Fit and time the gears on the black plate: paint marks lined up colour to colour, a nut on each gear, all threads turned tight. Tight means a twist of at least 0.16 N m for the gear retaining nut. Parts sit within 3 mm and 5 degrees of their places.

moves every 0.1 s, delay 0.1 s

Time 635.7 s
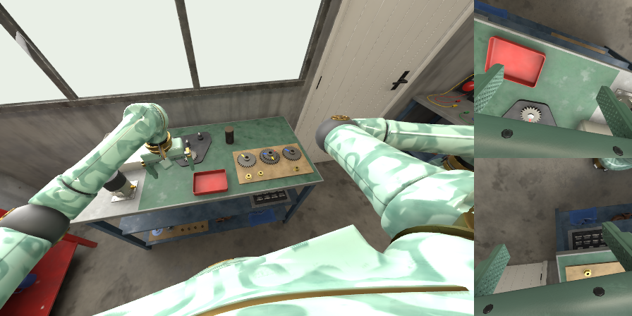C550 R630609304500600499404499471110e562566324 L449613327500600500404500471110e407578272 E484550

hold
B501500497
B504499490
R500500500 L500500500 B508497480
B512496469
B516495459
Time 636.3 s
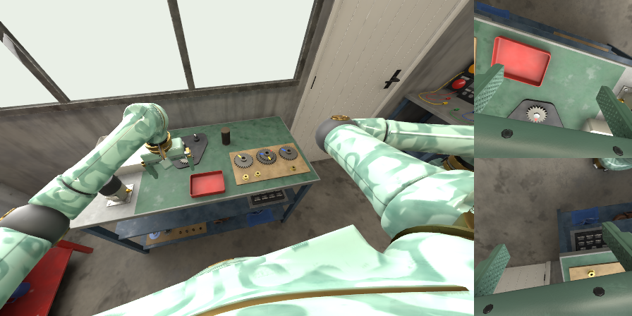C550 R630609304500600499404500471110e562566325 L449613327501600500404500471110e406578270 E484550

B519494450
B522492443
B524492437
B527491431
B528490427
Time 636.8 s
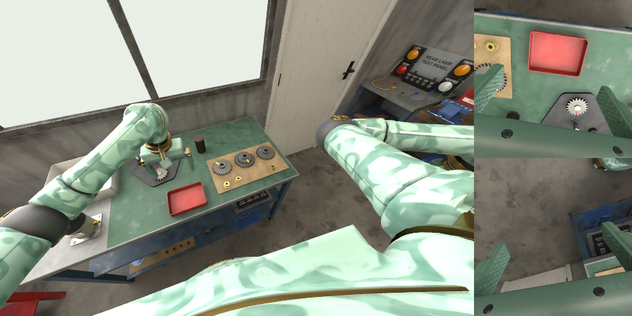C550 R630609304500600499404499471110e560566324 L449613327500600500404500471110e406578268 E484550

B529489426
B529490424
B528490425
B527490429
B526491433
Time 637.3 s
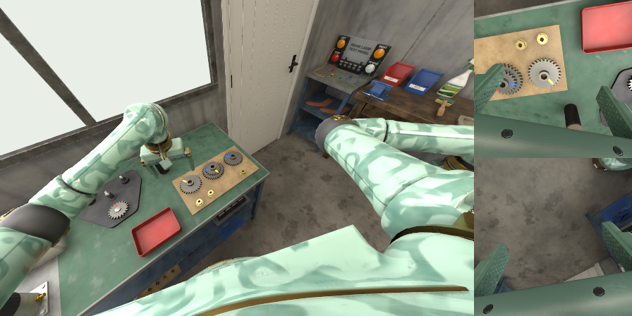C550 R630609304500600499404499471110e560566324 L449613327500600499404500471110e406578267 E484550

B524492438
B521493445
B518494452
B515495461
B512496471
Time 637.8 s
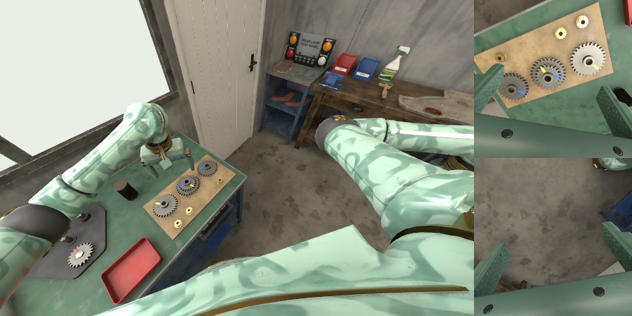C550 R630609304499600499404499471110e561566324 L449613327500600499404500471110e406578269 E484550

B507498482
B503499491
hold
hold
hold
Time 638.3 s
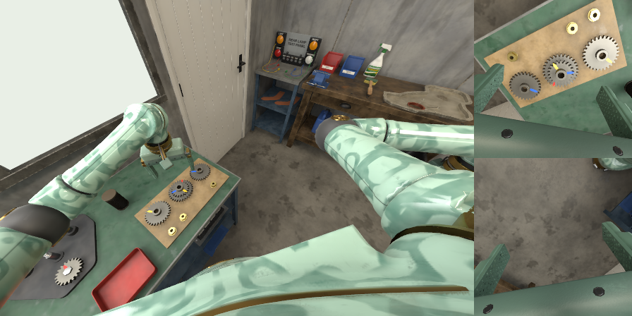C550 R630609304500600499404499471110e562566324 L449613327500600500404500471110e407578272 E484550

hold
hold
L500499500
L501497501499501500500e498491505
L502495503497503500500e496481510
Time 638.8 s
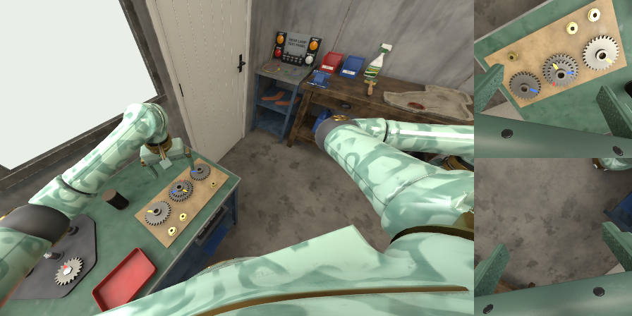C550 R630609304500600499404499471110e562566324 L449613327500600499404500472110e407578272 E484550

L501493506495503500500e495472514
L498490509494502500500e495463517
L492486512495500501500e494455517
L484481516496497501500e493449514
L477477521499494500500e493445511
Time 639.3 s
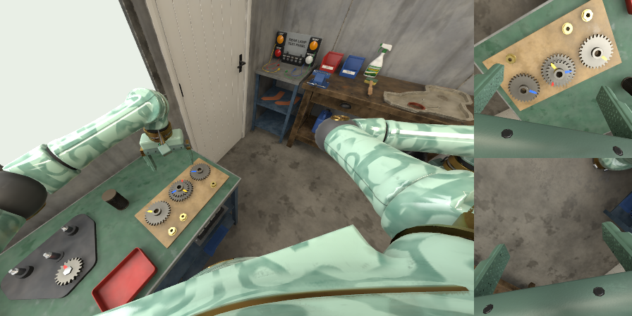C550 R630609304500600499404499471110e562566324 L447608332499600491403496474110e404562279 E484550

L472472525502491500500e493447505
L468469526504489500500e495451502
L468468525505489500500e497457499
Re500500500 L472470522506491500500e497464497
L479476516506494500500e498473496
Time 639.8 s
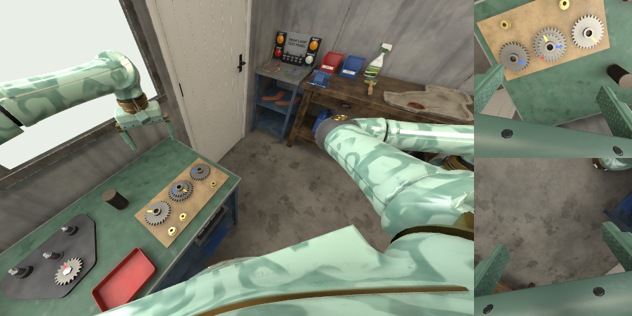C550 R630609304500600499404499471110e562566324 L432593345500600495409498458110e401535282 E484550

L487486509504496500500e498484496
Le499495498
L499499500
hold
hold
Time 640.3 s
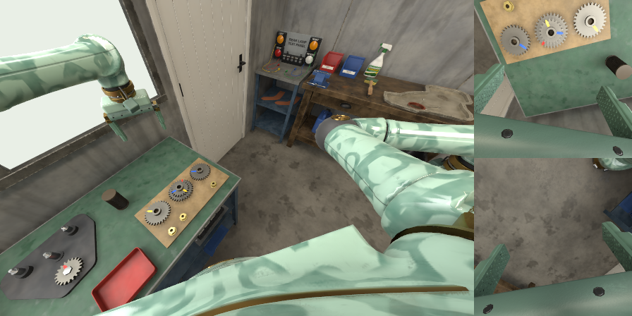C550 R630609304500600499404499471110e562566324 L427588349500600500412500453110e401528281 E484550

hold
hold
L501500499
hold
L500499499
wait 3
R500501500 L500501499
R500504500 L500504499
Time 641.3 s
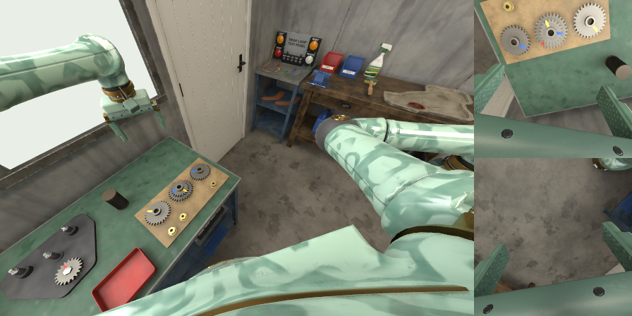C550 R630609304500600499404499471110e562566324 L427588348500600500412500453110e401527281 E484550

R500508499e500507501 L500508500e498512500
R500512499e501511502 L500512500e498518501
R500515500e501515503 L500517500e498521501
R500518500e500518502 L500519500e497521501
R500523499e500522501 L500523499e497524501
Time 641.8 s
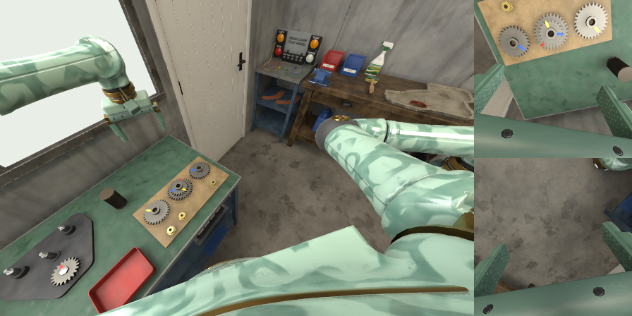C550 R630609304500600499404499471110e563566324 L427589348500600500412500453110e400529281 E484550

R500525499e500524501 L500524499e497524501
R500525500e500525501 L500525500e497525501
R500522500e500522502 L500522500e497523501
R500520500e501520503 L500520500e497522501
R500520499e501520504 L500520500e497522501
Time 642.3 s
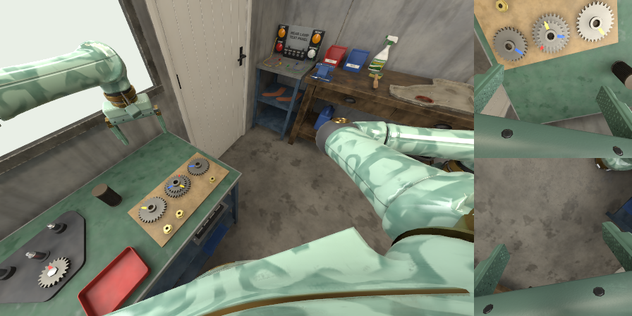C550 R631611302500600499404499471110e563567323 L427591346500600500412500453110e399531280 E484550

R500522499e501522503 L500523499e497524502
R500521500e501521503 L500521500e497522502
R500519500e501520504 L500519500e497520502
R500520499e501521504 L500520499e496521502
R500522499e501522503 L500522499e496523502
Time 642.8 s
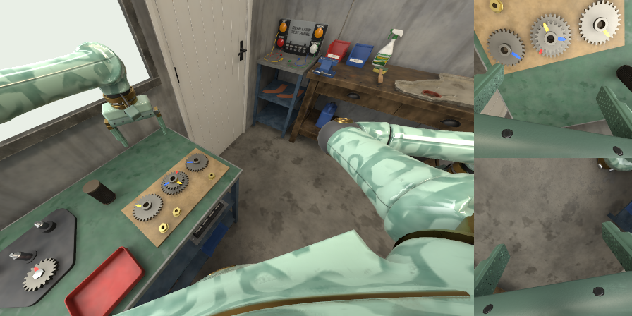C550 R632610300500600499404499471110e564567323 L428590344500600500412500453110e398531278 E484550

R500522500e501521503 L500522500e497522502
R500518500e501519504 L500519500e497519502
R500517500e501518505 L500518500e497519502
R500520499e501520504 L500520499e496521502
R500519499499500500500e501520504 L500519499e496520502
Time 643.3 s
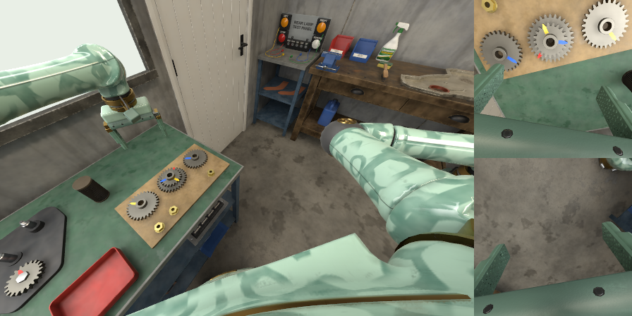C550 R632610297500600499404499471110e566566322 L429591342500600500412500453110e397531277 E484550

R500518500e501519505 L500518500e496519503
R500520500e502520505 L500520500e496520503
R500522499e502522505 L500522500e496521503
R500520499e503521505 L500521499e495521503
R500520500e502520506 L500520499e495521503
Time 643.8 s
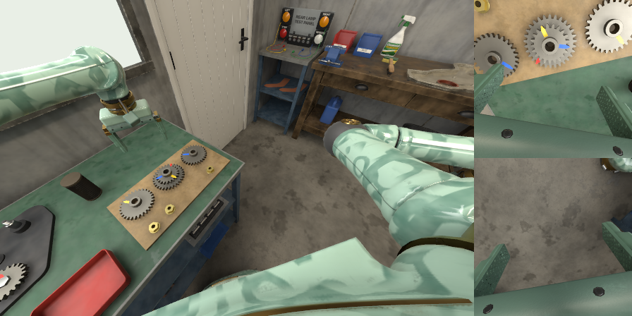C550 R633611294500600498404499471110e567567321 L430591339500600500412500453110e396531275 E484550

R500521500e502520506 L500520500e495521503
R500522500e502521505 L500521500e495521504
R500521499e503521505 L500521500e495520503
R500519499e503519506 L500519499e495519503
R500518499e503519506 L500518499e495519503
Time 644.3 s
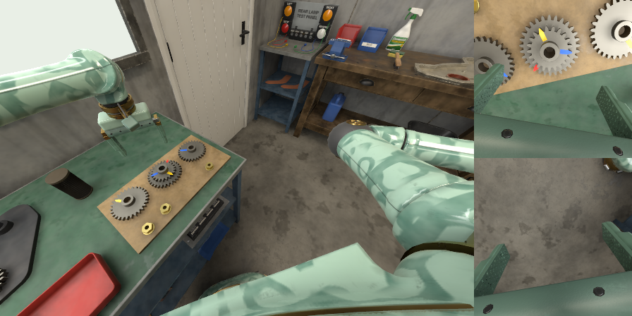C550 R634610290500600498404499471110e570566320 L431591335500600500412500453110e394531272 E484550

R500519500e503520506 L500519499e495519504
R500520500e503520507 L500520500e495520504
R500520499e504519507 L500520500e494520504
R500518499e505517507 L500517499e494518504
R500514499e505515508 L501513498e494515503
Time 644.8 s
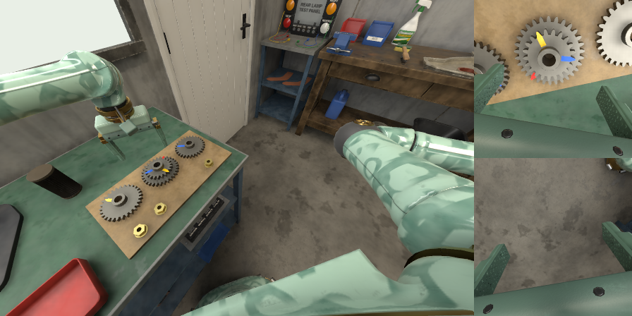C550 R636610285500600498404499471110e573565319 L432590330500600500412500453110e393530269 E484550

R500510499501500500500e504510507 L500509499e496510503
R501506500e503505504 L500505500
Re501501501
R500501499
L500500499
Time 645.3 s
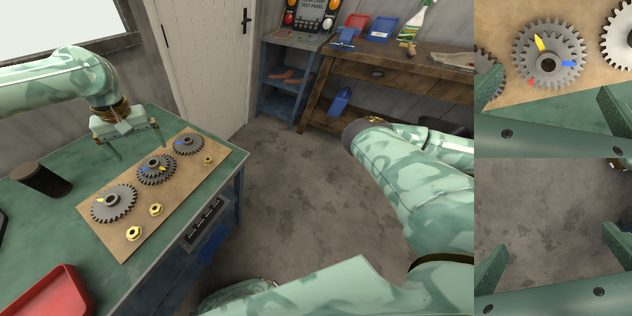C550 R637607282500600499404499471110e576563319 L433587327500600500412500453110e392528267 E484550

hold
hold
E503499
E520496
E549489
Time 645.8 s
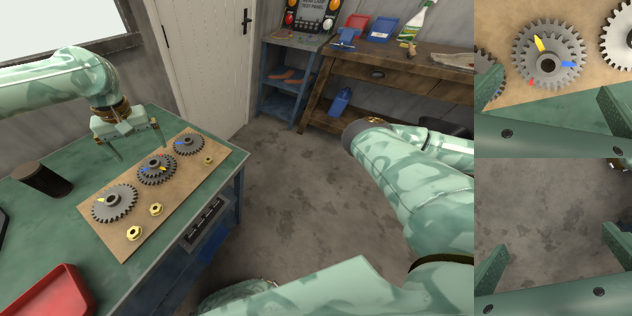C550 R637608282500600499404499471110e576563318 L434587327500600500411500454110e392528268 E484550

E584481
E613474
E630471
E631471
E615475
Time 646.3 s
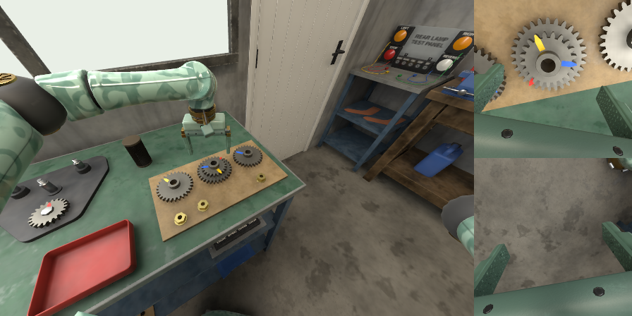C544 R645610210499600500402499521110e609565271 L488589347500600500400500502110e423530315 E513544

E584481
hold
hold
hold
hold
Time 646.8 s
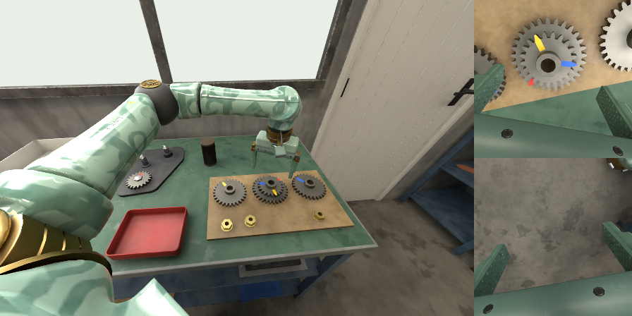C539 R628612160499600500416499554110e616567230 L530591343500600500407500537110e458532337 E533539

hold
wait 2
L501508499500500500483
L503517499500500500460
L503526499500500500469
L503528499500500500482
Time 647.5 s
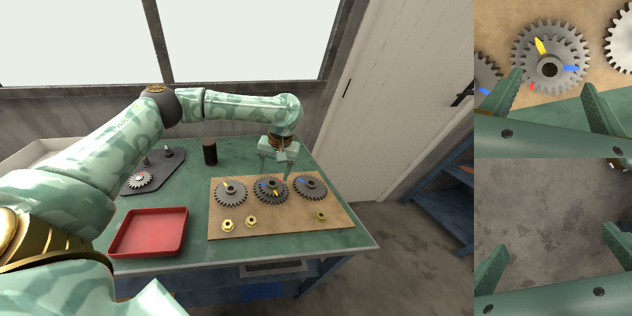C539 R628612160499600500416499554110e616567230 L531596343500600500407500537068e459534337 E534539

L502526499
L501520499
L500513499
L500506499
hold
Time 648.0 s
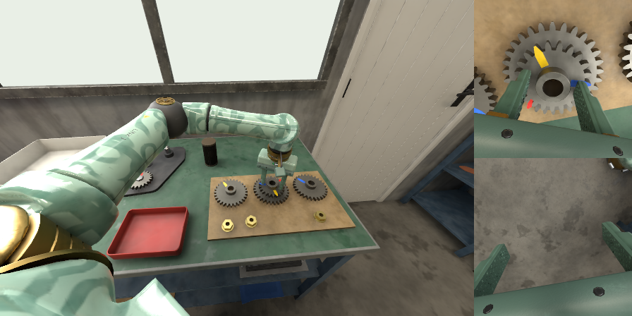C539 R628612160499600500416499554110e616567230 L532607343499600500407500538052e461541337 E534539

hold
L499500500500500500460
L499500500500500500460
L500500500500500500460
L500500500500500500490
L500500500500500500490
L500500500500500500490
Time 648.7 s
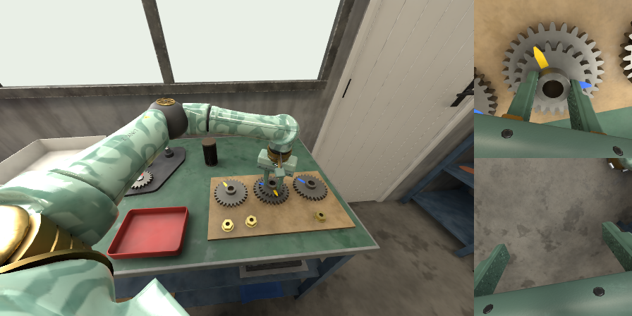C539 R628612160499600500416499554110e616567230 L532607343500600500407500538035e461541337 E534539

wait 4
L500493500500501500500
L500485499500502500500
L500472499500506499500
L500460499501510499500
L500448499501513499500
L501445499500515499500
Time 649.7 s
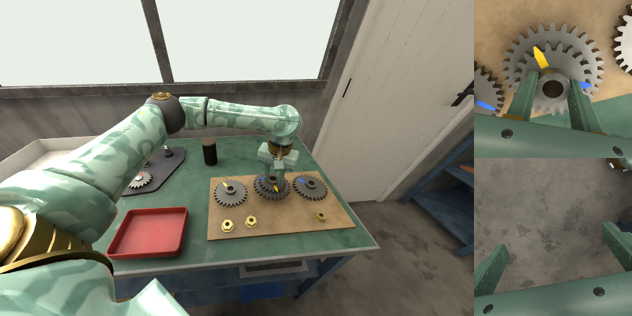C539 R628611159499600500416499554110e616566229 L532599342499600499411500545035e460537337 E534539

L499446500500517499500
L495450501501518499500
L481457505501520499500
L465467509501522499500
L450479513500523499500
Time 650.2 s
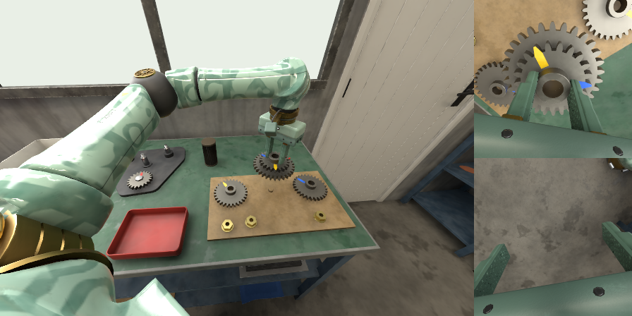C539 R628612159499600500416499554110e616567230 L528576343500600499430500571035e456526336 E534539

L442489515500523500500
L439494516501523500500
L438495516501523500500
L437494516500523500500
L438494516500523500500
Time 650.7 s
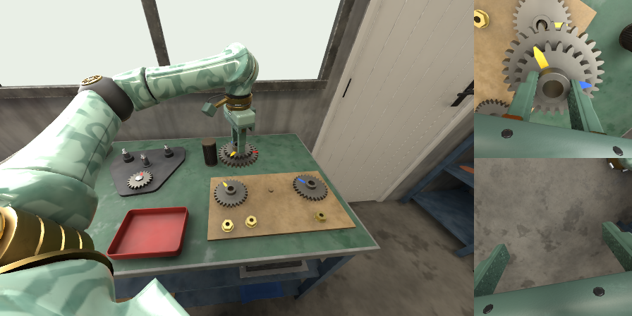C539 R628612159499600500416499554110e616567229 L499572351500600500466500594035e429530334 E534539

L438494516501523500500
L438495516501523500500
L437494515500523500500
L437494515500523500500
L437494516501523500500
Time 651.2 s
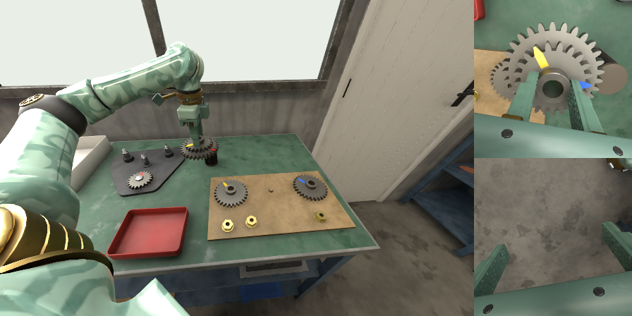C539 R628611159499600500416499554110e616567229 L467572360500600499508501600035e406536324 E534539

L438495516501522500500
L438495515500522500500
L437494515500523500500
L438495515501523500500
L440498515501523501500
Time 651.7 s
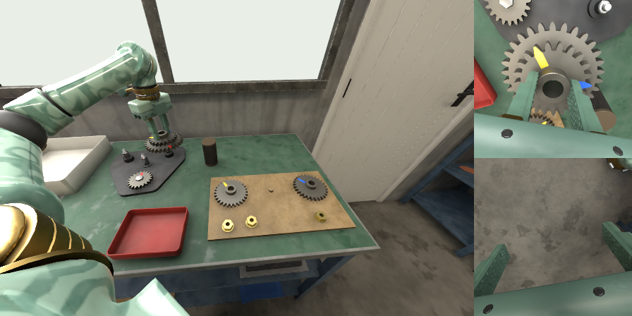C539 R628611159499600500416499554110e616567229 L434572369501600498549501587035e393539313 E534539

L451512512501524501500
L466525508500523500500
L482527503500518500500
L494519499500512501500
L500507498
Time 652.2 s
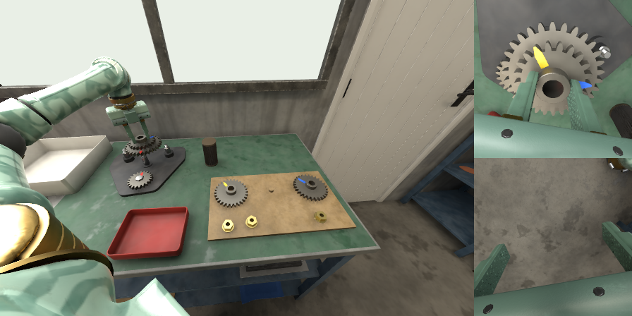C539 R628611159499600500416500554110e616567229 L412583375500600499579500561035e388540307 E534539

L501499498
hold
hold
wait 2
L501493498
L501492498
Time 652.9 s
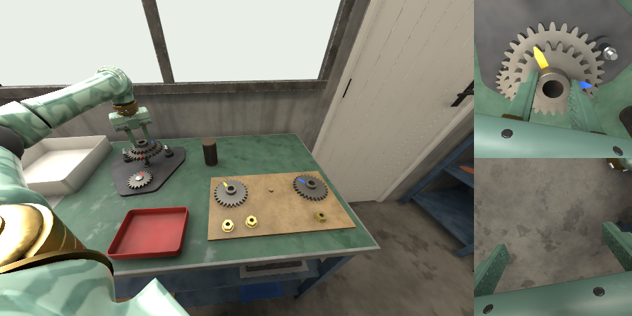C539 R628611159499600500416500554110e616567229 L412586374499600499582501557035e388540307 E534539

hold
hold
hold
L493499501
L486504503
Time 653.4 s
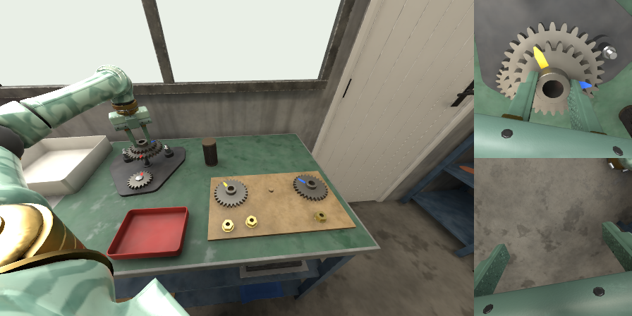C539 R628611159499600500416500554110e616567229 L412586374500600499582501557035e388540307 E534539

L483509504500500500500
L486512503
L492511501
L498508499500500500500
L501506498
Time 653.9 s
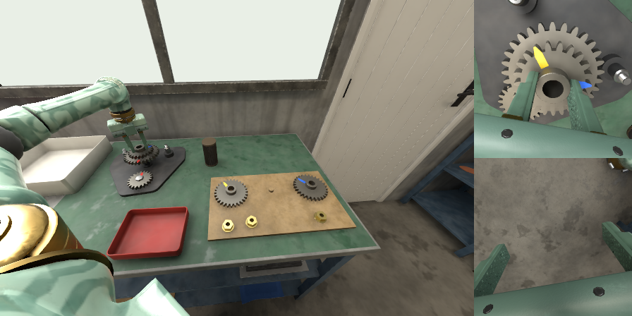C539 R628611159499600500416500554110e616567229 L406594377500600499582501557035e388540306 E534539

L501507498
L501510498
L500511498
L500508498
L501504498
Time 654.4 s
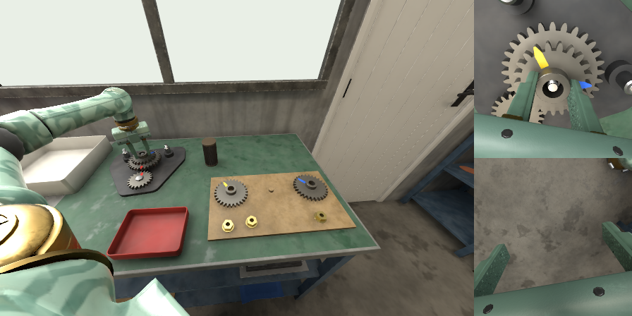C539 R628611159499600500416500554110e616567229 L406602376500600499582501557035e388541306 E534539

L501503498
L501502499
L501499499
hold
hold
L501500498500500500523
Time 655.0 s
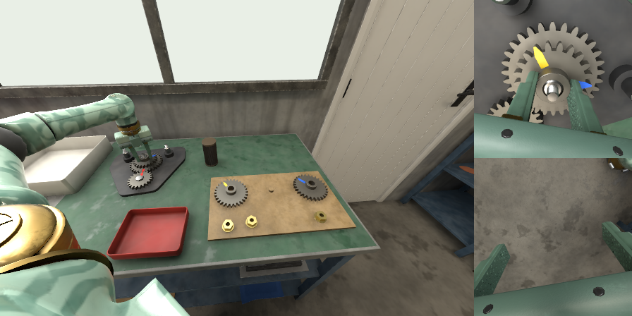C539 R628611159499600500416500554110e616567229 L406606377500600499582501557035e388542307 E534539

L501499498
L500493498500499500500
L499485499500496500500
L502476498500488500500
L508470496500479501500
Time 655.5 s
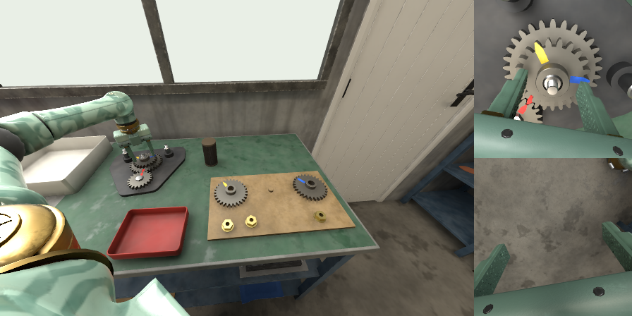C539 R628612159499600500416499554110e616567230 L406603377500600499581500559058e387541306 E534539

L523477490500469500500
L539489484500462500500
L550498479499458500500
L557503476499457500500
L560505474500457499500
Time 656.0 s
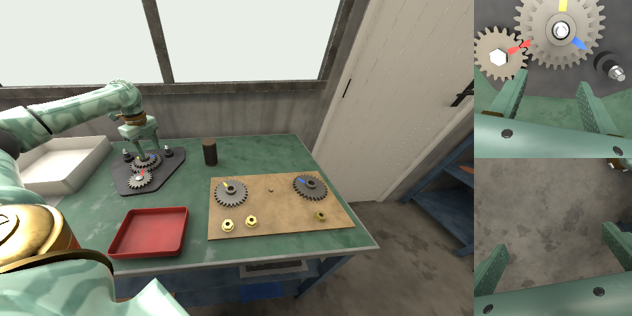C539 R628612160499600500416499554110e616567230 L421594371500600500536500593058e387540306 E534539

L561505474500456499500
L561504474499456499500
L561504474499457499500e521504523
L561505474499457499500e524501524
L561504475500457499500
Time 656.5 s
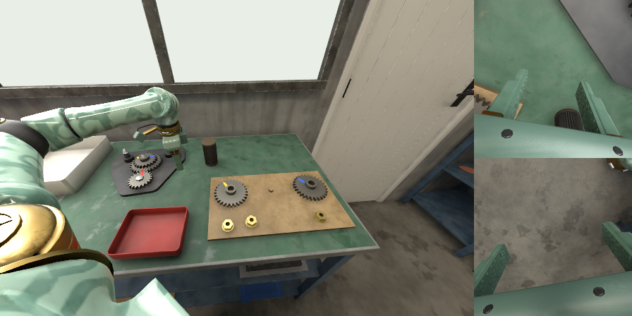C539 R628612160499600500416499554110e616567230 L453596357500600500458500591058e394543314 E534539

L561504474500456499500
L560504474499457499500
L556504476499459499500
L551504478500463499500
L540503482500471499500
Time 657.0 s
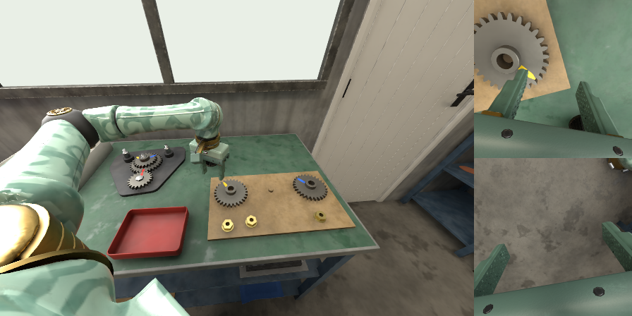C539 R628612160499600500416499554110e616567230 L484598344499600500406500535058e413543329 E534539

L527501488500481499500
L513500494500490499500
L504500498
hold
hold
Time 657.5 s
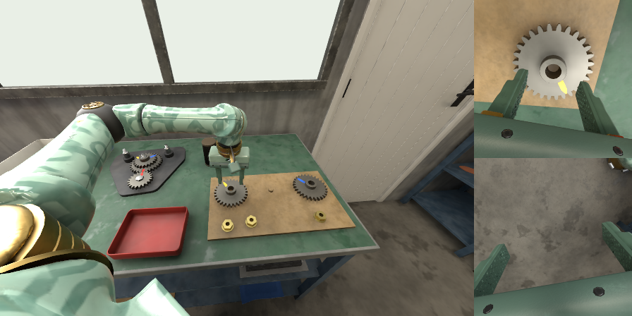C539 R628612160499600500416499554110e616567230 L496599339500600500400500504058e424542333 E534539

hold
hold
L499500500
L499500501
L499500501
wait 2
L500505499
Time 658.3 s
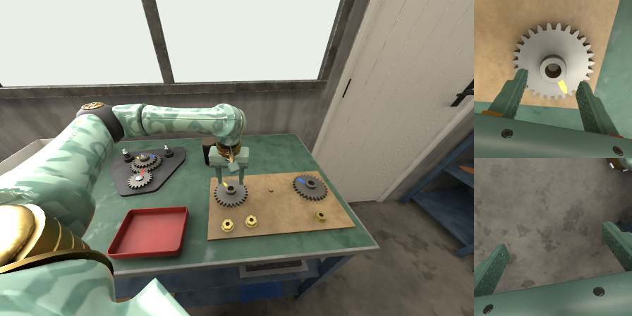C539 R628612160499600500416499554110e616567230 L496599340500600500400500504058e424542333 E534539

L500511499499499500496
L500517499
L499520500
L499518500
L500514499
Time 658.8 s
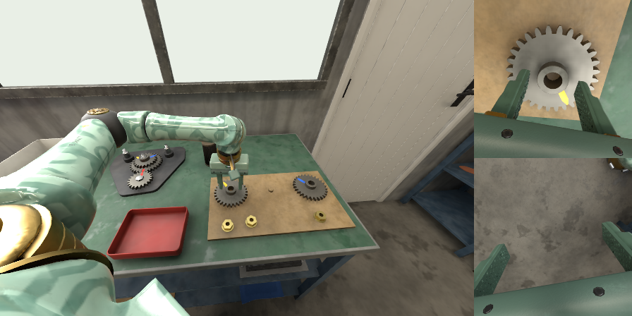C539 R628612160499600500416499554110e616567230 L496607339500600499400500503054e424546333 E534539

L500509499
L500505500500500500497
L500501500500500500497
hold
L500499500500500500460
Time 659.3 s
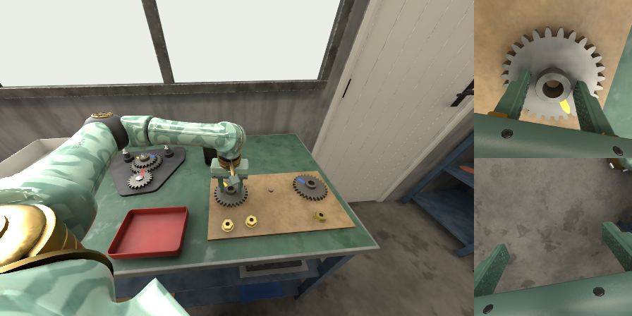C539 R628612160499600500416499554110e616567230 L496611339500600499400500504051e424548333 E534539

L500500500500500500460
L500500500500500500490
L500500500500500500490
L499500500500500500490
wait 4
L500493500501501500500
L500485500501503500500
L501474499501507500500
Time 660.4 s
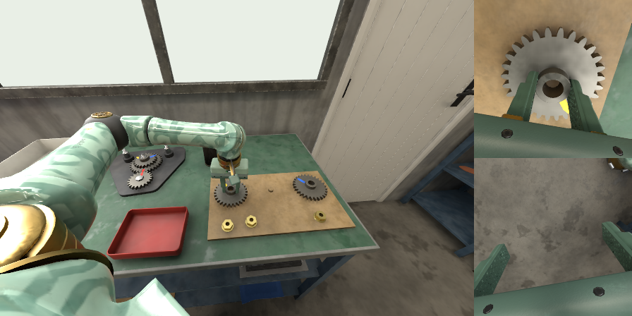C539 R628612159499600500416499554110e616567230 L496610339500600499400500504035e424548333 E534539

L499467499500512499500
L495459501500519499500
L487458505500525500500
L471469512501529500500
L455483518501532500500
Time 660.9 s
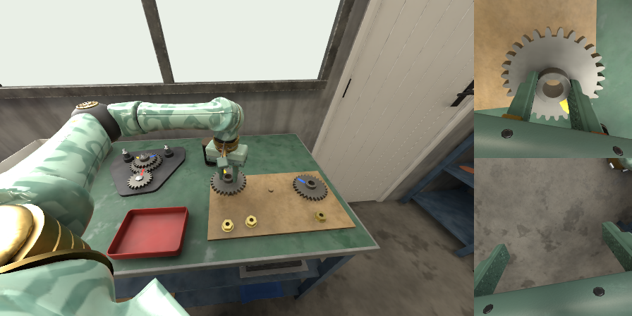C539 R628612159499600500416499554110e616567230 L493594340500600499405500531035e421541332 E534539

L446492521500533500500
L443495522500532500500
L442497523501532500500
L441497523501532501500
L442497522500531501500
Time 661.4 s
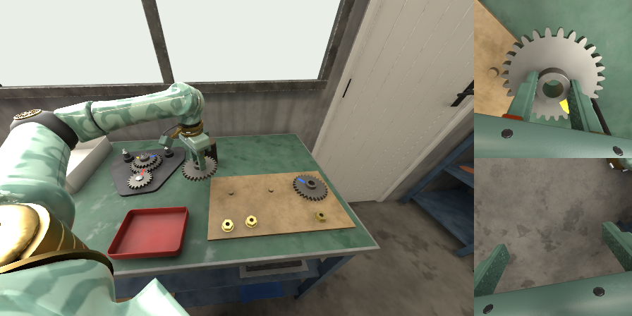C539 R628612159499600500416499554110e616567230 L467591351501600499439501579035e401542320 E534539

L442497522500531501500
L442497523501531500500
L441497523501532500500
L442497522500532500500
L443497522500531501500
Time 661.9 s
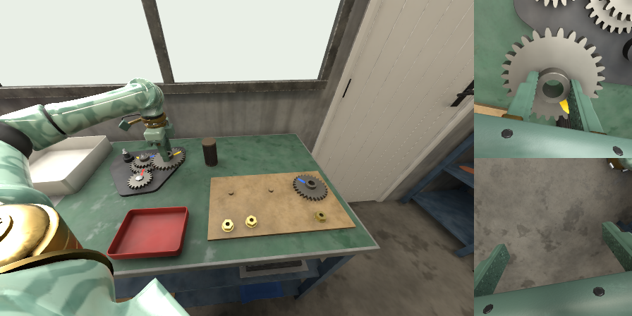C539 R628612159499600500416499554110e616567230 L436591363501600499494501600035e389541308 E534539

L443497522501531501500
L443497522501531500500
L442496522501531500500
L443496522500531500500
L446497520500530501500
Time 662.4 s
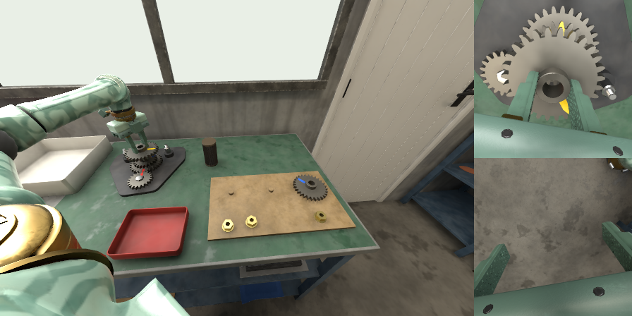C539 R628612159499600500416499554110e616567229 L406591375501600499549501587035e387540305 E534539

L453498519501527501500
L464497514501520500500
L476496509500513500500
L488496504500507501500
hold
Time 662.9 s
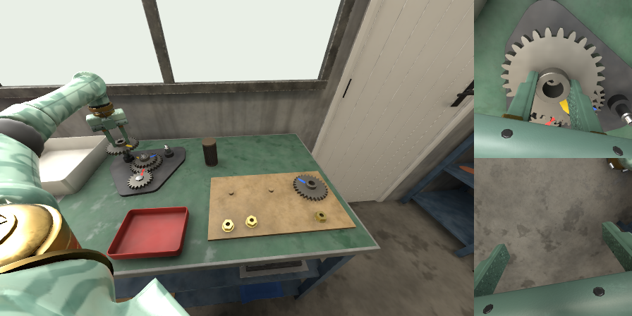C539 R628611159499600500416499554110e616567229 L383592384501600499581500559035e393541313 E534539

hold
hold
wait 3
L501495499
hold
hold
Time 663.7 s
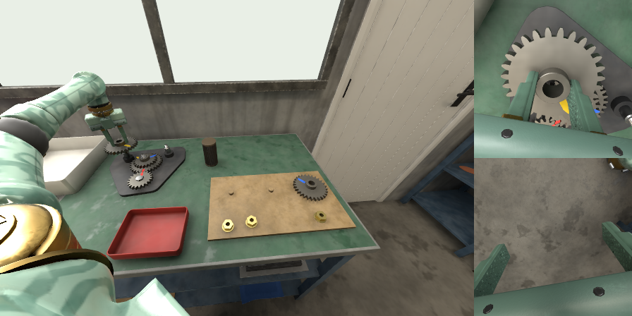C539 R628612159499600500416500554110e616567229 L382592384500600499582501557035e393542313 E534539

hold
L500505499501500500500
L500512499
L500513499
L500510499
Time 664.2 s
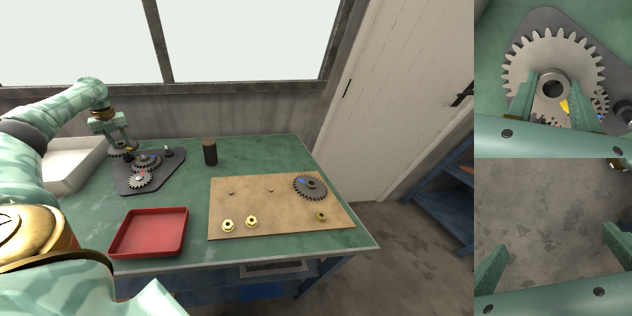C539 R628612159499600500416499554110e616567230 L383596384500600499582501557035e393542313 E534539

L500509499
L500509499
L500510499
L501508499
L501506499
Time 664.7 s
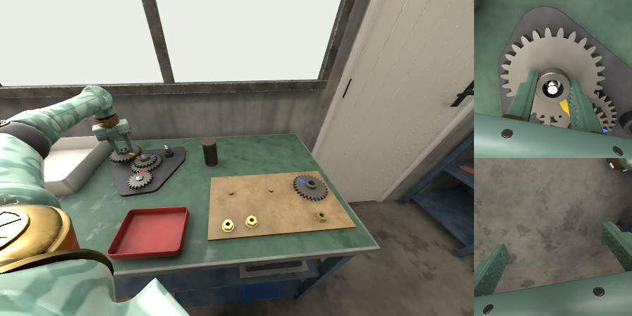C539 R628612159499600500416499554110e616567229 L382603384500600499582501557035e393543313 E534539

L501504499
L501501499
L501498499
hold
hold
L501500499500500500523
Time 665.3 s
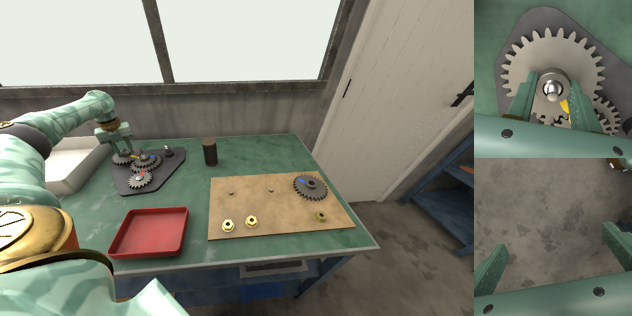C539 R628612159499600500416499554110e616567230 L382606384500600500582501557035e393544313 E534539

L501498499
L501492499499501500500
L499484499499502500500
L499474499500504500500
L500465499500505500500
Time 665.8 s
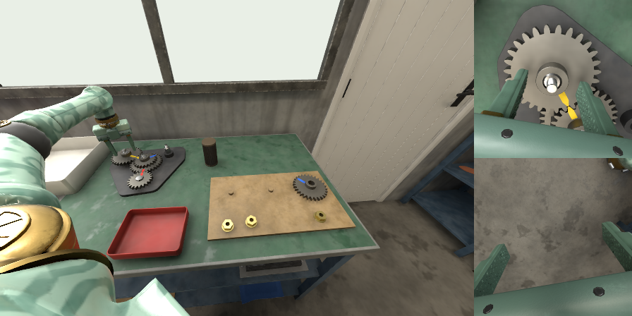C539 R628612159499600500416499554110e616567230 L382601384500600499583501555058e393544313 E534539

L502459499500507500500
L506457498499509500500
L520464495499511500500
L536474492500512500500
L550485489500512500500
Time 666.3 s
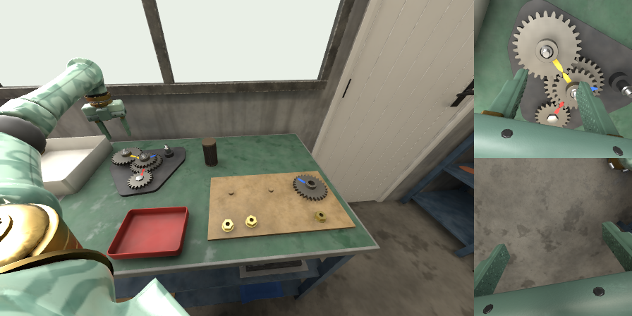C539 R628612160499600500416499554110e616567230 L388581383500600499591501541058e393540313 E534539

L559494487500512500500
L564500486499512499500
L565501486499512499500
L565500486499512499500
L565500486499512499500
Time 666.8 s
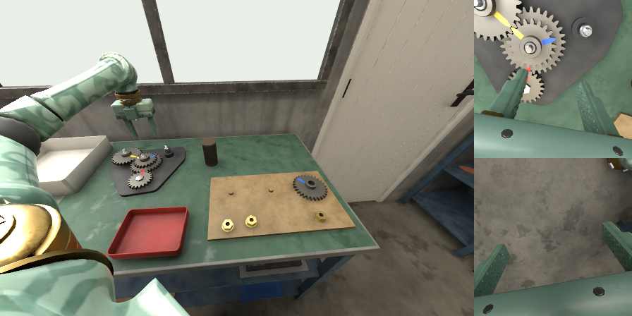C539 R628612160499600500416499554110e616567230 L420579377499600500598501520058e391540312 E534539

L565501485499512499500e516499517
L565501485499512499500e520500518
L565500486499512499500e525501521
L564501486499512499500
L565500486500512499500
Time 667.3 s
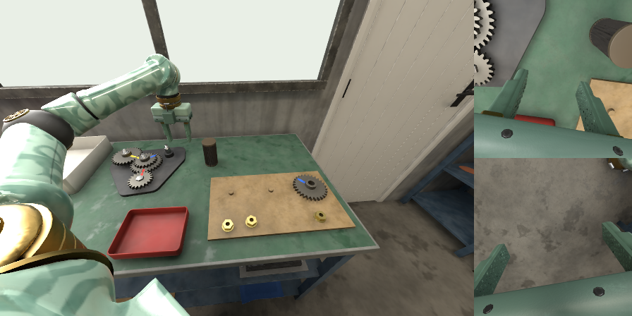C539 R628612160499600500416499554110e616567230 L454579370499600499600501498058e401541321 E534539

L564500486500512499500
L563500485500512500500
L563500486500512500500
L563499486500512499500
L563499486500512499500
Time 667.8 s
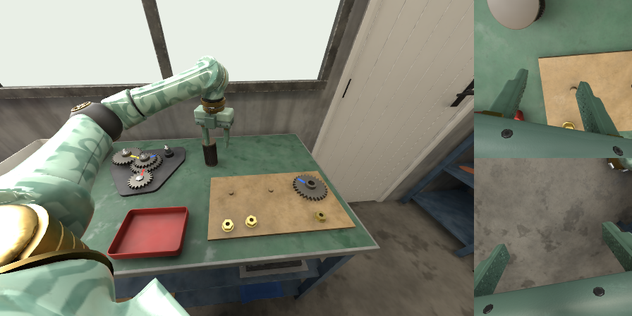C539 R628612160499600500416499554110e616567230 L488579363499600499597501476058e422542333 E534539

L563499486500512499500
L564500486500512499500
L563500486500512499500
L563499486500512499500
L563499487500512499500
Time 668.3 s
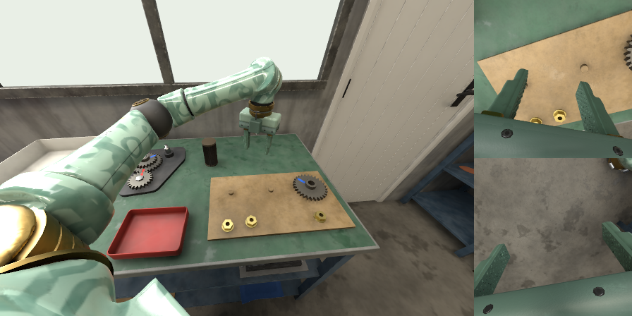C539 R628612160499600500416499554110e616567230 L521579356499600499589500455058e450542338 E534539

L563500487500512499500
L563500487501512499500
L563500486501512499500
L561506487501513499500
L555515489500514499500
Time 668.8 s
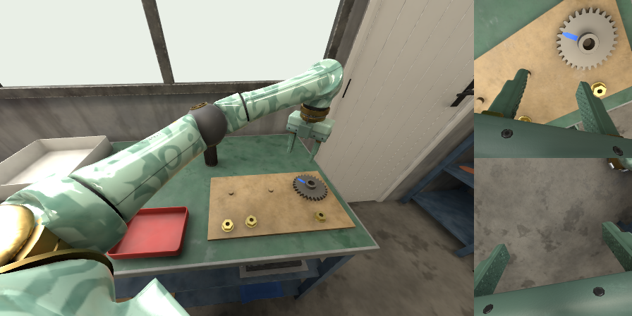C539 R628612160499600500416499554110e616567230 L555579349499600499577500436058e484541330 E534539

L537533492500513499500
L517545497501511499500
L504542501501509499500
L500530502501506499500
L499516501
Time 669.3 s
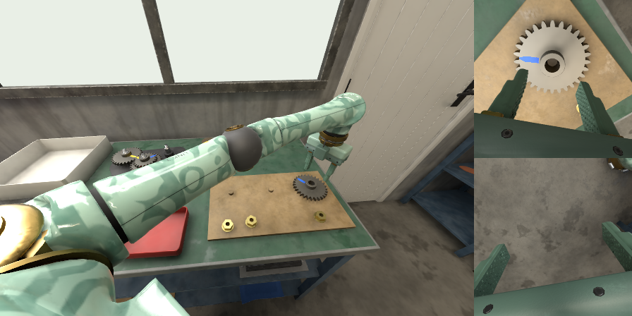C539 R628612159499600500416499554110e616567230 L569597346499600498562499422058e503547317 E534539

hold
L499500501
hold
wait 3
L499500500
L498500500
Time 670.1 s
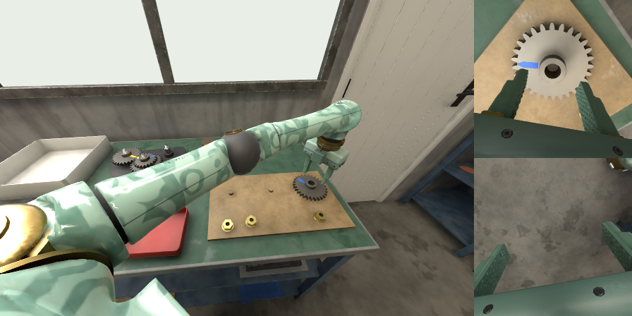C539 R628612160499600500416499554110e616567230 L569599346500600499562499421058e502550317 E534539

hold
hold
hold
L500505500
L501511500501500500496
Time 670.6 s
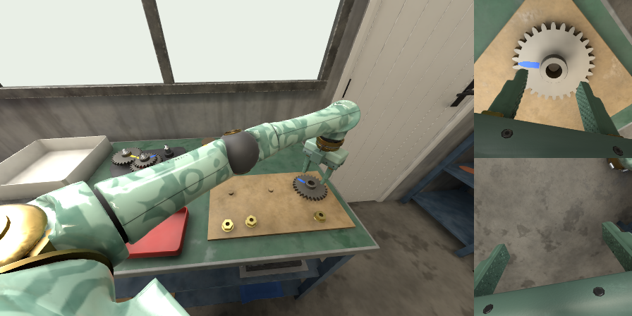C539 R628612160499600500416499554110e616567230 L568600346500600499562499421058e502550318 E534539

L501516500
L501519500501501500497
L500518499
L500513499500500500500
L500508500
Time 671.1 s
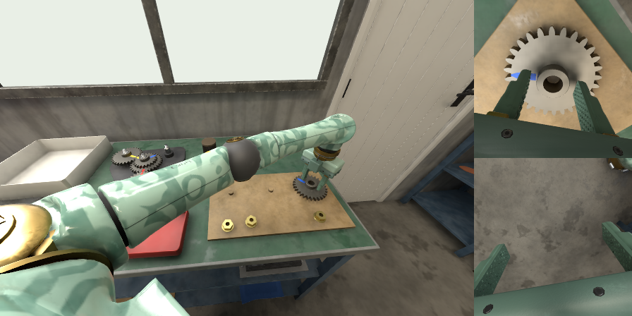C539 R628612160499600500416499554110e616567230 L569609346500600500561500421052e503554316 E534539

L500505500
hold
hold
L499499500500500500460
L499499500500500500460
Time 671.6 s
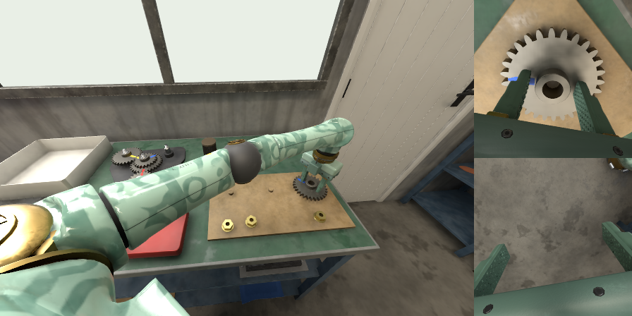C539 R628612160499600500416499554110e616567230 L569611346500600500561500421052e503555316 E534539

L500499499500500500460
hold
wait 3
L500492499500499500500
L500484499
L500471500500497500500
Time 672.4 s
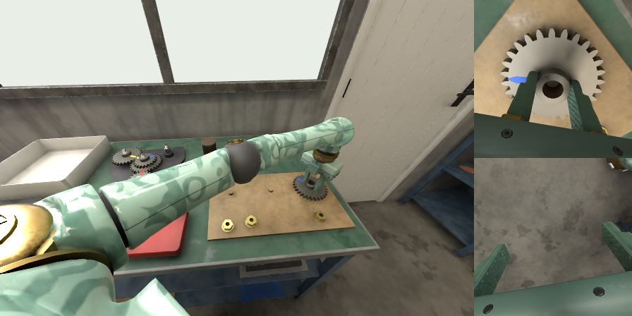C539 R628612159499600500416499554110e616567229 L569610346499600500562500421035e503555315 E534539

L499463499500494500500
L499453499500492500500
L499450500500491500500
L498449500500490499500e500471502
L494452501500489499500e495474505
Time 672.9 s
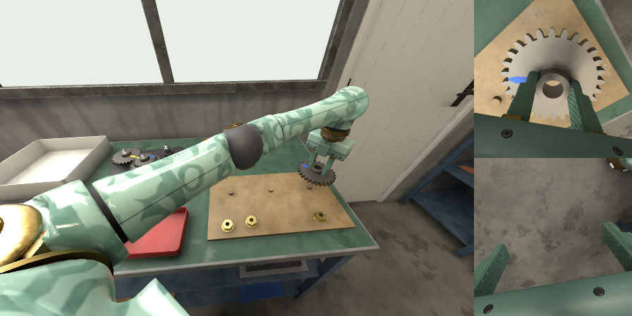C539 R628612159499600500416499554110e616567230 L568590346499600499571500430035e503546317 E534539

L478460507500488500500e479483518
L462471513500486500500e461494530
L448483518500485500500e446501535
L440492520500486500500e439503533
L437497520500486500500e437502528
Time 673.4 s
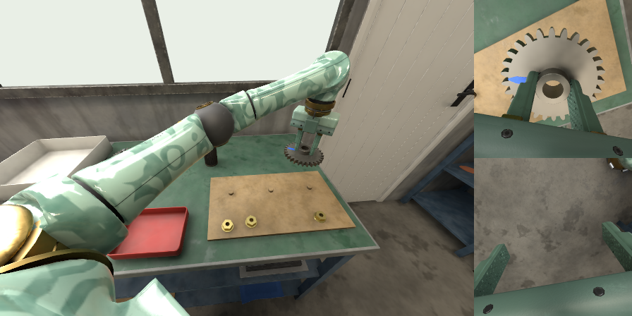C539 R628612159499600500416499554110e616567229 L551576352500600499586500449035e488540328 E534539

L438497520500486500500e438500520
L437496520500486501500e441498514
L437495520500486501500e444497509
L438496520500485500500e444498504
L438496520500485500500
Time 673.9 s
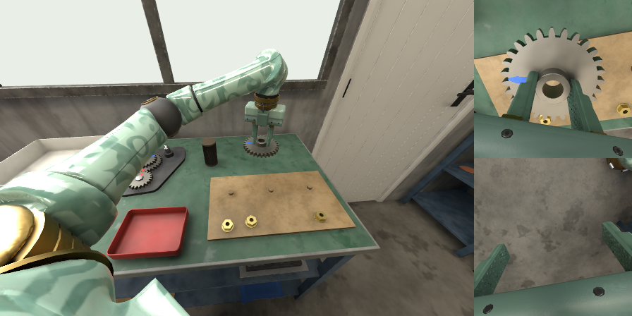C539 R628612159499600500416499554110e616567229 L519575362500600500596500472035e456540337 E534539

L437496519499486500500
L437496519500486500500
L437496520500486500500
L437496520500486500500
L437496520500486500500
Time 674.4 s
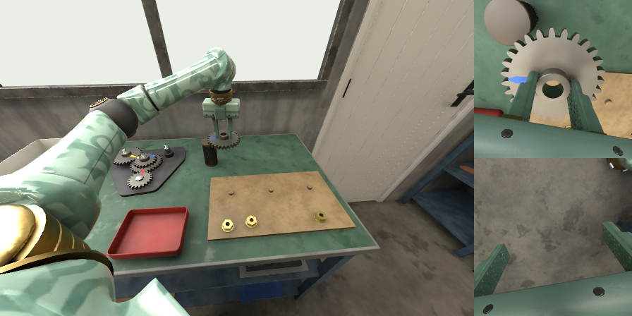C539 R628612159499600500416499554110e616567229 L486576373500600499600500498035e430540335 E534539

L438496520500486501500
L438496520500485501500
L439496519501486500500
L438497519501486500500
L438497519500486500500
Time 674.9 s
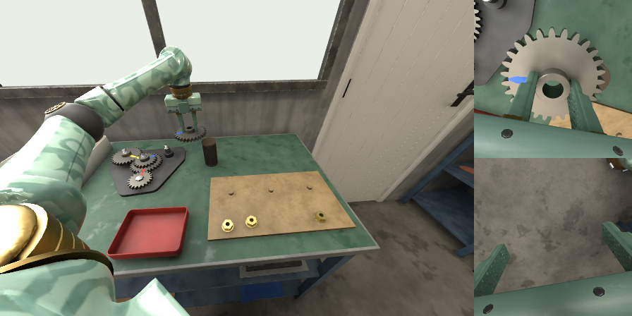C539 R628612159499600500416499554110e616567229 L454576384500600499597500523035e413540328 E534539

L439498519500486501500
L442502518500485501500
L455518513501485500500
L472532508501486500500
L486533503500489501500
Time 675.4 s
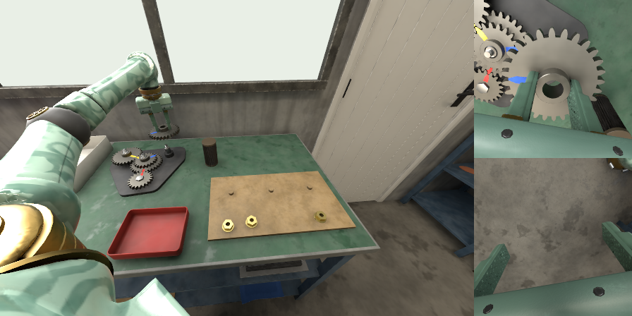C539 R628612159499600500416499554110e616567230 L426582393501600499587500548035e407541325 E534539

L496524500500493501500
L501511499500497500500
L501500499500499500500
hold
L501496498
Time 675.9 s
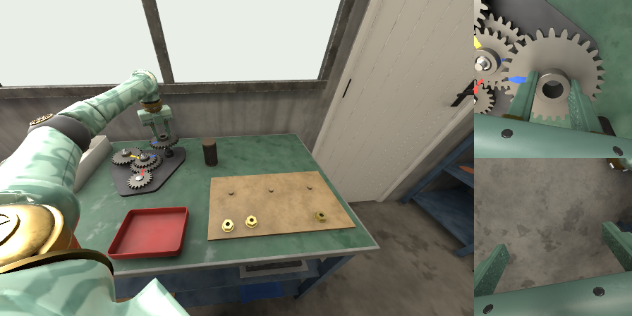C539 R628612159499600500416499554110e616567229 L424592394500600499583501556035e406545324 E534539

hold
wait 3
L501496499
L501496498
hold
hold
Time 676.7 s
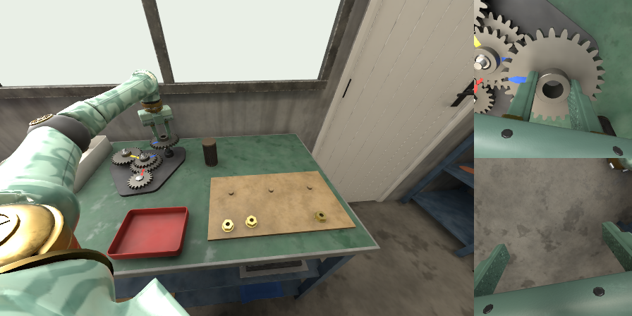C539 R628612159499600500416499554110e616567229 L424592393500600499583501556035e406545324 E534539

hold
L500504499
L500512499
L499513499
L499510499
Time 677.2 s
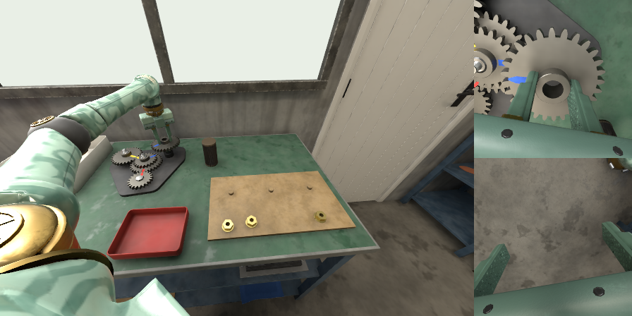C539 R628612159499600500416499554110e616567229 L424596393500600499583501556035e405546323 E534539

L499509499
L500509499
L500508499
L500508499
L500506499
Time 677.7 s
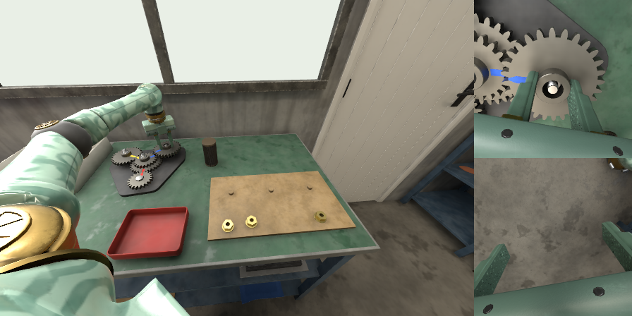C539 R628612159499600500416499554110e616567229 L424603393500600499583501556035e405548323 E534539

L500504499
L500501499
hold
hold
L500499499501500500523
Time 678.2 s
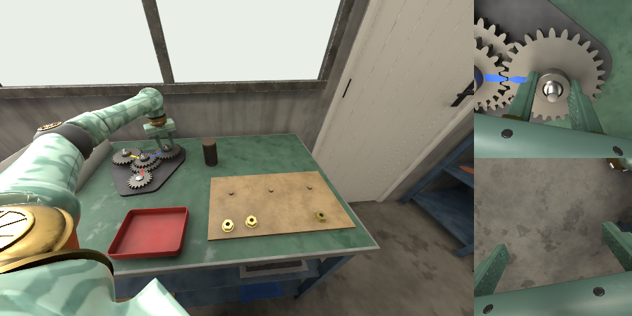C539 R628612159499600500416499554110e616567230 L424606393500600499583501556035e406549323 E534539

L500498499
L500492499500499500500
L500485499500497500500
L502476497500491500500
L506471492500485499500
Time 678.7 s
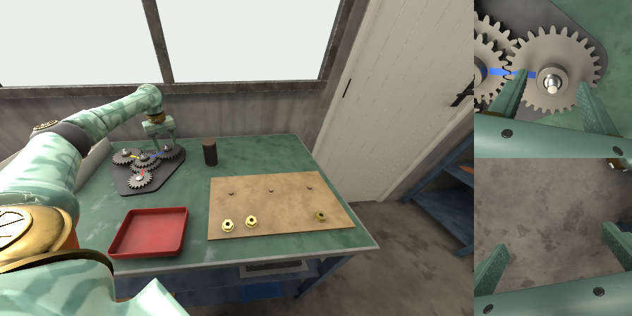C539 R628612160499600500416499554110e616567230 L424602393500600500581500559058e405548323 E534539

L517478479500477499500
L529490465500471500496
L536500455499469500500
L540505452499470499500
L541507451499470499500
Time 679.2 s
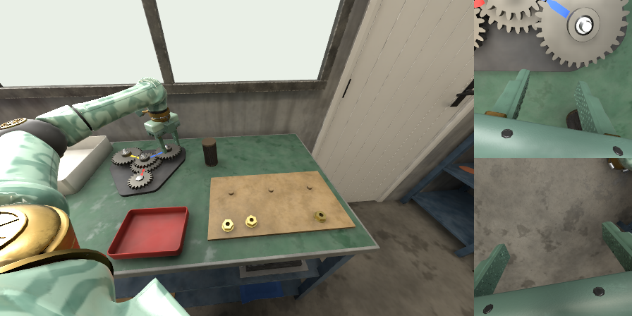C539 R628612160499600500416499554110e616567230 L437595378500600501545499589054e397545318 E534539

L542507450499470499500
L542507449499470499500
L541507450498470499496
L542507450498470499500
L542507450499470499500e513502512
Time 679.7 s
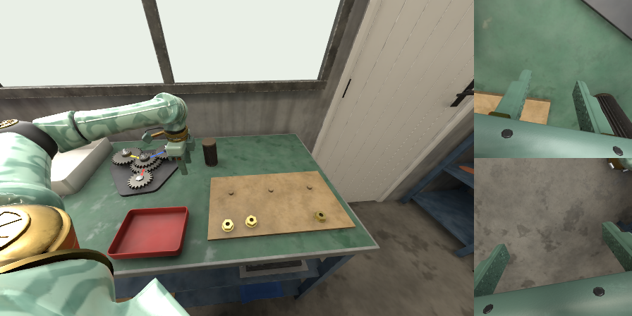C539 R628612160499600500416499554110e616567230 L459598352500600501491499600050e395544315 E534539

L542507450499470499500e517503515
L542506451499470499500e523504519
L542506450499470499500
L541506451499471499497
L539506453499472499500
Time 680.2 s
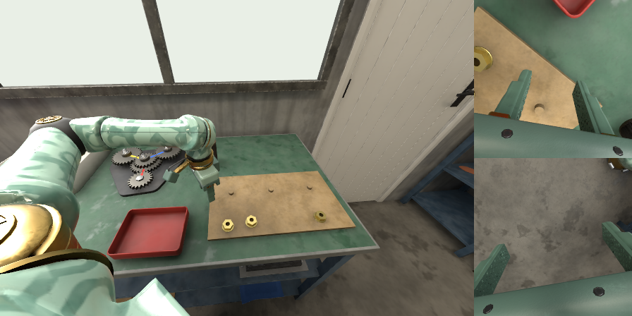C539 R628612160499600500416499554110e616567230 L480601326500600501440499580050e406546324 E534539

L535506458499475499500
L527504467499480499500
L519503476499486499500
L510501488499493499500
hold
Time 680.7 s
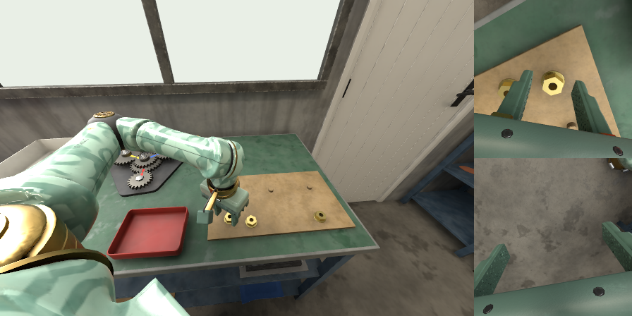C539 R628612160499600500416499554110e616567230 L495604309500600501416500554047e425548334 E534539

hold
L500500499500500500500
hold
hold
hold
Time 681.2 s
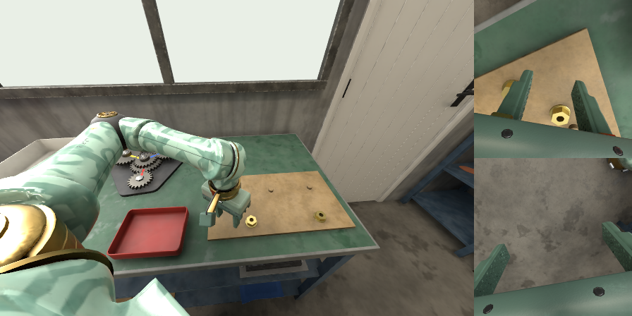C539 R628612160499600500416499554110e616567230 L495604309501600500415500553047e427548334 E534539

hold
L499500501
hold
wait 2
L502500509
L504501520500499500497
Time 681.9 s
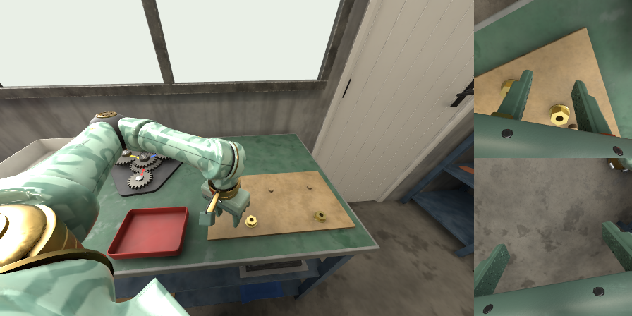C539 R628612160499600500416499554110e616567230 L495604309501600500415500553047e427548334 E534539

L506502531500498500500
L507502537500497500500
L507506536
L506511529500498500500
L504516517
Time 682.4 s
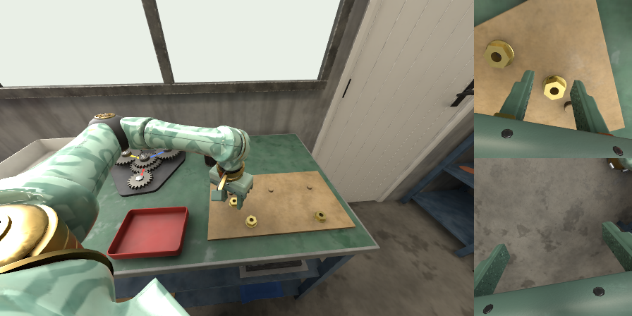C539 R628612160499600500416499554110e616567230 L498606324500600499414501550044e426549334 E534539

L501518506501500500497
L500514500501500500497
L500506499
hold
L499500500
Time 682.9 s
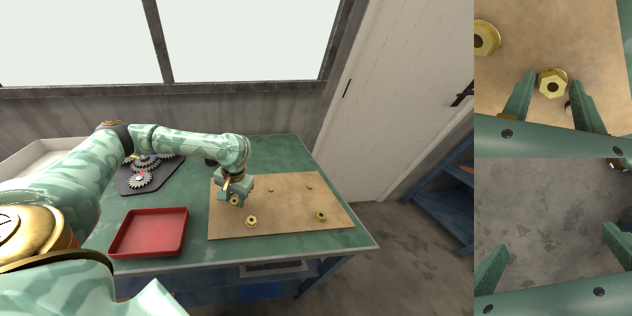C539 R628612160499600500416499554110e616567230 L499613329500600500413500549041e427553334 E534539

L499500500500500500460
hold
hold
hold
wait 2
L500492499500499500500
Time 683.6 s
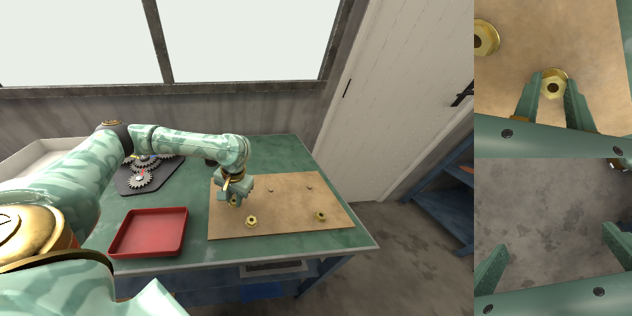C539 R628612160499600500416499554110e616567230 L499613329500600500413500549026e427553333 E534539

L500482499500496500500
L500471500500492500500
L498463501500488500500
L488463505500483500500
L475468511500480500500
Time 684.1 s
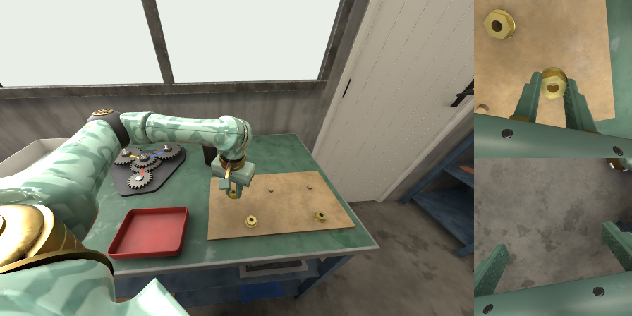C539 R628612160499600500416499554110e616567230 L498600329500600500407500537026e426547334 E534539

L460481519500478500500
L449493524500478500500
L444499526500478500500
L443500527500479500500
L442500527500479501500
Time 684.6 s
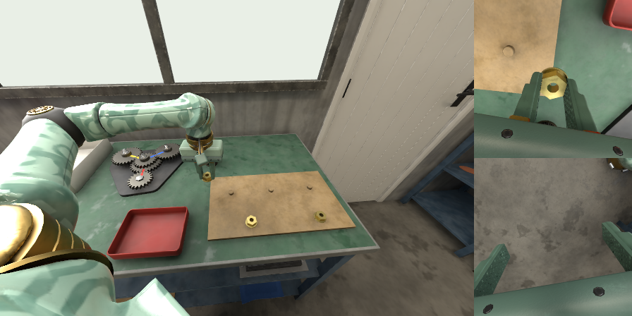C539 R628612160499600500416499554110e616567230 L475593340501600500400501497026e406541324 E534539

L443500527500479501500
L443500527500478501500
L443500527500478501500
L443500527500479500500
L443500528501479500500
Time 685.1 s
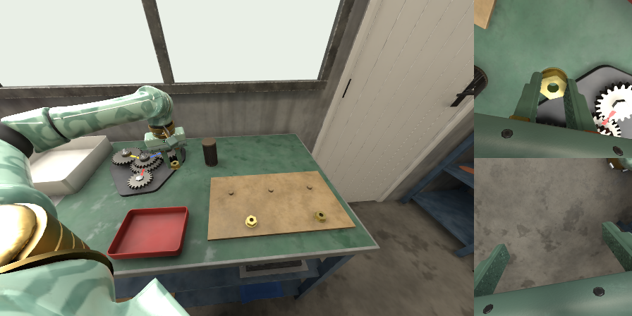C539 R628612160499600500416499554110e616567230 L445593355501600499409500458026e390541309 E534539

L443500528501478501500
L443500528500478501500
L444500527500479501500
L444500527501479501500
L444500527501479501500
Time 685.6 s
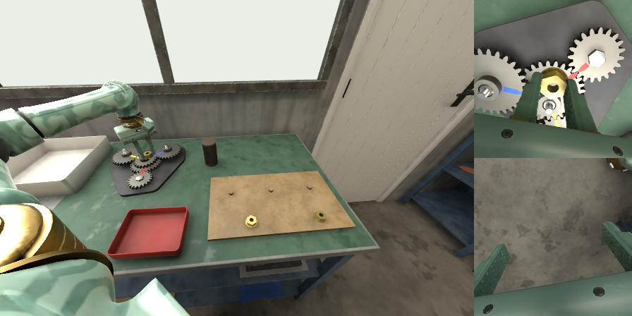C539 R628612160499600500416499554110e616567230 L414594369501600499432500426026e385540303 E534539

L444500527501479501500
L447500526500480501500
L453500524500482501500
L464500518501486501500
L476500513501490501500
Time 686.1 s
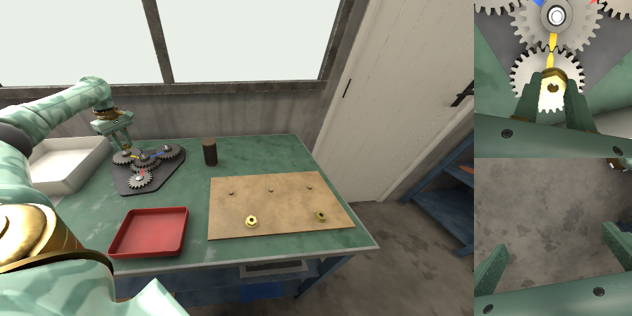C539 R628612160499600500416499554110e616567230 L387594382501600499463499407026e389541309 E534539

L488499507
hold
hold
hold
hold
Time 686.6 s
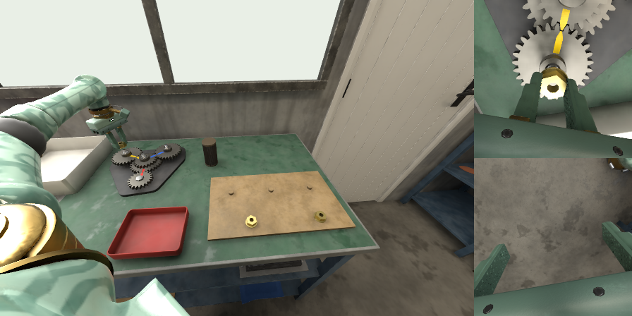C539 R628612160499600500416499554110e616567230 L382594385500600500469500405026e393541313 E534539

hold
L500505500
L500510500
L500511500
L500508500
L500506500
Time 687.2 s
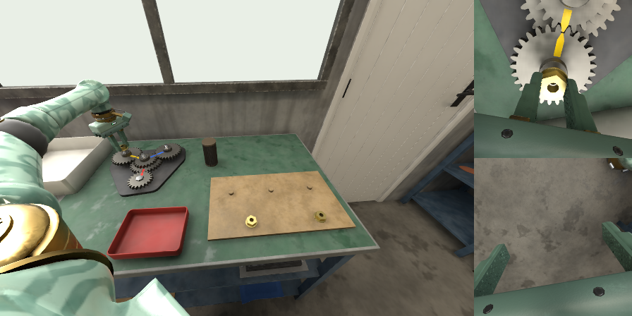C539 R628612160499600500416499554110e616567230 L382598385500600500469500405026e393542313 E534539

L500505500
hold
L501500500500504500500
L501500500500525499500
L501500500500547499500
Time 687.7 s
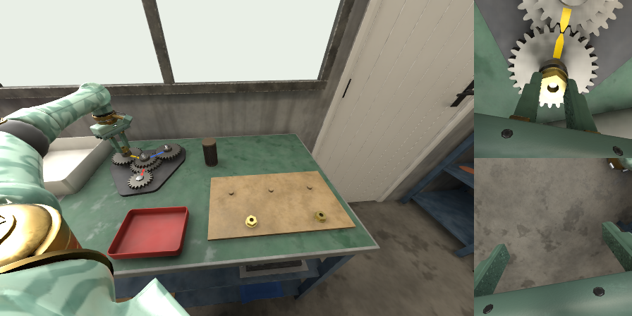C539 R628612160499600500416499554110e616567230 L382599385500600500463500407026e393543313 E534539

L501500500500559500500
L501500500500561500500
L501500500500561499500
L501500500500561499500
L501500500500561500500
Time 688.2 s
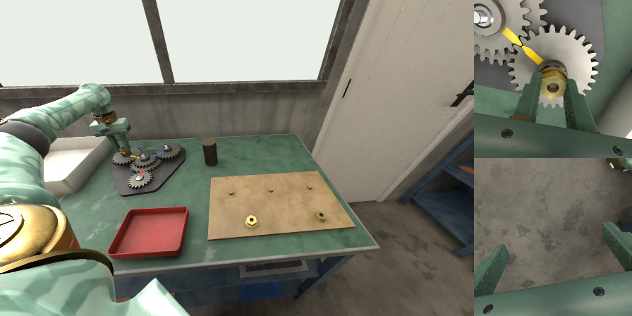C539 R628612160499600500416499554110e616567230 L382600385500600500401500488026e393543313 E534539

L501500500500561499500
L501500500500562499500
L501500500500562499500
L501500500500561499500
L501500500500561499500
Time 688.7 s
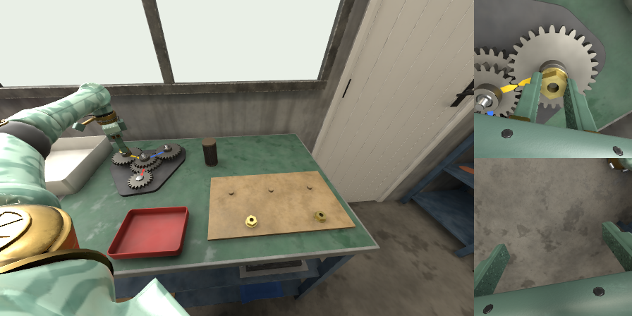C539 R628612160499600500416499554110e616567230 L382600385500600499446501584026e393543313 E534539

L501500500500561499500
L501500500500561499500
L500500500500561499500
L500500500500561499500
L500500500500561499500
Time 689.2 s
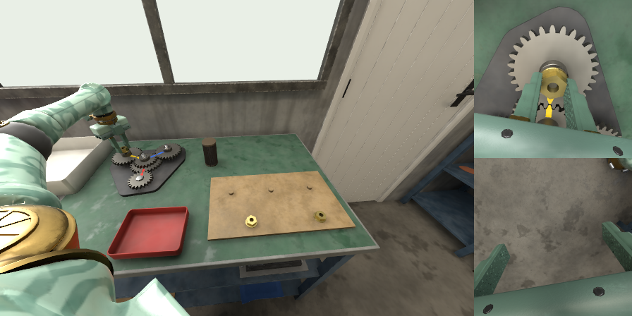C539 R628612160499600500416499554110e616567230 L382600385500600499553501585026e393544314 E534539

L501500500500561499500e499496499
L501500500500561499500
L501500500500558499500
L500500500500547499500
L500500500500533499500
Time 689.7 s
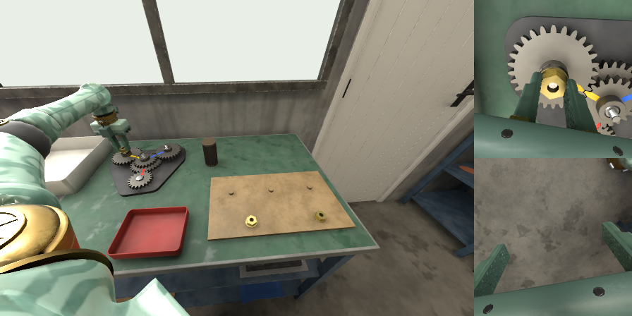C539 R628612160499600500416499554110e616567230 L382600385500600499600500494026e393543313 E534539

L500500500500518499500
hold
hold
hold
L501500500500500499516
hold
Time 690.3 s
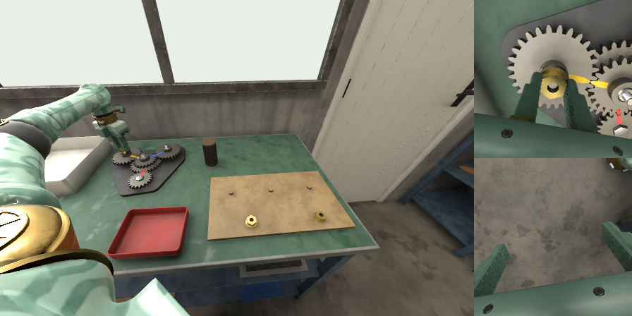C539 R628612160499600500416499554110e616567230 L382600385500600499596500471026e393543313 E534539

hold
L499499499500499500500
L499499499500486500500
L499499499500463500500
L500499500500446500500
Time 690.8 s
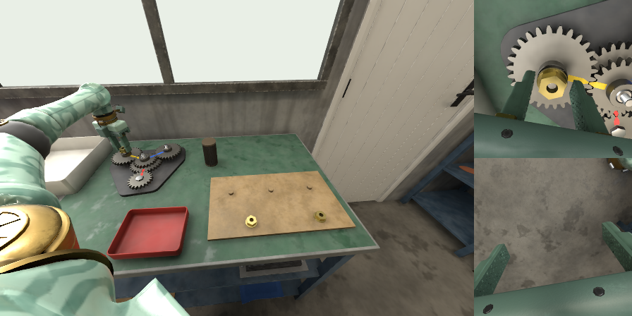C539 R628612160499600500416499554110e616567230 L382600385501600499598499478042e393543313 E534539

L500499500499440500500
L500499499499438500500
L500499499500438500500
L500500500500439500500
L500500500500439500500
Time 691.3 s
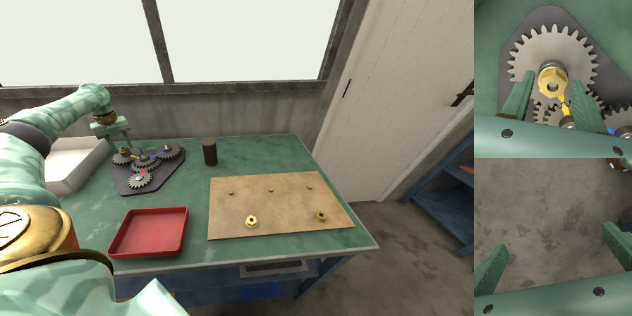C539 R628612160499600500416499554110e616567230 L382599385501600499566500575042e393543313 E534539

L500500500499439500500
L499499499499439500500
L500499499500440500500
L500499500500439500500
L500500500499439500500
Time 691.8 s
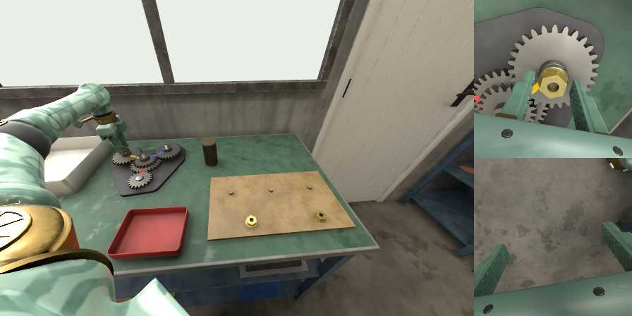C539 R628612160499600500416499554110e616567230 L382600385501600500462501592042e393543313 E534539

L500500500499439500500
L500500499500438500500
L500499499500438500500
L500499499500439500500
L500500500500440500500
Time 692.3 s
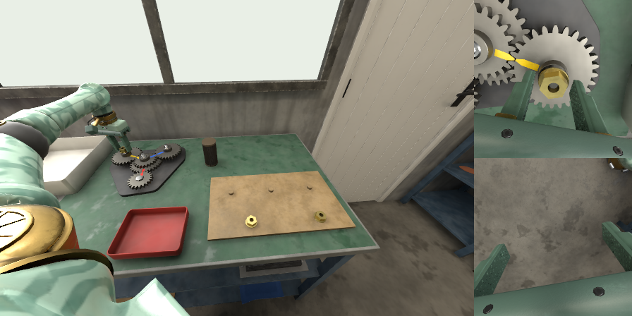C539 R628612160499600500416499554110e616567230 L382600385501600500400501505042e393543313 E534539

L499500500500439500500
L500499500500439499500
L500499500500439499500e500497501
L500500499499439500500
L500499499499443500500
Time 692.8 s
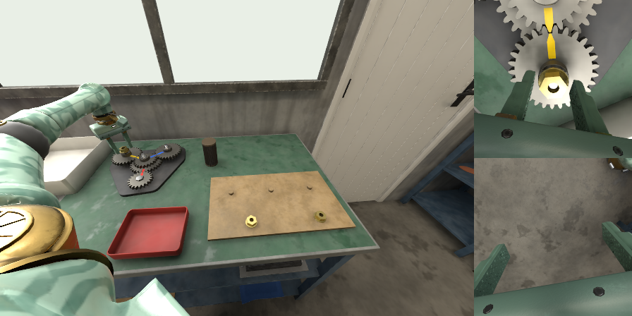C539 R628612160499600500416499554110e616567230 L382600385501600500452500413042e393543313 E534539

L500500500500451500500
L500500500500466500500
L500500499500484500500
L500499499500496500460
L499499500500500500460
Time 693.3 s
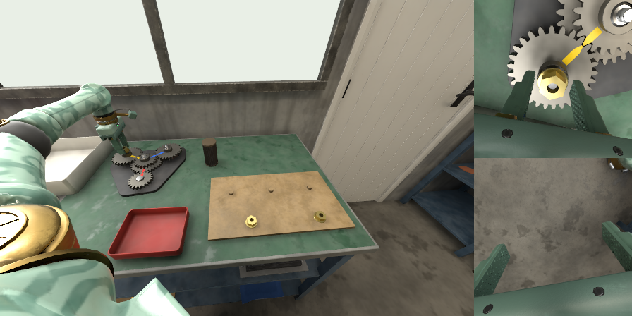C539 R628612160499600500416499554110e616567230 L382600385500600499523499403042e393543313 E534539

L500499500500500500460
hold
L500500500500514500500
L500500500500538500500
L500500500501555500500
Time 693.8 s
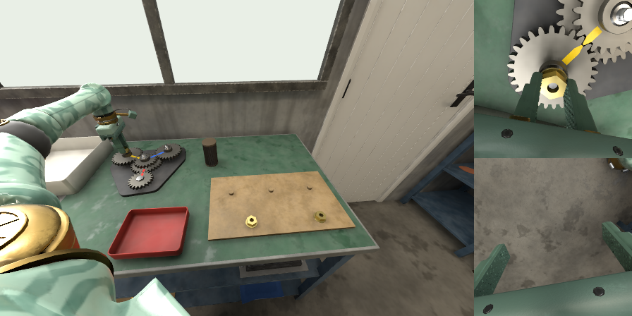C539 R628612160499600500416499554110e616567230 L382600385500600499517499401026e393543313 E534539

L500500500501560500500
L500500500501561500500
L500500500501561500500
L500500500501561500500
L500500500501561499500
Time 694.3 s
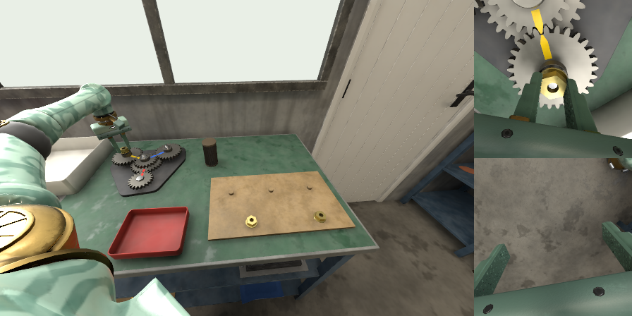C539 R628612160499600500416499554110e616567230 L382600385500600499422500438026e393544313 E534539

L500500500501561499500
L500500500501561499500
L501500500501561499500
L501499500500561499500
L501499500500561499500e499496501
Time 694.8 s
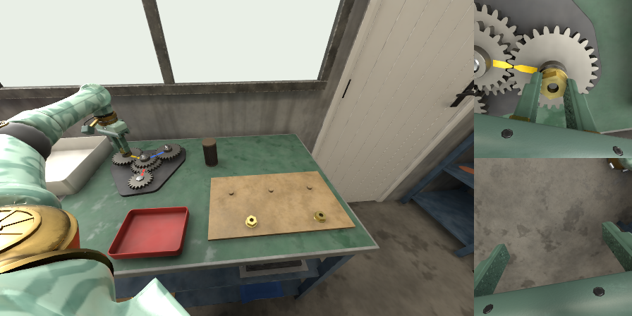C539 R628612160499600500416499554110e616567230 L382600385500600500410500544026e393544313 E534539

L501499500501561499500
L501499500500562499500
L501499500500562499500
L501499500500561499500
L501499500500561499500
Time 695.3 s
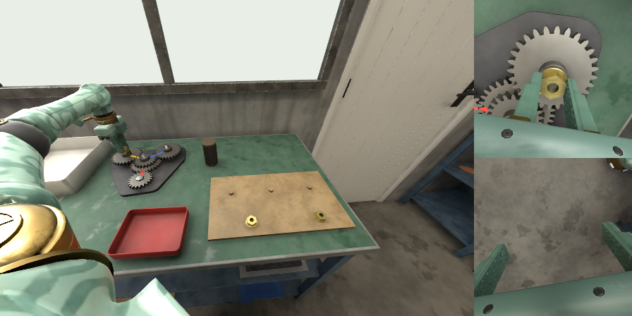C539 R628612160499600500416499554110e616567230 L382600385500600499500501600026e393543313 E534539

L501499499500561499500
L501499499500561499500
L501499499500561499500
L501499499500561499500
L501499499500557499500
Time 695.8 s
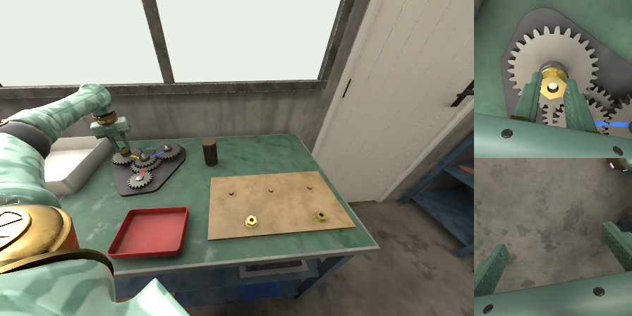C539 R628612160499600500416499554110e616567230 L382600385500600499590500543026e393543313 E534539

L501499499500549500500
L501499499500534500500
L500499499500516499500
hold
hold
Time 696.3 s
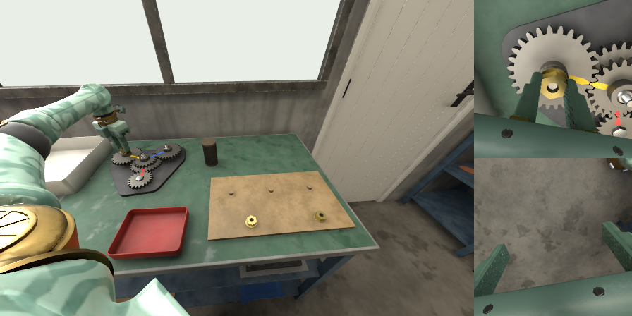C539 R628612160499600500416499554110e616567230 L382600385500600500596500472026e393544313 E534539

L500499499500500500516
hold
hold
hold
L500500500500496499500
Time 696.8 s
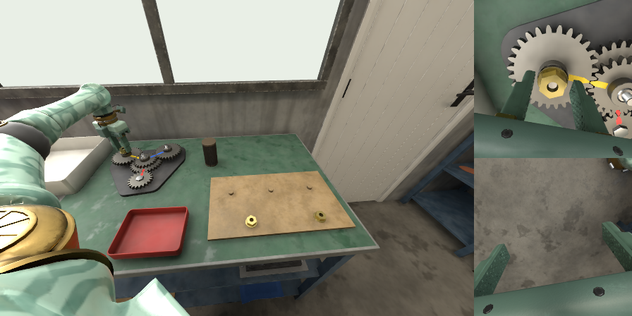C539 R628612160499600500416499554110e616567230 L382600385500600500596500471042e393544313 E534539

L500499500500475500500
L500499500500453500500
L500499500500442500500
L500499499499439500500
L500499499499439500500
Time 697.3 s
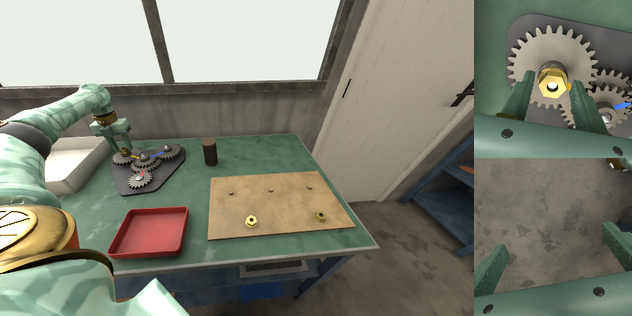C539 R628612160499600500416499554110e616567230 L382600385500600500596500528042e393544313 E534539

L500500500500439500500
L500500500500439500500
L500499500500439500500
L500499500500439500500
L500500499500440500500
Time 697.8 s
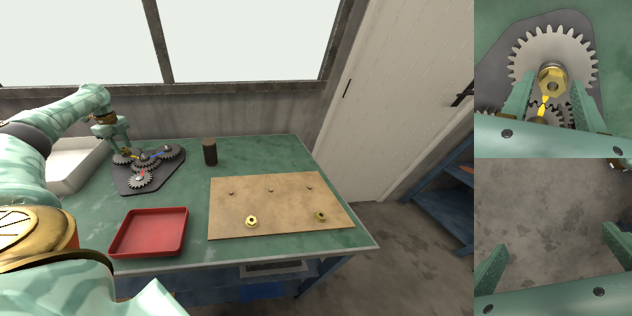C539 R628612160499600500416499554110e616567230 L382600385501600500516500599042e393544313 E534539

L500500499499440500500
L500500499499439500500
L500500500500439500500
L499499500500439500500e498495500
L500499500500439500500
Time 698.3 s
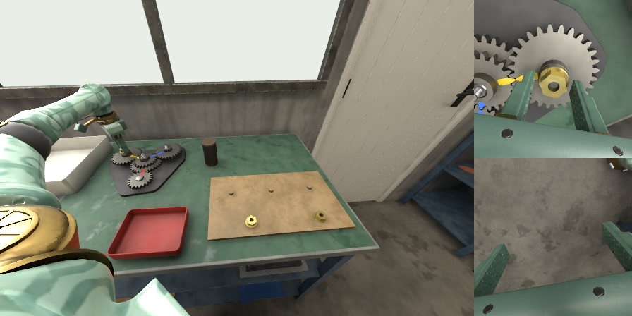C539 R628612160499600500416499554110e616567230 L382600385500600500418501558042e393544313 E534539

L500499500500439500500
L500500499499439500500
L499499499500439500500
L500500499500439500500
L500500499500439500500
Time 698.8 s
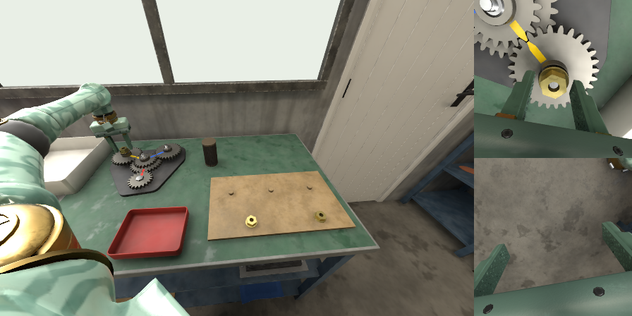C539 R628612160499600500416499554110e616567230 L382600385500600500413500451042e393543313 E534539

L500499500500439499500
L500499500500441500500
L500500500500448500500
L500500500500457500500
L500499500500475500500
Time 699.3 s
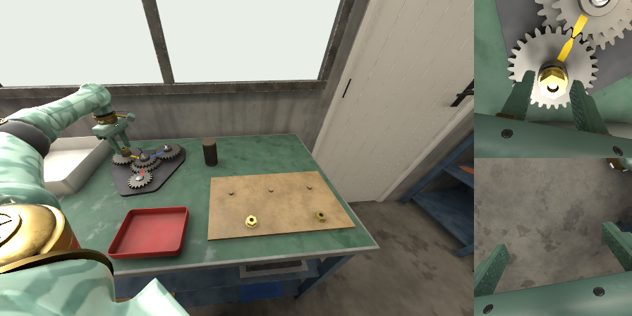C539 R628612160499600500416499554110e616567230 L382600385500600500501500400042e393543313 E534539

L500499499500491500460
L500499499500499500460
L499500500500500500469
hold
L500500500500504500500
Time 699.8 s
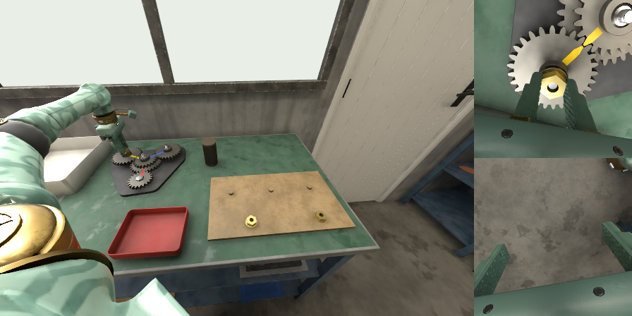C539 R628612160499600500416499554110e616567230 L382600385500600499523499403026e393543313 E534539

L500500500500525500500
L500500500500548500500
L499500500501559500500
L499500500501561500500
L499500500500561500500
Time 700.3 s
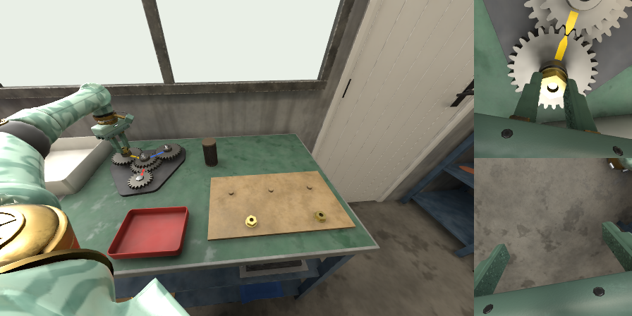C539 R628612160499600500416499554110e616567230 L382600385500600500466500406026e393543313 E534539

L500500500501561500500
L500500501501561500500
L500500501500561499500
L500500501501561499500
L500500501501561499500
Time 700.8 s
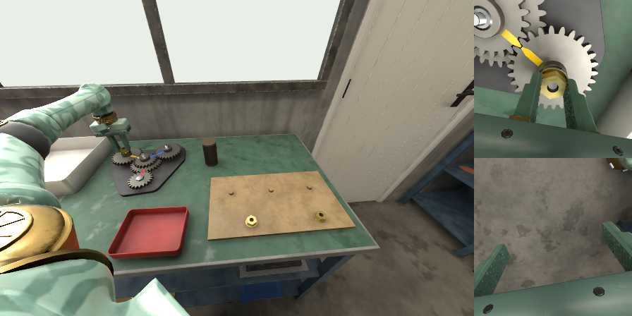C539 R628612160499600500416499554110e616567230 L382600385500600499401500489026e393544313 E534539

L500500501501561499500
L501500501501561499500
L501500501500561499500e500497500
L501500500500561499500
L501500500500561499500
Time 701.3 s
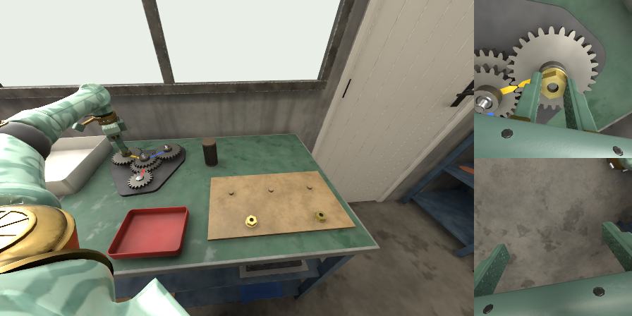C539 R628612160499600500416499554110e616567230 L382600385500600499447501585026e393543313 E534539

L501500500500561499500
L501500500500561499500
L501500500500561499500
L501500500500561499500
L501500499500562499500
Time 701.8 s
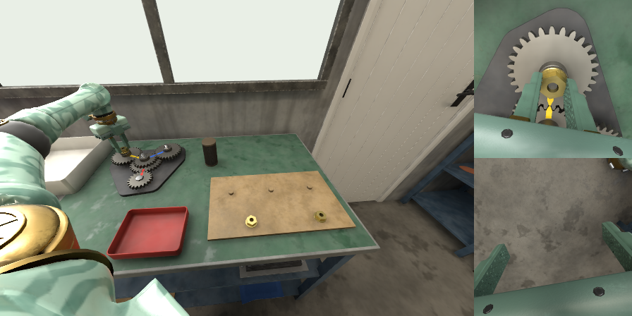C539 R628611159499600500416499554110e616567230 L382600385500600499553501585026e393543313 E534539

L501500499500562499500
L501500499500560499500
L501500499500553499500
L501500499500543499500
L500500499500525499500
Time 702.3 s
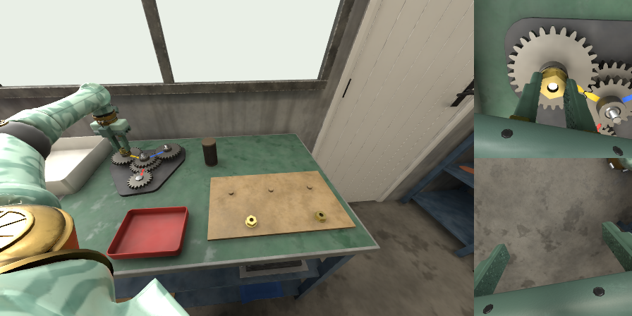C539 R628611159499600500416499554110e616567230 L382600385500600500600500493026e393544313 E534539

hold
hold
hold
L500500499500500500516
hold
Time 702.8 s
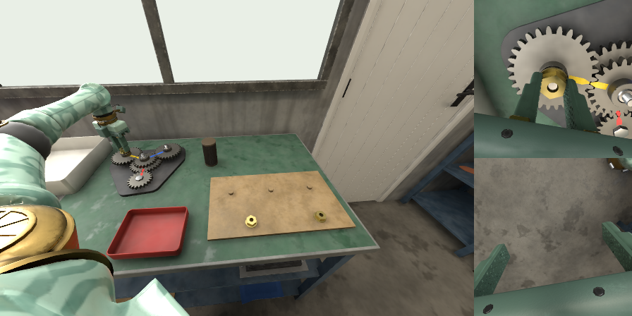C539 R628611159499600500416499554110e616567230 L382600385500600500596500471026e393544313 E534539

hold
hold
L500499500500486499500
L500499500500463499500
L500499500500446500500
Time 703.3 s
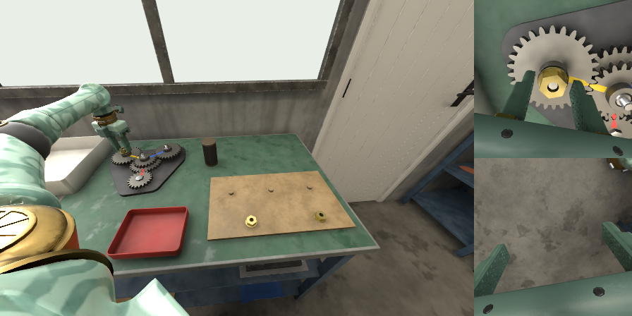C539 R628611159499600500416499554110e616567230 L382600385501600500599499486042e393544313 E534539

L500500499499440500500
L500500499499439500500
L500499500500439500500
L500499500500439500500
L500499499500438500500
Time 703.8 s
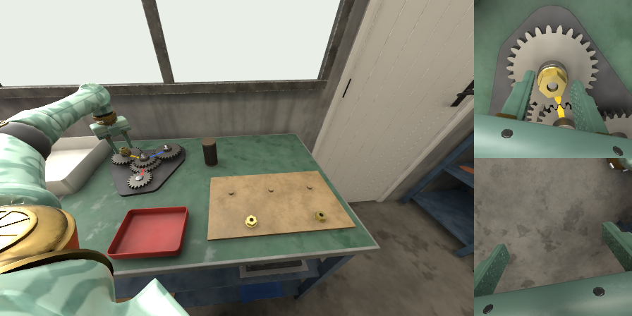C539 R628611159499600500416499554110e616567230 L382600385501600500558500581042e393544313 E534539

L500500500499438500500e500496500
L500500500499440500500
L500499500500440500500
L500500499500439500500
L499499499500439500500
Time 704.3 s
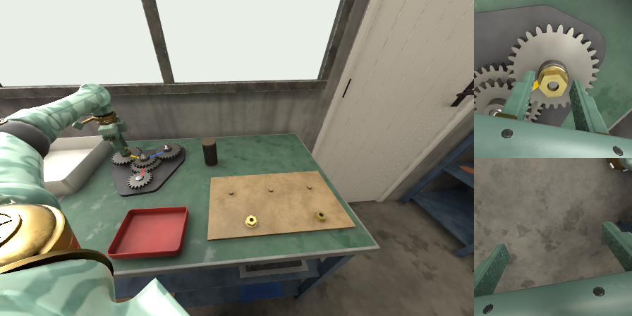C539 R628612159499600500416499554110e616567230 L382600385501600500451500587042e393543313 E534539

L499499500499439500500
L500500500499439500500
L501500500500439500500
L500499499500439500500
L499499499500439500500
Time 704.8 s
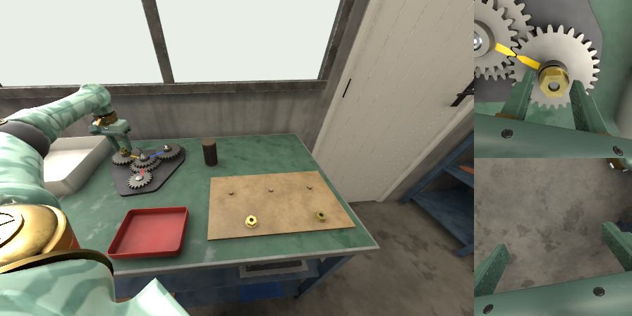C539 R628612159499600500416499554110e616567230 L382600385500600500400500495042e393543313 E534539

L500500500500439500500
L500500500500439500500
L500499499500439500500
L500499499500438500500
L500500500500443499500
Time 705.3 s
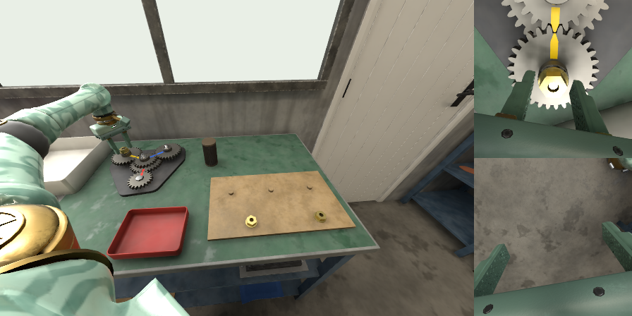C539 R628612159499600500416499554110e616567230 L382600385500600500462500408042e393543313 E534539

L500500500500451499500
L500500500500466500500
L500499499500484500500
L500499499500496500460
L499499500500500500460
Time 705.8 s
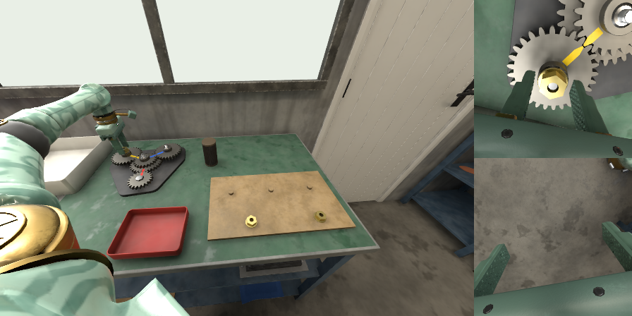C539 R628612159499600500416499554110e616567230 L382600385501600500524499403042e393543313 E534539

L500500500500501500465
hold
L500500500500513500500
L500500500500537500500
L500500500500555500500
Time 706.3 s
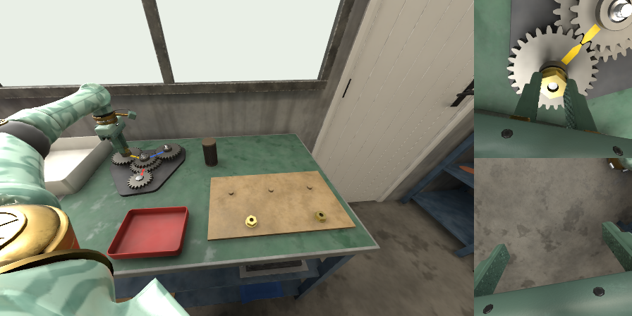C539 R628612160499600500416499554110e616567230 L382600385500600499509499400026e393543313 E534539

L500500500501560500500
L500500500501561500500
L500500500501561500500
L500500500501561500500e499498500
L500500500501561500500
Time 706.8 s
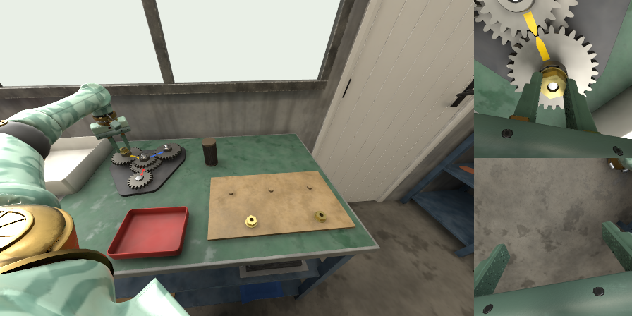C539 R628612160499600500416499554110e616567230 L382600385500600499415500447026e393544313 E534539

L500500500501561499500
L500500500501561499500
L500500501501561499500
L501500500500562499500
L501500500501561499500
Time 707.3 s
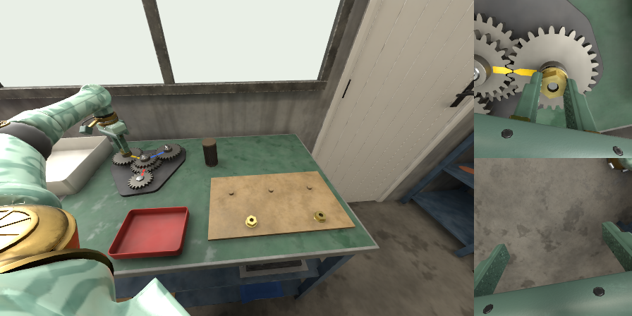C539 R628612160499600500416499554110e616567230 L382601385500600499415500553026e393544314 E534539

L501500500500561499500
L501500500500561499500
L501500500500561499500
L501500500500562499500e499496500
L501500500500561499500
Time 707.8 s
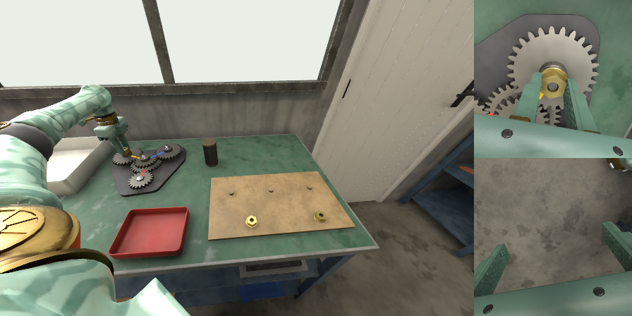C539 R628612160499600500416499554110e616567230 L382601385500600499511501599026e393544314 E534539

L501500500500563499500
L501500500500562499500
L501500499500561499500
L501500499500561499500
L501500499500556500500
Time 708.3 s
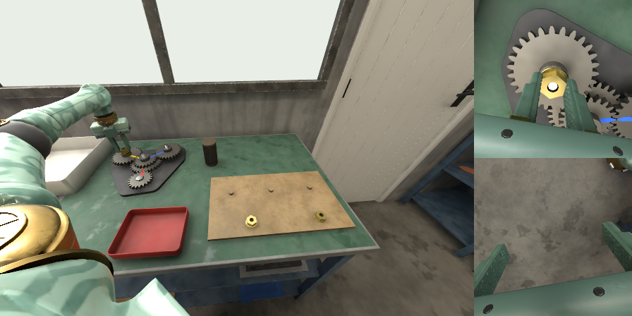C539 R628612160499600500416499554110e616567230 L382600385500600499594500533026e393543313 E534539

L500500499500549500500
L500500499500534499500
L500500500500516499500
hold
L500500500500501500500
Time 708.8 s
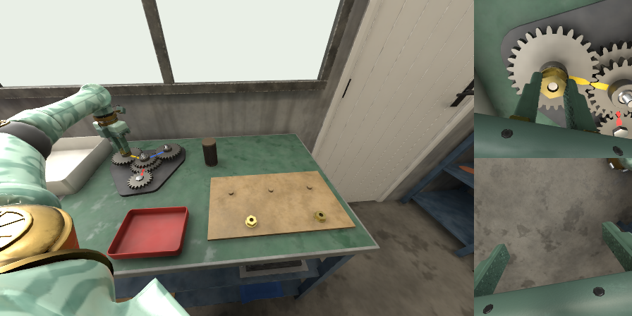C539 R628612160499600500416499554110e616567230 L382600385500600499596500472026e393544314 E534539

hold
hold
L500500499500499500516
hold
hold
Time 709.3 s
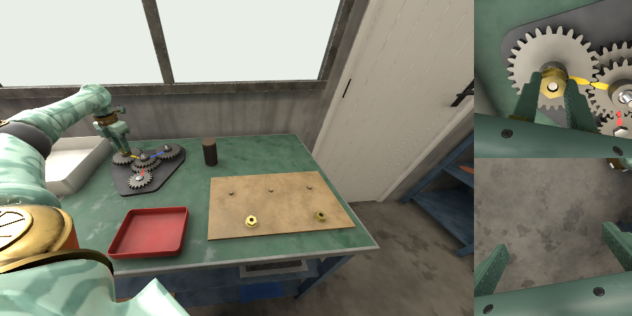C539 R628612160499600500416499554110e616567230 L382601385500600499596500472042e393544313 E534539

L500499500
L500499500500487499500
L500499500500463500500
L500500499500446500500
L500500499500440500500
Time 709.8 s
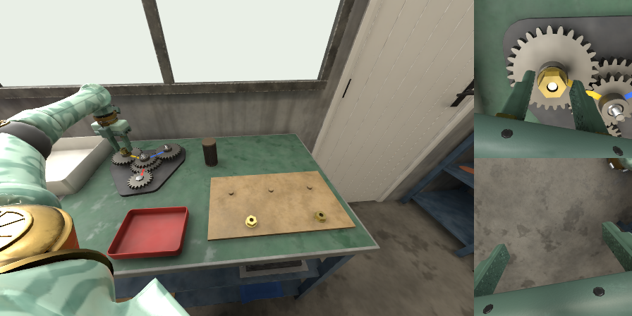C539 R628612160499600500416499554110e616567230 L382600385500600499600500506042e393544313 E534539

L500499500500439500500
L500499500499439500500
L500500500499439500500
L500500500500439500500
L500499499500439500500
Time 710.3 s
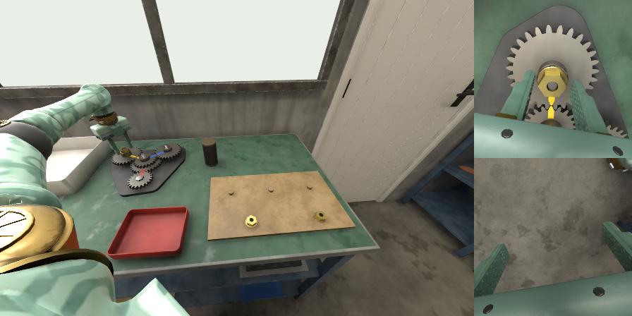C539 R628612160499600500416499554110e616567230 L382601385501600499538501592042e393544314 E534539

L499499499500439500500
L500500500500439500500
L500500500499439500500
L500499499499438500500
L500499499500439500500
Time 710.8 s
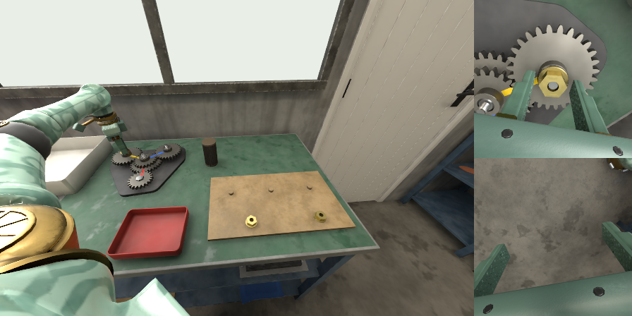C539 R628612160499600500416499554110e616567230 L382601385501600499433501574042e393544313 E534539

L499500499500439500500
L500500500500439500500
L500500500500439500500
L500499500500439500500
L500499500500439499500e500497501
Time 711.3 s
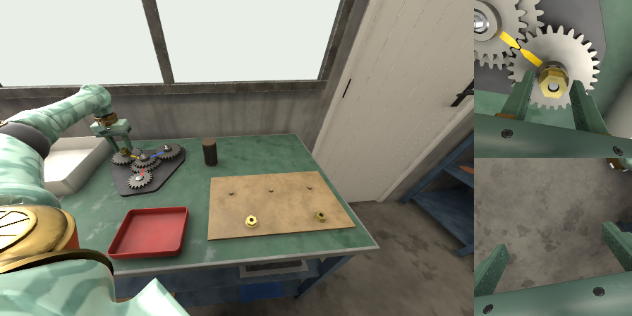C539 R628612160499600500416499554110e616567230 L382601385500600500404500472042e393544313 E534539

L500499500500439499500
L500499499500439500500
L500500499499439500500
L500500500499443500500
L500500500500451500500
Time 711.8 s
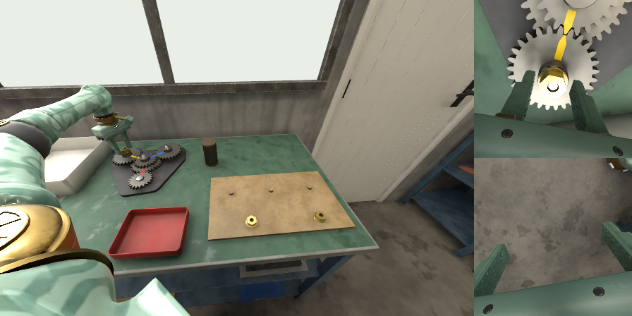C539 R628612160499600500416499554110e616567230 L382601385500600499483499401042e393543313 E534539

L500500499500466500500
L499499499500484500500
L500499500500496500460
L500499500500500500460
L500500500500501500460
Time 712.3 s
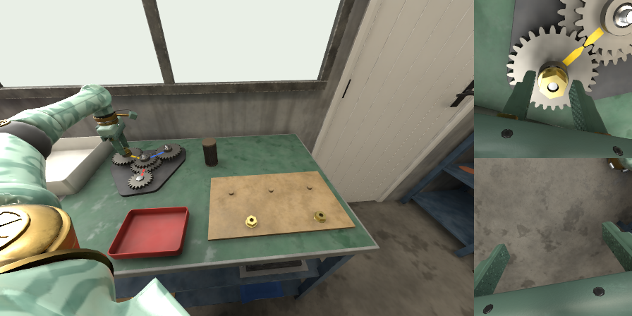C539 R628612160499600500416499554110e616567230 L382601385500600499524499403027e393543313 E534539

hold
L500500500500513500500
L500500500500534500500
L500500500501550500500
L500500500501555500500
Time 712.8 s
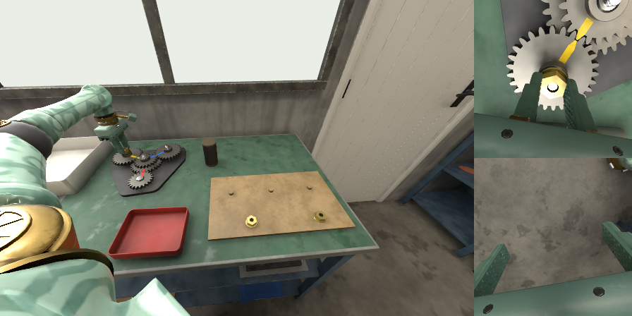C539 R628612160499600500416499554110e616567230 L382601385500600499491499400026e393544314 E534539

L500500500501556500500
L500500500501556500500
L500500500501556499500
L500500500501557499500
L500500501501557499500
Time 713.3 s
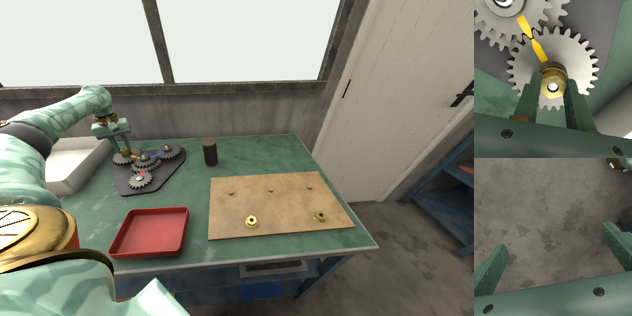C539 R628612160499600500416499554110e616567230 L382601385500600499410500456026e393544313 E534539

L500500501501556499500
L500500501501556499500
L500500500501556499500e499497500
L501500500500556499500
L501500500500556499500
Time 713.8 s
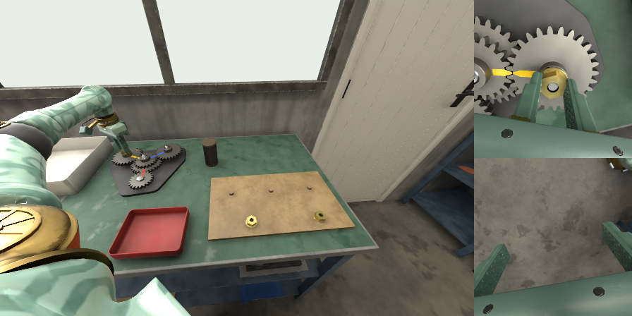C539 R628613160499600500416499554110e616568230 L382602385500600500416500555026e393545313 E534539

L501500500500557499500
L501500500500556499500
L501500500500556499500
L501500500500556499500
L501499500500556499500
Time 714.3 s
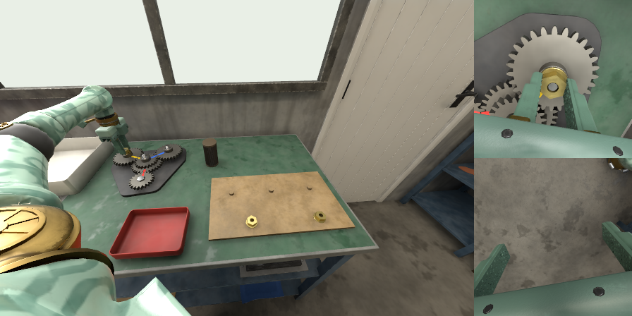C539 R628613160499600500416499554110e616568230 L382602385500600500504500600026e394545314 E534539

L501499500500557499500
L501499499500553499500
L501499499500545499500
L501499499500538499500
L501499499500532499500e499498501
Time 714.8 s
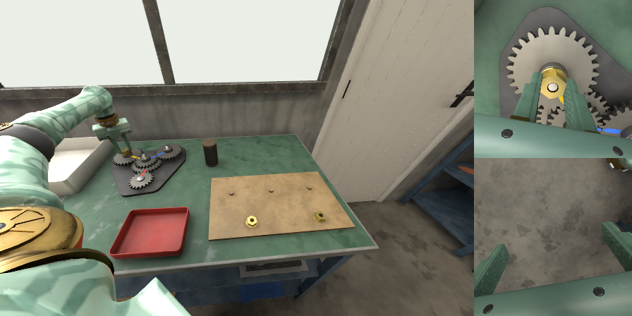C539 R628613160499600500416499554110e616568230 L382602385500600500582500557026e394545314 E534539

L501499499500528500500
L501499499500523500500
L501499499500519499500
L501499499500514500500
L501499499500509500500
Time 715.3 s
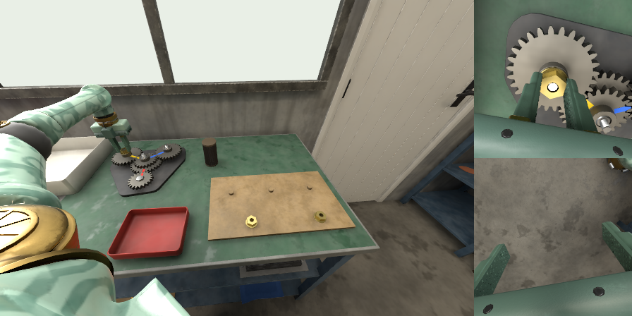C539 R628612160499600500416499554110e616567230 L382601385500600500598500519027e393544313 E534539

L500499500500506500500
hold
hold
L500499500500502500519
L500498500
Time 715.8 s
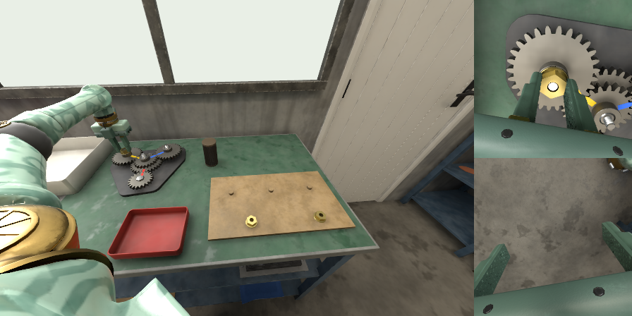C539 R628612160499600500416499554110e616567230 L382601385500600499599500514029e393544313 E534539

L500493499500501500500
L500485499500498500500
L502476498500494500500
L507471495500489500500
L522478487501483500500
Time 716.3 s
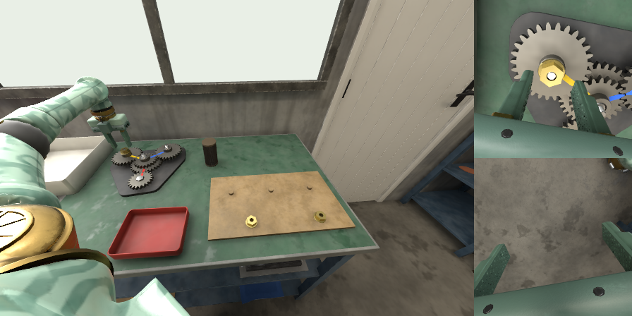C539 R628612160499600500416499554110e616567230 L383594384500600499598500519046e393543313 E534539

L538490478500478500500
L549500472500476499500
L554505470499476499500e486496482
L555507468499476499500e490499487
L555508469499476499500
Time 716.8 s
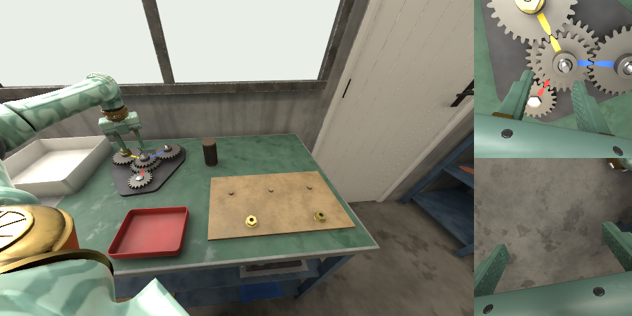C539 R628612159499600500416499554110e616567230 L405590372500600500583500556046e385538303 E534539

L555507468499477499500
L556508468499477499500
L556507469500476499500
L556507469500476499500
L556507468499477499500
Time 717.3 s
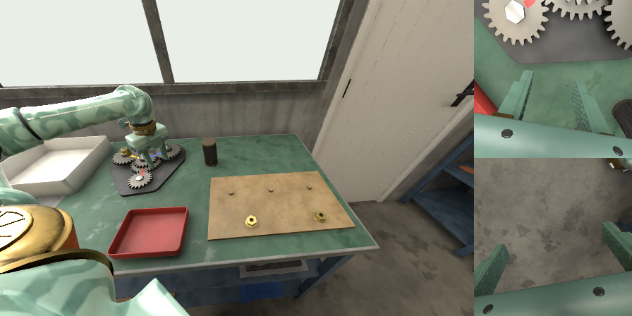C539 R628612160499600500416499554110e616567230 L434594356500600501552499586046e384538302 E534539

L556508469499477499500
L556508469499477499500
L556507469499476498500
L555507469499476499500e530513530
L556507468499476499500
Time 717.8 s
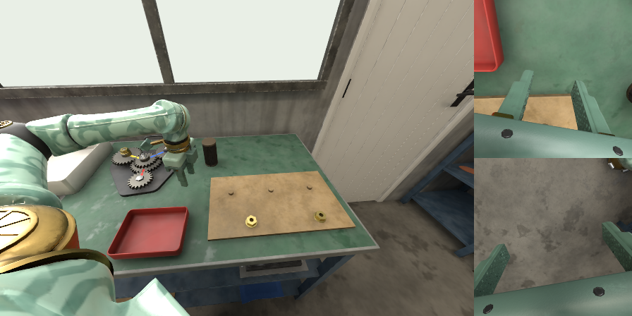C539 R628612160499600500416499554110e616567230 L464598339500600500511500599046e393544314 E534539

L556506469500477499500
L555507469500477499500
L555507469499476499500
L555506468499476499500
L552506470500478499500
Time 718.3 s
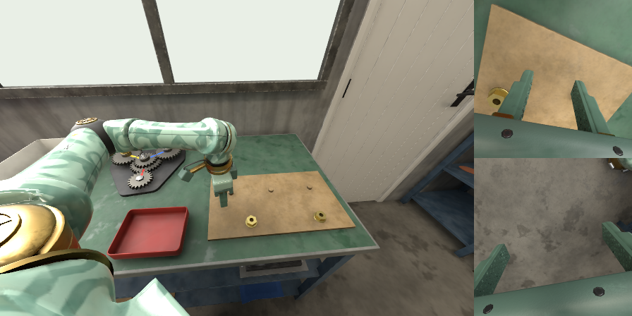C539 R628612160499600500416499554110e616567230 L493602323500600500469500595046e418550330 E534539

L547505473500480499500
L536504479499484499500
L524503486499489499500
L512502493
hold
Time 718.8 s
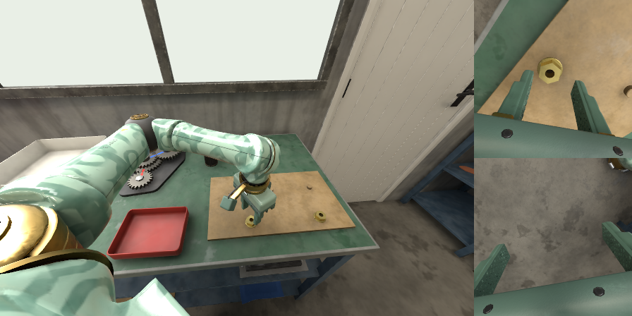C539 R628612160499600500416499554110e616567230 L512604312500600500443500582046e443551337 E534539

hold
hold
L499507500500499500497
L499515500500498500496
L499518499
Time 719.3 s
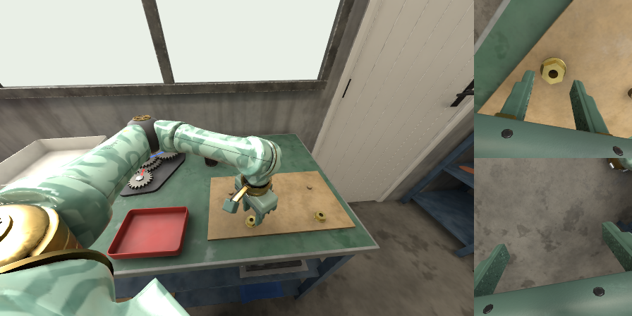C539 R628612160499600500416499554110e616567230 L513606312500600500442500582042e444551337 E534539

L499517499
L499512499
L500506500
hold
L500500500
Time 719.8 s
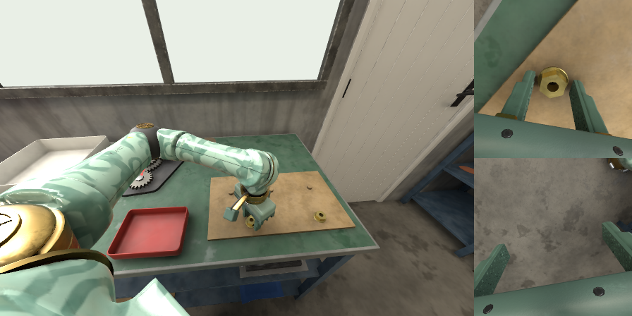C539 R628612160499600500416499554110e616567230 L513613312500600500442500581042e444556336 E534539

L499500500500500500460
L499500500500500500460
L500499500500500500469
hold
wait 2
L499491499500498500500
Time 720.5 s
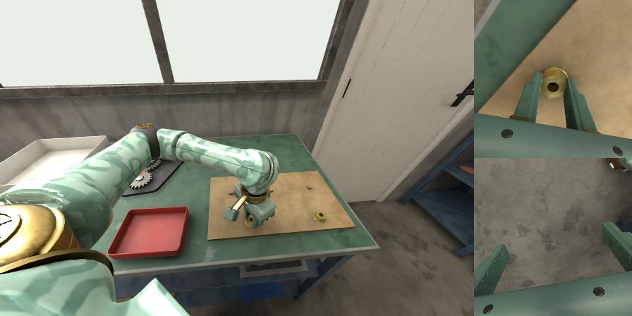C539 R628612160499600500416499554110e616567230 L512613312500600500442500581026e444556336 E534539

L499481499500495500500
L499469499500489500500
L497461502500483500500
L485463509500476500500
L470471517499472500500e464479496
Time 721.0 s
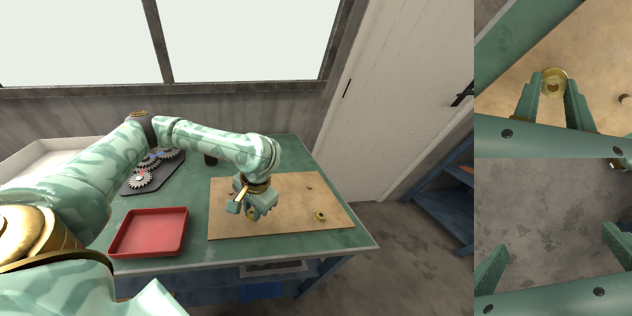C539 R628612160499600500416499554110e616567230 L512601313500600500430500571026e443547337 E534539

L456484526499471500500
L447494532500470500500
L443500534500470500500
L442500535500471501500
L442500535500471501500
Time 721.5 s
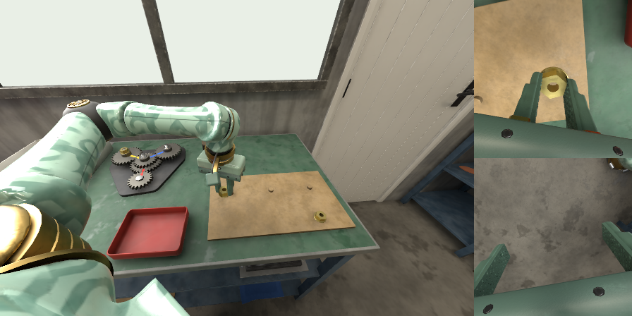C539 R628612159499600500416499554110e616567230 L489593326501600500403501526026e416540330 E534539

L443500535500471501500
L442501535500470501500
L442501535500470501500
L442501535500471501500
L442500535501471501500
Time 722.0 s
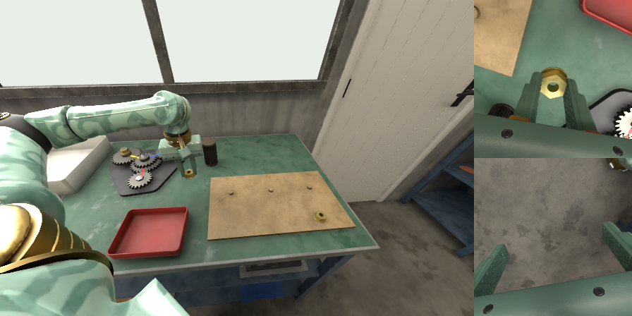C539 R628612160499600500416499554110e616567230 L459593344501600499404500472026e393541314 E534539

L442500535501470501500
L442500535500470501500
L442500535500471501500
L442500535501471501500
L445501532501473501500
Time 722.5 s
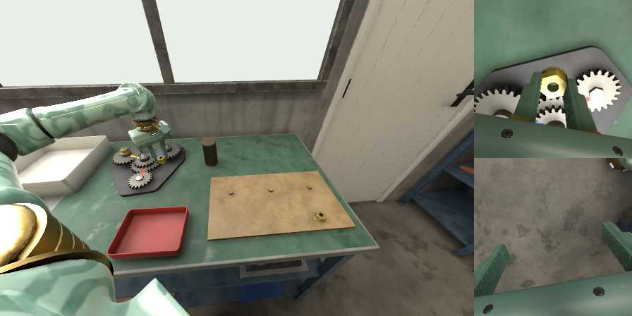C539 R628612160499600500416499554110e616567230 L430593363501600499433500426026e386541305 E534539

L450501529501475501500
L461500523500480501500
L472500516500486501500
L485500509
L495500503501498501500
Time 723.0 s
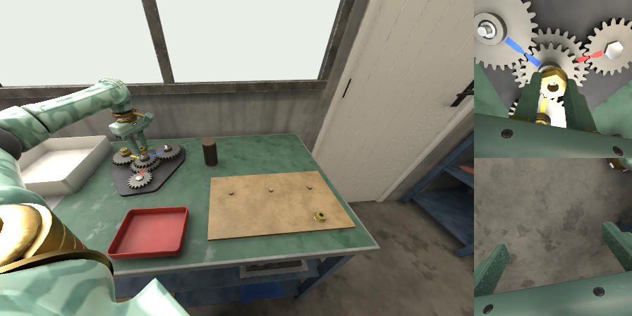C539 R628612159499600500416499554110e616567230 L407593376501600499467499405026e387541306 E534539

hold
hold
L499505500
L499510500
L500511499
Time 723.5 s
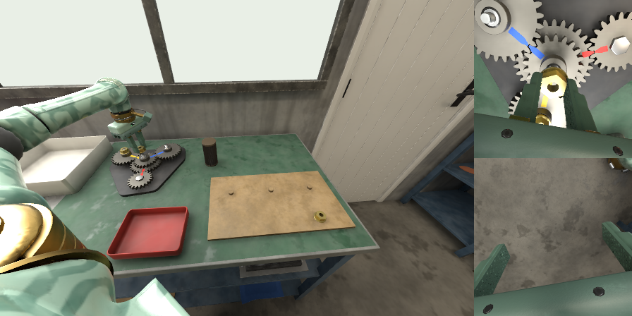C539 R628612160499600500416499554110e616567230 L405594377500600500469500405026e387541307 E534539

L500508499
L500506499
L500505500
L500503500
L500501500500504500500
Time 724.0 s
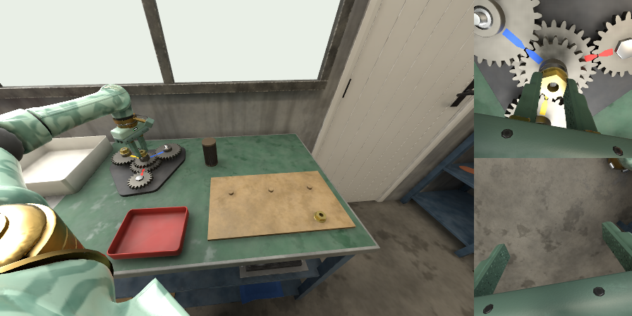C539 R628612160499600500416499554110e616567230 L405599377500600500469500405026e387541307 E534539

L500500500500525500500
L500500500500547500500
L500500500500559500500
L500500500500561500500
L500500500500561500500
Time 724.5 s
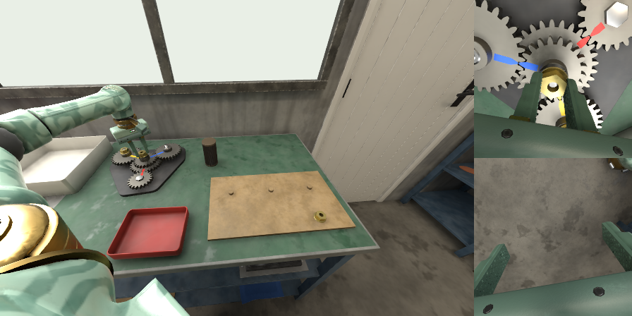C539 R628612160499600500416499554110e616567230 L405599377500600500422500437026e387541307 E534539

L500500500500561500500
L500500500500561500500
L500500500500561500500
L500500500500561500500
L500500500501561500500
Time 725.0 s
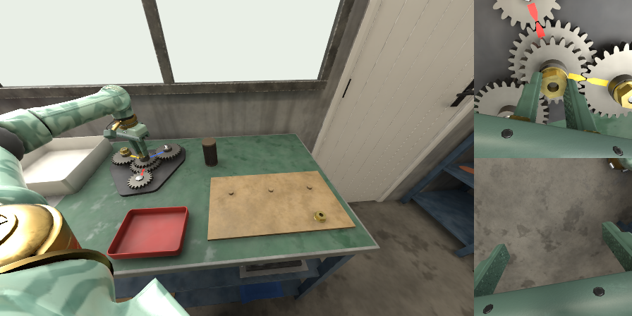C539 R628612160499600500416499554110e616567230 L405599377501600500410501543026e387541307 E534539

L500500499501561500500
L500500499500561500500
L500500500500561500500
L500500500501562500500
L500500500501561500500
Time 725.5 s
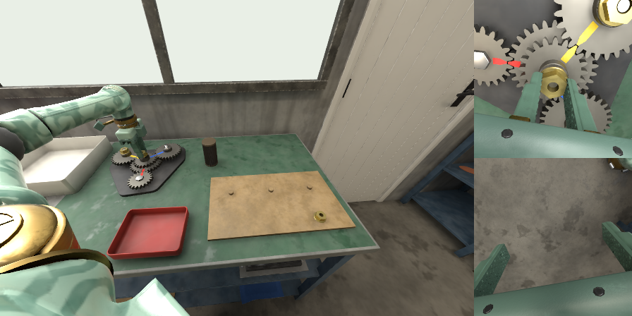C539 R628612160499600500416499554110e616567230 L406599377501600499499501600026e388541307 E534539

L500500500501561500500
L500500500501561500500
L500500500501561500500
L500500500501561500500
L500500500501561499500
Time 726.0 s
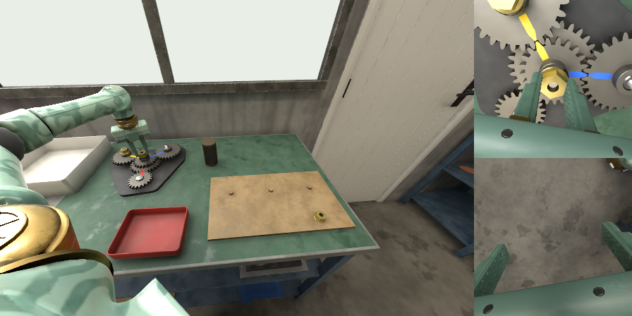C539 R628612160499600500416499554110e616567230 L405600377500600499590500545026e388541307 E534539

L500500500501562499500
L500500500501559499500
L500500500500544499500
L500500500500527499500
L500500500500513499500
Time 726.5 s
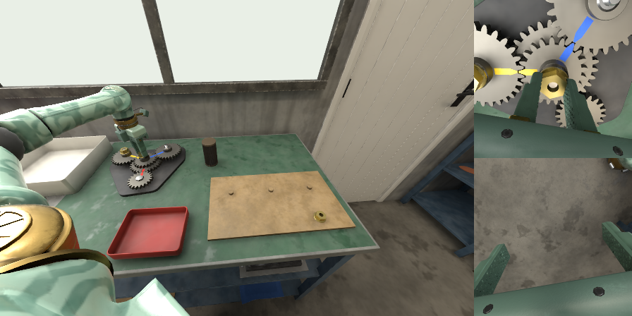C539 R628612160499600500416499554110e616567230 L405600377500600499585500447026e388541307 E534539

hold
hold
L500500500500500499516
hold
hold
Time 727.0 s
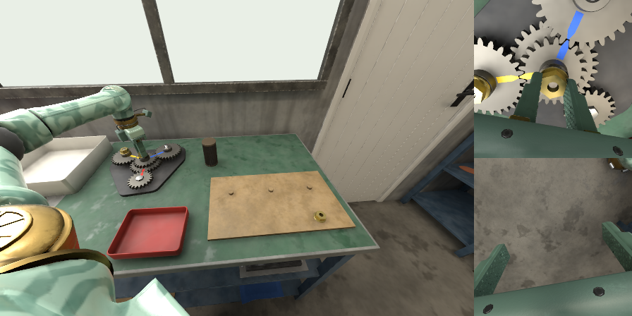C539 R628612160499600500416499554110e616567230 L405600377500600499578500437034e388541307 E534539

hold
L500499499500496500500
L500499499500475500500
L500499500500452500500
L500499500500441500500
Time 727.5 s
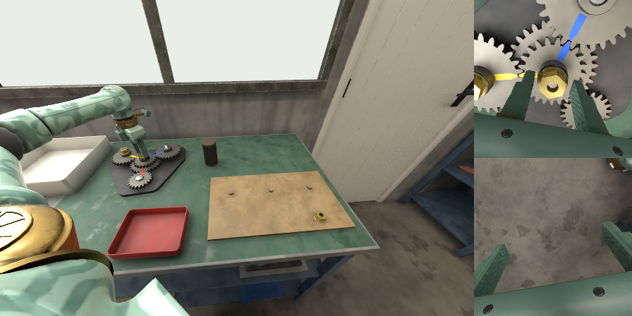C539 R628612160499600500416499554110e616567230 L405600377501600499586499449042e387541307 E534539

L500499500500439500500
L500500500500439500500
L500500500500439500500
L500499500500439500500
L500499499500440500500
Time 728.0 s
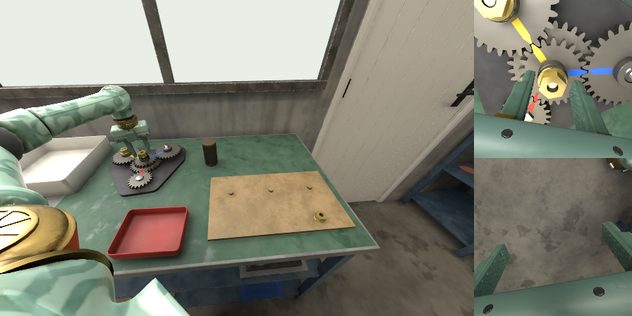C539 R628612160499600500416499554110e616567230 L406600377501600500584500554042e387541307 E534539

L500499499500439500500
L500500499500439499500
L500500500500439499500
L500499500499439500500
L500500500499439500500
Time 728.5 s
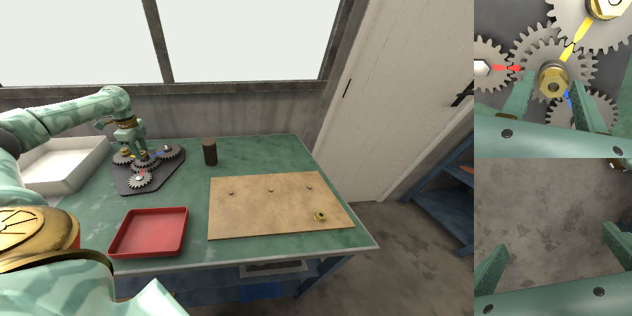C539 R628612160499600500416499554110e616567230 L406600377501600500488500599042e387540306 E534539

L500500500500439500500
L500500500500439500500
L500499499500439500500
L500499499500439499500
L499500499500439499500
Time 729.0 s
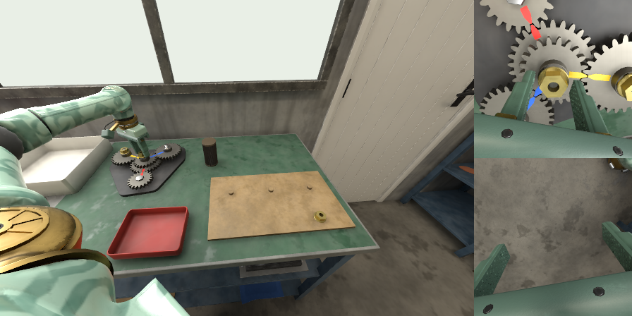C539 R628612160499600500416499554110e616567230 L406600377500600500405500532042e387540307 E534539

L499500500500439500500
L500499500500439500500
L501499500500439500500
L500499500500440500500
L500500500500447499500
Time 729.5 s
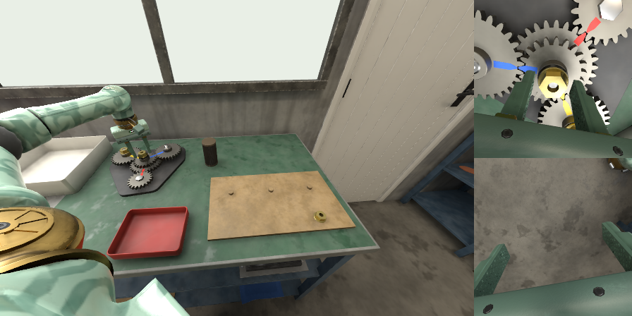C539 R628612160499600500416499554110e616567230 L405600377500600500430500429042e387540307 E534539

L500500499500457499500
L499499499500475500500
L500499500500492500460
L500500500500499500460
L500500500500500500472
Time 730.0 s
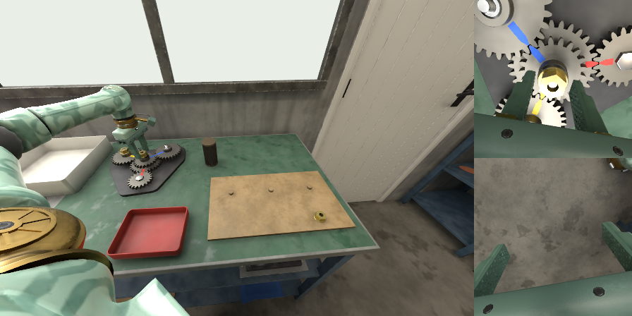C539 R628612160499600500416499554110e616567230 L405600377500600499485499401028e387540307 E534539

hold
L500500500500505500500
L500500500500525500500
L500500500500547500500
L500500500500558500500
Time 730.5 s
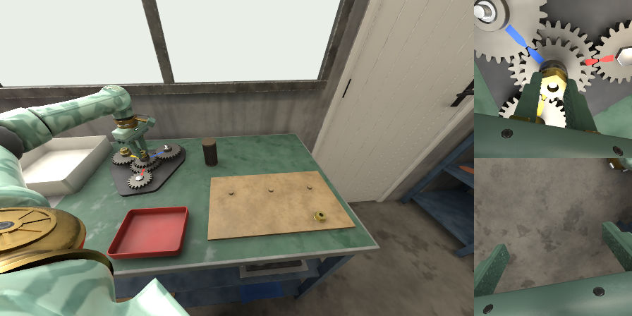C539 R628612160499600500416499554110e616567230 L405600377500600499470499404026e388540307 E534539

L500500500501561500500
L500500500501561500500
L500500500500562500500
L500500500501561500500
L500500500501561500500
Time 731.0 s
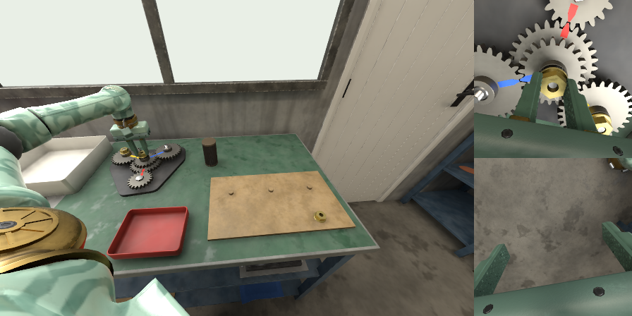C539 R628612160499600500416499554110e616567230 L405600377500600499401500483026e388540307 E534539

L500500500500561500500
L500500500501561500500
L500500500501561500500
L501500500500561500500
L501500500500561500500
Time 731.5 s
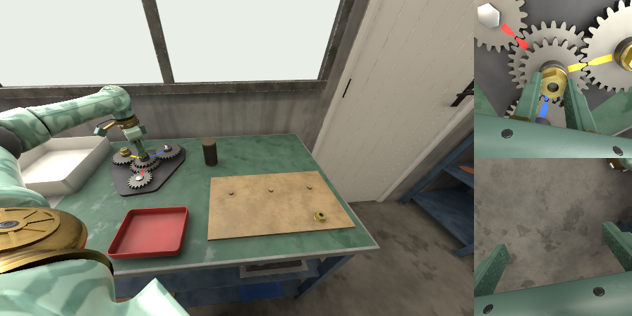C539 R628612160499600500416499554110e616567230 L405600377501600500442501581026e387540307 E534539

L501500500501561500500
L500500500501561500500
L500500500500561500500
L501500500500561500500
L501500500501561500500
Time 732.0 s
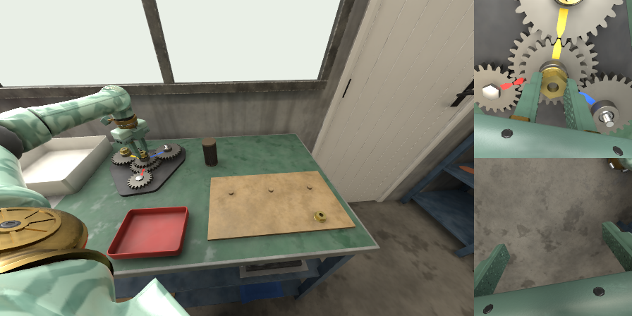C539 R628612160499600500416499554110e616567230 L405600377501600499548501588026e388540307 E534539

L501500499501561500500
L500500499500562500500
L500500499500561500500
L500500499500559500500
L500500499500552500500
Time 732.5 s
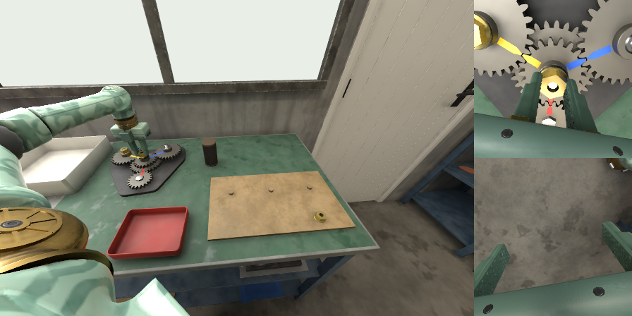C539 R628612160499600500416499554110e616567230 L405600377500600499600500495026e388540307 E534539

L500500499500542500500
L500500499500525500500
hold
hold
hold
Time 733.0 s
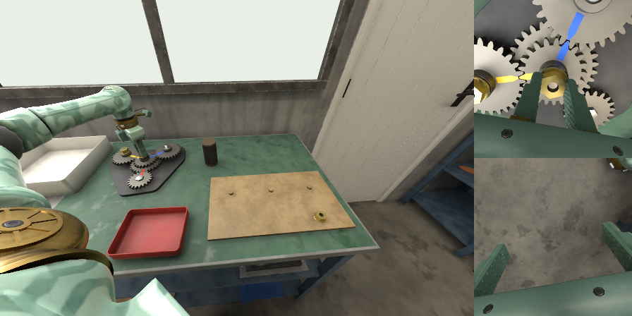C539 R628612160499600500416499554110e616567230 L405600377500600499578499438026e388540307 E534539

L500500499500500500516
hold
hold
hold
L500499500500486499500
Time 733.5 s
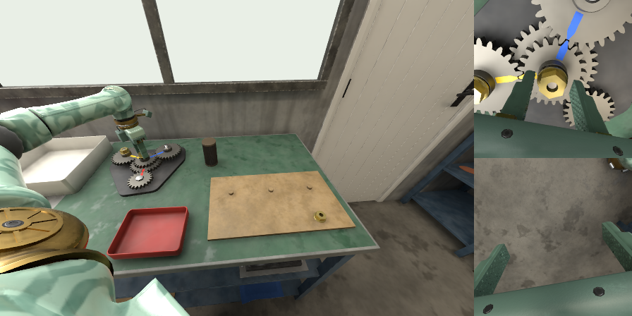C539 R628612160499600500416499554110e616567230 L405600377500600499578499438042e388540307 E534539

L500499500500462499500
L500500500500445500500
L500500500500440500500
L500499500500440500500
L499499499500439500500
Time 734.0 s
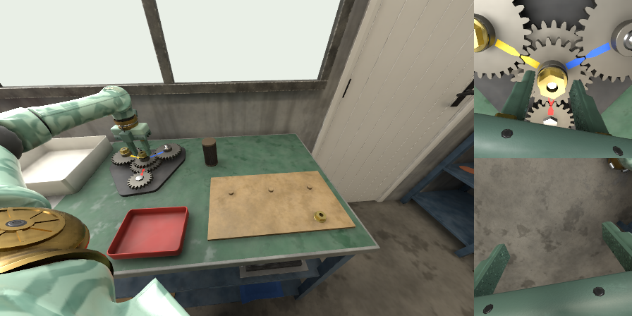C539 R628612160499600500416499554110e616567230 L406600377501600499599499513042e388540307 E534539

L500500499500438500500
L500500500500439500500
L500499500500440500500
L499499500500439500500
L499499500500439500500
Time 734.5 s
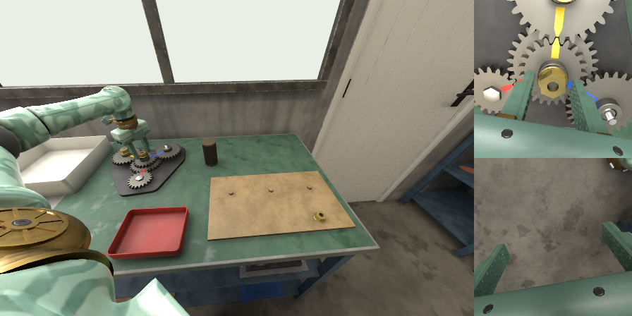C539 R628612159499600500416499554110e616567230 L406600377501600500531500595042e387539306 E534539

L500500499500439499500
L500500499500439499500
L500499500500439500500
L500499500499439500500
L500500500500439499500
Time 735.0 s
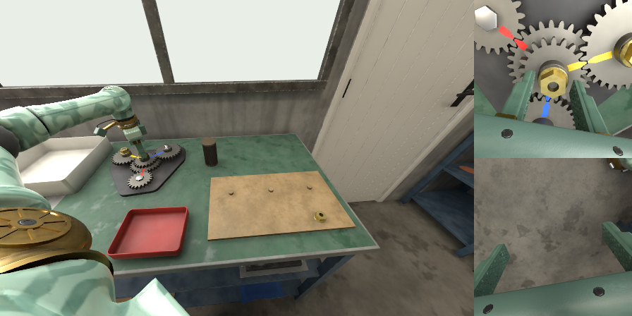C539 R628612160499600500416499554110e616567230 L405600377500600500428500569042e387539306 E534539

L500500500500439500500
L499500499500439500500
L500500499500439500500
L500499500500439499500
L500499500500439499500
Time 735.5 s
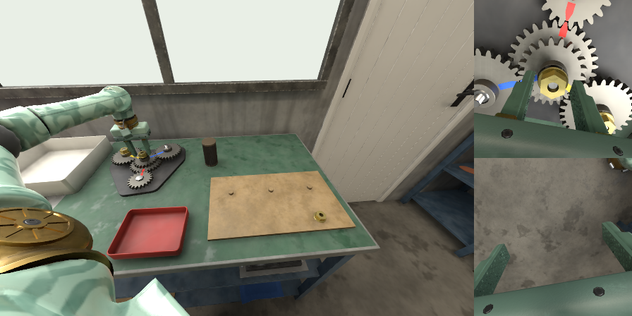C539 R628612160499600500416499554110e616567230 L405600377500600500406500465042e387539307 E534539

L500500499500439500500
L500500499500443500500
L500499500500451500500
L500499500500466500500
L500500500500484500500
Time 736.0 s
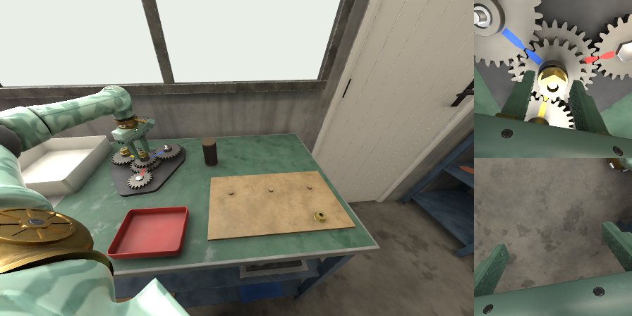C539 R628612160499600500416499554110e616567230 L405600377500600499478499402042e388539307 E534539

L500500500500496500460
L500499500500500500460
L500499499500500500462
hold
L500499500500514500500
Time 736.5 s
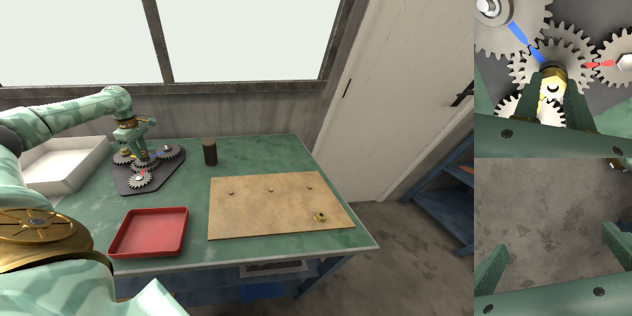C539 R628612159499600500416499554110e616567230 L405600377500600499486499401026e388539307 E534539

L500499500500538500500
L500499500500554500500
L500499500500560500500
L500499500500561500500
L500499500500561500500
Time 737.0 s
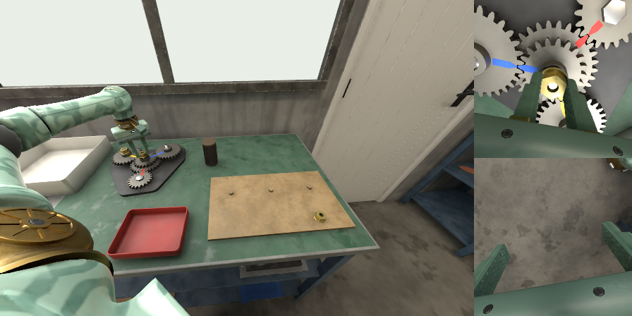C539 R628612160499600500416499554110e616567230 L405600377500600499419499441026e388539307 E534539

L500499500500561500500
L500499500500561500500
L500499500500561500500
L500499500500561500500
L500499500500561500500
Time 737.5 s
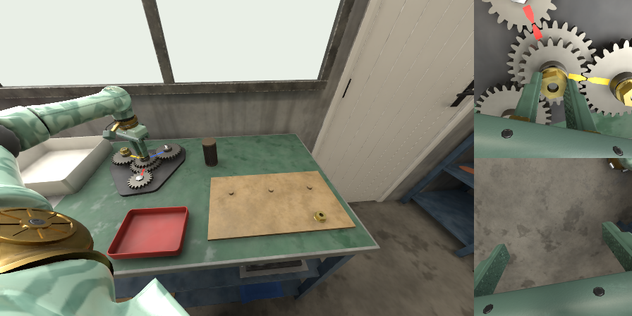C539 R628612160499600500416499554110e616567230 L405600377500600500412500547026e387539307 E534539

L500499500500561500500
L500499500500561500500
L501499500500561500500
L501499500500561500500
L501499500501560500500
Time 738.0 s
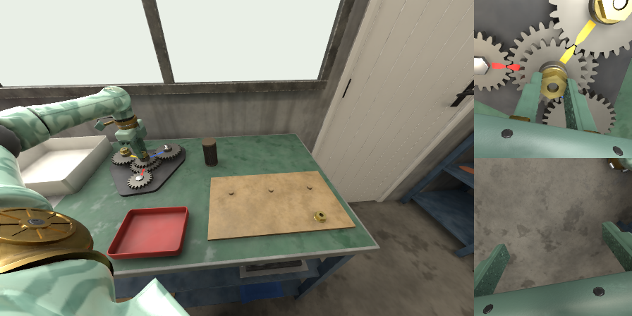C539 R628612160499600500416499554110e616567230 L405600377501600500505500600026e388539307 E534539

L501499499501561500500
L500499499500561500500
R500500499 L501499499500561500500
L501499499501561500500
L501499499500561500500
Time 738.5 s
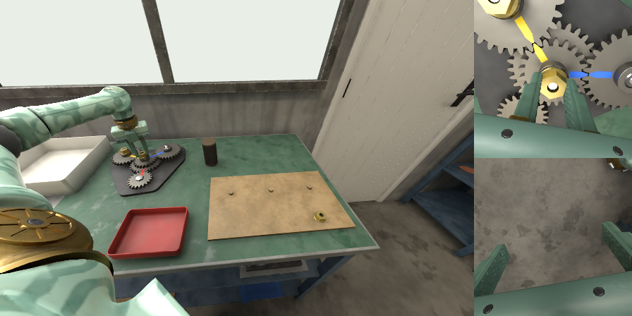C539 R628612159499600500416499554110e616567230 L405600377501600499592500539026e388539307 E534539

L500499499500561500500
L500499499501557500500
L500499499500548500500
L500499499500533500500
L500499499500516500500
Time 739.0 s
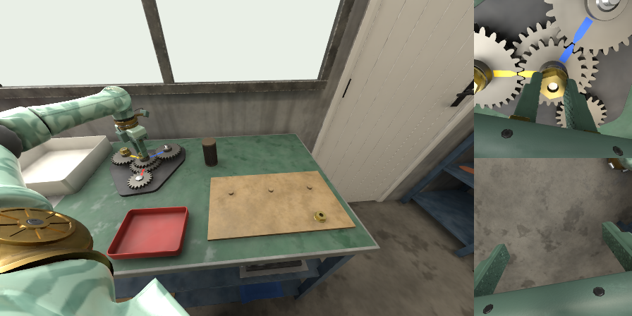C539 R628612159499600500416499554110e616567230 L405601377501600499584499445026e388539307 E534539

hold
hold
L500499499500500500516
hold
hold
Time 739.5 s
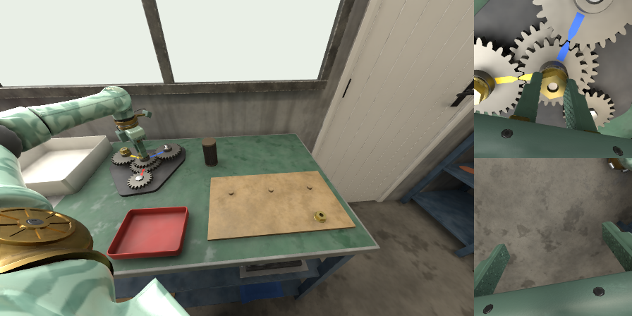C539 R628612159499600500416499554110e616567230 L405601377501600499579499439040e388539307 E534539

hold
L500500500500496500500
L500500500500475500500
L500499499500452500500
L499499499500441500500
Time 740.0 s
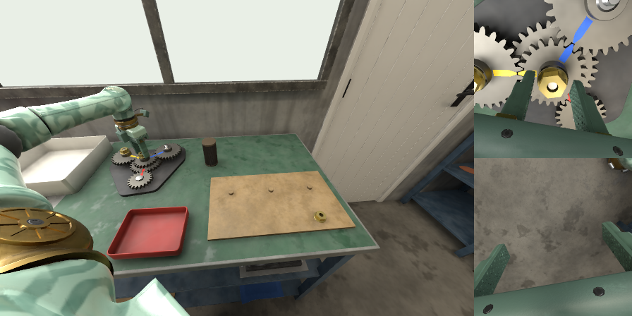C539 R628612159499600500416499554110e616567230 L405600377501600499591499460042e388539307 E534539

L499499500500439500500
L500499500500439500500
L500500500500439500500
L500500500500439500500
L500499500501439500500
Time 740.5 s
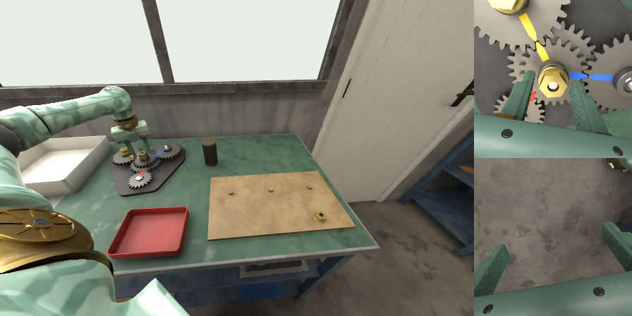C539 R628612159499600500416499554110e616567230 L405600377501600499576500564042e387539307 E534539

L500499500501439500500
L500499499500439500500
L500500499500439499500
L500500500500439499500
L499499500500439499500
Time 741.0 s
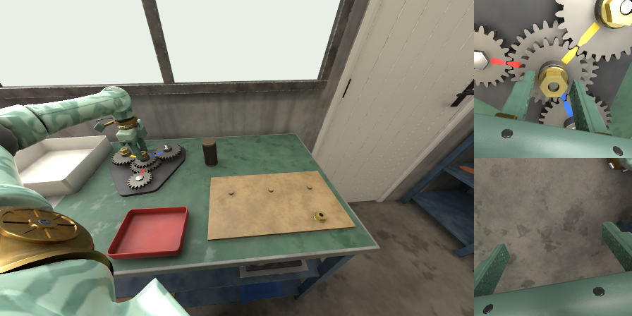C539 R628612159499600500416499554110e616567230 L405600377500600500475500597042e387538306 E534539

L500500499500439500500
L500499500500439500500
L500499500500439499500
L500500500500439499500
L500499499500439500500
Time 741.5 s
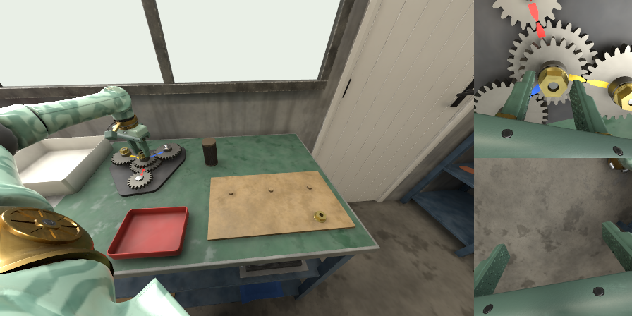C539 R628612159499600500416499554110e616567230 L405600377500600500402500519042e387538307 E534539

L500500499500439500500
L500499500500439499500
L499500500500439499500
L500500500500441500500e500503500
L500500499500448500500
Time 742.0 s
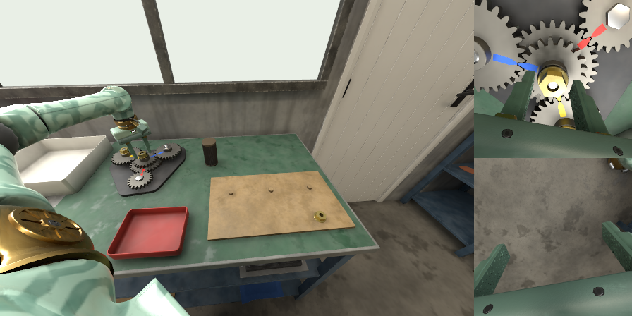C539 R628612159499600500416499554110e616567230 L405600377500600500440500420042e388537307 E534539

L500499500500458500500
L499499499500475500500
L500500500500491500460
L500499500500498500460
L500499500500500500465
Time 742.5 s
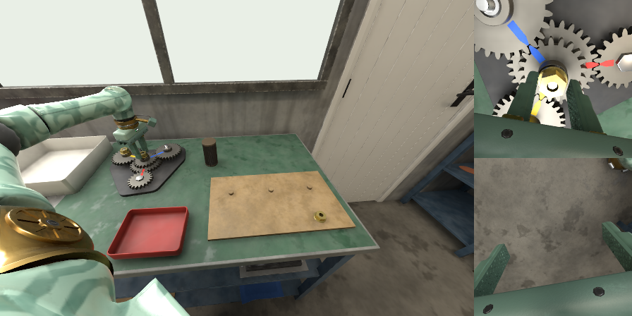C539 R628612159499600500416499554110e616567230 L405601377500600499487499401026e388538307 E534539

hold
L500499499500505500500
L500499499500525500500
L500499499500547500500
L500499499500558500500
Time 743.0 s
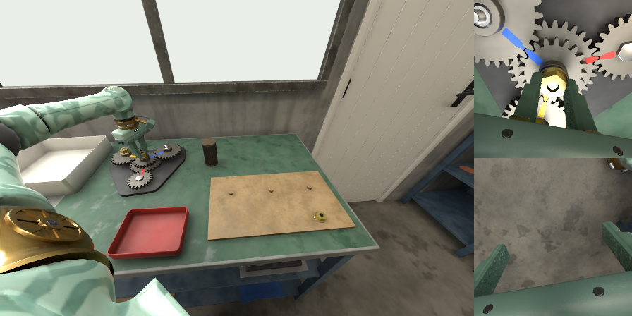C539 R628612159499600500416499554110e616567230 L405601377500600499463499407026e388538307 E534539

L500499499500561500500
L500499499500562500500
L500499500500561500500
L500499500500561500500
L500499500500561500500
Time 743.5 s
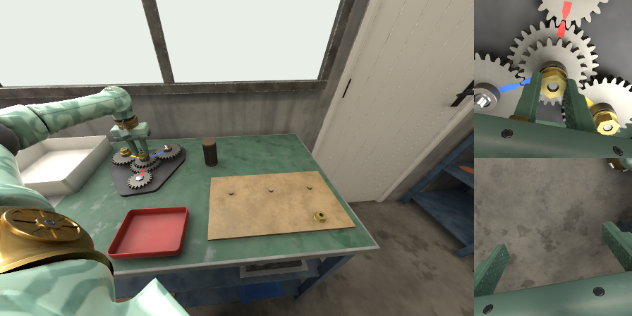C539 R628612159499600500416499554110e616567230 L405601377500600500400500492026e388538307 E534539

L500499499500561500500
L500499499500561500500
L500499499500561500500
L500499500500561500500
L500499500500561501500
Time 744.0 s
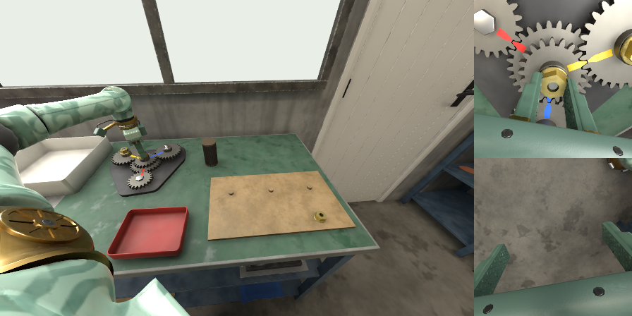C539 R628612159499600500416499554110e616567230 L405601377501600500450501586026e387538307 E534539

L500499499501561500500
L500499499500561500500
L500499499500561501500
L500499499501561500500
L500499499501561500500
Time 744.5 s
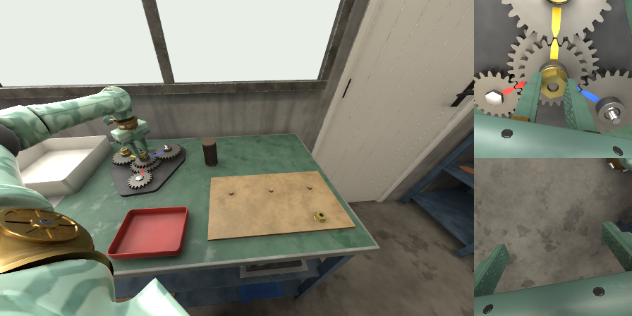C539 R628612159499600500416499554110e616567230 L405601377501600499556500583026e388538307 E534539

L500499499501561500500
L500499499501561500500
L500499499501562500500
L500499499501560500500
L500499499501552500500
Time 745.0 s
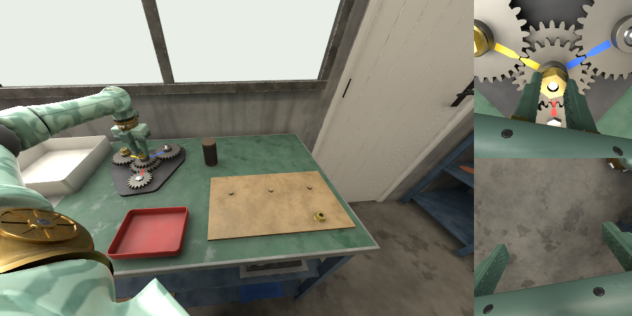C539 R628612159499600500416499554110e616567230 L405601377501600499599499486026e388539307 E534539

L500499499500541500500
L500499499500524500500
hold
hold
L500499499500500500500
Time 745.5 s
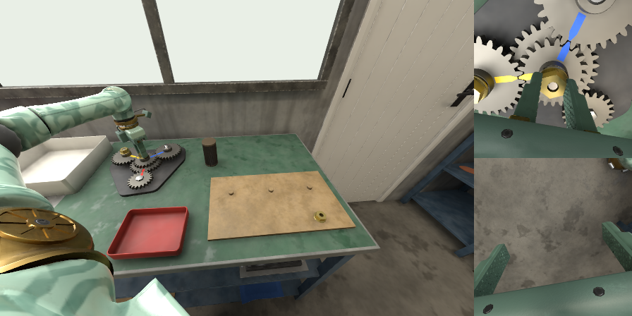C539 R628612159499600500416499554110e616567230 L405601377501600499580499440026e388539307 E534539

L500499499500500500516
hold
hold
hold
L500500500500496500500
L500500500500475500500
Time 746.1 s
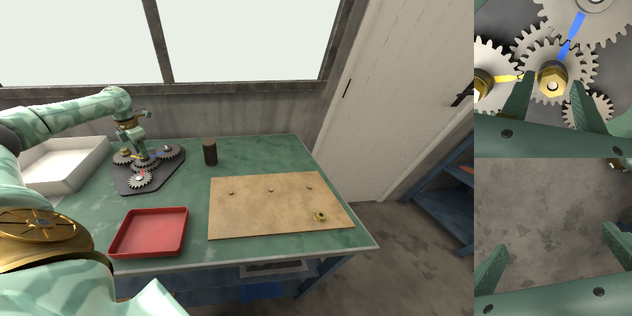C539 R628612159499600500416499554110e616567230 L405601377501600499580499440042e388539307 E534539

L500499499500453500500
L500499499500442500500
L499499500500439500500
L499500500500439500500
L500500500500439500500
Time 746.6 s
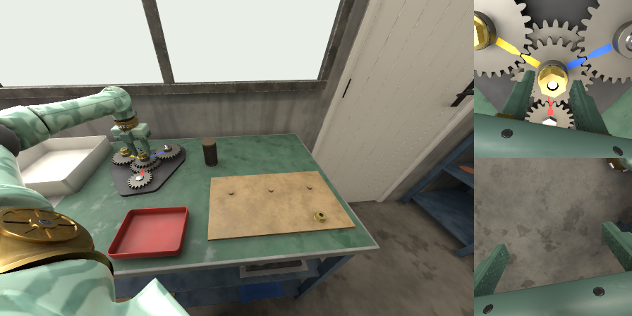C539 R628612159499600500416499554110e616567230 L405601377501600499599499516042e388539307 E534539

L500499500500439500500
L500499499500439500500
L500500499500439500500
L500499500500439500500e499502499
L500499500500439500500
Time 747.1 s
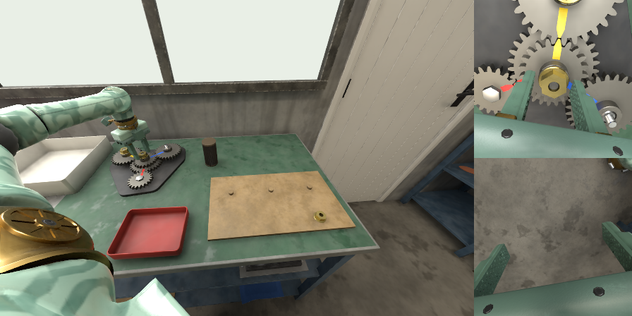C539 R628612159499600500416499554110e616567230 L405601377501600500529500596042e387538307 E534539

L500500500500439500500
L499500500500439500500
L499500499500439500500
L500499499500440499500
L500499500500439499500
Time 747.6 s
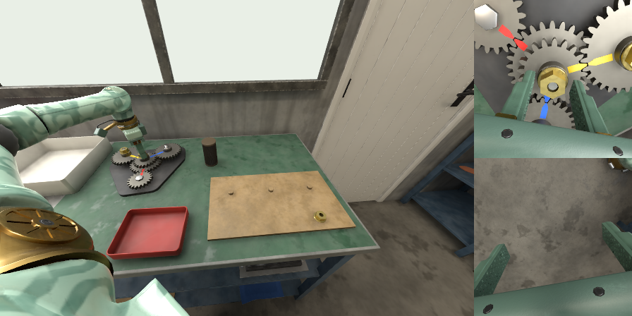C539 R628611159499600500416499554110e616567230 L405600377500600500426500568042e387538307 E534539

L500500500500439500500
L500500500500439500500
L500500499500439500500
L500499500500439500500
L500499499500439500500
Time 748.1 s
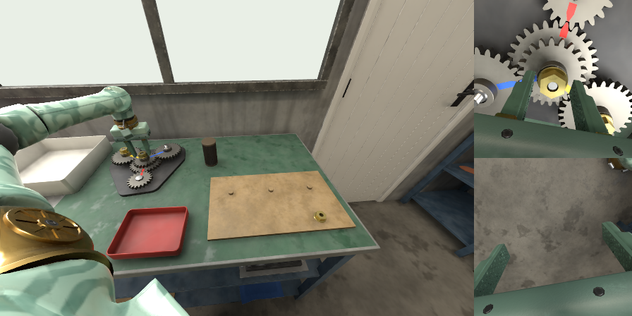C539 R628611159499600500416499554110e616567230 L405600376500600500407500463042e387537307 E534539

L500499500500441499500e499502499
L500499500500447500500
L500500500500457500500
L500500499500475500500
L500499499501491500460
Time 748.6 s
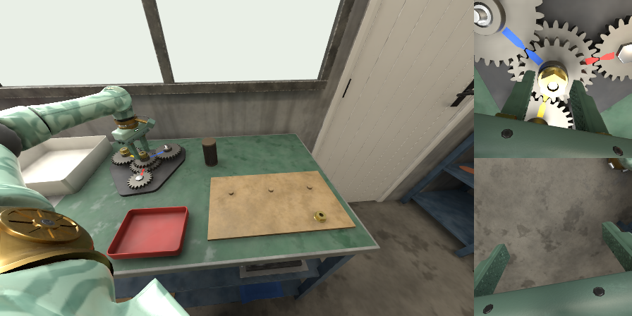C539 R628611159499600500416499554110e616567230 L405601377500600499480499402042e388539307 E534539

L500499500501499500460
L500500500500500500465
hold
L500500499500504500500
L499500499500524500500
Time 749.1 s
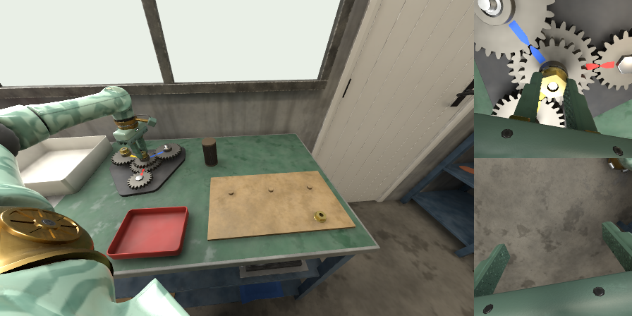C539 R628612159499600500416499554110e616567230 L405600377500600500489500401026e388538307 E534539

L499500499500545500500
L500500499500555500500
L500500500500557501500
L500500500500557501500
L499500500500557501500
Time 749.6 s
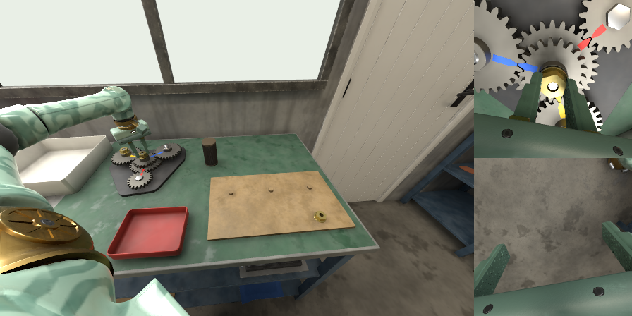C539 R628611159499600500416499554110e616567230 L405600377500600500424500435026e387538307 E534539

L499500500500557501500
L499500500500557501500
L500500500500557501500
L500500500500557501500
L500500500501557501500
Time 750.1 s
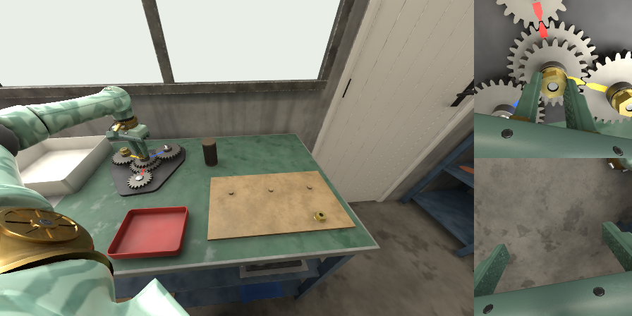C539 R628612159499600500416499554110e616567230 L405601377501600500406501534026e387538307 E534539

L500500500501557501500
L500500500501557501500
L500500500501557501500
L500500499501557501500
L500500499501557500500
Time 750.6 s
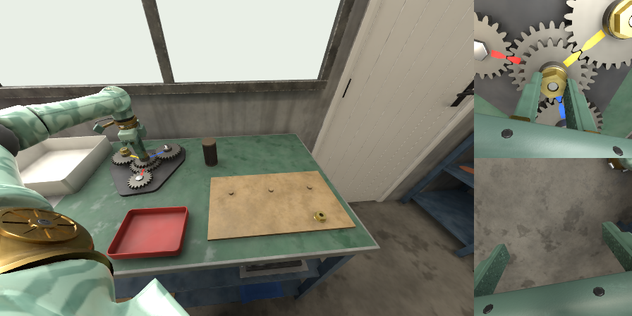C539 R628611159499600500416499554110e616567230 L405601377501600500482501598026e387538307 E534539

L500500499501557500500
L501500499501555500500
L501500499501550500500
L501500499501542500500
L500500499500535500500
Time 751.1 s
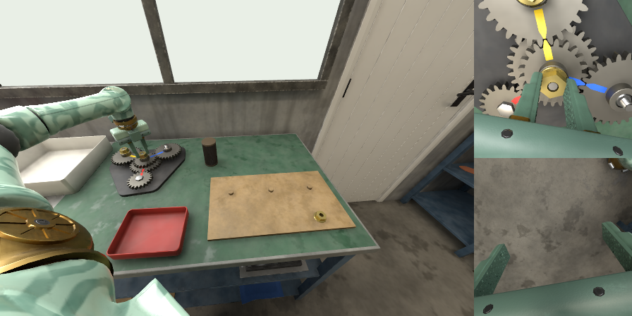C539 R628611159499600500416499554110e616567229 L405601377501600499573500568026e388539306 E534539

L500500499500530500500
L500500499500525500500
L500500499500521500500
L500500499500516500500
L500500499500512500500
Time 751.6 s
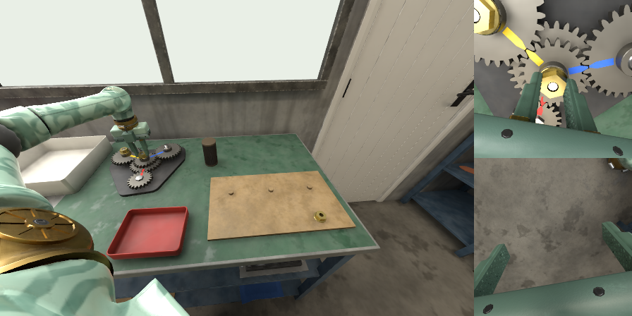C539 R628611159499600500416499554110e616567230 L405601377501600499597499523026e388539307 E534539

L500500499500508500500
hold
hold
L500500499500502500519
L500499499
L500493499501501500500
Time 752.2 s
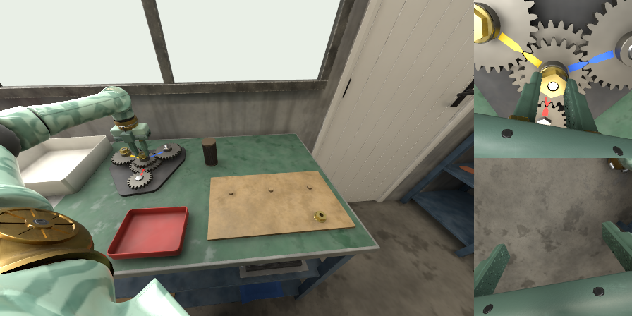C539 R628611159499600500416499554110e616567230 L405601377501600499599499515027e387539307 E534539

L500484499501499500500
L504470498501494500500
L511462494500488500500
L529479488499481500500
L546494483500475500500
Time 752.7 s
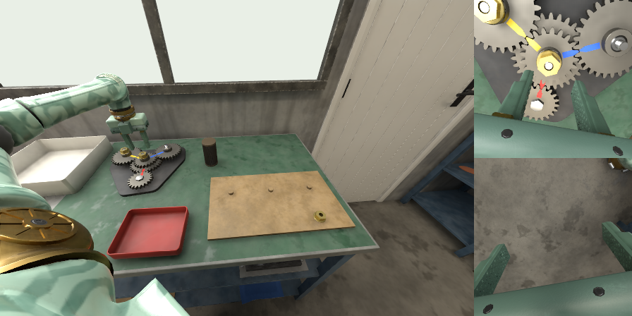C539 R628612160499600500416499554110e616567230 L409590375501600500596499528046e387537306 E534539

L556502479500473500500
L560505476500473499500
L562508476499473499500
L562508477499474499500e517530519
L562507477500474499500e522529521
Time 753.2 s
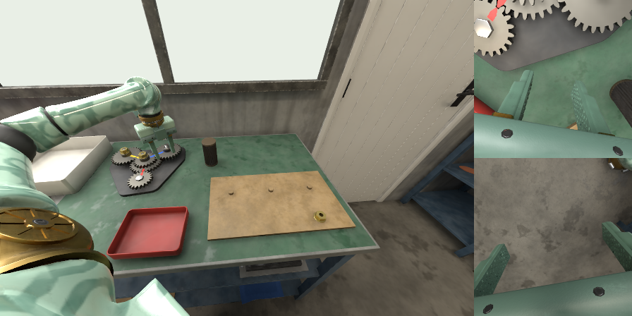C539 R628611159499600500416499554110e616567230 L439591364500600500572500569046e390543309 E534539

L562505476500473499500
L562507475499473499500
L562507477499473499500
L561506477500473499500
L561506476500473499500
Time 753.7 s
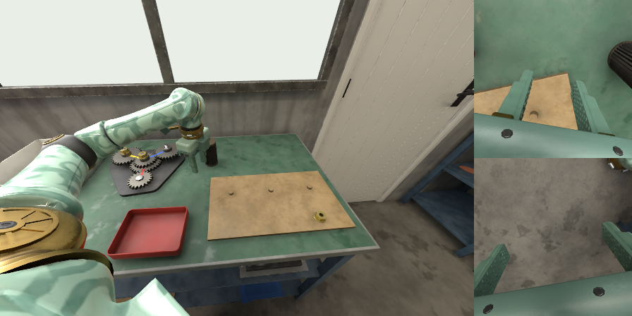C539 R628612159499600500416499554110e616567230 L472595352500600500532500595046e405556322 E534539

L561506476500473499500
L561506477499474499500
L561506476499473499500
L562506476500473499500e556503512
L561506476500473499500e557503508
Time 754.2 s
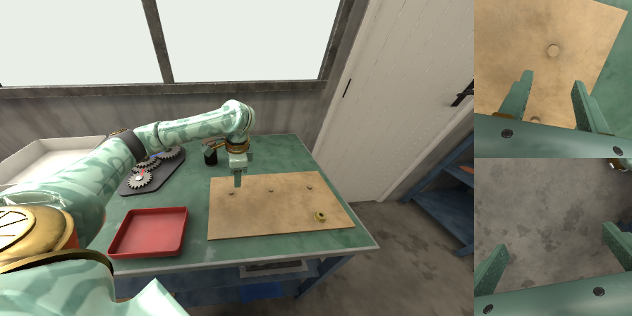C539 R628612159499600500416499554110e616567230 L504598340499600501484499599046e431559334 E534539

L561506476499473499500e558501504
L561506476499473499500e559498499
L561506477500474498500e558497494
L561506476500474498500e558497489
L560506476499474499500e558498484
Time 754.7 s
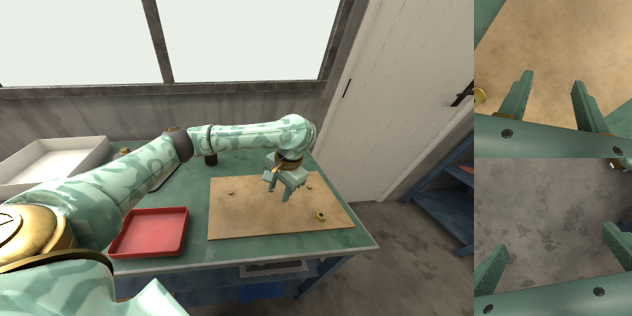C539 R628612159499600500416499554110e616567230 L537601327499600501440499580046e463558335 E534539

L559506478499474499500e556497480
L553506480500476499500e549497477
L541504484500482498500e537498480
L527503489500488498500e524500485
L514502495499493499500
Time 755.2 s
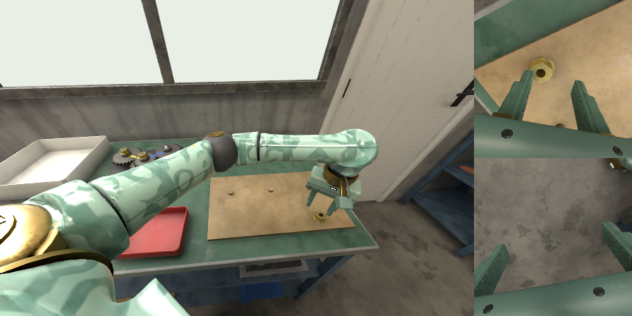C539 R628612160499600500416499554110e616567230 L564604317499600501414499551046e491555325 E534539

hold
L500500500500499499500
hold
hold
L500507500500501500497
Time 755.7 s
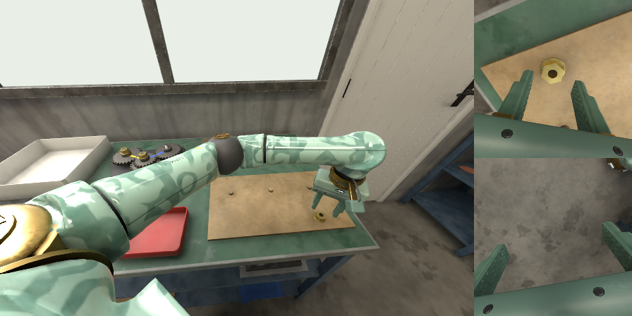C539 R628612159499600500416499554110e616567230 L566604317500600501412500547046e494556323 E534539

L500515499500501500496
L500518499
L500516500
L499511500
L499506500
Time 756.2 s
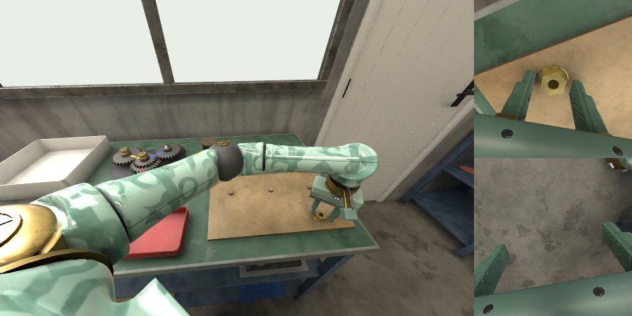C539 R628612159499600500416499554110e616567230 L566612316500600500412500548042e494560322 E534539

hold
hold
hold
L500499499500500500460
L500499499500500500460
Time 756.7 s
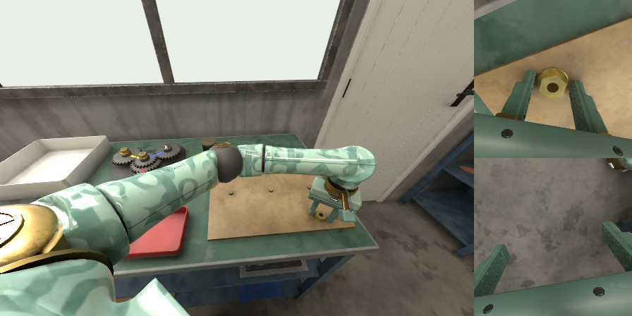C539 R628612159499600500416499554110e616567230 L566613316500600500412500548037e494561322 E534539

L500500500500500500474
hold
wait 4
L499491500499498500500
L499481499499497500500
L500468499500494500500
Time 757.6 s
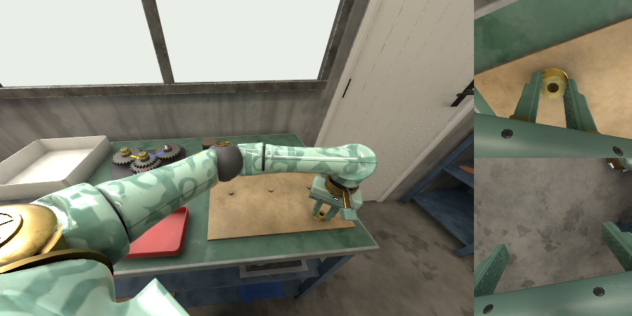C539 R628612159499600500416499554110e616567230 L566611317500600500411500546026e494560322 E534539

L500459499500491500500
L500454500500490500500
L499453500500489500500
L494455502500488500500
L486458507500487500500
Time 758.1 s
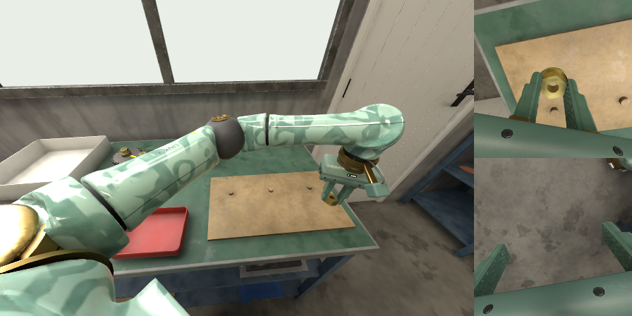C539 R628612159499600500416499554110e616567230 L566589317500600500405500530026e494545324 E534539

L469471516499485500500e472480517
L454485525499484500500e456490523
L445495530499484500500e446496524
L442498531500484501500e443497520
L441500531500484501500e442500516
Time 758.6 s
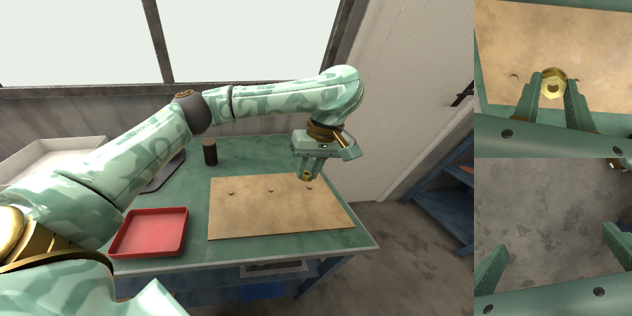C539 R628612159499600500416499554110e616567230 L545578328501600500400501502026e477535333 E534539

L441500532500485501500
L440501532500485501500
L440500532500484501500
L441500532499484501500
L441500532500484501500
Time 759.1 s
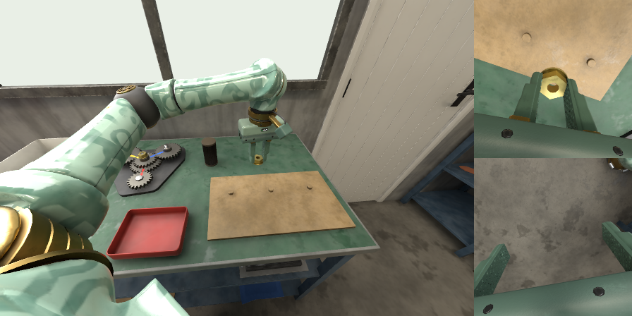C539 R628611159499600500416499554110e616567230 L514578344500600500404500473026e445534338 E534539

L441501532500484501500e450505490
L441501531500485501500e455507488
L441501532500485501500
L442500532500484500500
L441500531500484500500
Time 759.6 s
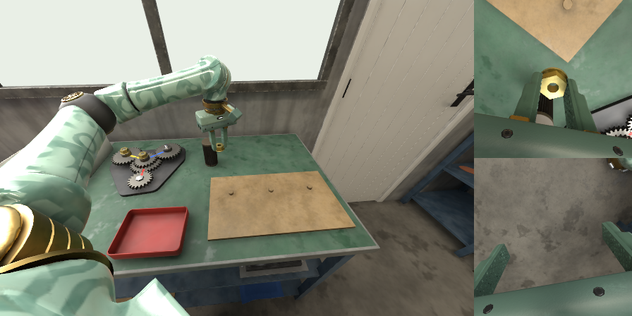C539 R628612159499600500416499554110e616567230 L484578361500600499415500447026e421536332 E534539

L441500531500484501500
L442499531501485501500
L442499532501485501500
L442500531500484501500
L441500531500484501500
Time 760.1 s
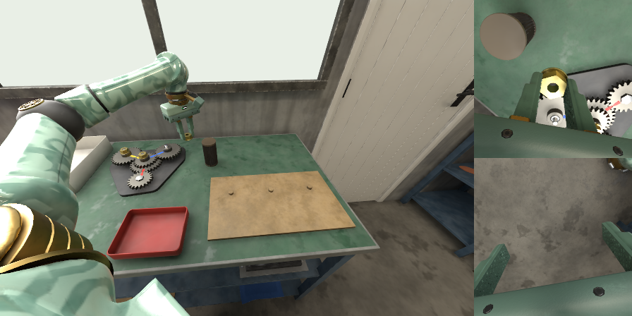C539 R628612159499600500416499554110e616567230 L453578378500600499434499425026e406538325 E534539

L442501531501484501500
L445505530501484501500
L457521523501483501500
L472535516501484501500
L485536508501488501500
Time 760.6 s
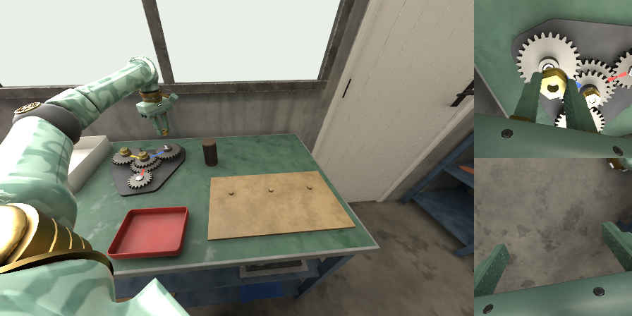C539 R628612159499600500416499554110e616567230 L426584392500600499460499408026e405539324 E534539

L496528503501492500500
L501515500
L501505500500499500500
hold
hold
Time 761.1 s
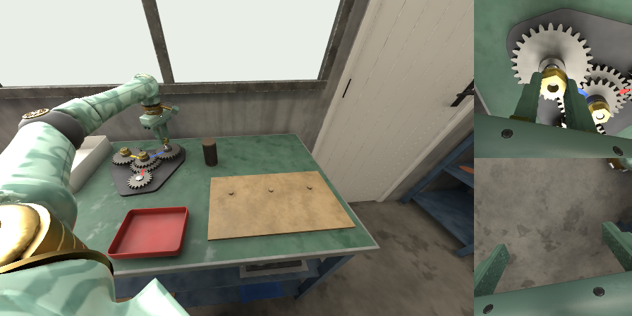C539 R628612159499600500416499554110e616567230 L424594393500600499469499405026e404542323 E534539

L500504500
L500508500
L500509500
L500507500
L500505499
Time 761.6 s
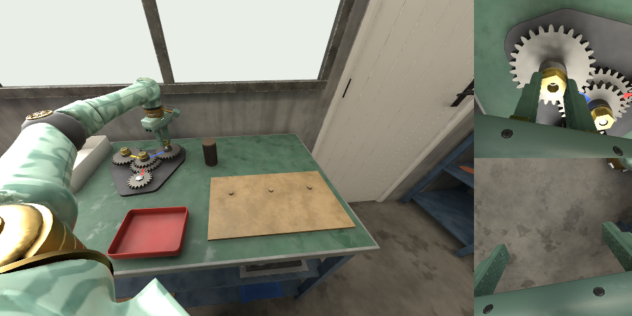C539 R628612159499600500416499554110e616567230 L424598393500600499469499405026e405543323 E534539

L500505499
hold
L500500500500504500500
L500500499500525500500
L500500499500547500500
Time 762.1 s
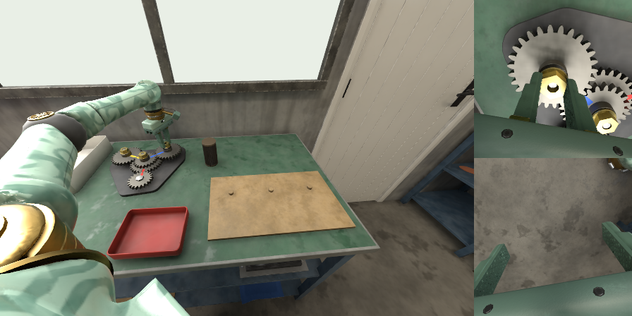C539 R628612159499600500416499554110e616567230 L424599393500600499463499407026e405544324 E534539

L500500499500558500500
L500499499500561500500
L500499499500562500500
L500499499500561500500
L500499499500561500500
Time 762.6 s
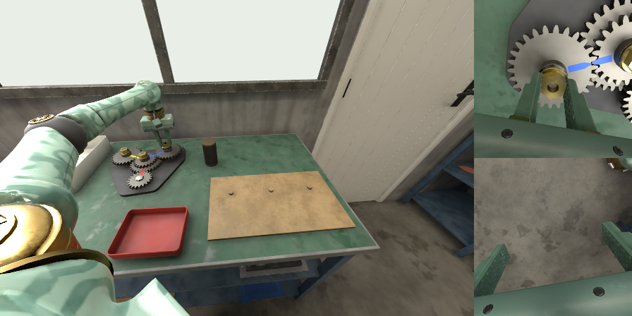C539 R628612159499600500416499554110e616567230 L424599393500600500401500488026e405545323 E534539

L500499499500561500500e500499501
L500499499500561500500
L500499499500561500500
L500499499500561500500
L500499499500562500500
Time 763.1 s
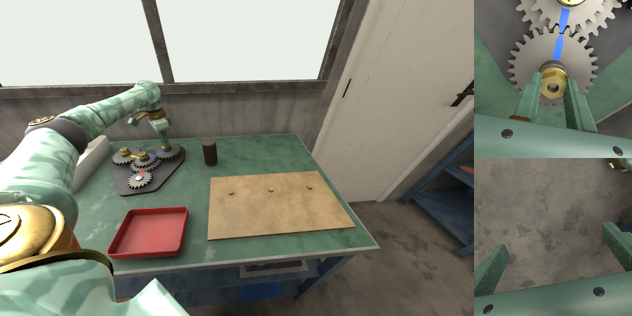C539 R628612159499600500416499554110e616567229 L424599393500600500446500584026e404546323 E534539

L500499499500561500500
L500499499500561500500
L500499499500561500500
L500499500500561499500
L500499500500561499500
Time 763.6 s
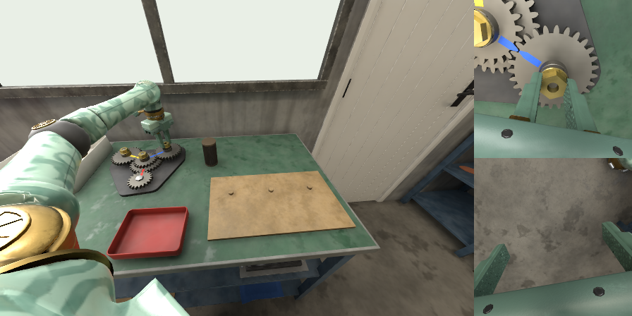C539 R628612159499600500416499554110e616567229 L424599393500600500552500585026e405548323 E534539

L500499500500561499500e501500500
L500499499500560500500
L500499499500561500500
L500499500500562499500
L500499500500558499500
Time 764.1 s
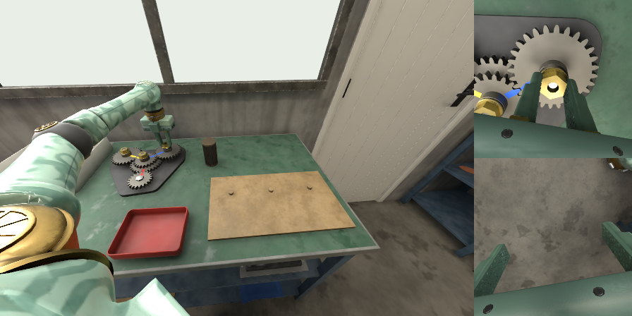C539 R628612159499600500416499554110e616567230 L424600393500600499600500490026e405549323 E534539

L500499500500545500500
L500499500500530500500
L500499500500515500500
L500499500500505500500
hold
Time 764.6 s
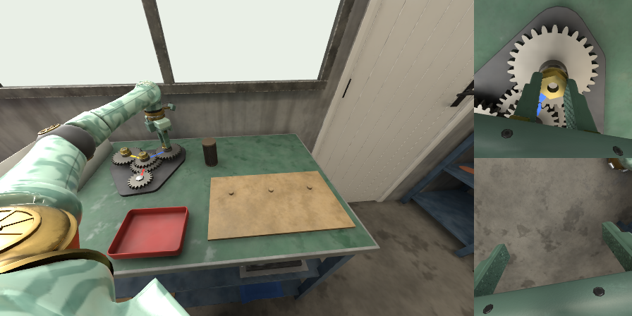C539 R628612159499600500416499554110e616567230 L424600393500600499576499436026e406551324 E534539

hold
L500499500500500500516
hold
hold
hold
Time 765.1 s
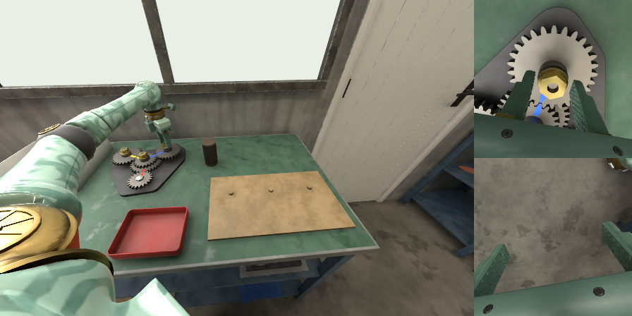C539 R628612159499600500416499554110e616567230 L424600394500600499576499435042e406551324 E534539

L500499499500486500500
L500499499500463500500
L499499499500446500500
L499499499500440500500
L500499499500439500500e498494500
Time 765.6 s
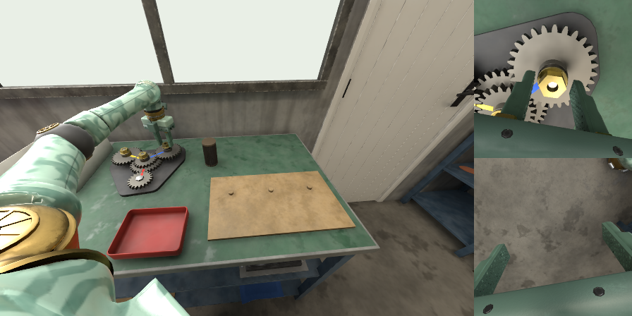C539 R628612159499600500416499554110e616567230 L424599393500600499599499487042e406550324 E534539

L500500500500439500500
L500499500500439500500
L500500499500439500500
L500499499500439500500
L499499500500439500500
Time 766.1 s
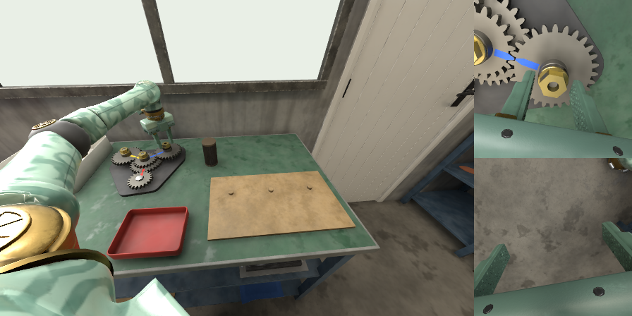C539 R628612159499600500416499554110e616567230 L424599393500600500555500584042e405548323 E534539

L500499500500440500500
L500500500500439500500
L500500499500439500500
L499499499500439500500e499494500
L499499500500440500500
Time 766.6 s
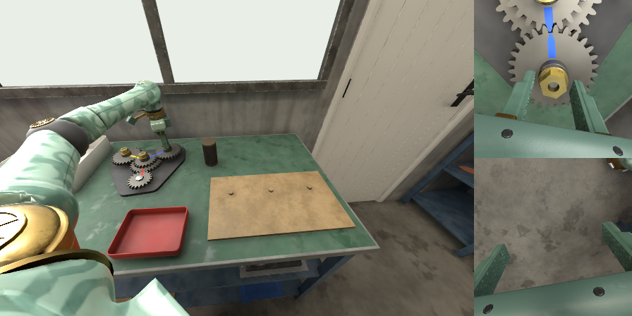C539 R628612159499600500416499554110e616567230 L424599393500600500448500586042e404547323 E534539

L500499500500439499500
L501500499500439499500
L500500499500439500500
L500500500499440500500
L500499500500439500500
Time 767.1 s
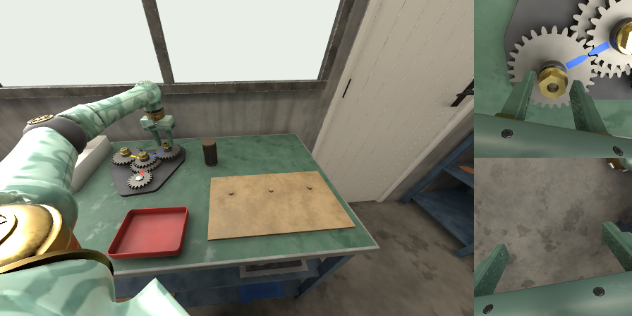C539 R628612159499600500416499554110e616567230 L424600393500600500400499491042e404545323 E534539

L500499500500439500500
L499500499500439500500
L500500499500443500500
L500499500500451500500
L500499500500466500500
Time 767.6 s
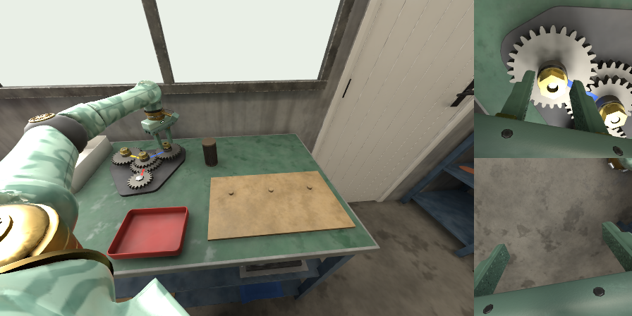C539 R628612159499600500416499554110e616567230 L424600393500600499461499408042e405545324 E534539

L500499499500484500500
L500500499500496500460
L499500500500500500460
L500500500500500500472
hold
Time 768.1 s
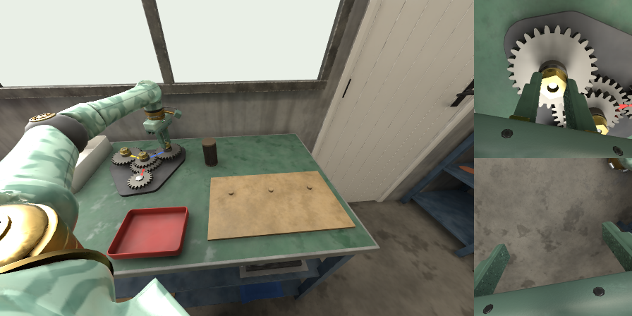C539 R628612159499600500416499554110e616567230 L424599393500600499482499402026e405544324 E534539

L499499499500514499500e499498500
L499500499500538500500
L499500499500555500500
L499500500500560500500
L500500500500560500500
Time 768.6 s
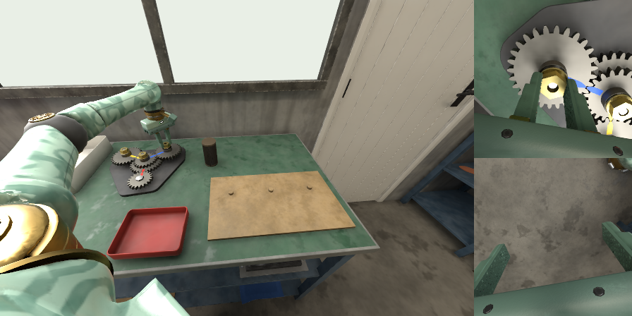C539 R628612159499600500416499554110e616567230 L424599393500600499431499427026e405545324 E534539

L500500500500561500500
L500500500500561500500e499500498
L500499500500561500500
L500499500500561499500
L500499500500561499500
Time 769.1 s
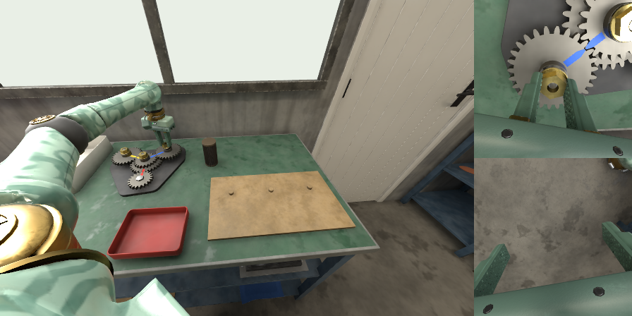C539 R628612159499600500416499554110e616567230 L424600393499600500405500530026e405545323 E534539

L500499500500561499500
L500499500500561499500
L500499500500561499500
L501499500500561499500
L501499499500561499500e500499501
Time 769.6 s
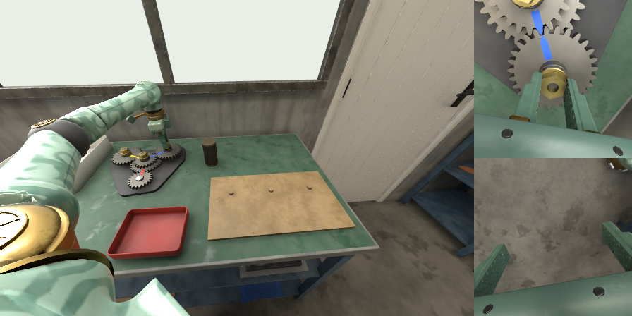C539 R628612159499600500416499554110e616567230 L423600393500600500485500599026e405547323 E534539

L501499499500561499500
L501499499500561500500
L501499499500561500500
L500499499500562500500
L500499499500562500500
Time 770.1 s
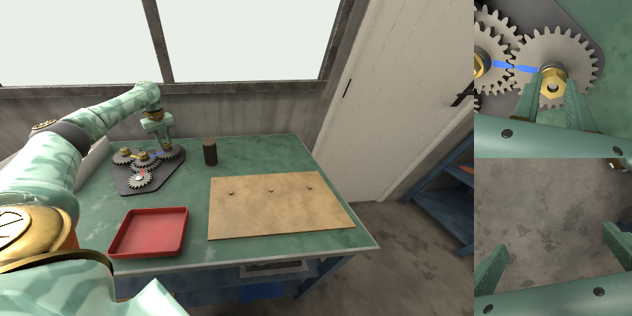C539 R628612159499600500416499554110e616567229 L424600393500600500583500556026e405548323 E534539

L500499499500561500500
L500499499500561500500
L500499499500557500500
L500499499500549500500
L500499499500534500500
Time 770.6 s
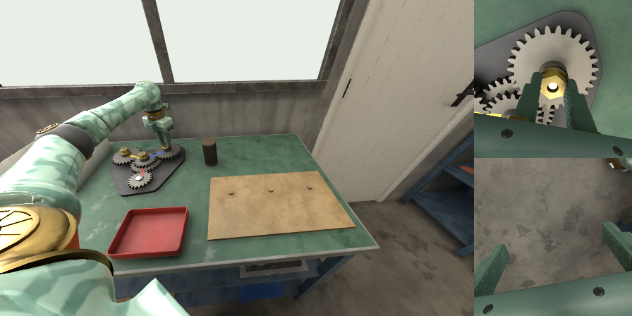C539 R628612159499600500416499554110e616567230 L424600393500600499589499454026e406550323 E534539

L500499499500516500500
hold
hold
L499499499500500500516
hold
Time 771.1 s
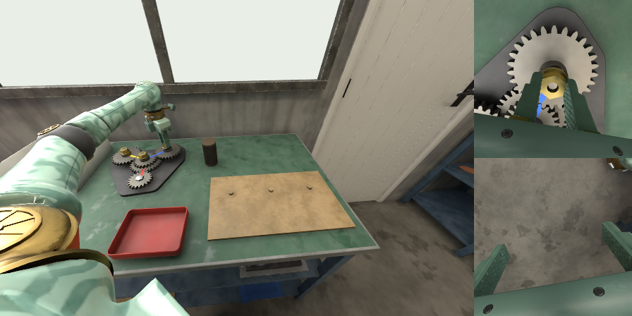C539 R628612159499600500416499554110e616567230 L424600393500600499576499435026e406551323 E534539

hold
L500500499
L500500499500496500500
L500499499500475500500e499495501
L500499500500453500500
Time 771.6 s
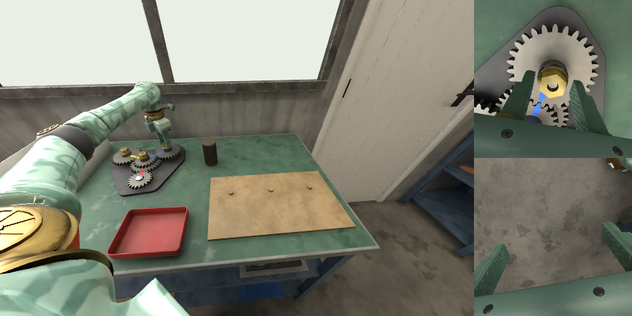C539 R628612159499600500416499554110e616567230 L424600393500600499580499440042e405551323 E534539

L500499500500442500500
L500499500500439500500
L500499500500439500500
L500499500500439500500
L500500499500439500500
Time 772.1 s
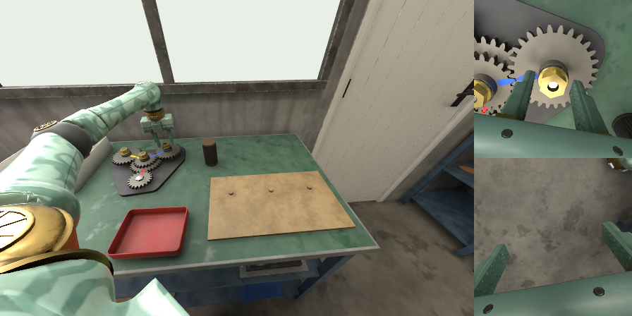C539 R628612159499600500416499554110e616567230 L424600393500600500591500542042e405549323 E534539

L500500499500439500500
L500500500500439500500
L500499500500439500500
L500499500500439500500e499494499
L500499499500439500500
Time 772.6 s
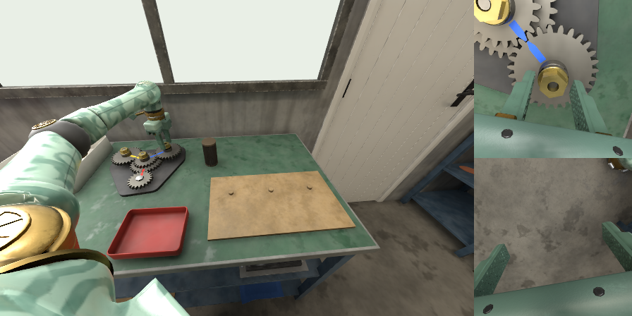C539 R628612159499600500416499554110e616567230 L424600393500600500502500600042e405548323 E534539

L499499499500439500500
L499500500500440500500
L500500500500439500500
L500499499500439499500
L500499499500439499500
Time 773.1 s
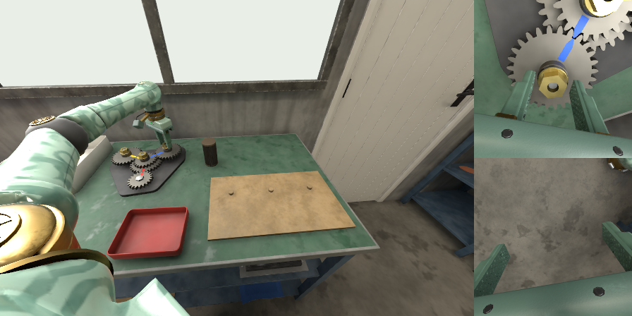C539 R628612159499600500416499554110e616567230 L424600393500600500411500545042e405546323 E534539

L500500500500439500500
L500500500500439500500
L500499500500440500500
L500499499500439500500e500495500
L500499499500440500500
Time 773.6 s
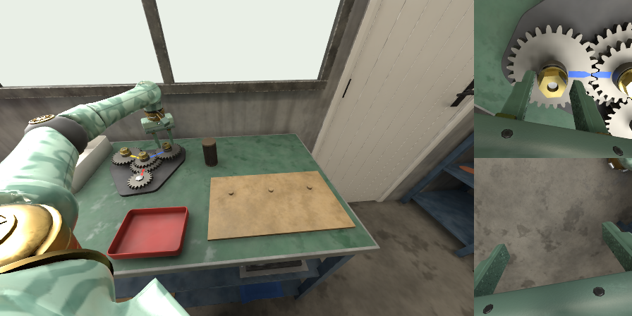C539 R628612159499600500416499554110e616567230 L424600393499600500420499440042e405545323 E534539

L499499499500447500500
L500500500500457499500
L500500500500475499500
L500500500500491500460
L500499499500499500460
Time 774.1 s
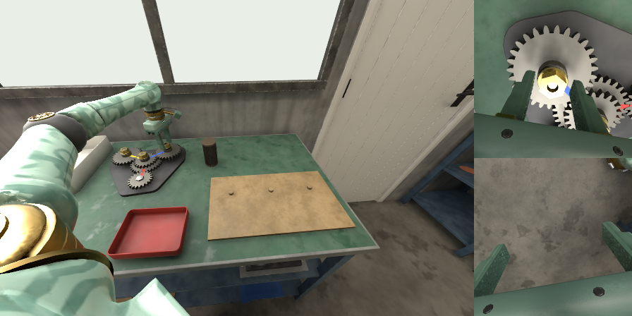C539 R628612159499600500416499554110e616567230 L424600393500600499482499402042e405544323 E534539

L500499499500500500472
hold
L500499499500505500500
L500499499500526500500
L500499499500548500500
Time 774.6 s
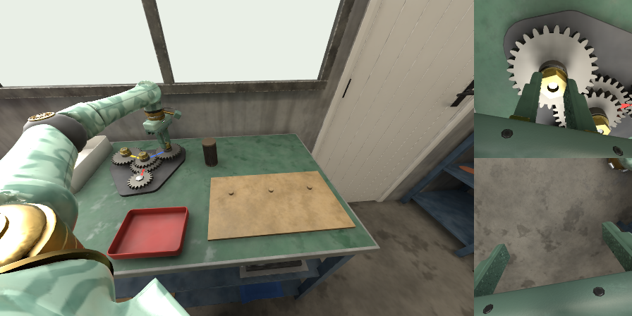C539 R628612159499600500416499554110e616567230 L424600393500600499476499403026e405544323 E534539

L500499499500558500500
L500499499500560500500
L500499499500561500500
L500499499500562500500e499499499
L500499500500562500500
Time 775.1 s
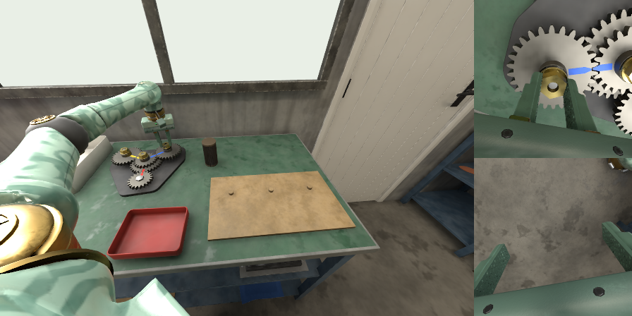C539 R628612159499600500416499554110e616567230 L424600393500600499403499474026e405546323 E534539

L500499500500561500500
L500499500500561499500
L500499499500561499500
L500499499500561499500
L500499499500561499500
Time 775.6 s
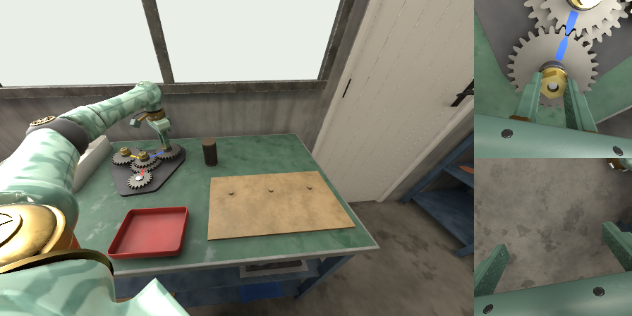C539 R628612159499600500416499554110e616567230 L424600393500600500435500576026e405546323 E534539

L500499499500561499500
L500499499500561499500
L500499499500561499500
L500499499500561500500e500499500
L500499499500561500500
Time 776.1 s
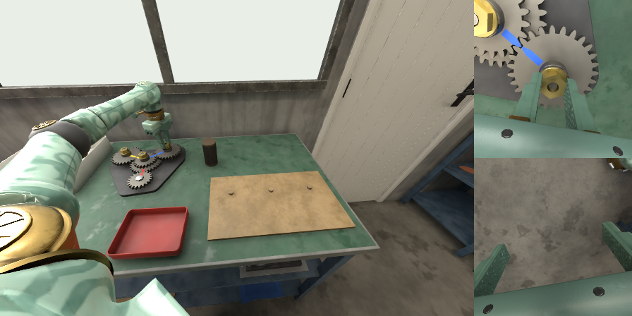C539 R628612159499600500416499554110e616567230 L424600393500600500540500592026e405548323 E534539

L500499499500561500500
L500499499500561500500
L500499499500561500500
L500499499500562500500
L500499499500560500500
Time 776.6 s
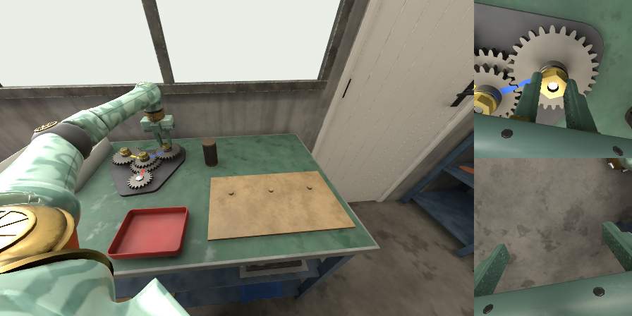C539 R628612159499600500416499554110e616567230 L424600393500600500600500504026e405549323 E534539

L500499499500553500500
L500499499500543500500
L500499499500525500500
L500499499500509500500
hold
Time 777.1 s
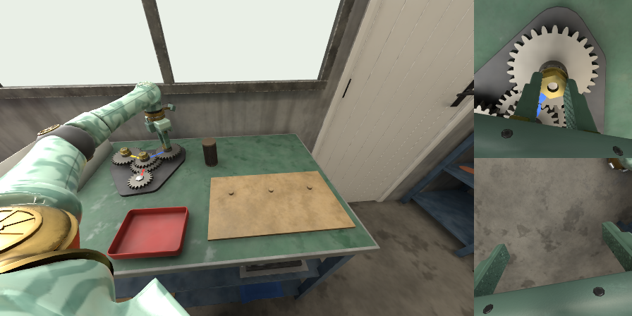C539 R628612159499600500416499554110e616567230 L424600393500600499576499436026e406551323 E534539

hold
L500499499500500500516
hold
hold
hold
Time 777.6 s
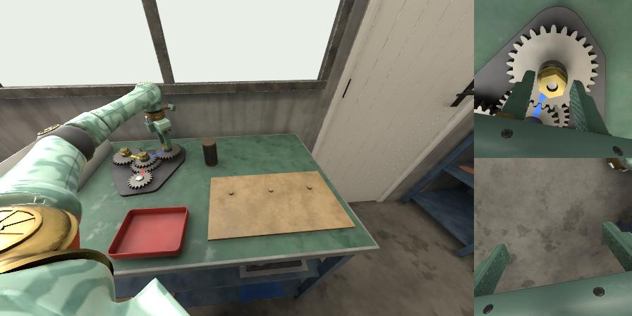C539 R628612160499600500416499554110e616567230 L424600393500600499576499435042e406551324 E534539

L499499500500496500500
L500499500500475500500
L500499500500452500500
L500499499500441500500e498494500
L499499499500439500500
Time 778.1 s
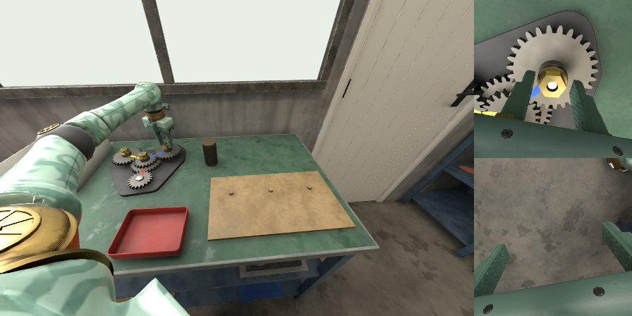C539 R628612159499600500416499554110e616567230 L424600393500600499597499476042e406550324 E534539

L499499500500439500500
L500500500500439500500
L501500500500439500500
L500499499500439500500
L500499499500439500500
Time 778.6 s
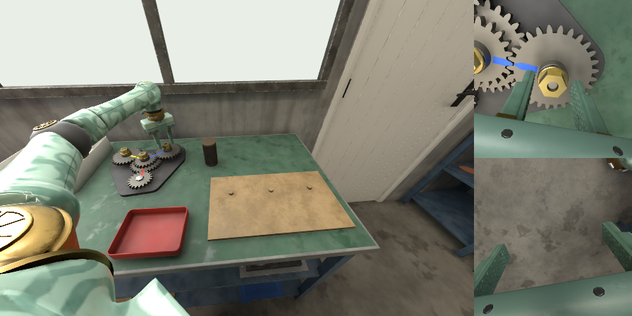C539 R628612159499600500416499554110e616567230 L424600393500600500563500577042e405548323 E534539

L500500500500440500500
L500500500500439500500
L500499500500439500500e499494499
L499499499500439500500
L499499499500439499500
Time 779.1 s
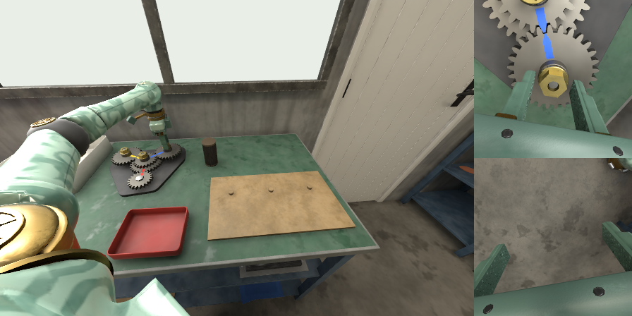C539 R628612159499600500416499554110e616567230 L424600393500600500458500591042e405547323 E534539

L500500499500439499500
L500500500500439500500
L500499500499439500500
L500499500500439500500
L500500499500440500500
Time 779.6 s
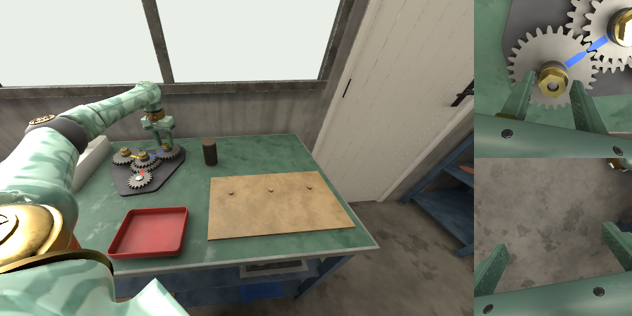C539 R628612159499600500416499554110e616567230 L424600393500600499400500501042e405546323 E534539

L500500499500439500500
L500499500500438500500
L500499500500440500500
L500499500500447500500e500495500
L499500499500458500500
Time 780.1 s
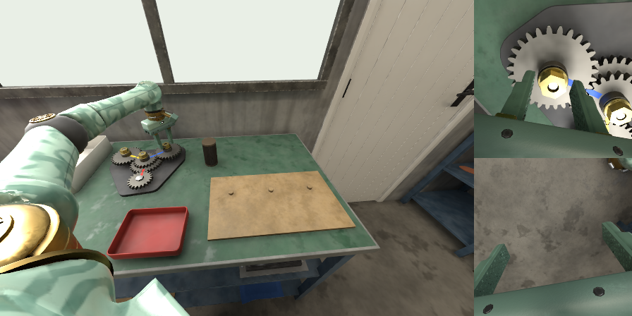C539 R628612159499600500416499554110e616567230 L424600393500600499453499412042e405545324 E534539

L499500499500476500500
L500500499500491500460
L500499500500498500460
L500499500500500500472
hold
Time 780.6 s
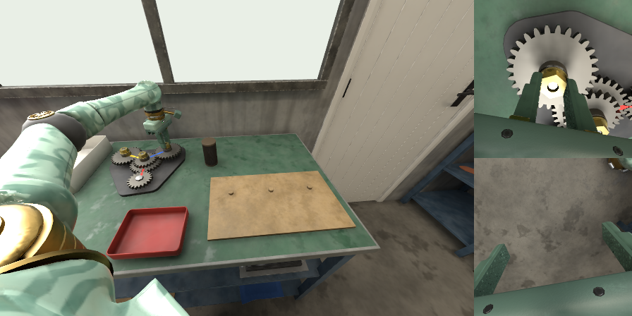C539 R628611159499600500416499554110e616567229 L424600393500600499483499401026e405543323 E534539

L500499499500505500500
L500499499500526500500
L500499499500548500500
L500499499500559500500
L500499500500560500500
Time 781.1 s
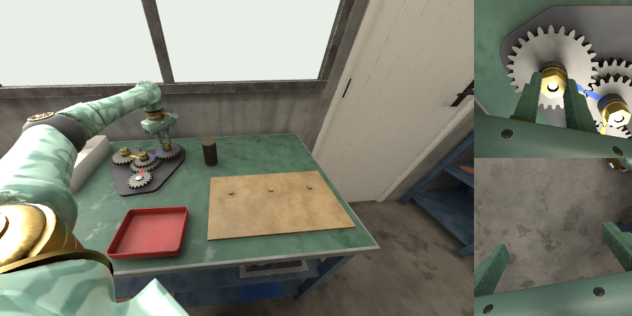C539 R628611159499600500416499554110e616567229 L424600393499600499440499420026e405544323 E534539

L500499500500560500500
L500499500500561499500
L500499500500561499500
L500499500500561500500e500500499
L500499500500561500500
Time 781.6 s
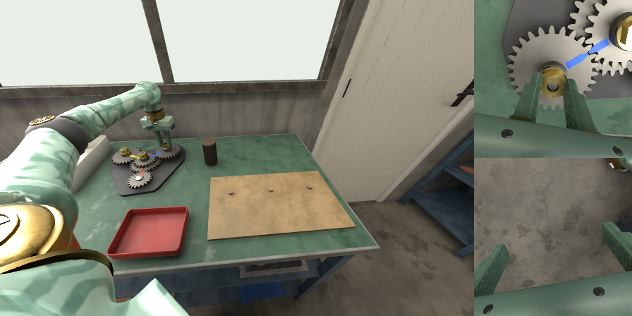C539 R628611159499600500416499554110e616567230 L424600393500600500402500519026e405546323 E534539

L500499500500561499500
L500499500500562500500
L500499500500561500500
L500499500500561499500
L500499499500561499500
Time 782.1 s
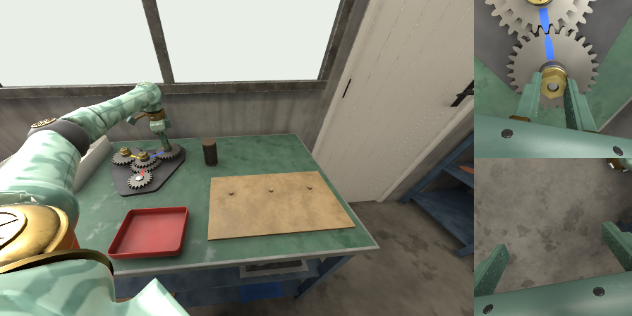C539 R628612159499600500416499554110e616567230 L424600393500600500474500597026e405547323 E534539

L500499499500561500500e500499501
L500499499500561500500
L500499499500561499500
L500499499500561500500
L500499499500562500500
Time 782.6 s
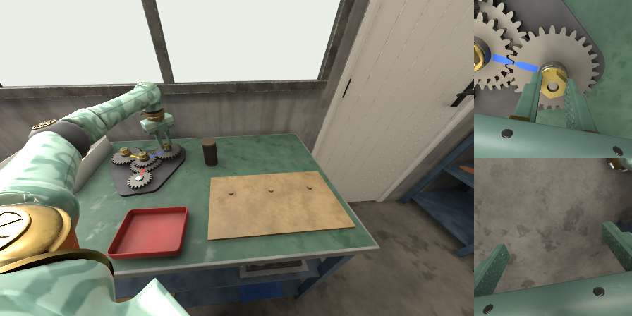C539 R628612159499600500416499554110e616567230 L424600393500600500576500565026e405548323 E534539

L500499499500561500500
L500499499500561500500
L500499499500560500500
L500499499500553500500
L500499499500543500500
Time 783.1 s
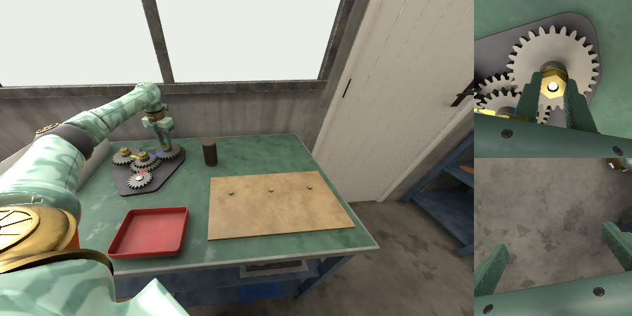C539 R628612159499600500416499554110e616567230 L424600393500600499592499461026e405550323 E534539

L500499499500525500500
hold
hold
hold
L500499499500500500516
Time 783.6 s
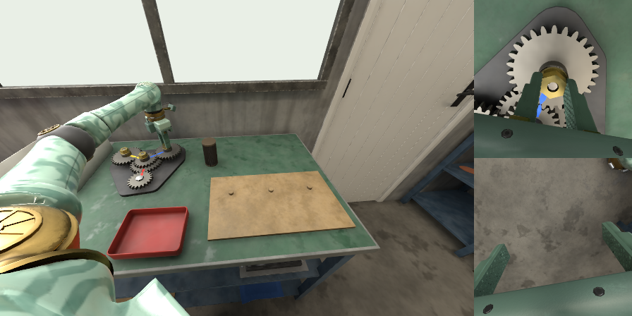C539 R628612159499600500416499554110e616567230 L424601393500600499576499435026e406551323 E534539

hold
hold
hold
L499499500500486500500
L500499500500463500500e499495500
L500499500500446500500
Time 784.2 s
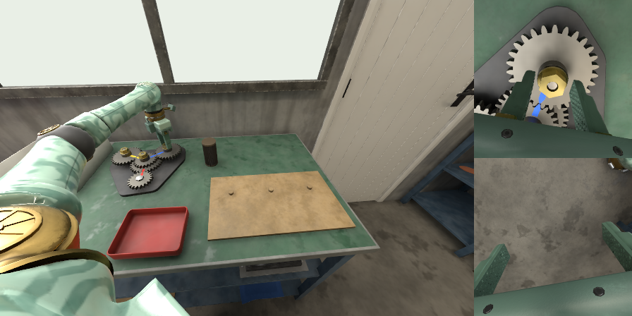C539 R628612159499600500416499554110e616567230 L424600393500600499581499441042e406551323 E534539

L500499499500440500500
L500500499500439500500
L500500500500439500500
L500499500500439500500
L500499500500439500500
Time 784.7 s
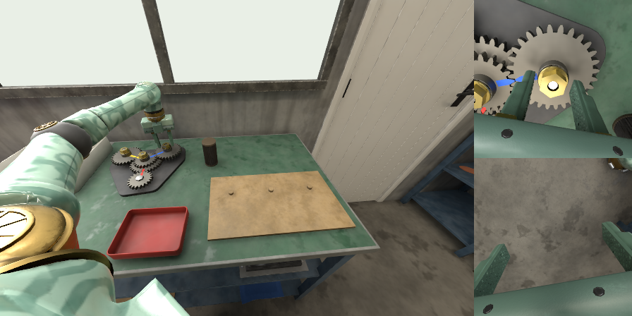C539 R628612159499600500416499554110e616567230 L424600393500600500591500542042e405549323 E534539

L500500499500439500500
L500500499500439500500
L499499500500439500500e499495499
L499499500500439500500
L500499500500440500500
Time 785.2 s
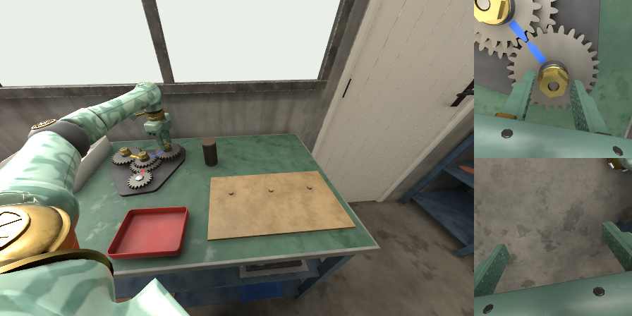C539 R628612159499600500416499554110e616567230 L424600393500600500501500600042e405547323 E534539

L500500499500439500500
L500500499500439500500
L499499500500439499500
L500499500500439499500
L500500499500439500500
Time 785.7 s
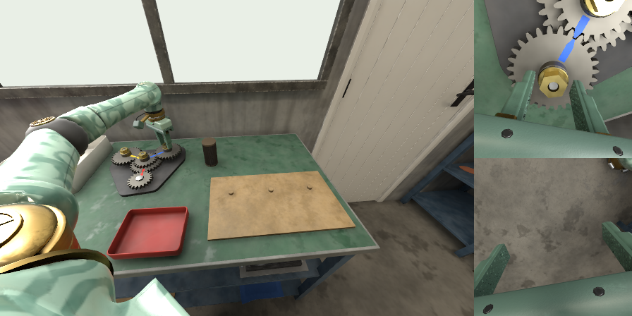C539 R628612159499600500416499554110e616567230 L424600393500600500411500545042e405546323 E534539

L500500499500439500500e500495501
L500499500500439500500
L500499500500439500500
L500500499500439500500
L500499499500443499500
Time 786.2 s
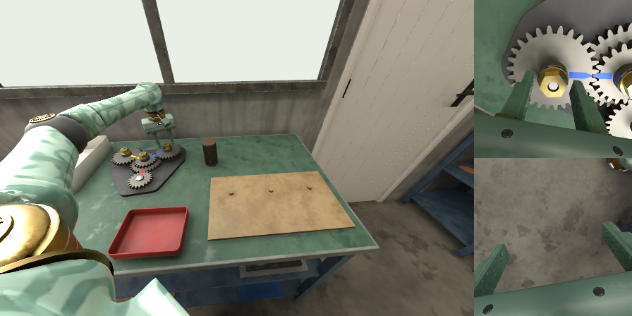C539 R628612160499600500416499554110e616567230 L424600394499600500420499439042e405545324 E534539

L499499500500451499500
L499500500500466500500
L500500500500484500500
L501499499500496500460
L500499499500500500460
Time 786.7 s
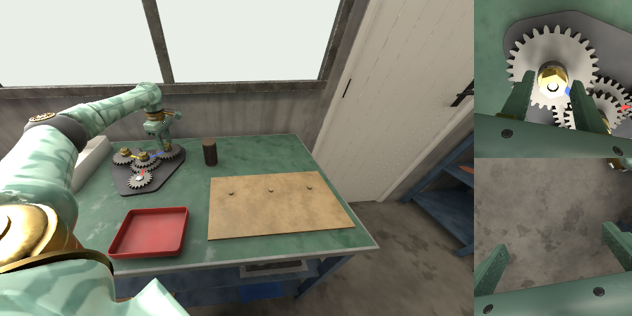C539 R628612159499600500416499554110e616567230 L424601393500600499482499402042e405544323 E534539

L500499500500501500460
hold
L499499499500513500500
L499499499500534500500
L499499500500550500500
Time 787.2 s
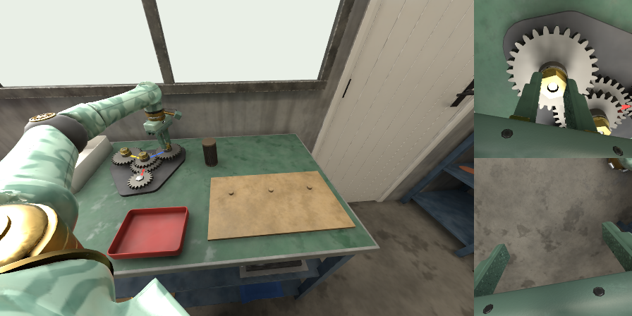C539 R628612159499600500416499554110e616567230 L424600393500600499476499403026e405545323 E534539

L499499500500555500500
L499499500500556500500e500500500
L500499500500556500500
L500499500500556500500
L500499500500556500500
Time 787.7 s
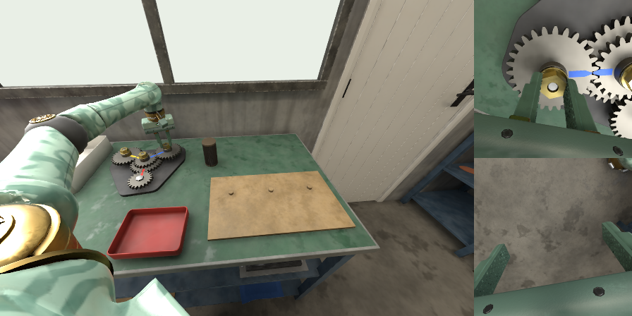C539 R628612159499600500416499554110e616567230 L424600393500600499406499466026e405545323 E534539

L500499500500556500500
L500499500500556500500
L500499500500556500500
L500499500500556500500e500499500
L500499500500556499500
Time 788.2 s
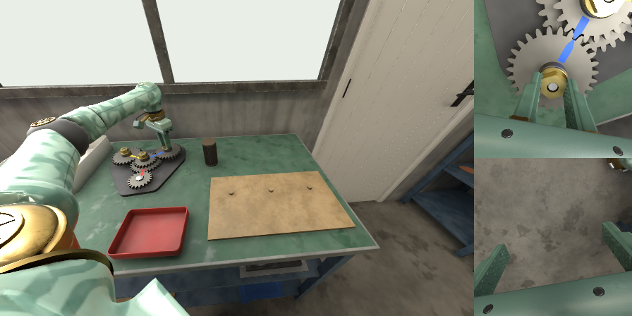C539 R628612159499600500416499554110e616567230 L424601393500600500422500563026e405547323 E534539

L501499500500556499500
L501499500500556500500
L501499500500557499500
L501499499500557499500
L501499499500556500500
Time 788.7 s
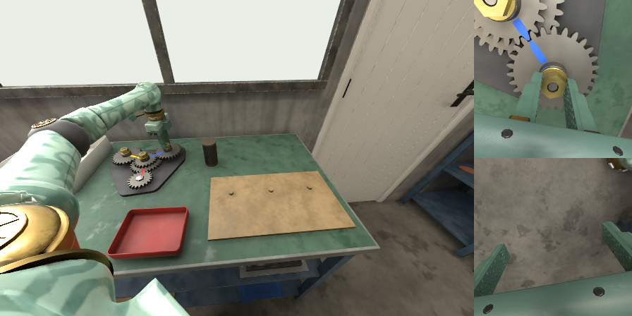C539 R628612159499600500416499554110e616567230 L424601393500600500514500599026e405548323 E534539

L501499499500552500500
L501499499500545499500
L501499499500538499500
L501499499500532500500
L501499499500527500500
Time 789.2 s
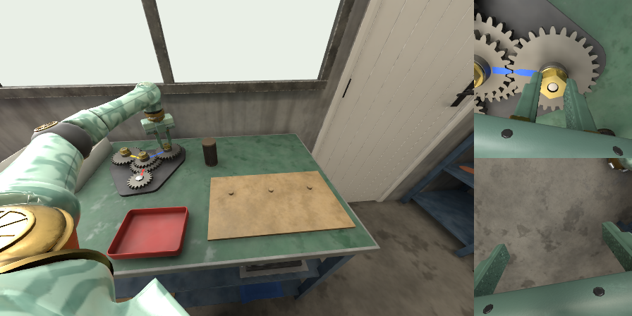C539 R628612159499600500416499554110e616567230 L424601393500600500586500552026e405549323 E534539

L501499499500523500500
L500499499500519500500e499497500
L500499499500514500500
L500499498500510500500
hold
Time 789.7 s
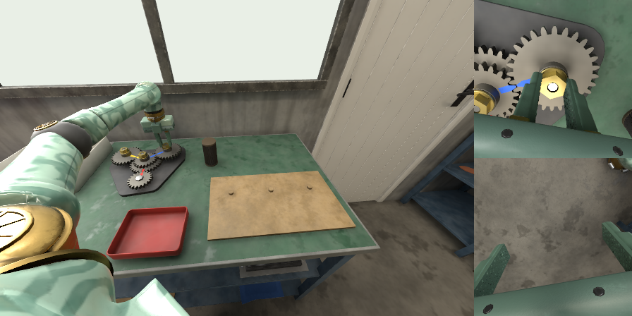C539 R628611159499600500416499554110e616567230 L423600393500600500598500518027e405549323 E534539

L500499499
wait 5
L500498499
hold
hold
L500498499500502500519
hold
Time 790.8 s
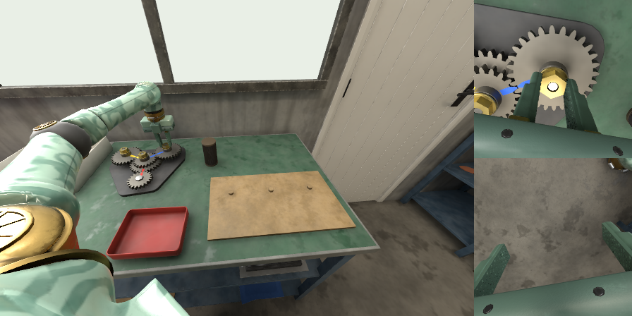C539 R628611159499600500416499554110e616567229 L424600393500600500599500514028e405549323 E534539

L500499499
L500500499
L500496499
L500488499
L500477499500500500505
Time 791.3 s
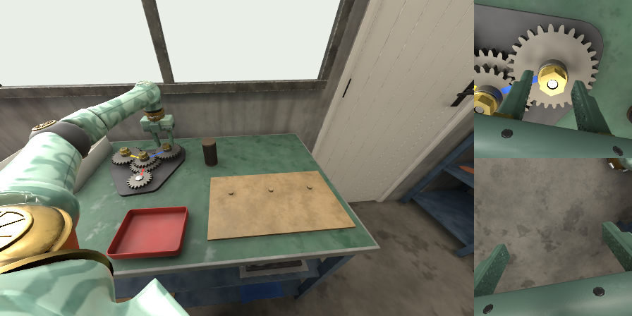C539 R628611159499600500416499554110e616567230 L424599393500600500599500512046e405548323 E534539

L499467500
L506463496500500500506
L517464490
L529471484500500500505
L539481479
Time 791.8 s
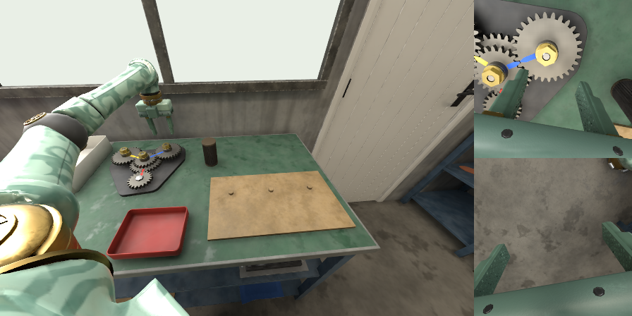C539 R628611159499600500416499554110e616567230 L429582390500600500599500512062e405544324 E534539

L544491476499500500506
L546494474
L546495474499500499505
L547495474
L547496474499500499505
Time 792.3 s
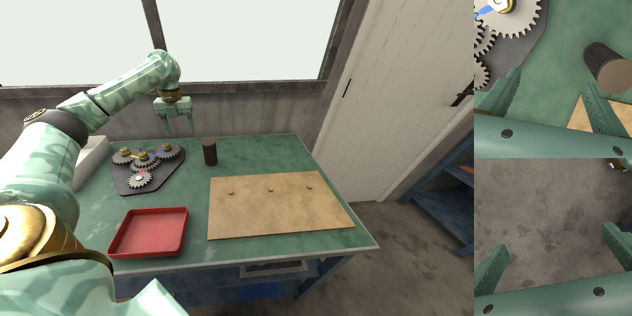C539 R628611159499600500416499554110e616567230 L452577378500600500599500512073e406542324 E534539

L545496475
L538497479
L527497484
L516498490
L507499496
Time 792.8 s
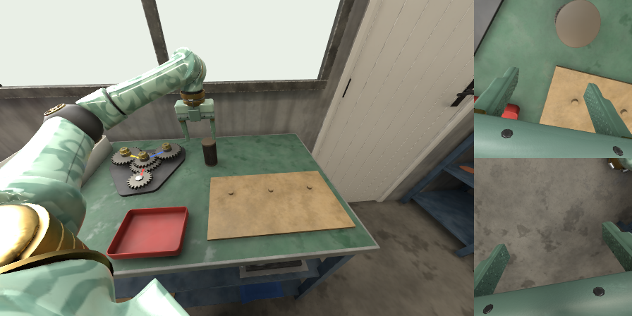C539 R628611159499600500416499554110e616567230 L471575367500600499599500512078e412541328 E534539

L502500499500500500503
hold
hold
hold
hold
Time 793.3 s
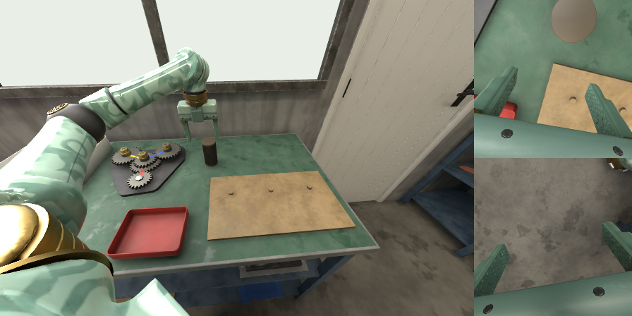C539 R628611159499600500416499554110e616567230 L472575367500600499599500512081e414541329 E534539

hold
hold
hold
hold
hold
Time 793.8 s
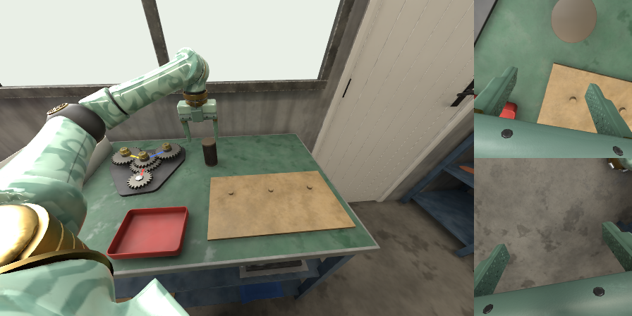C539 R628611159499600500416499554110e616567230 L472575367500600499599500512081e414541329 E534539

done
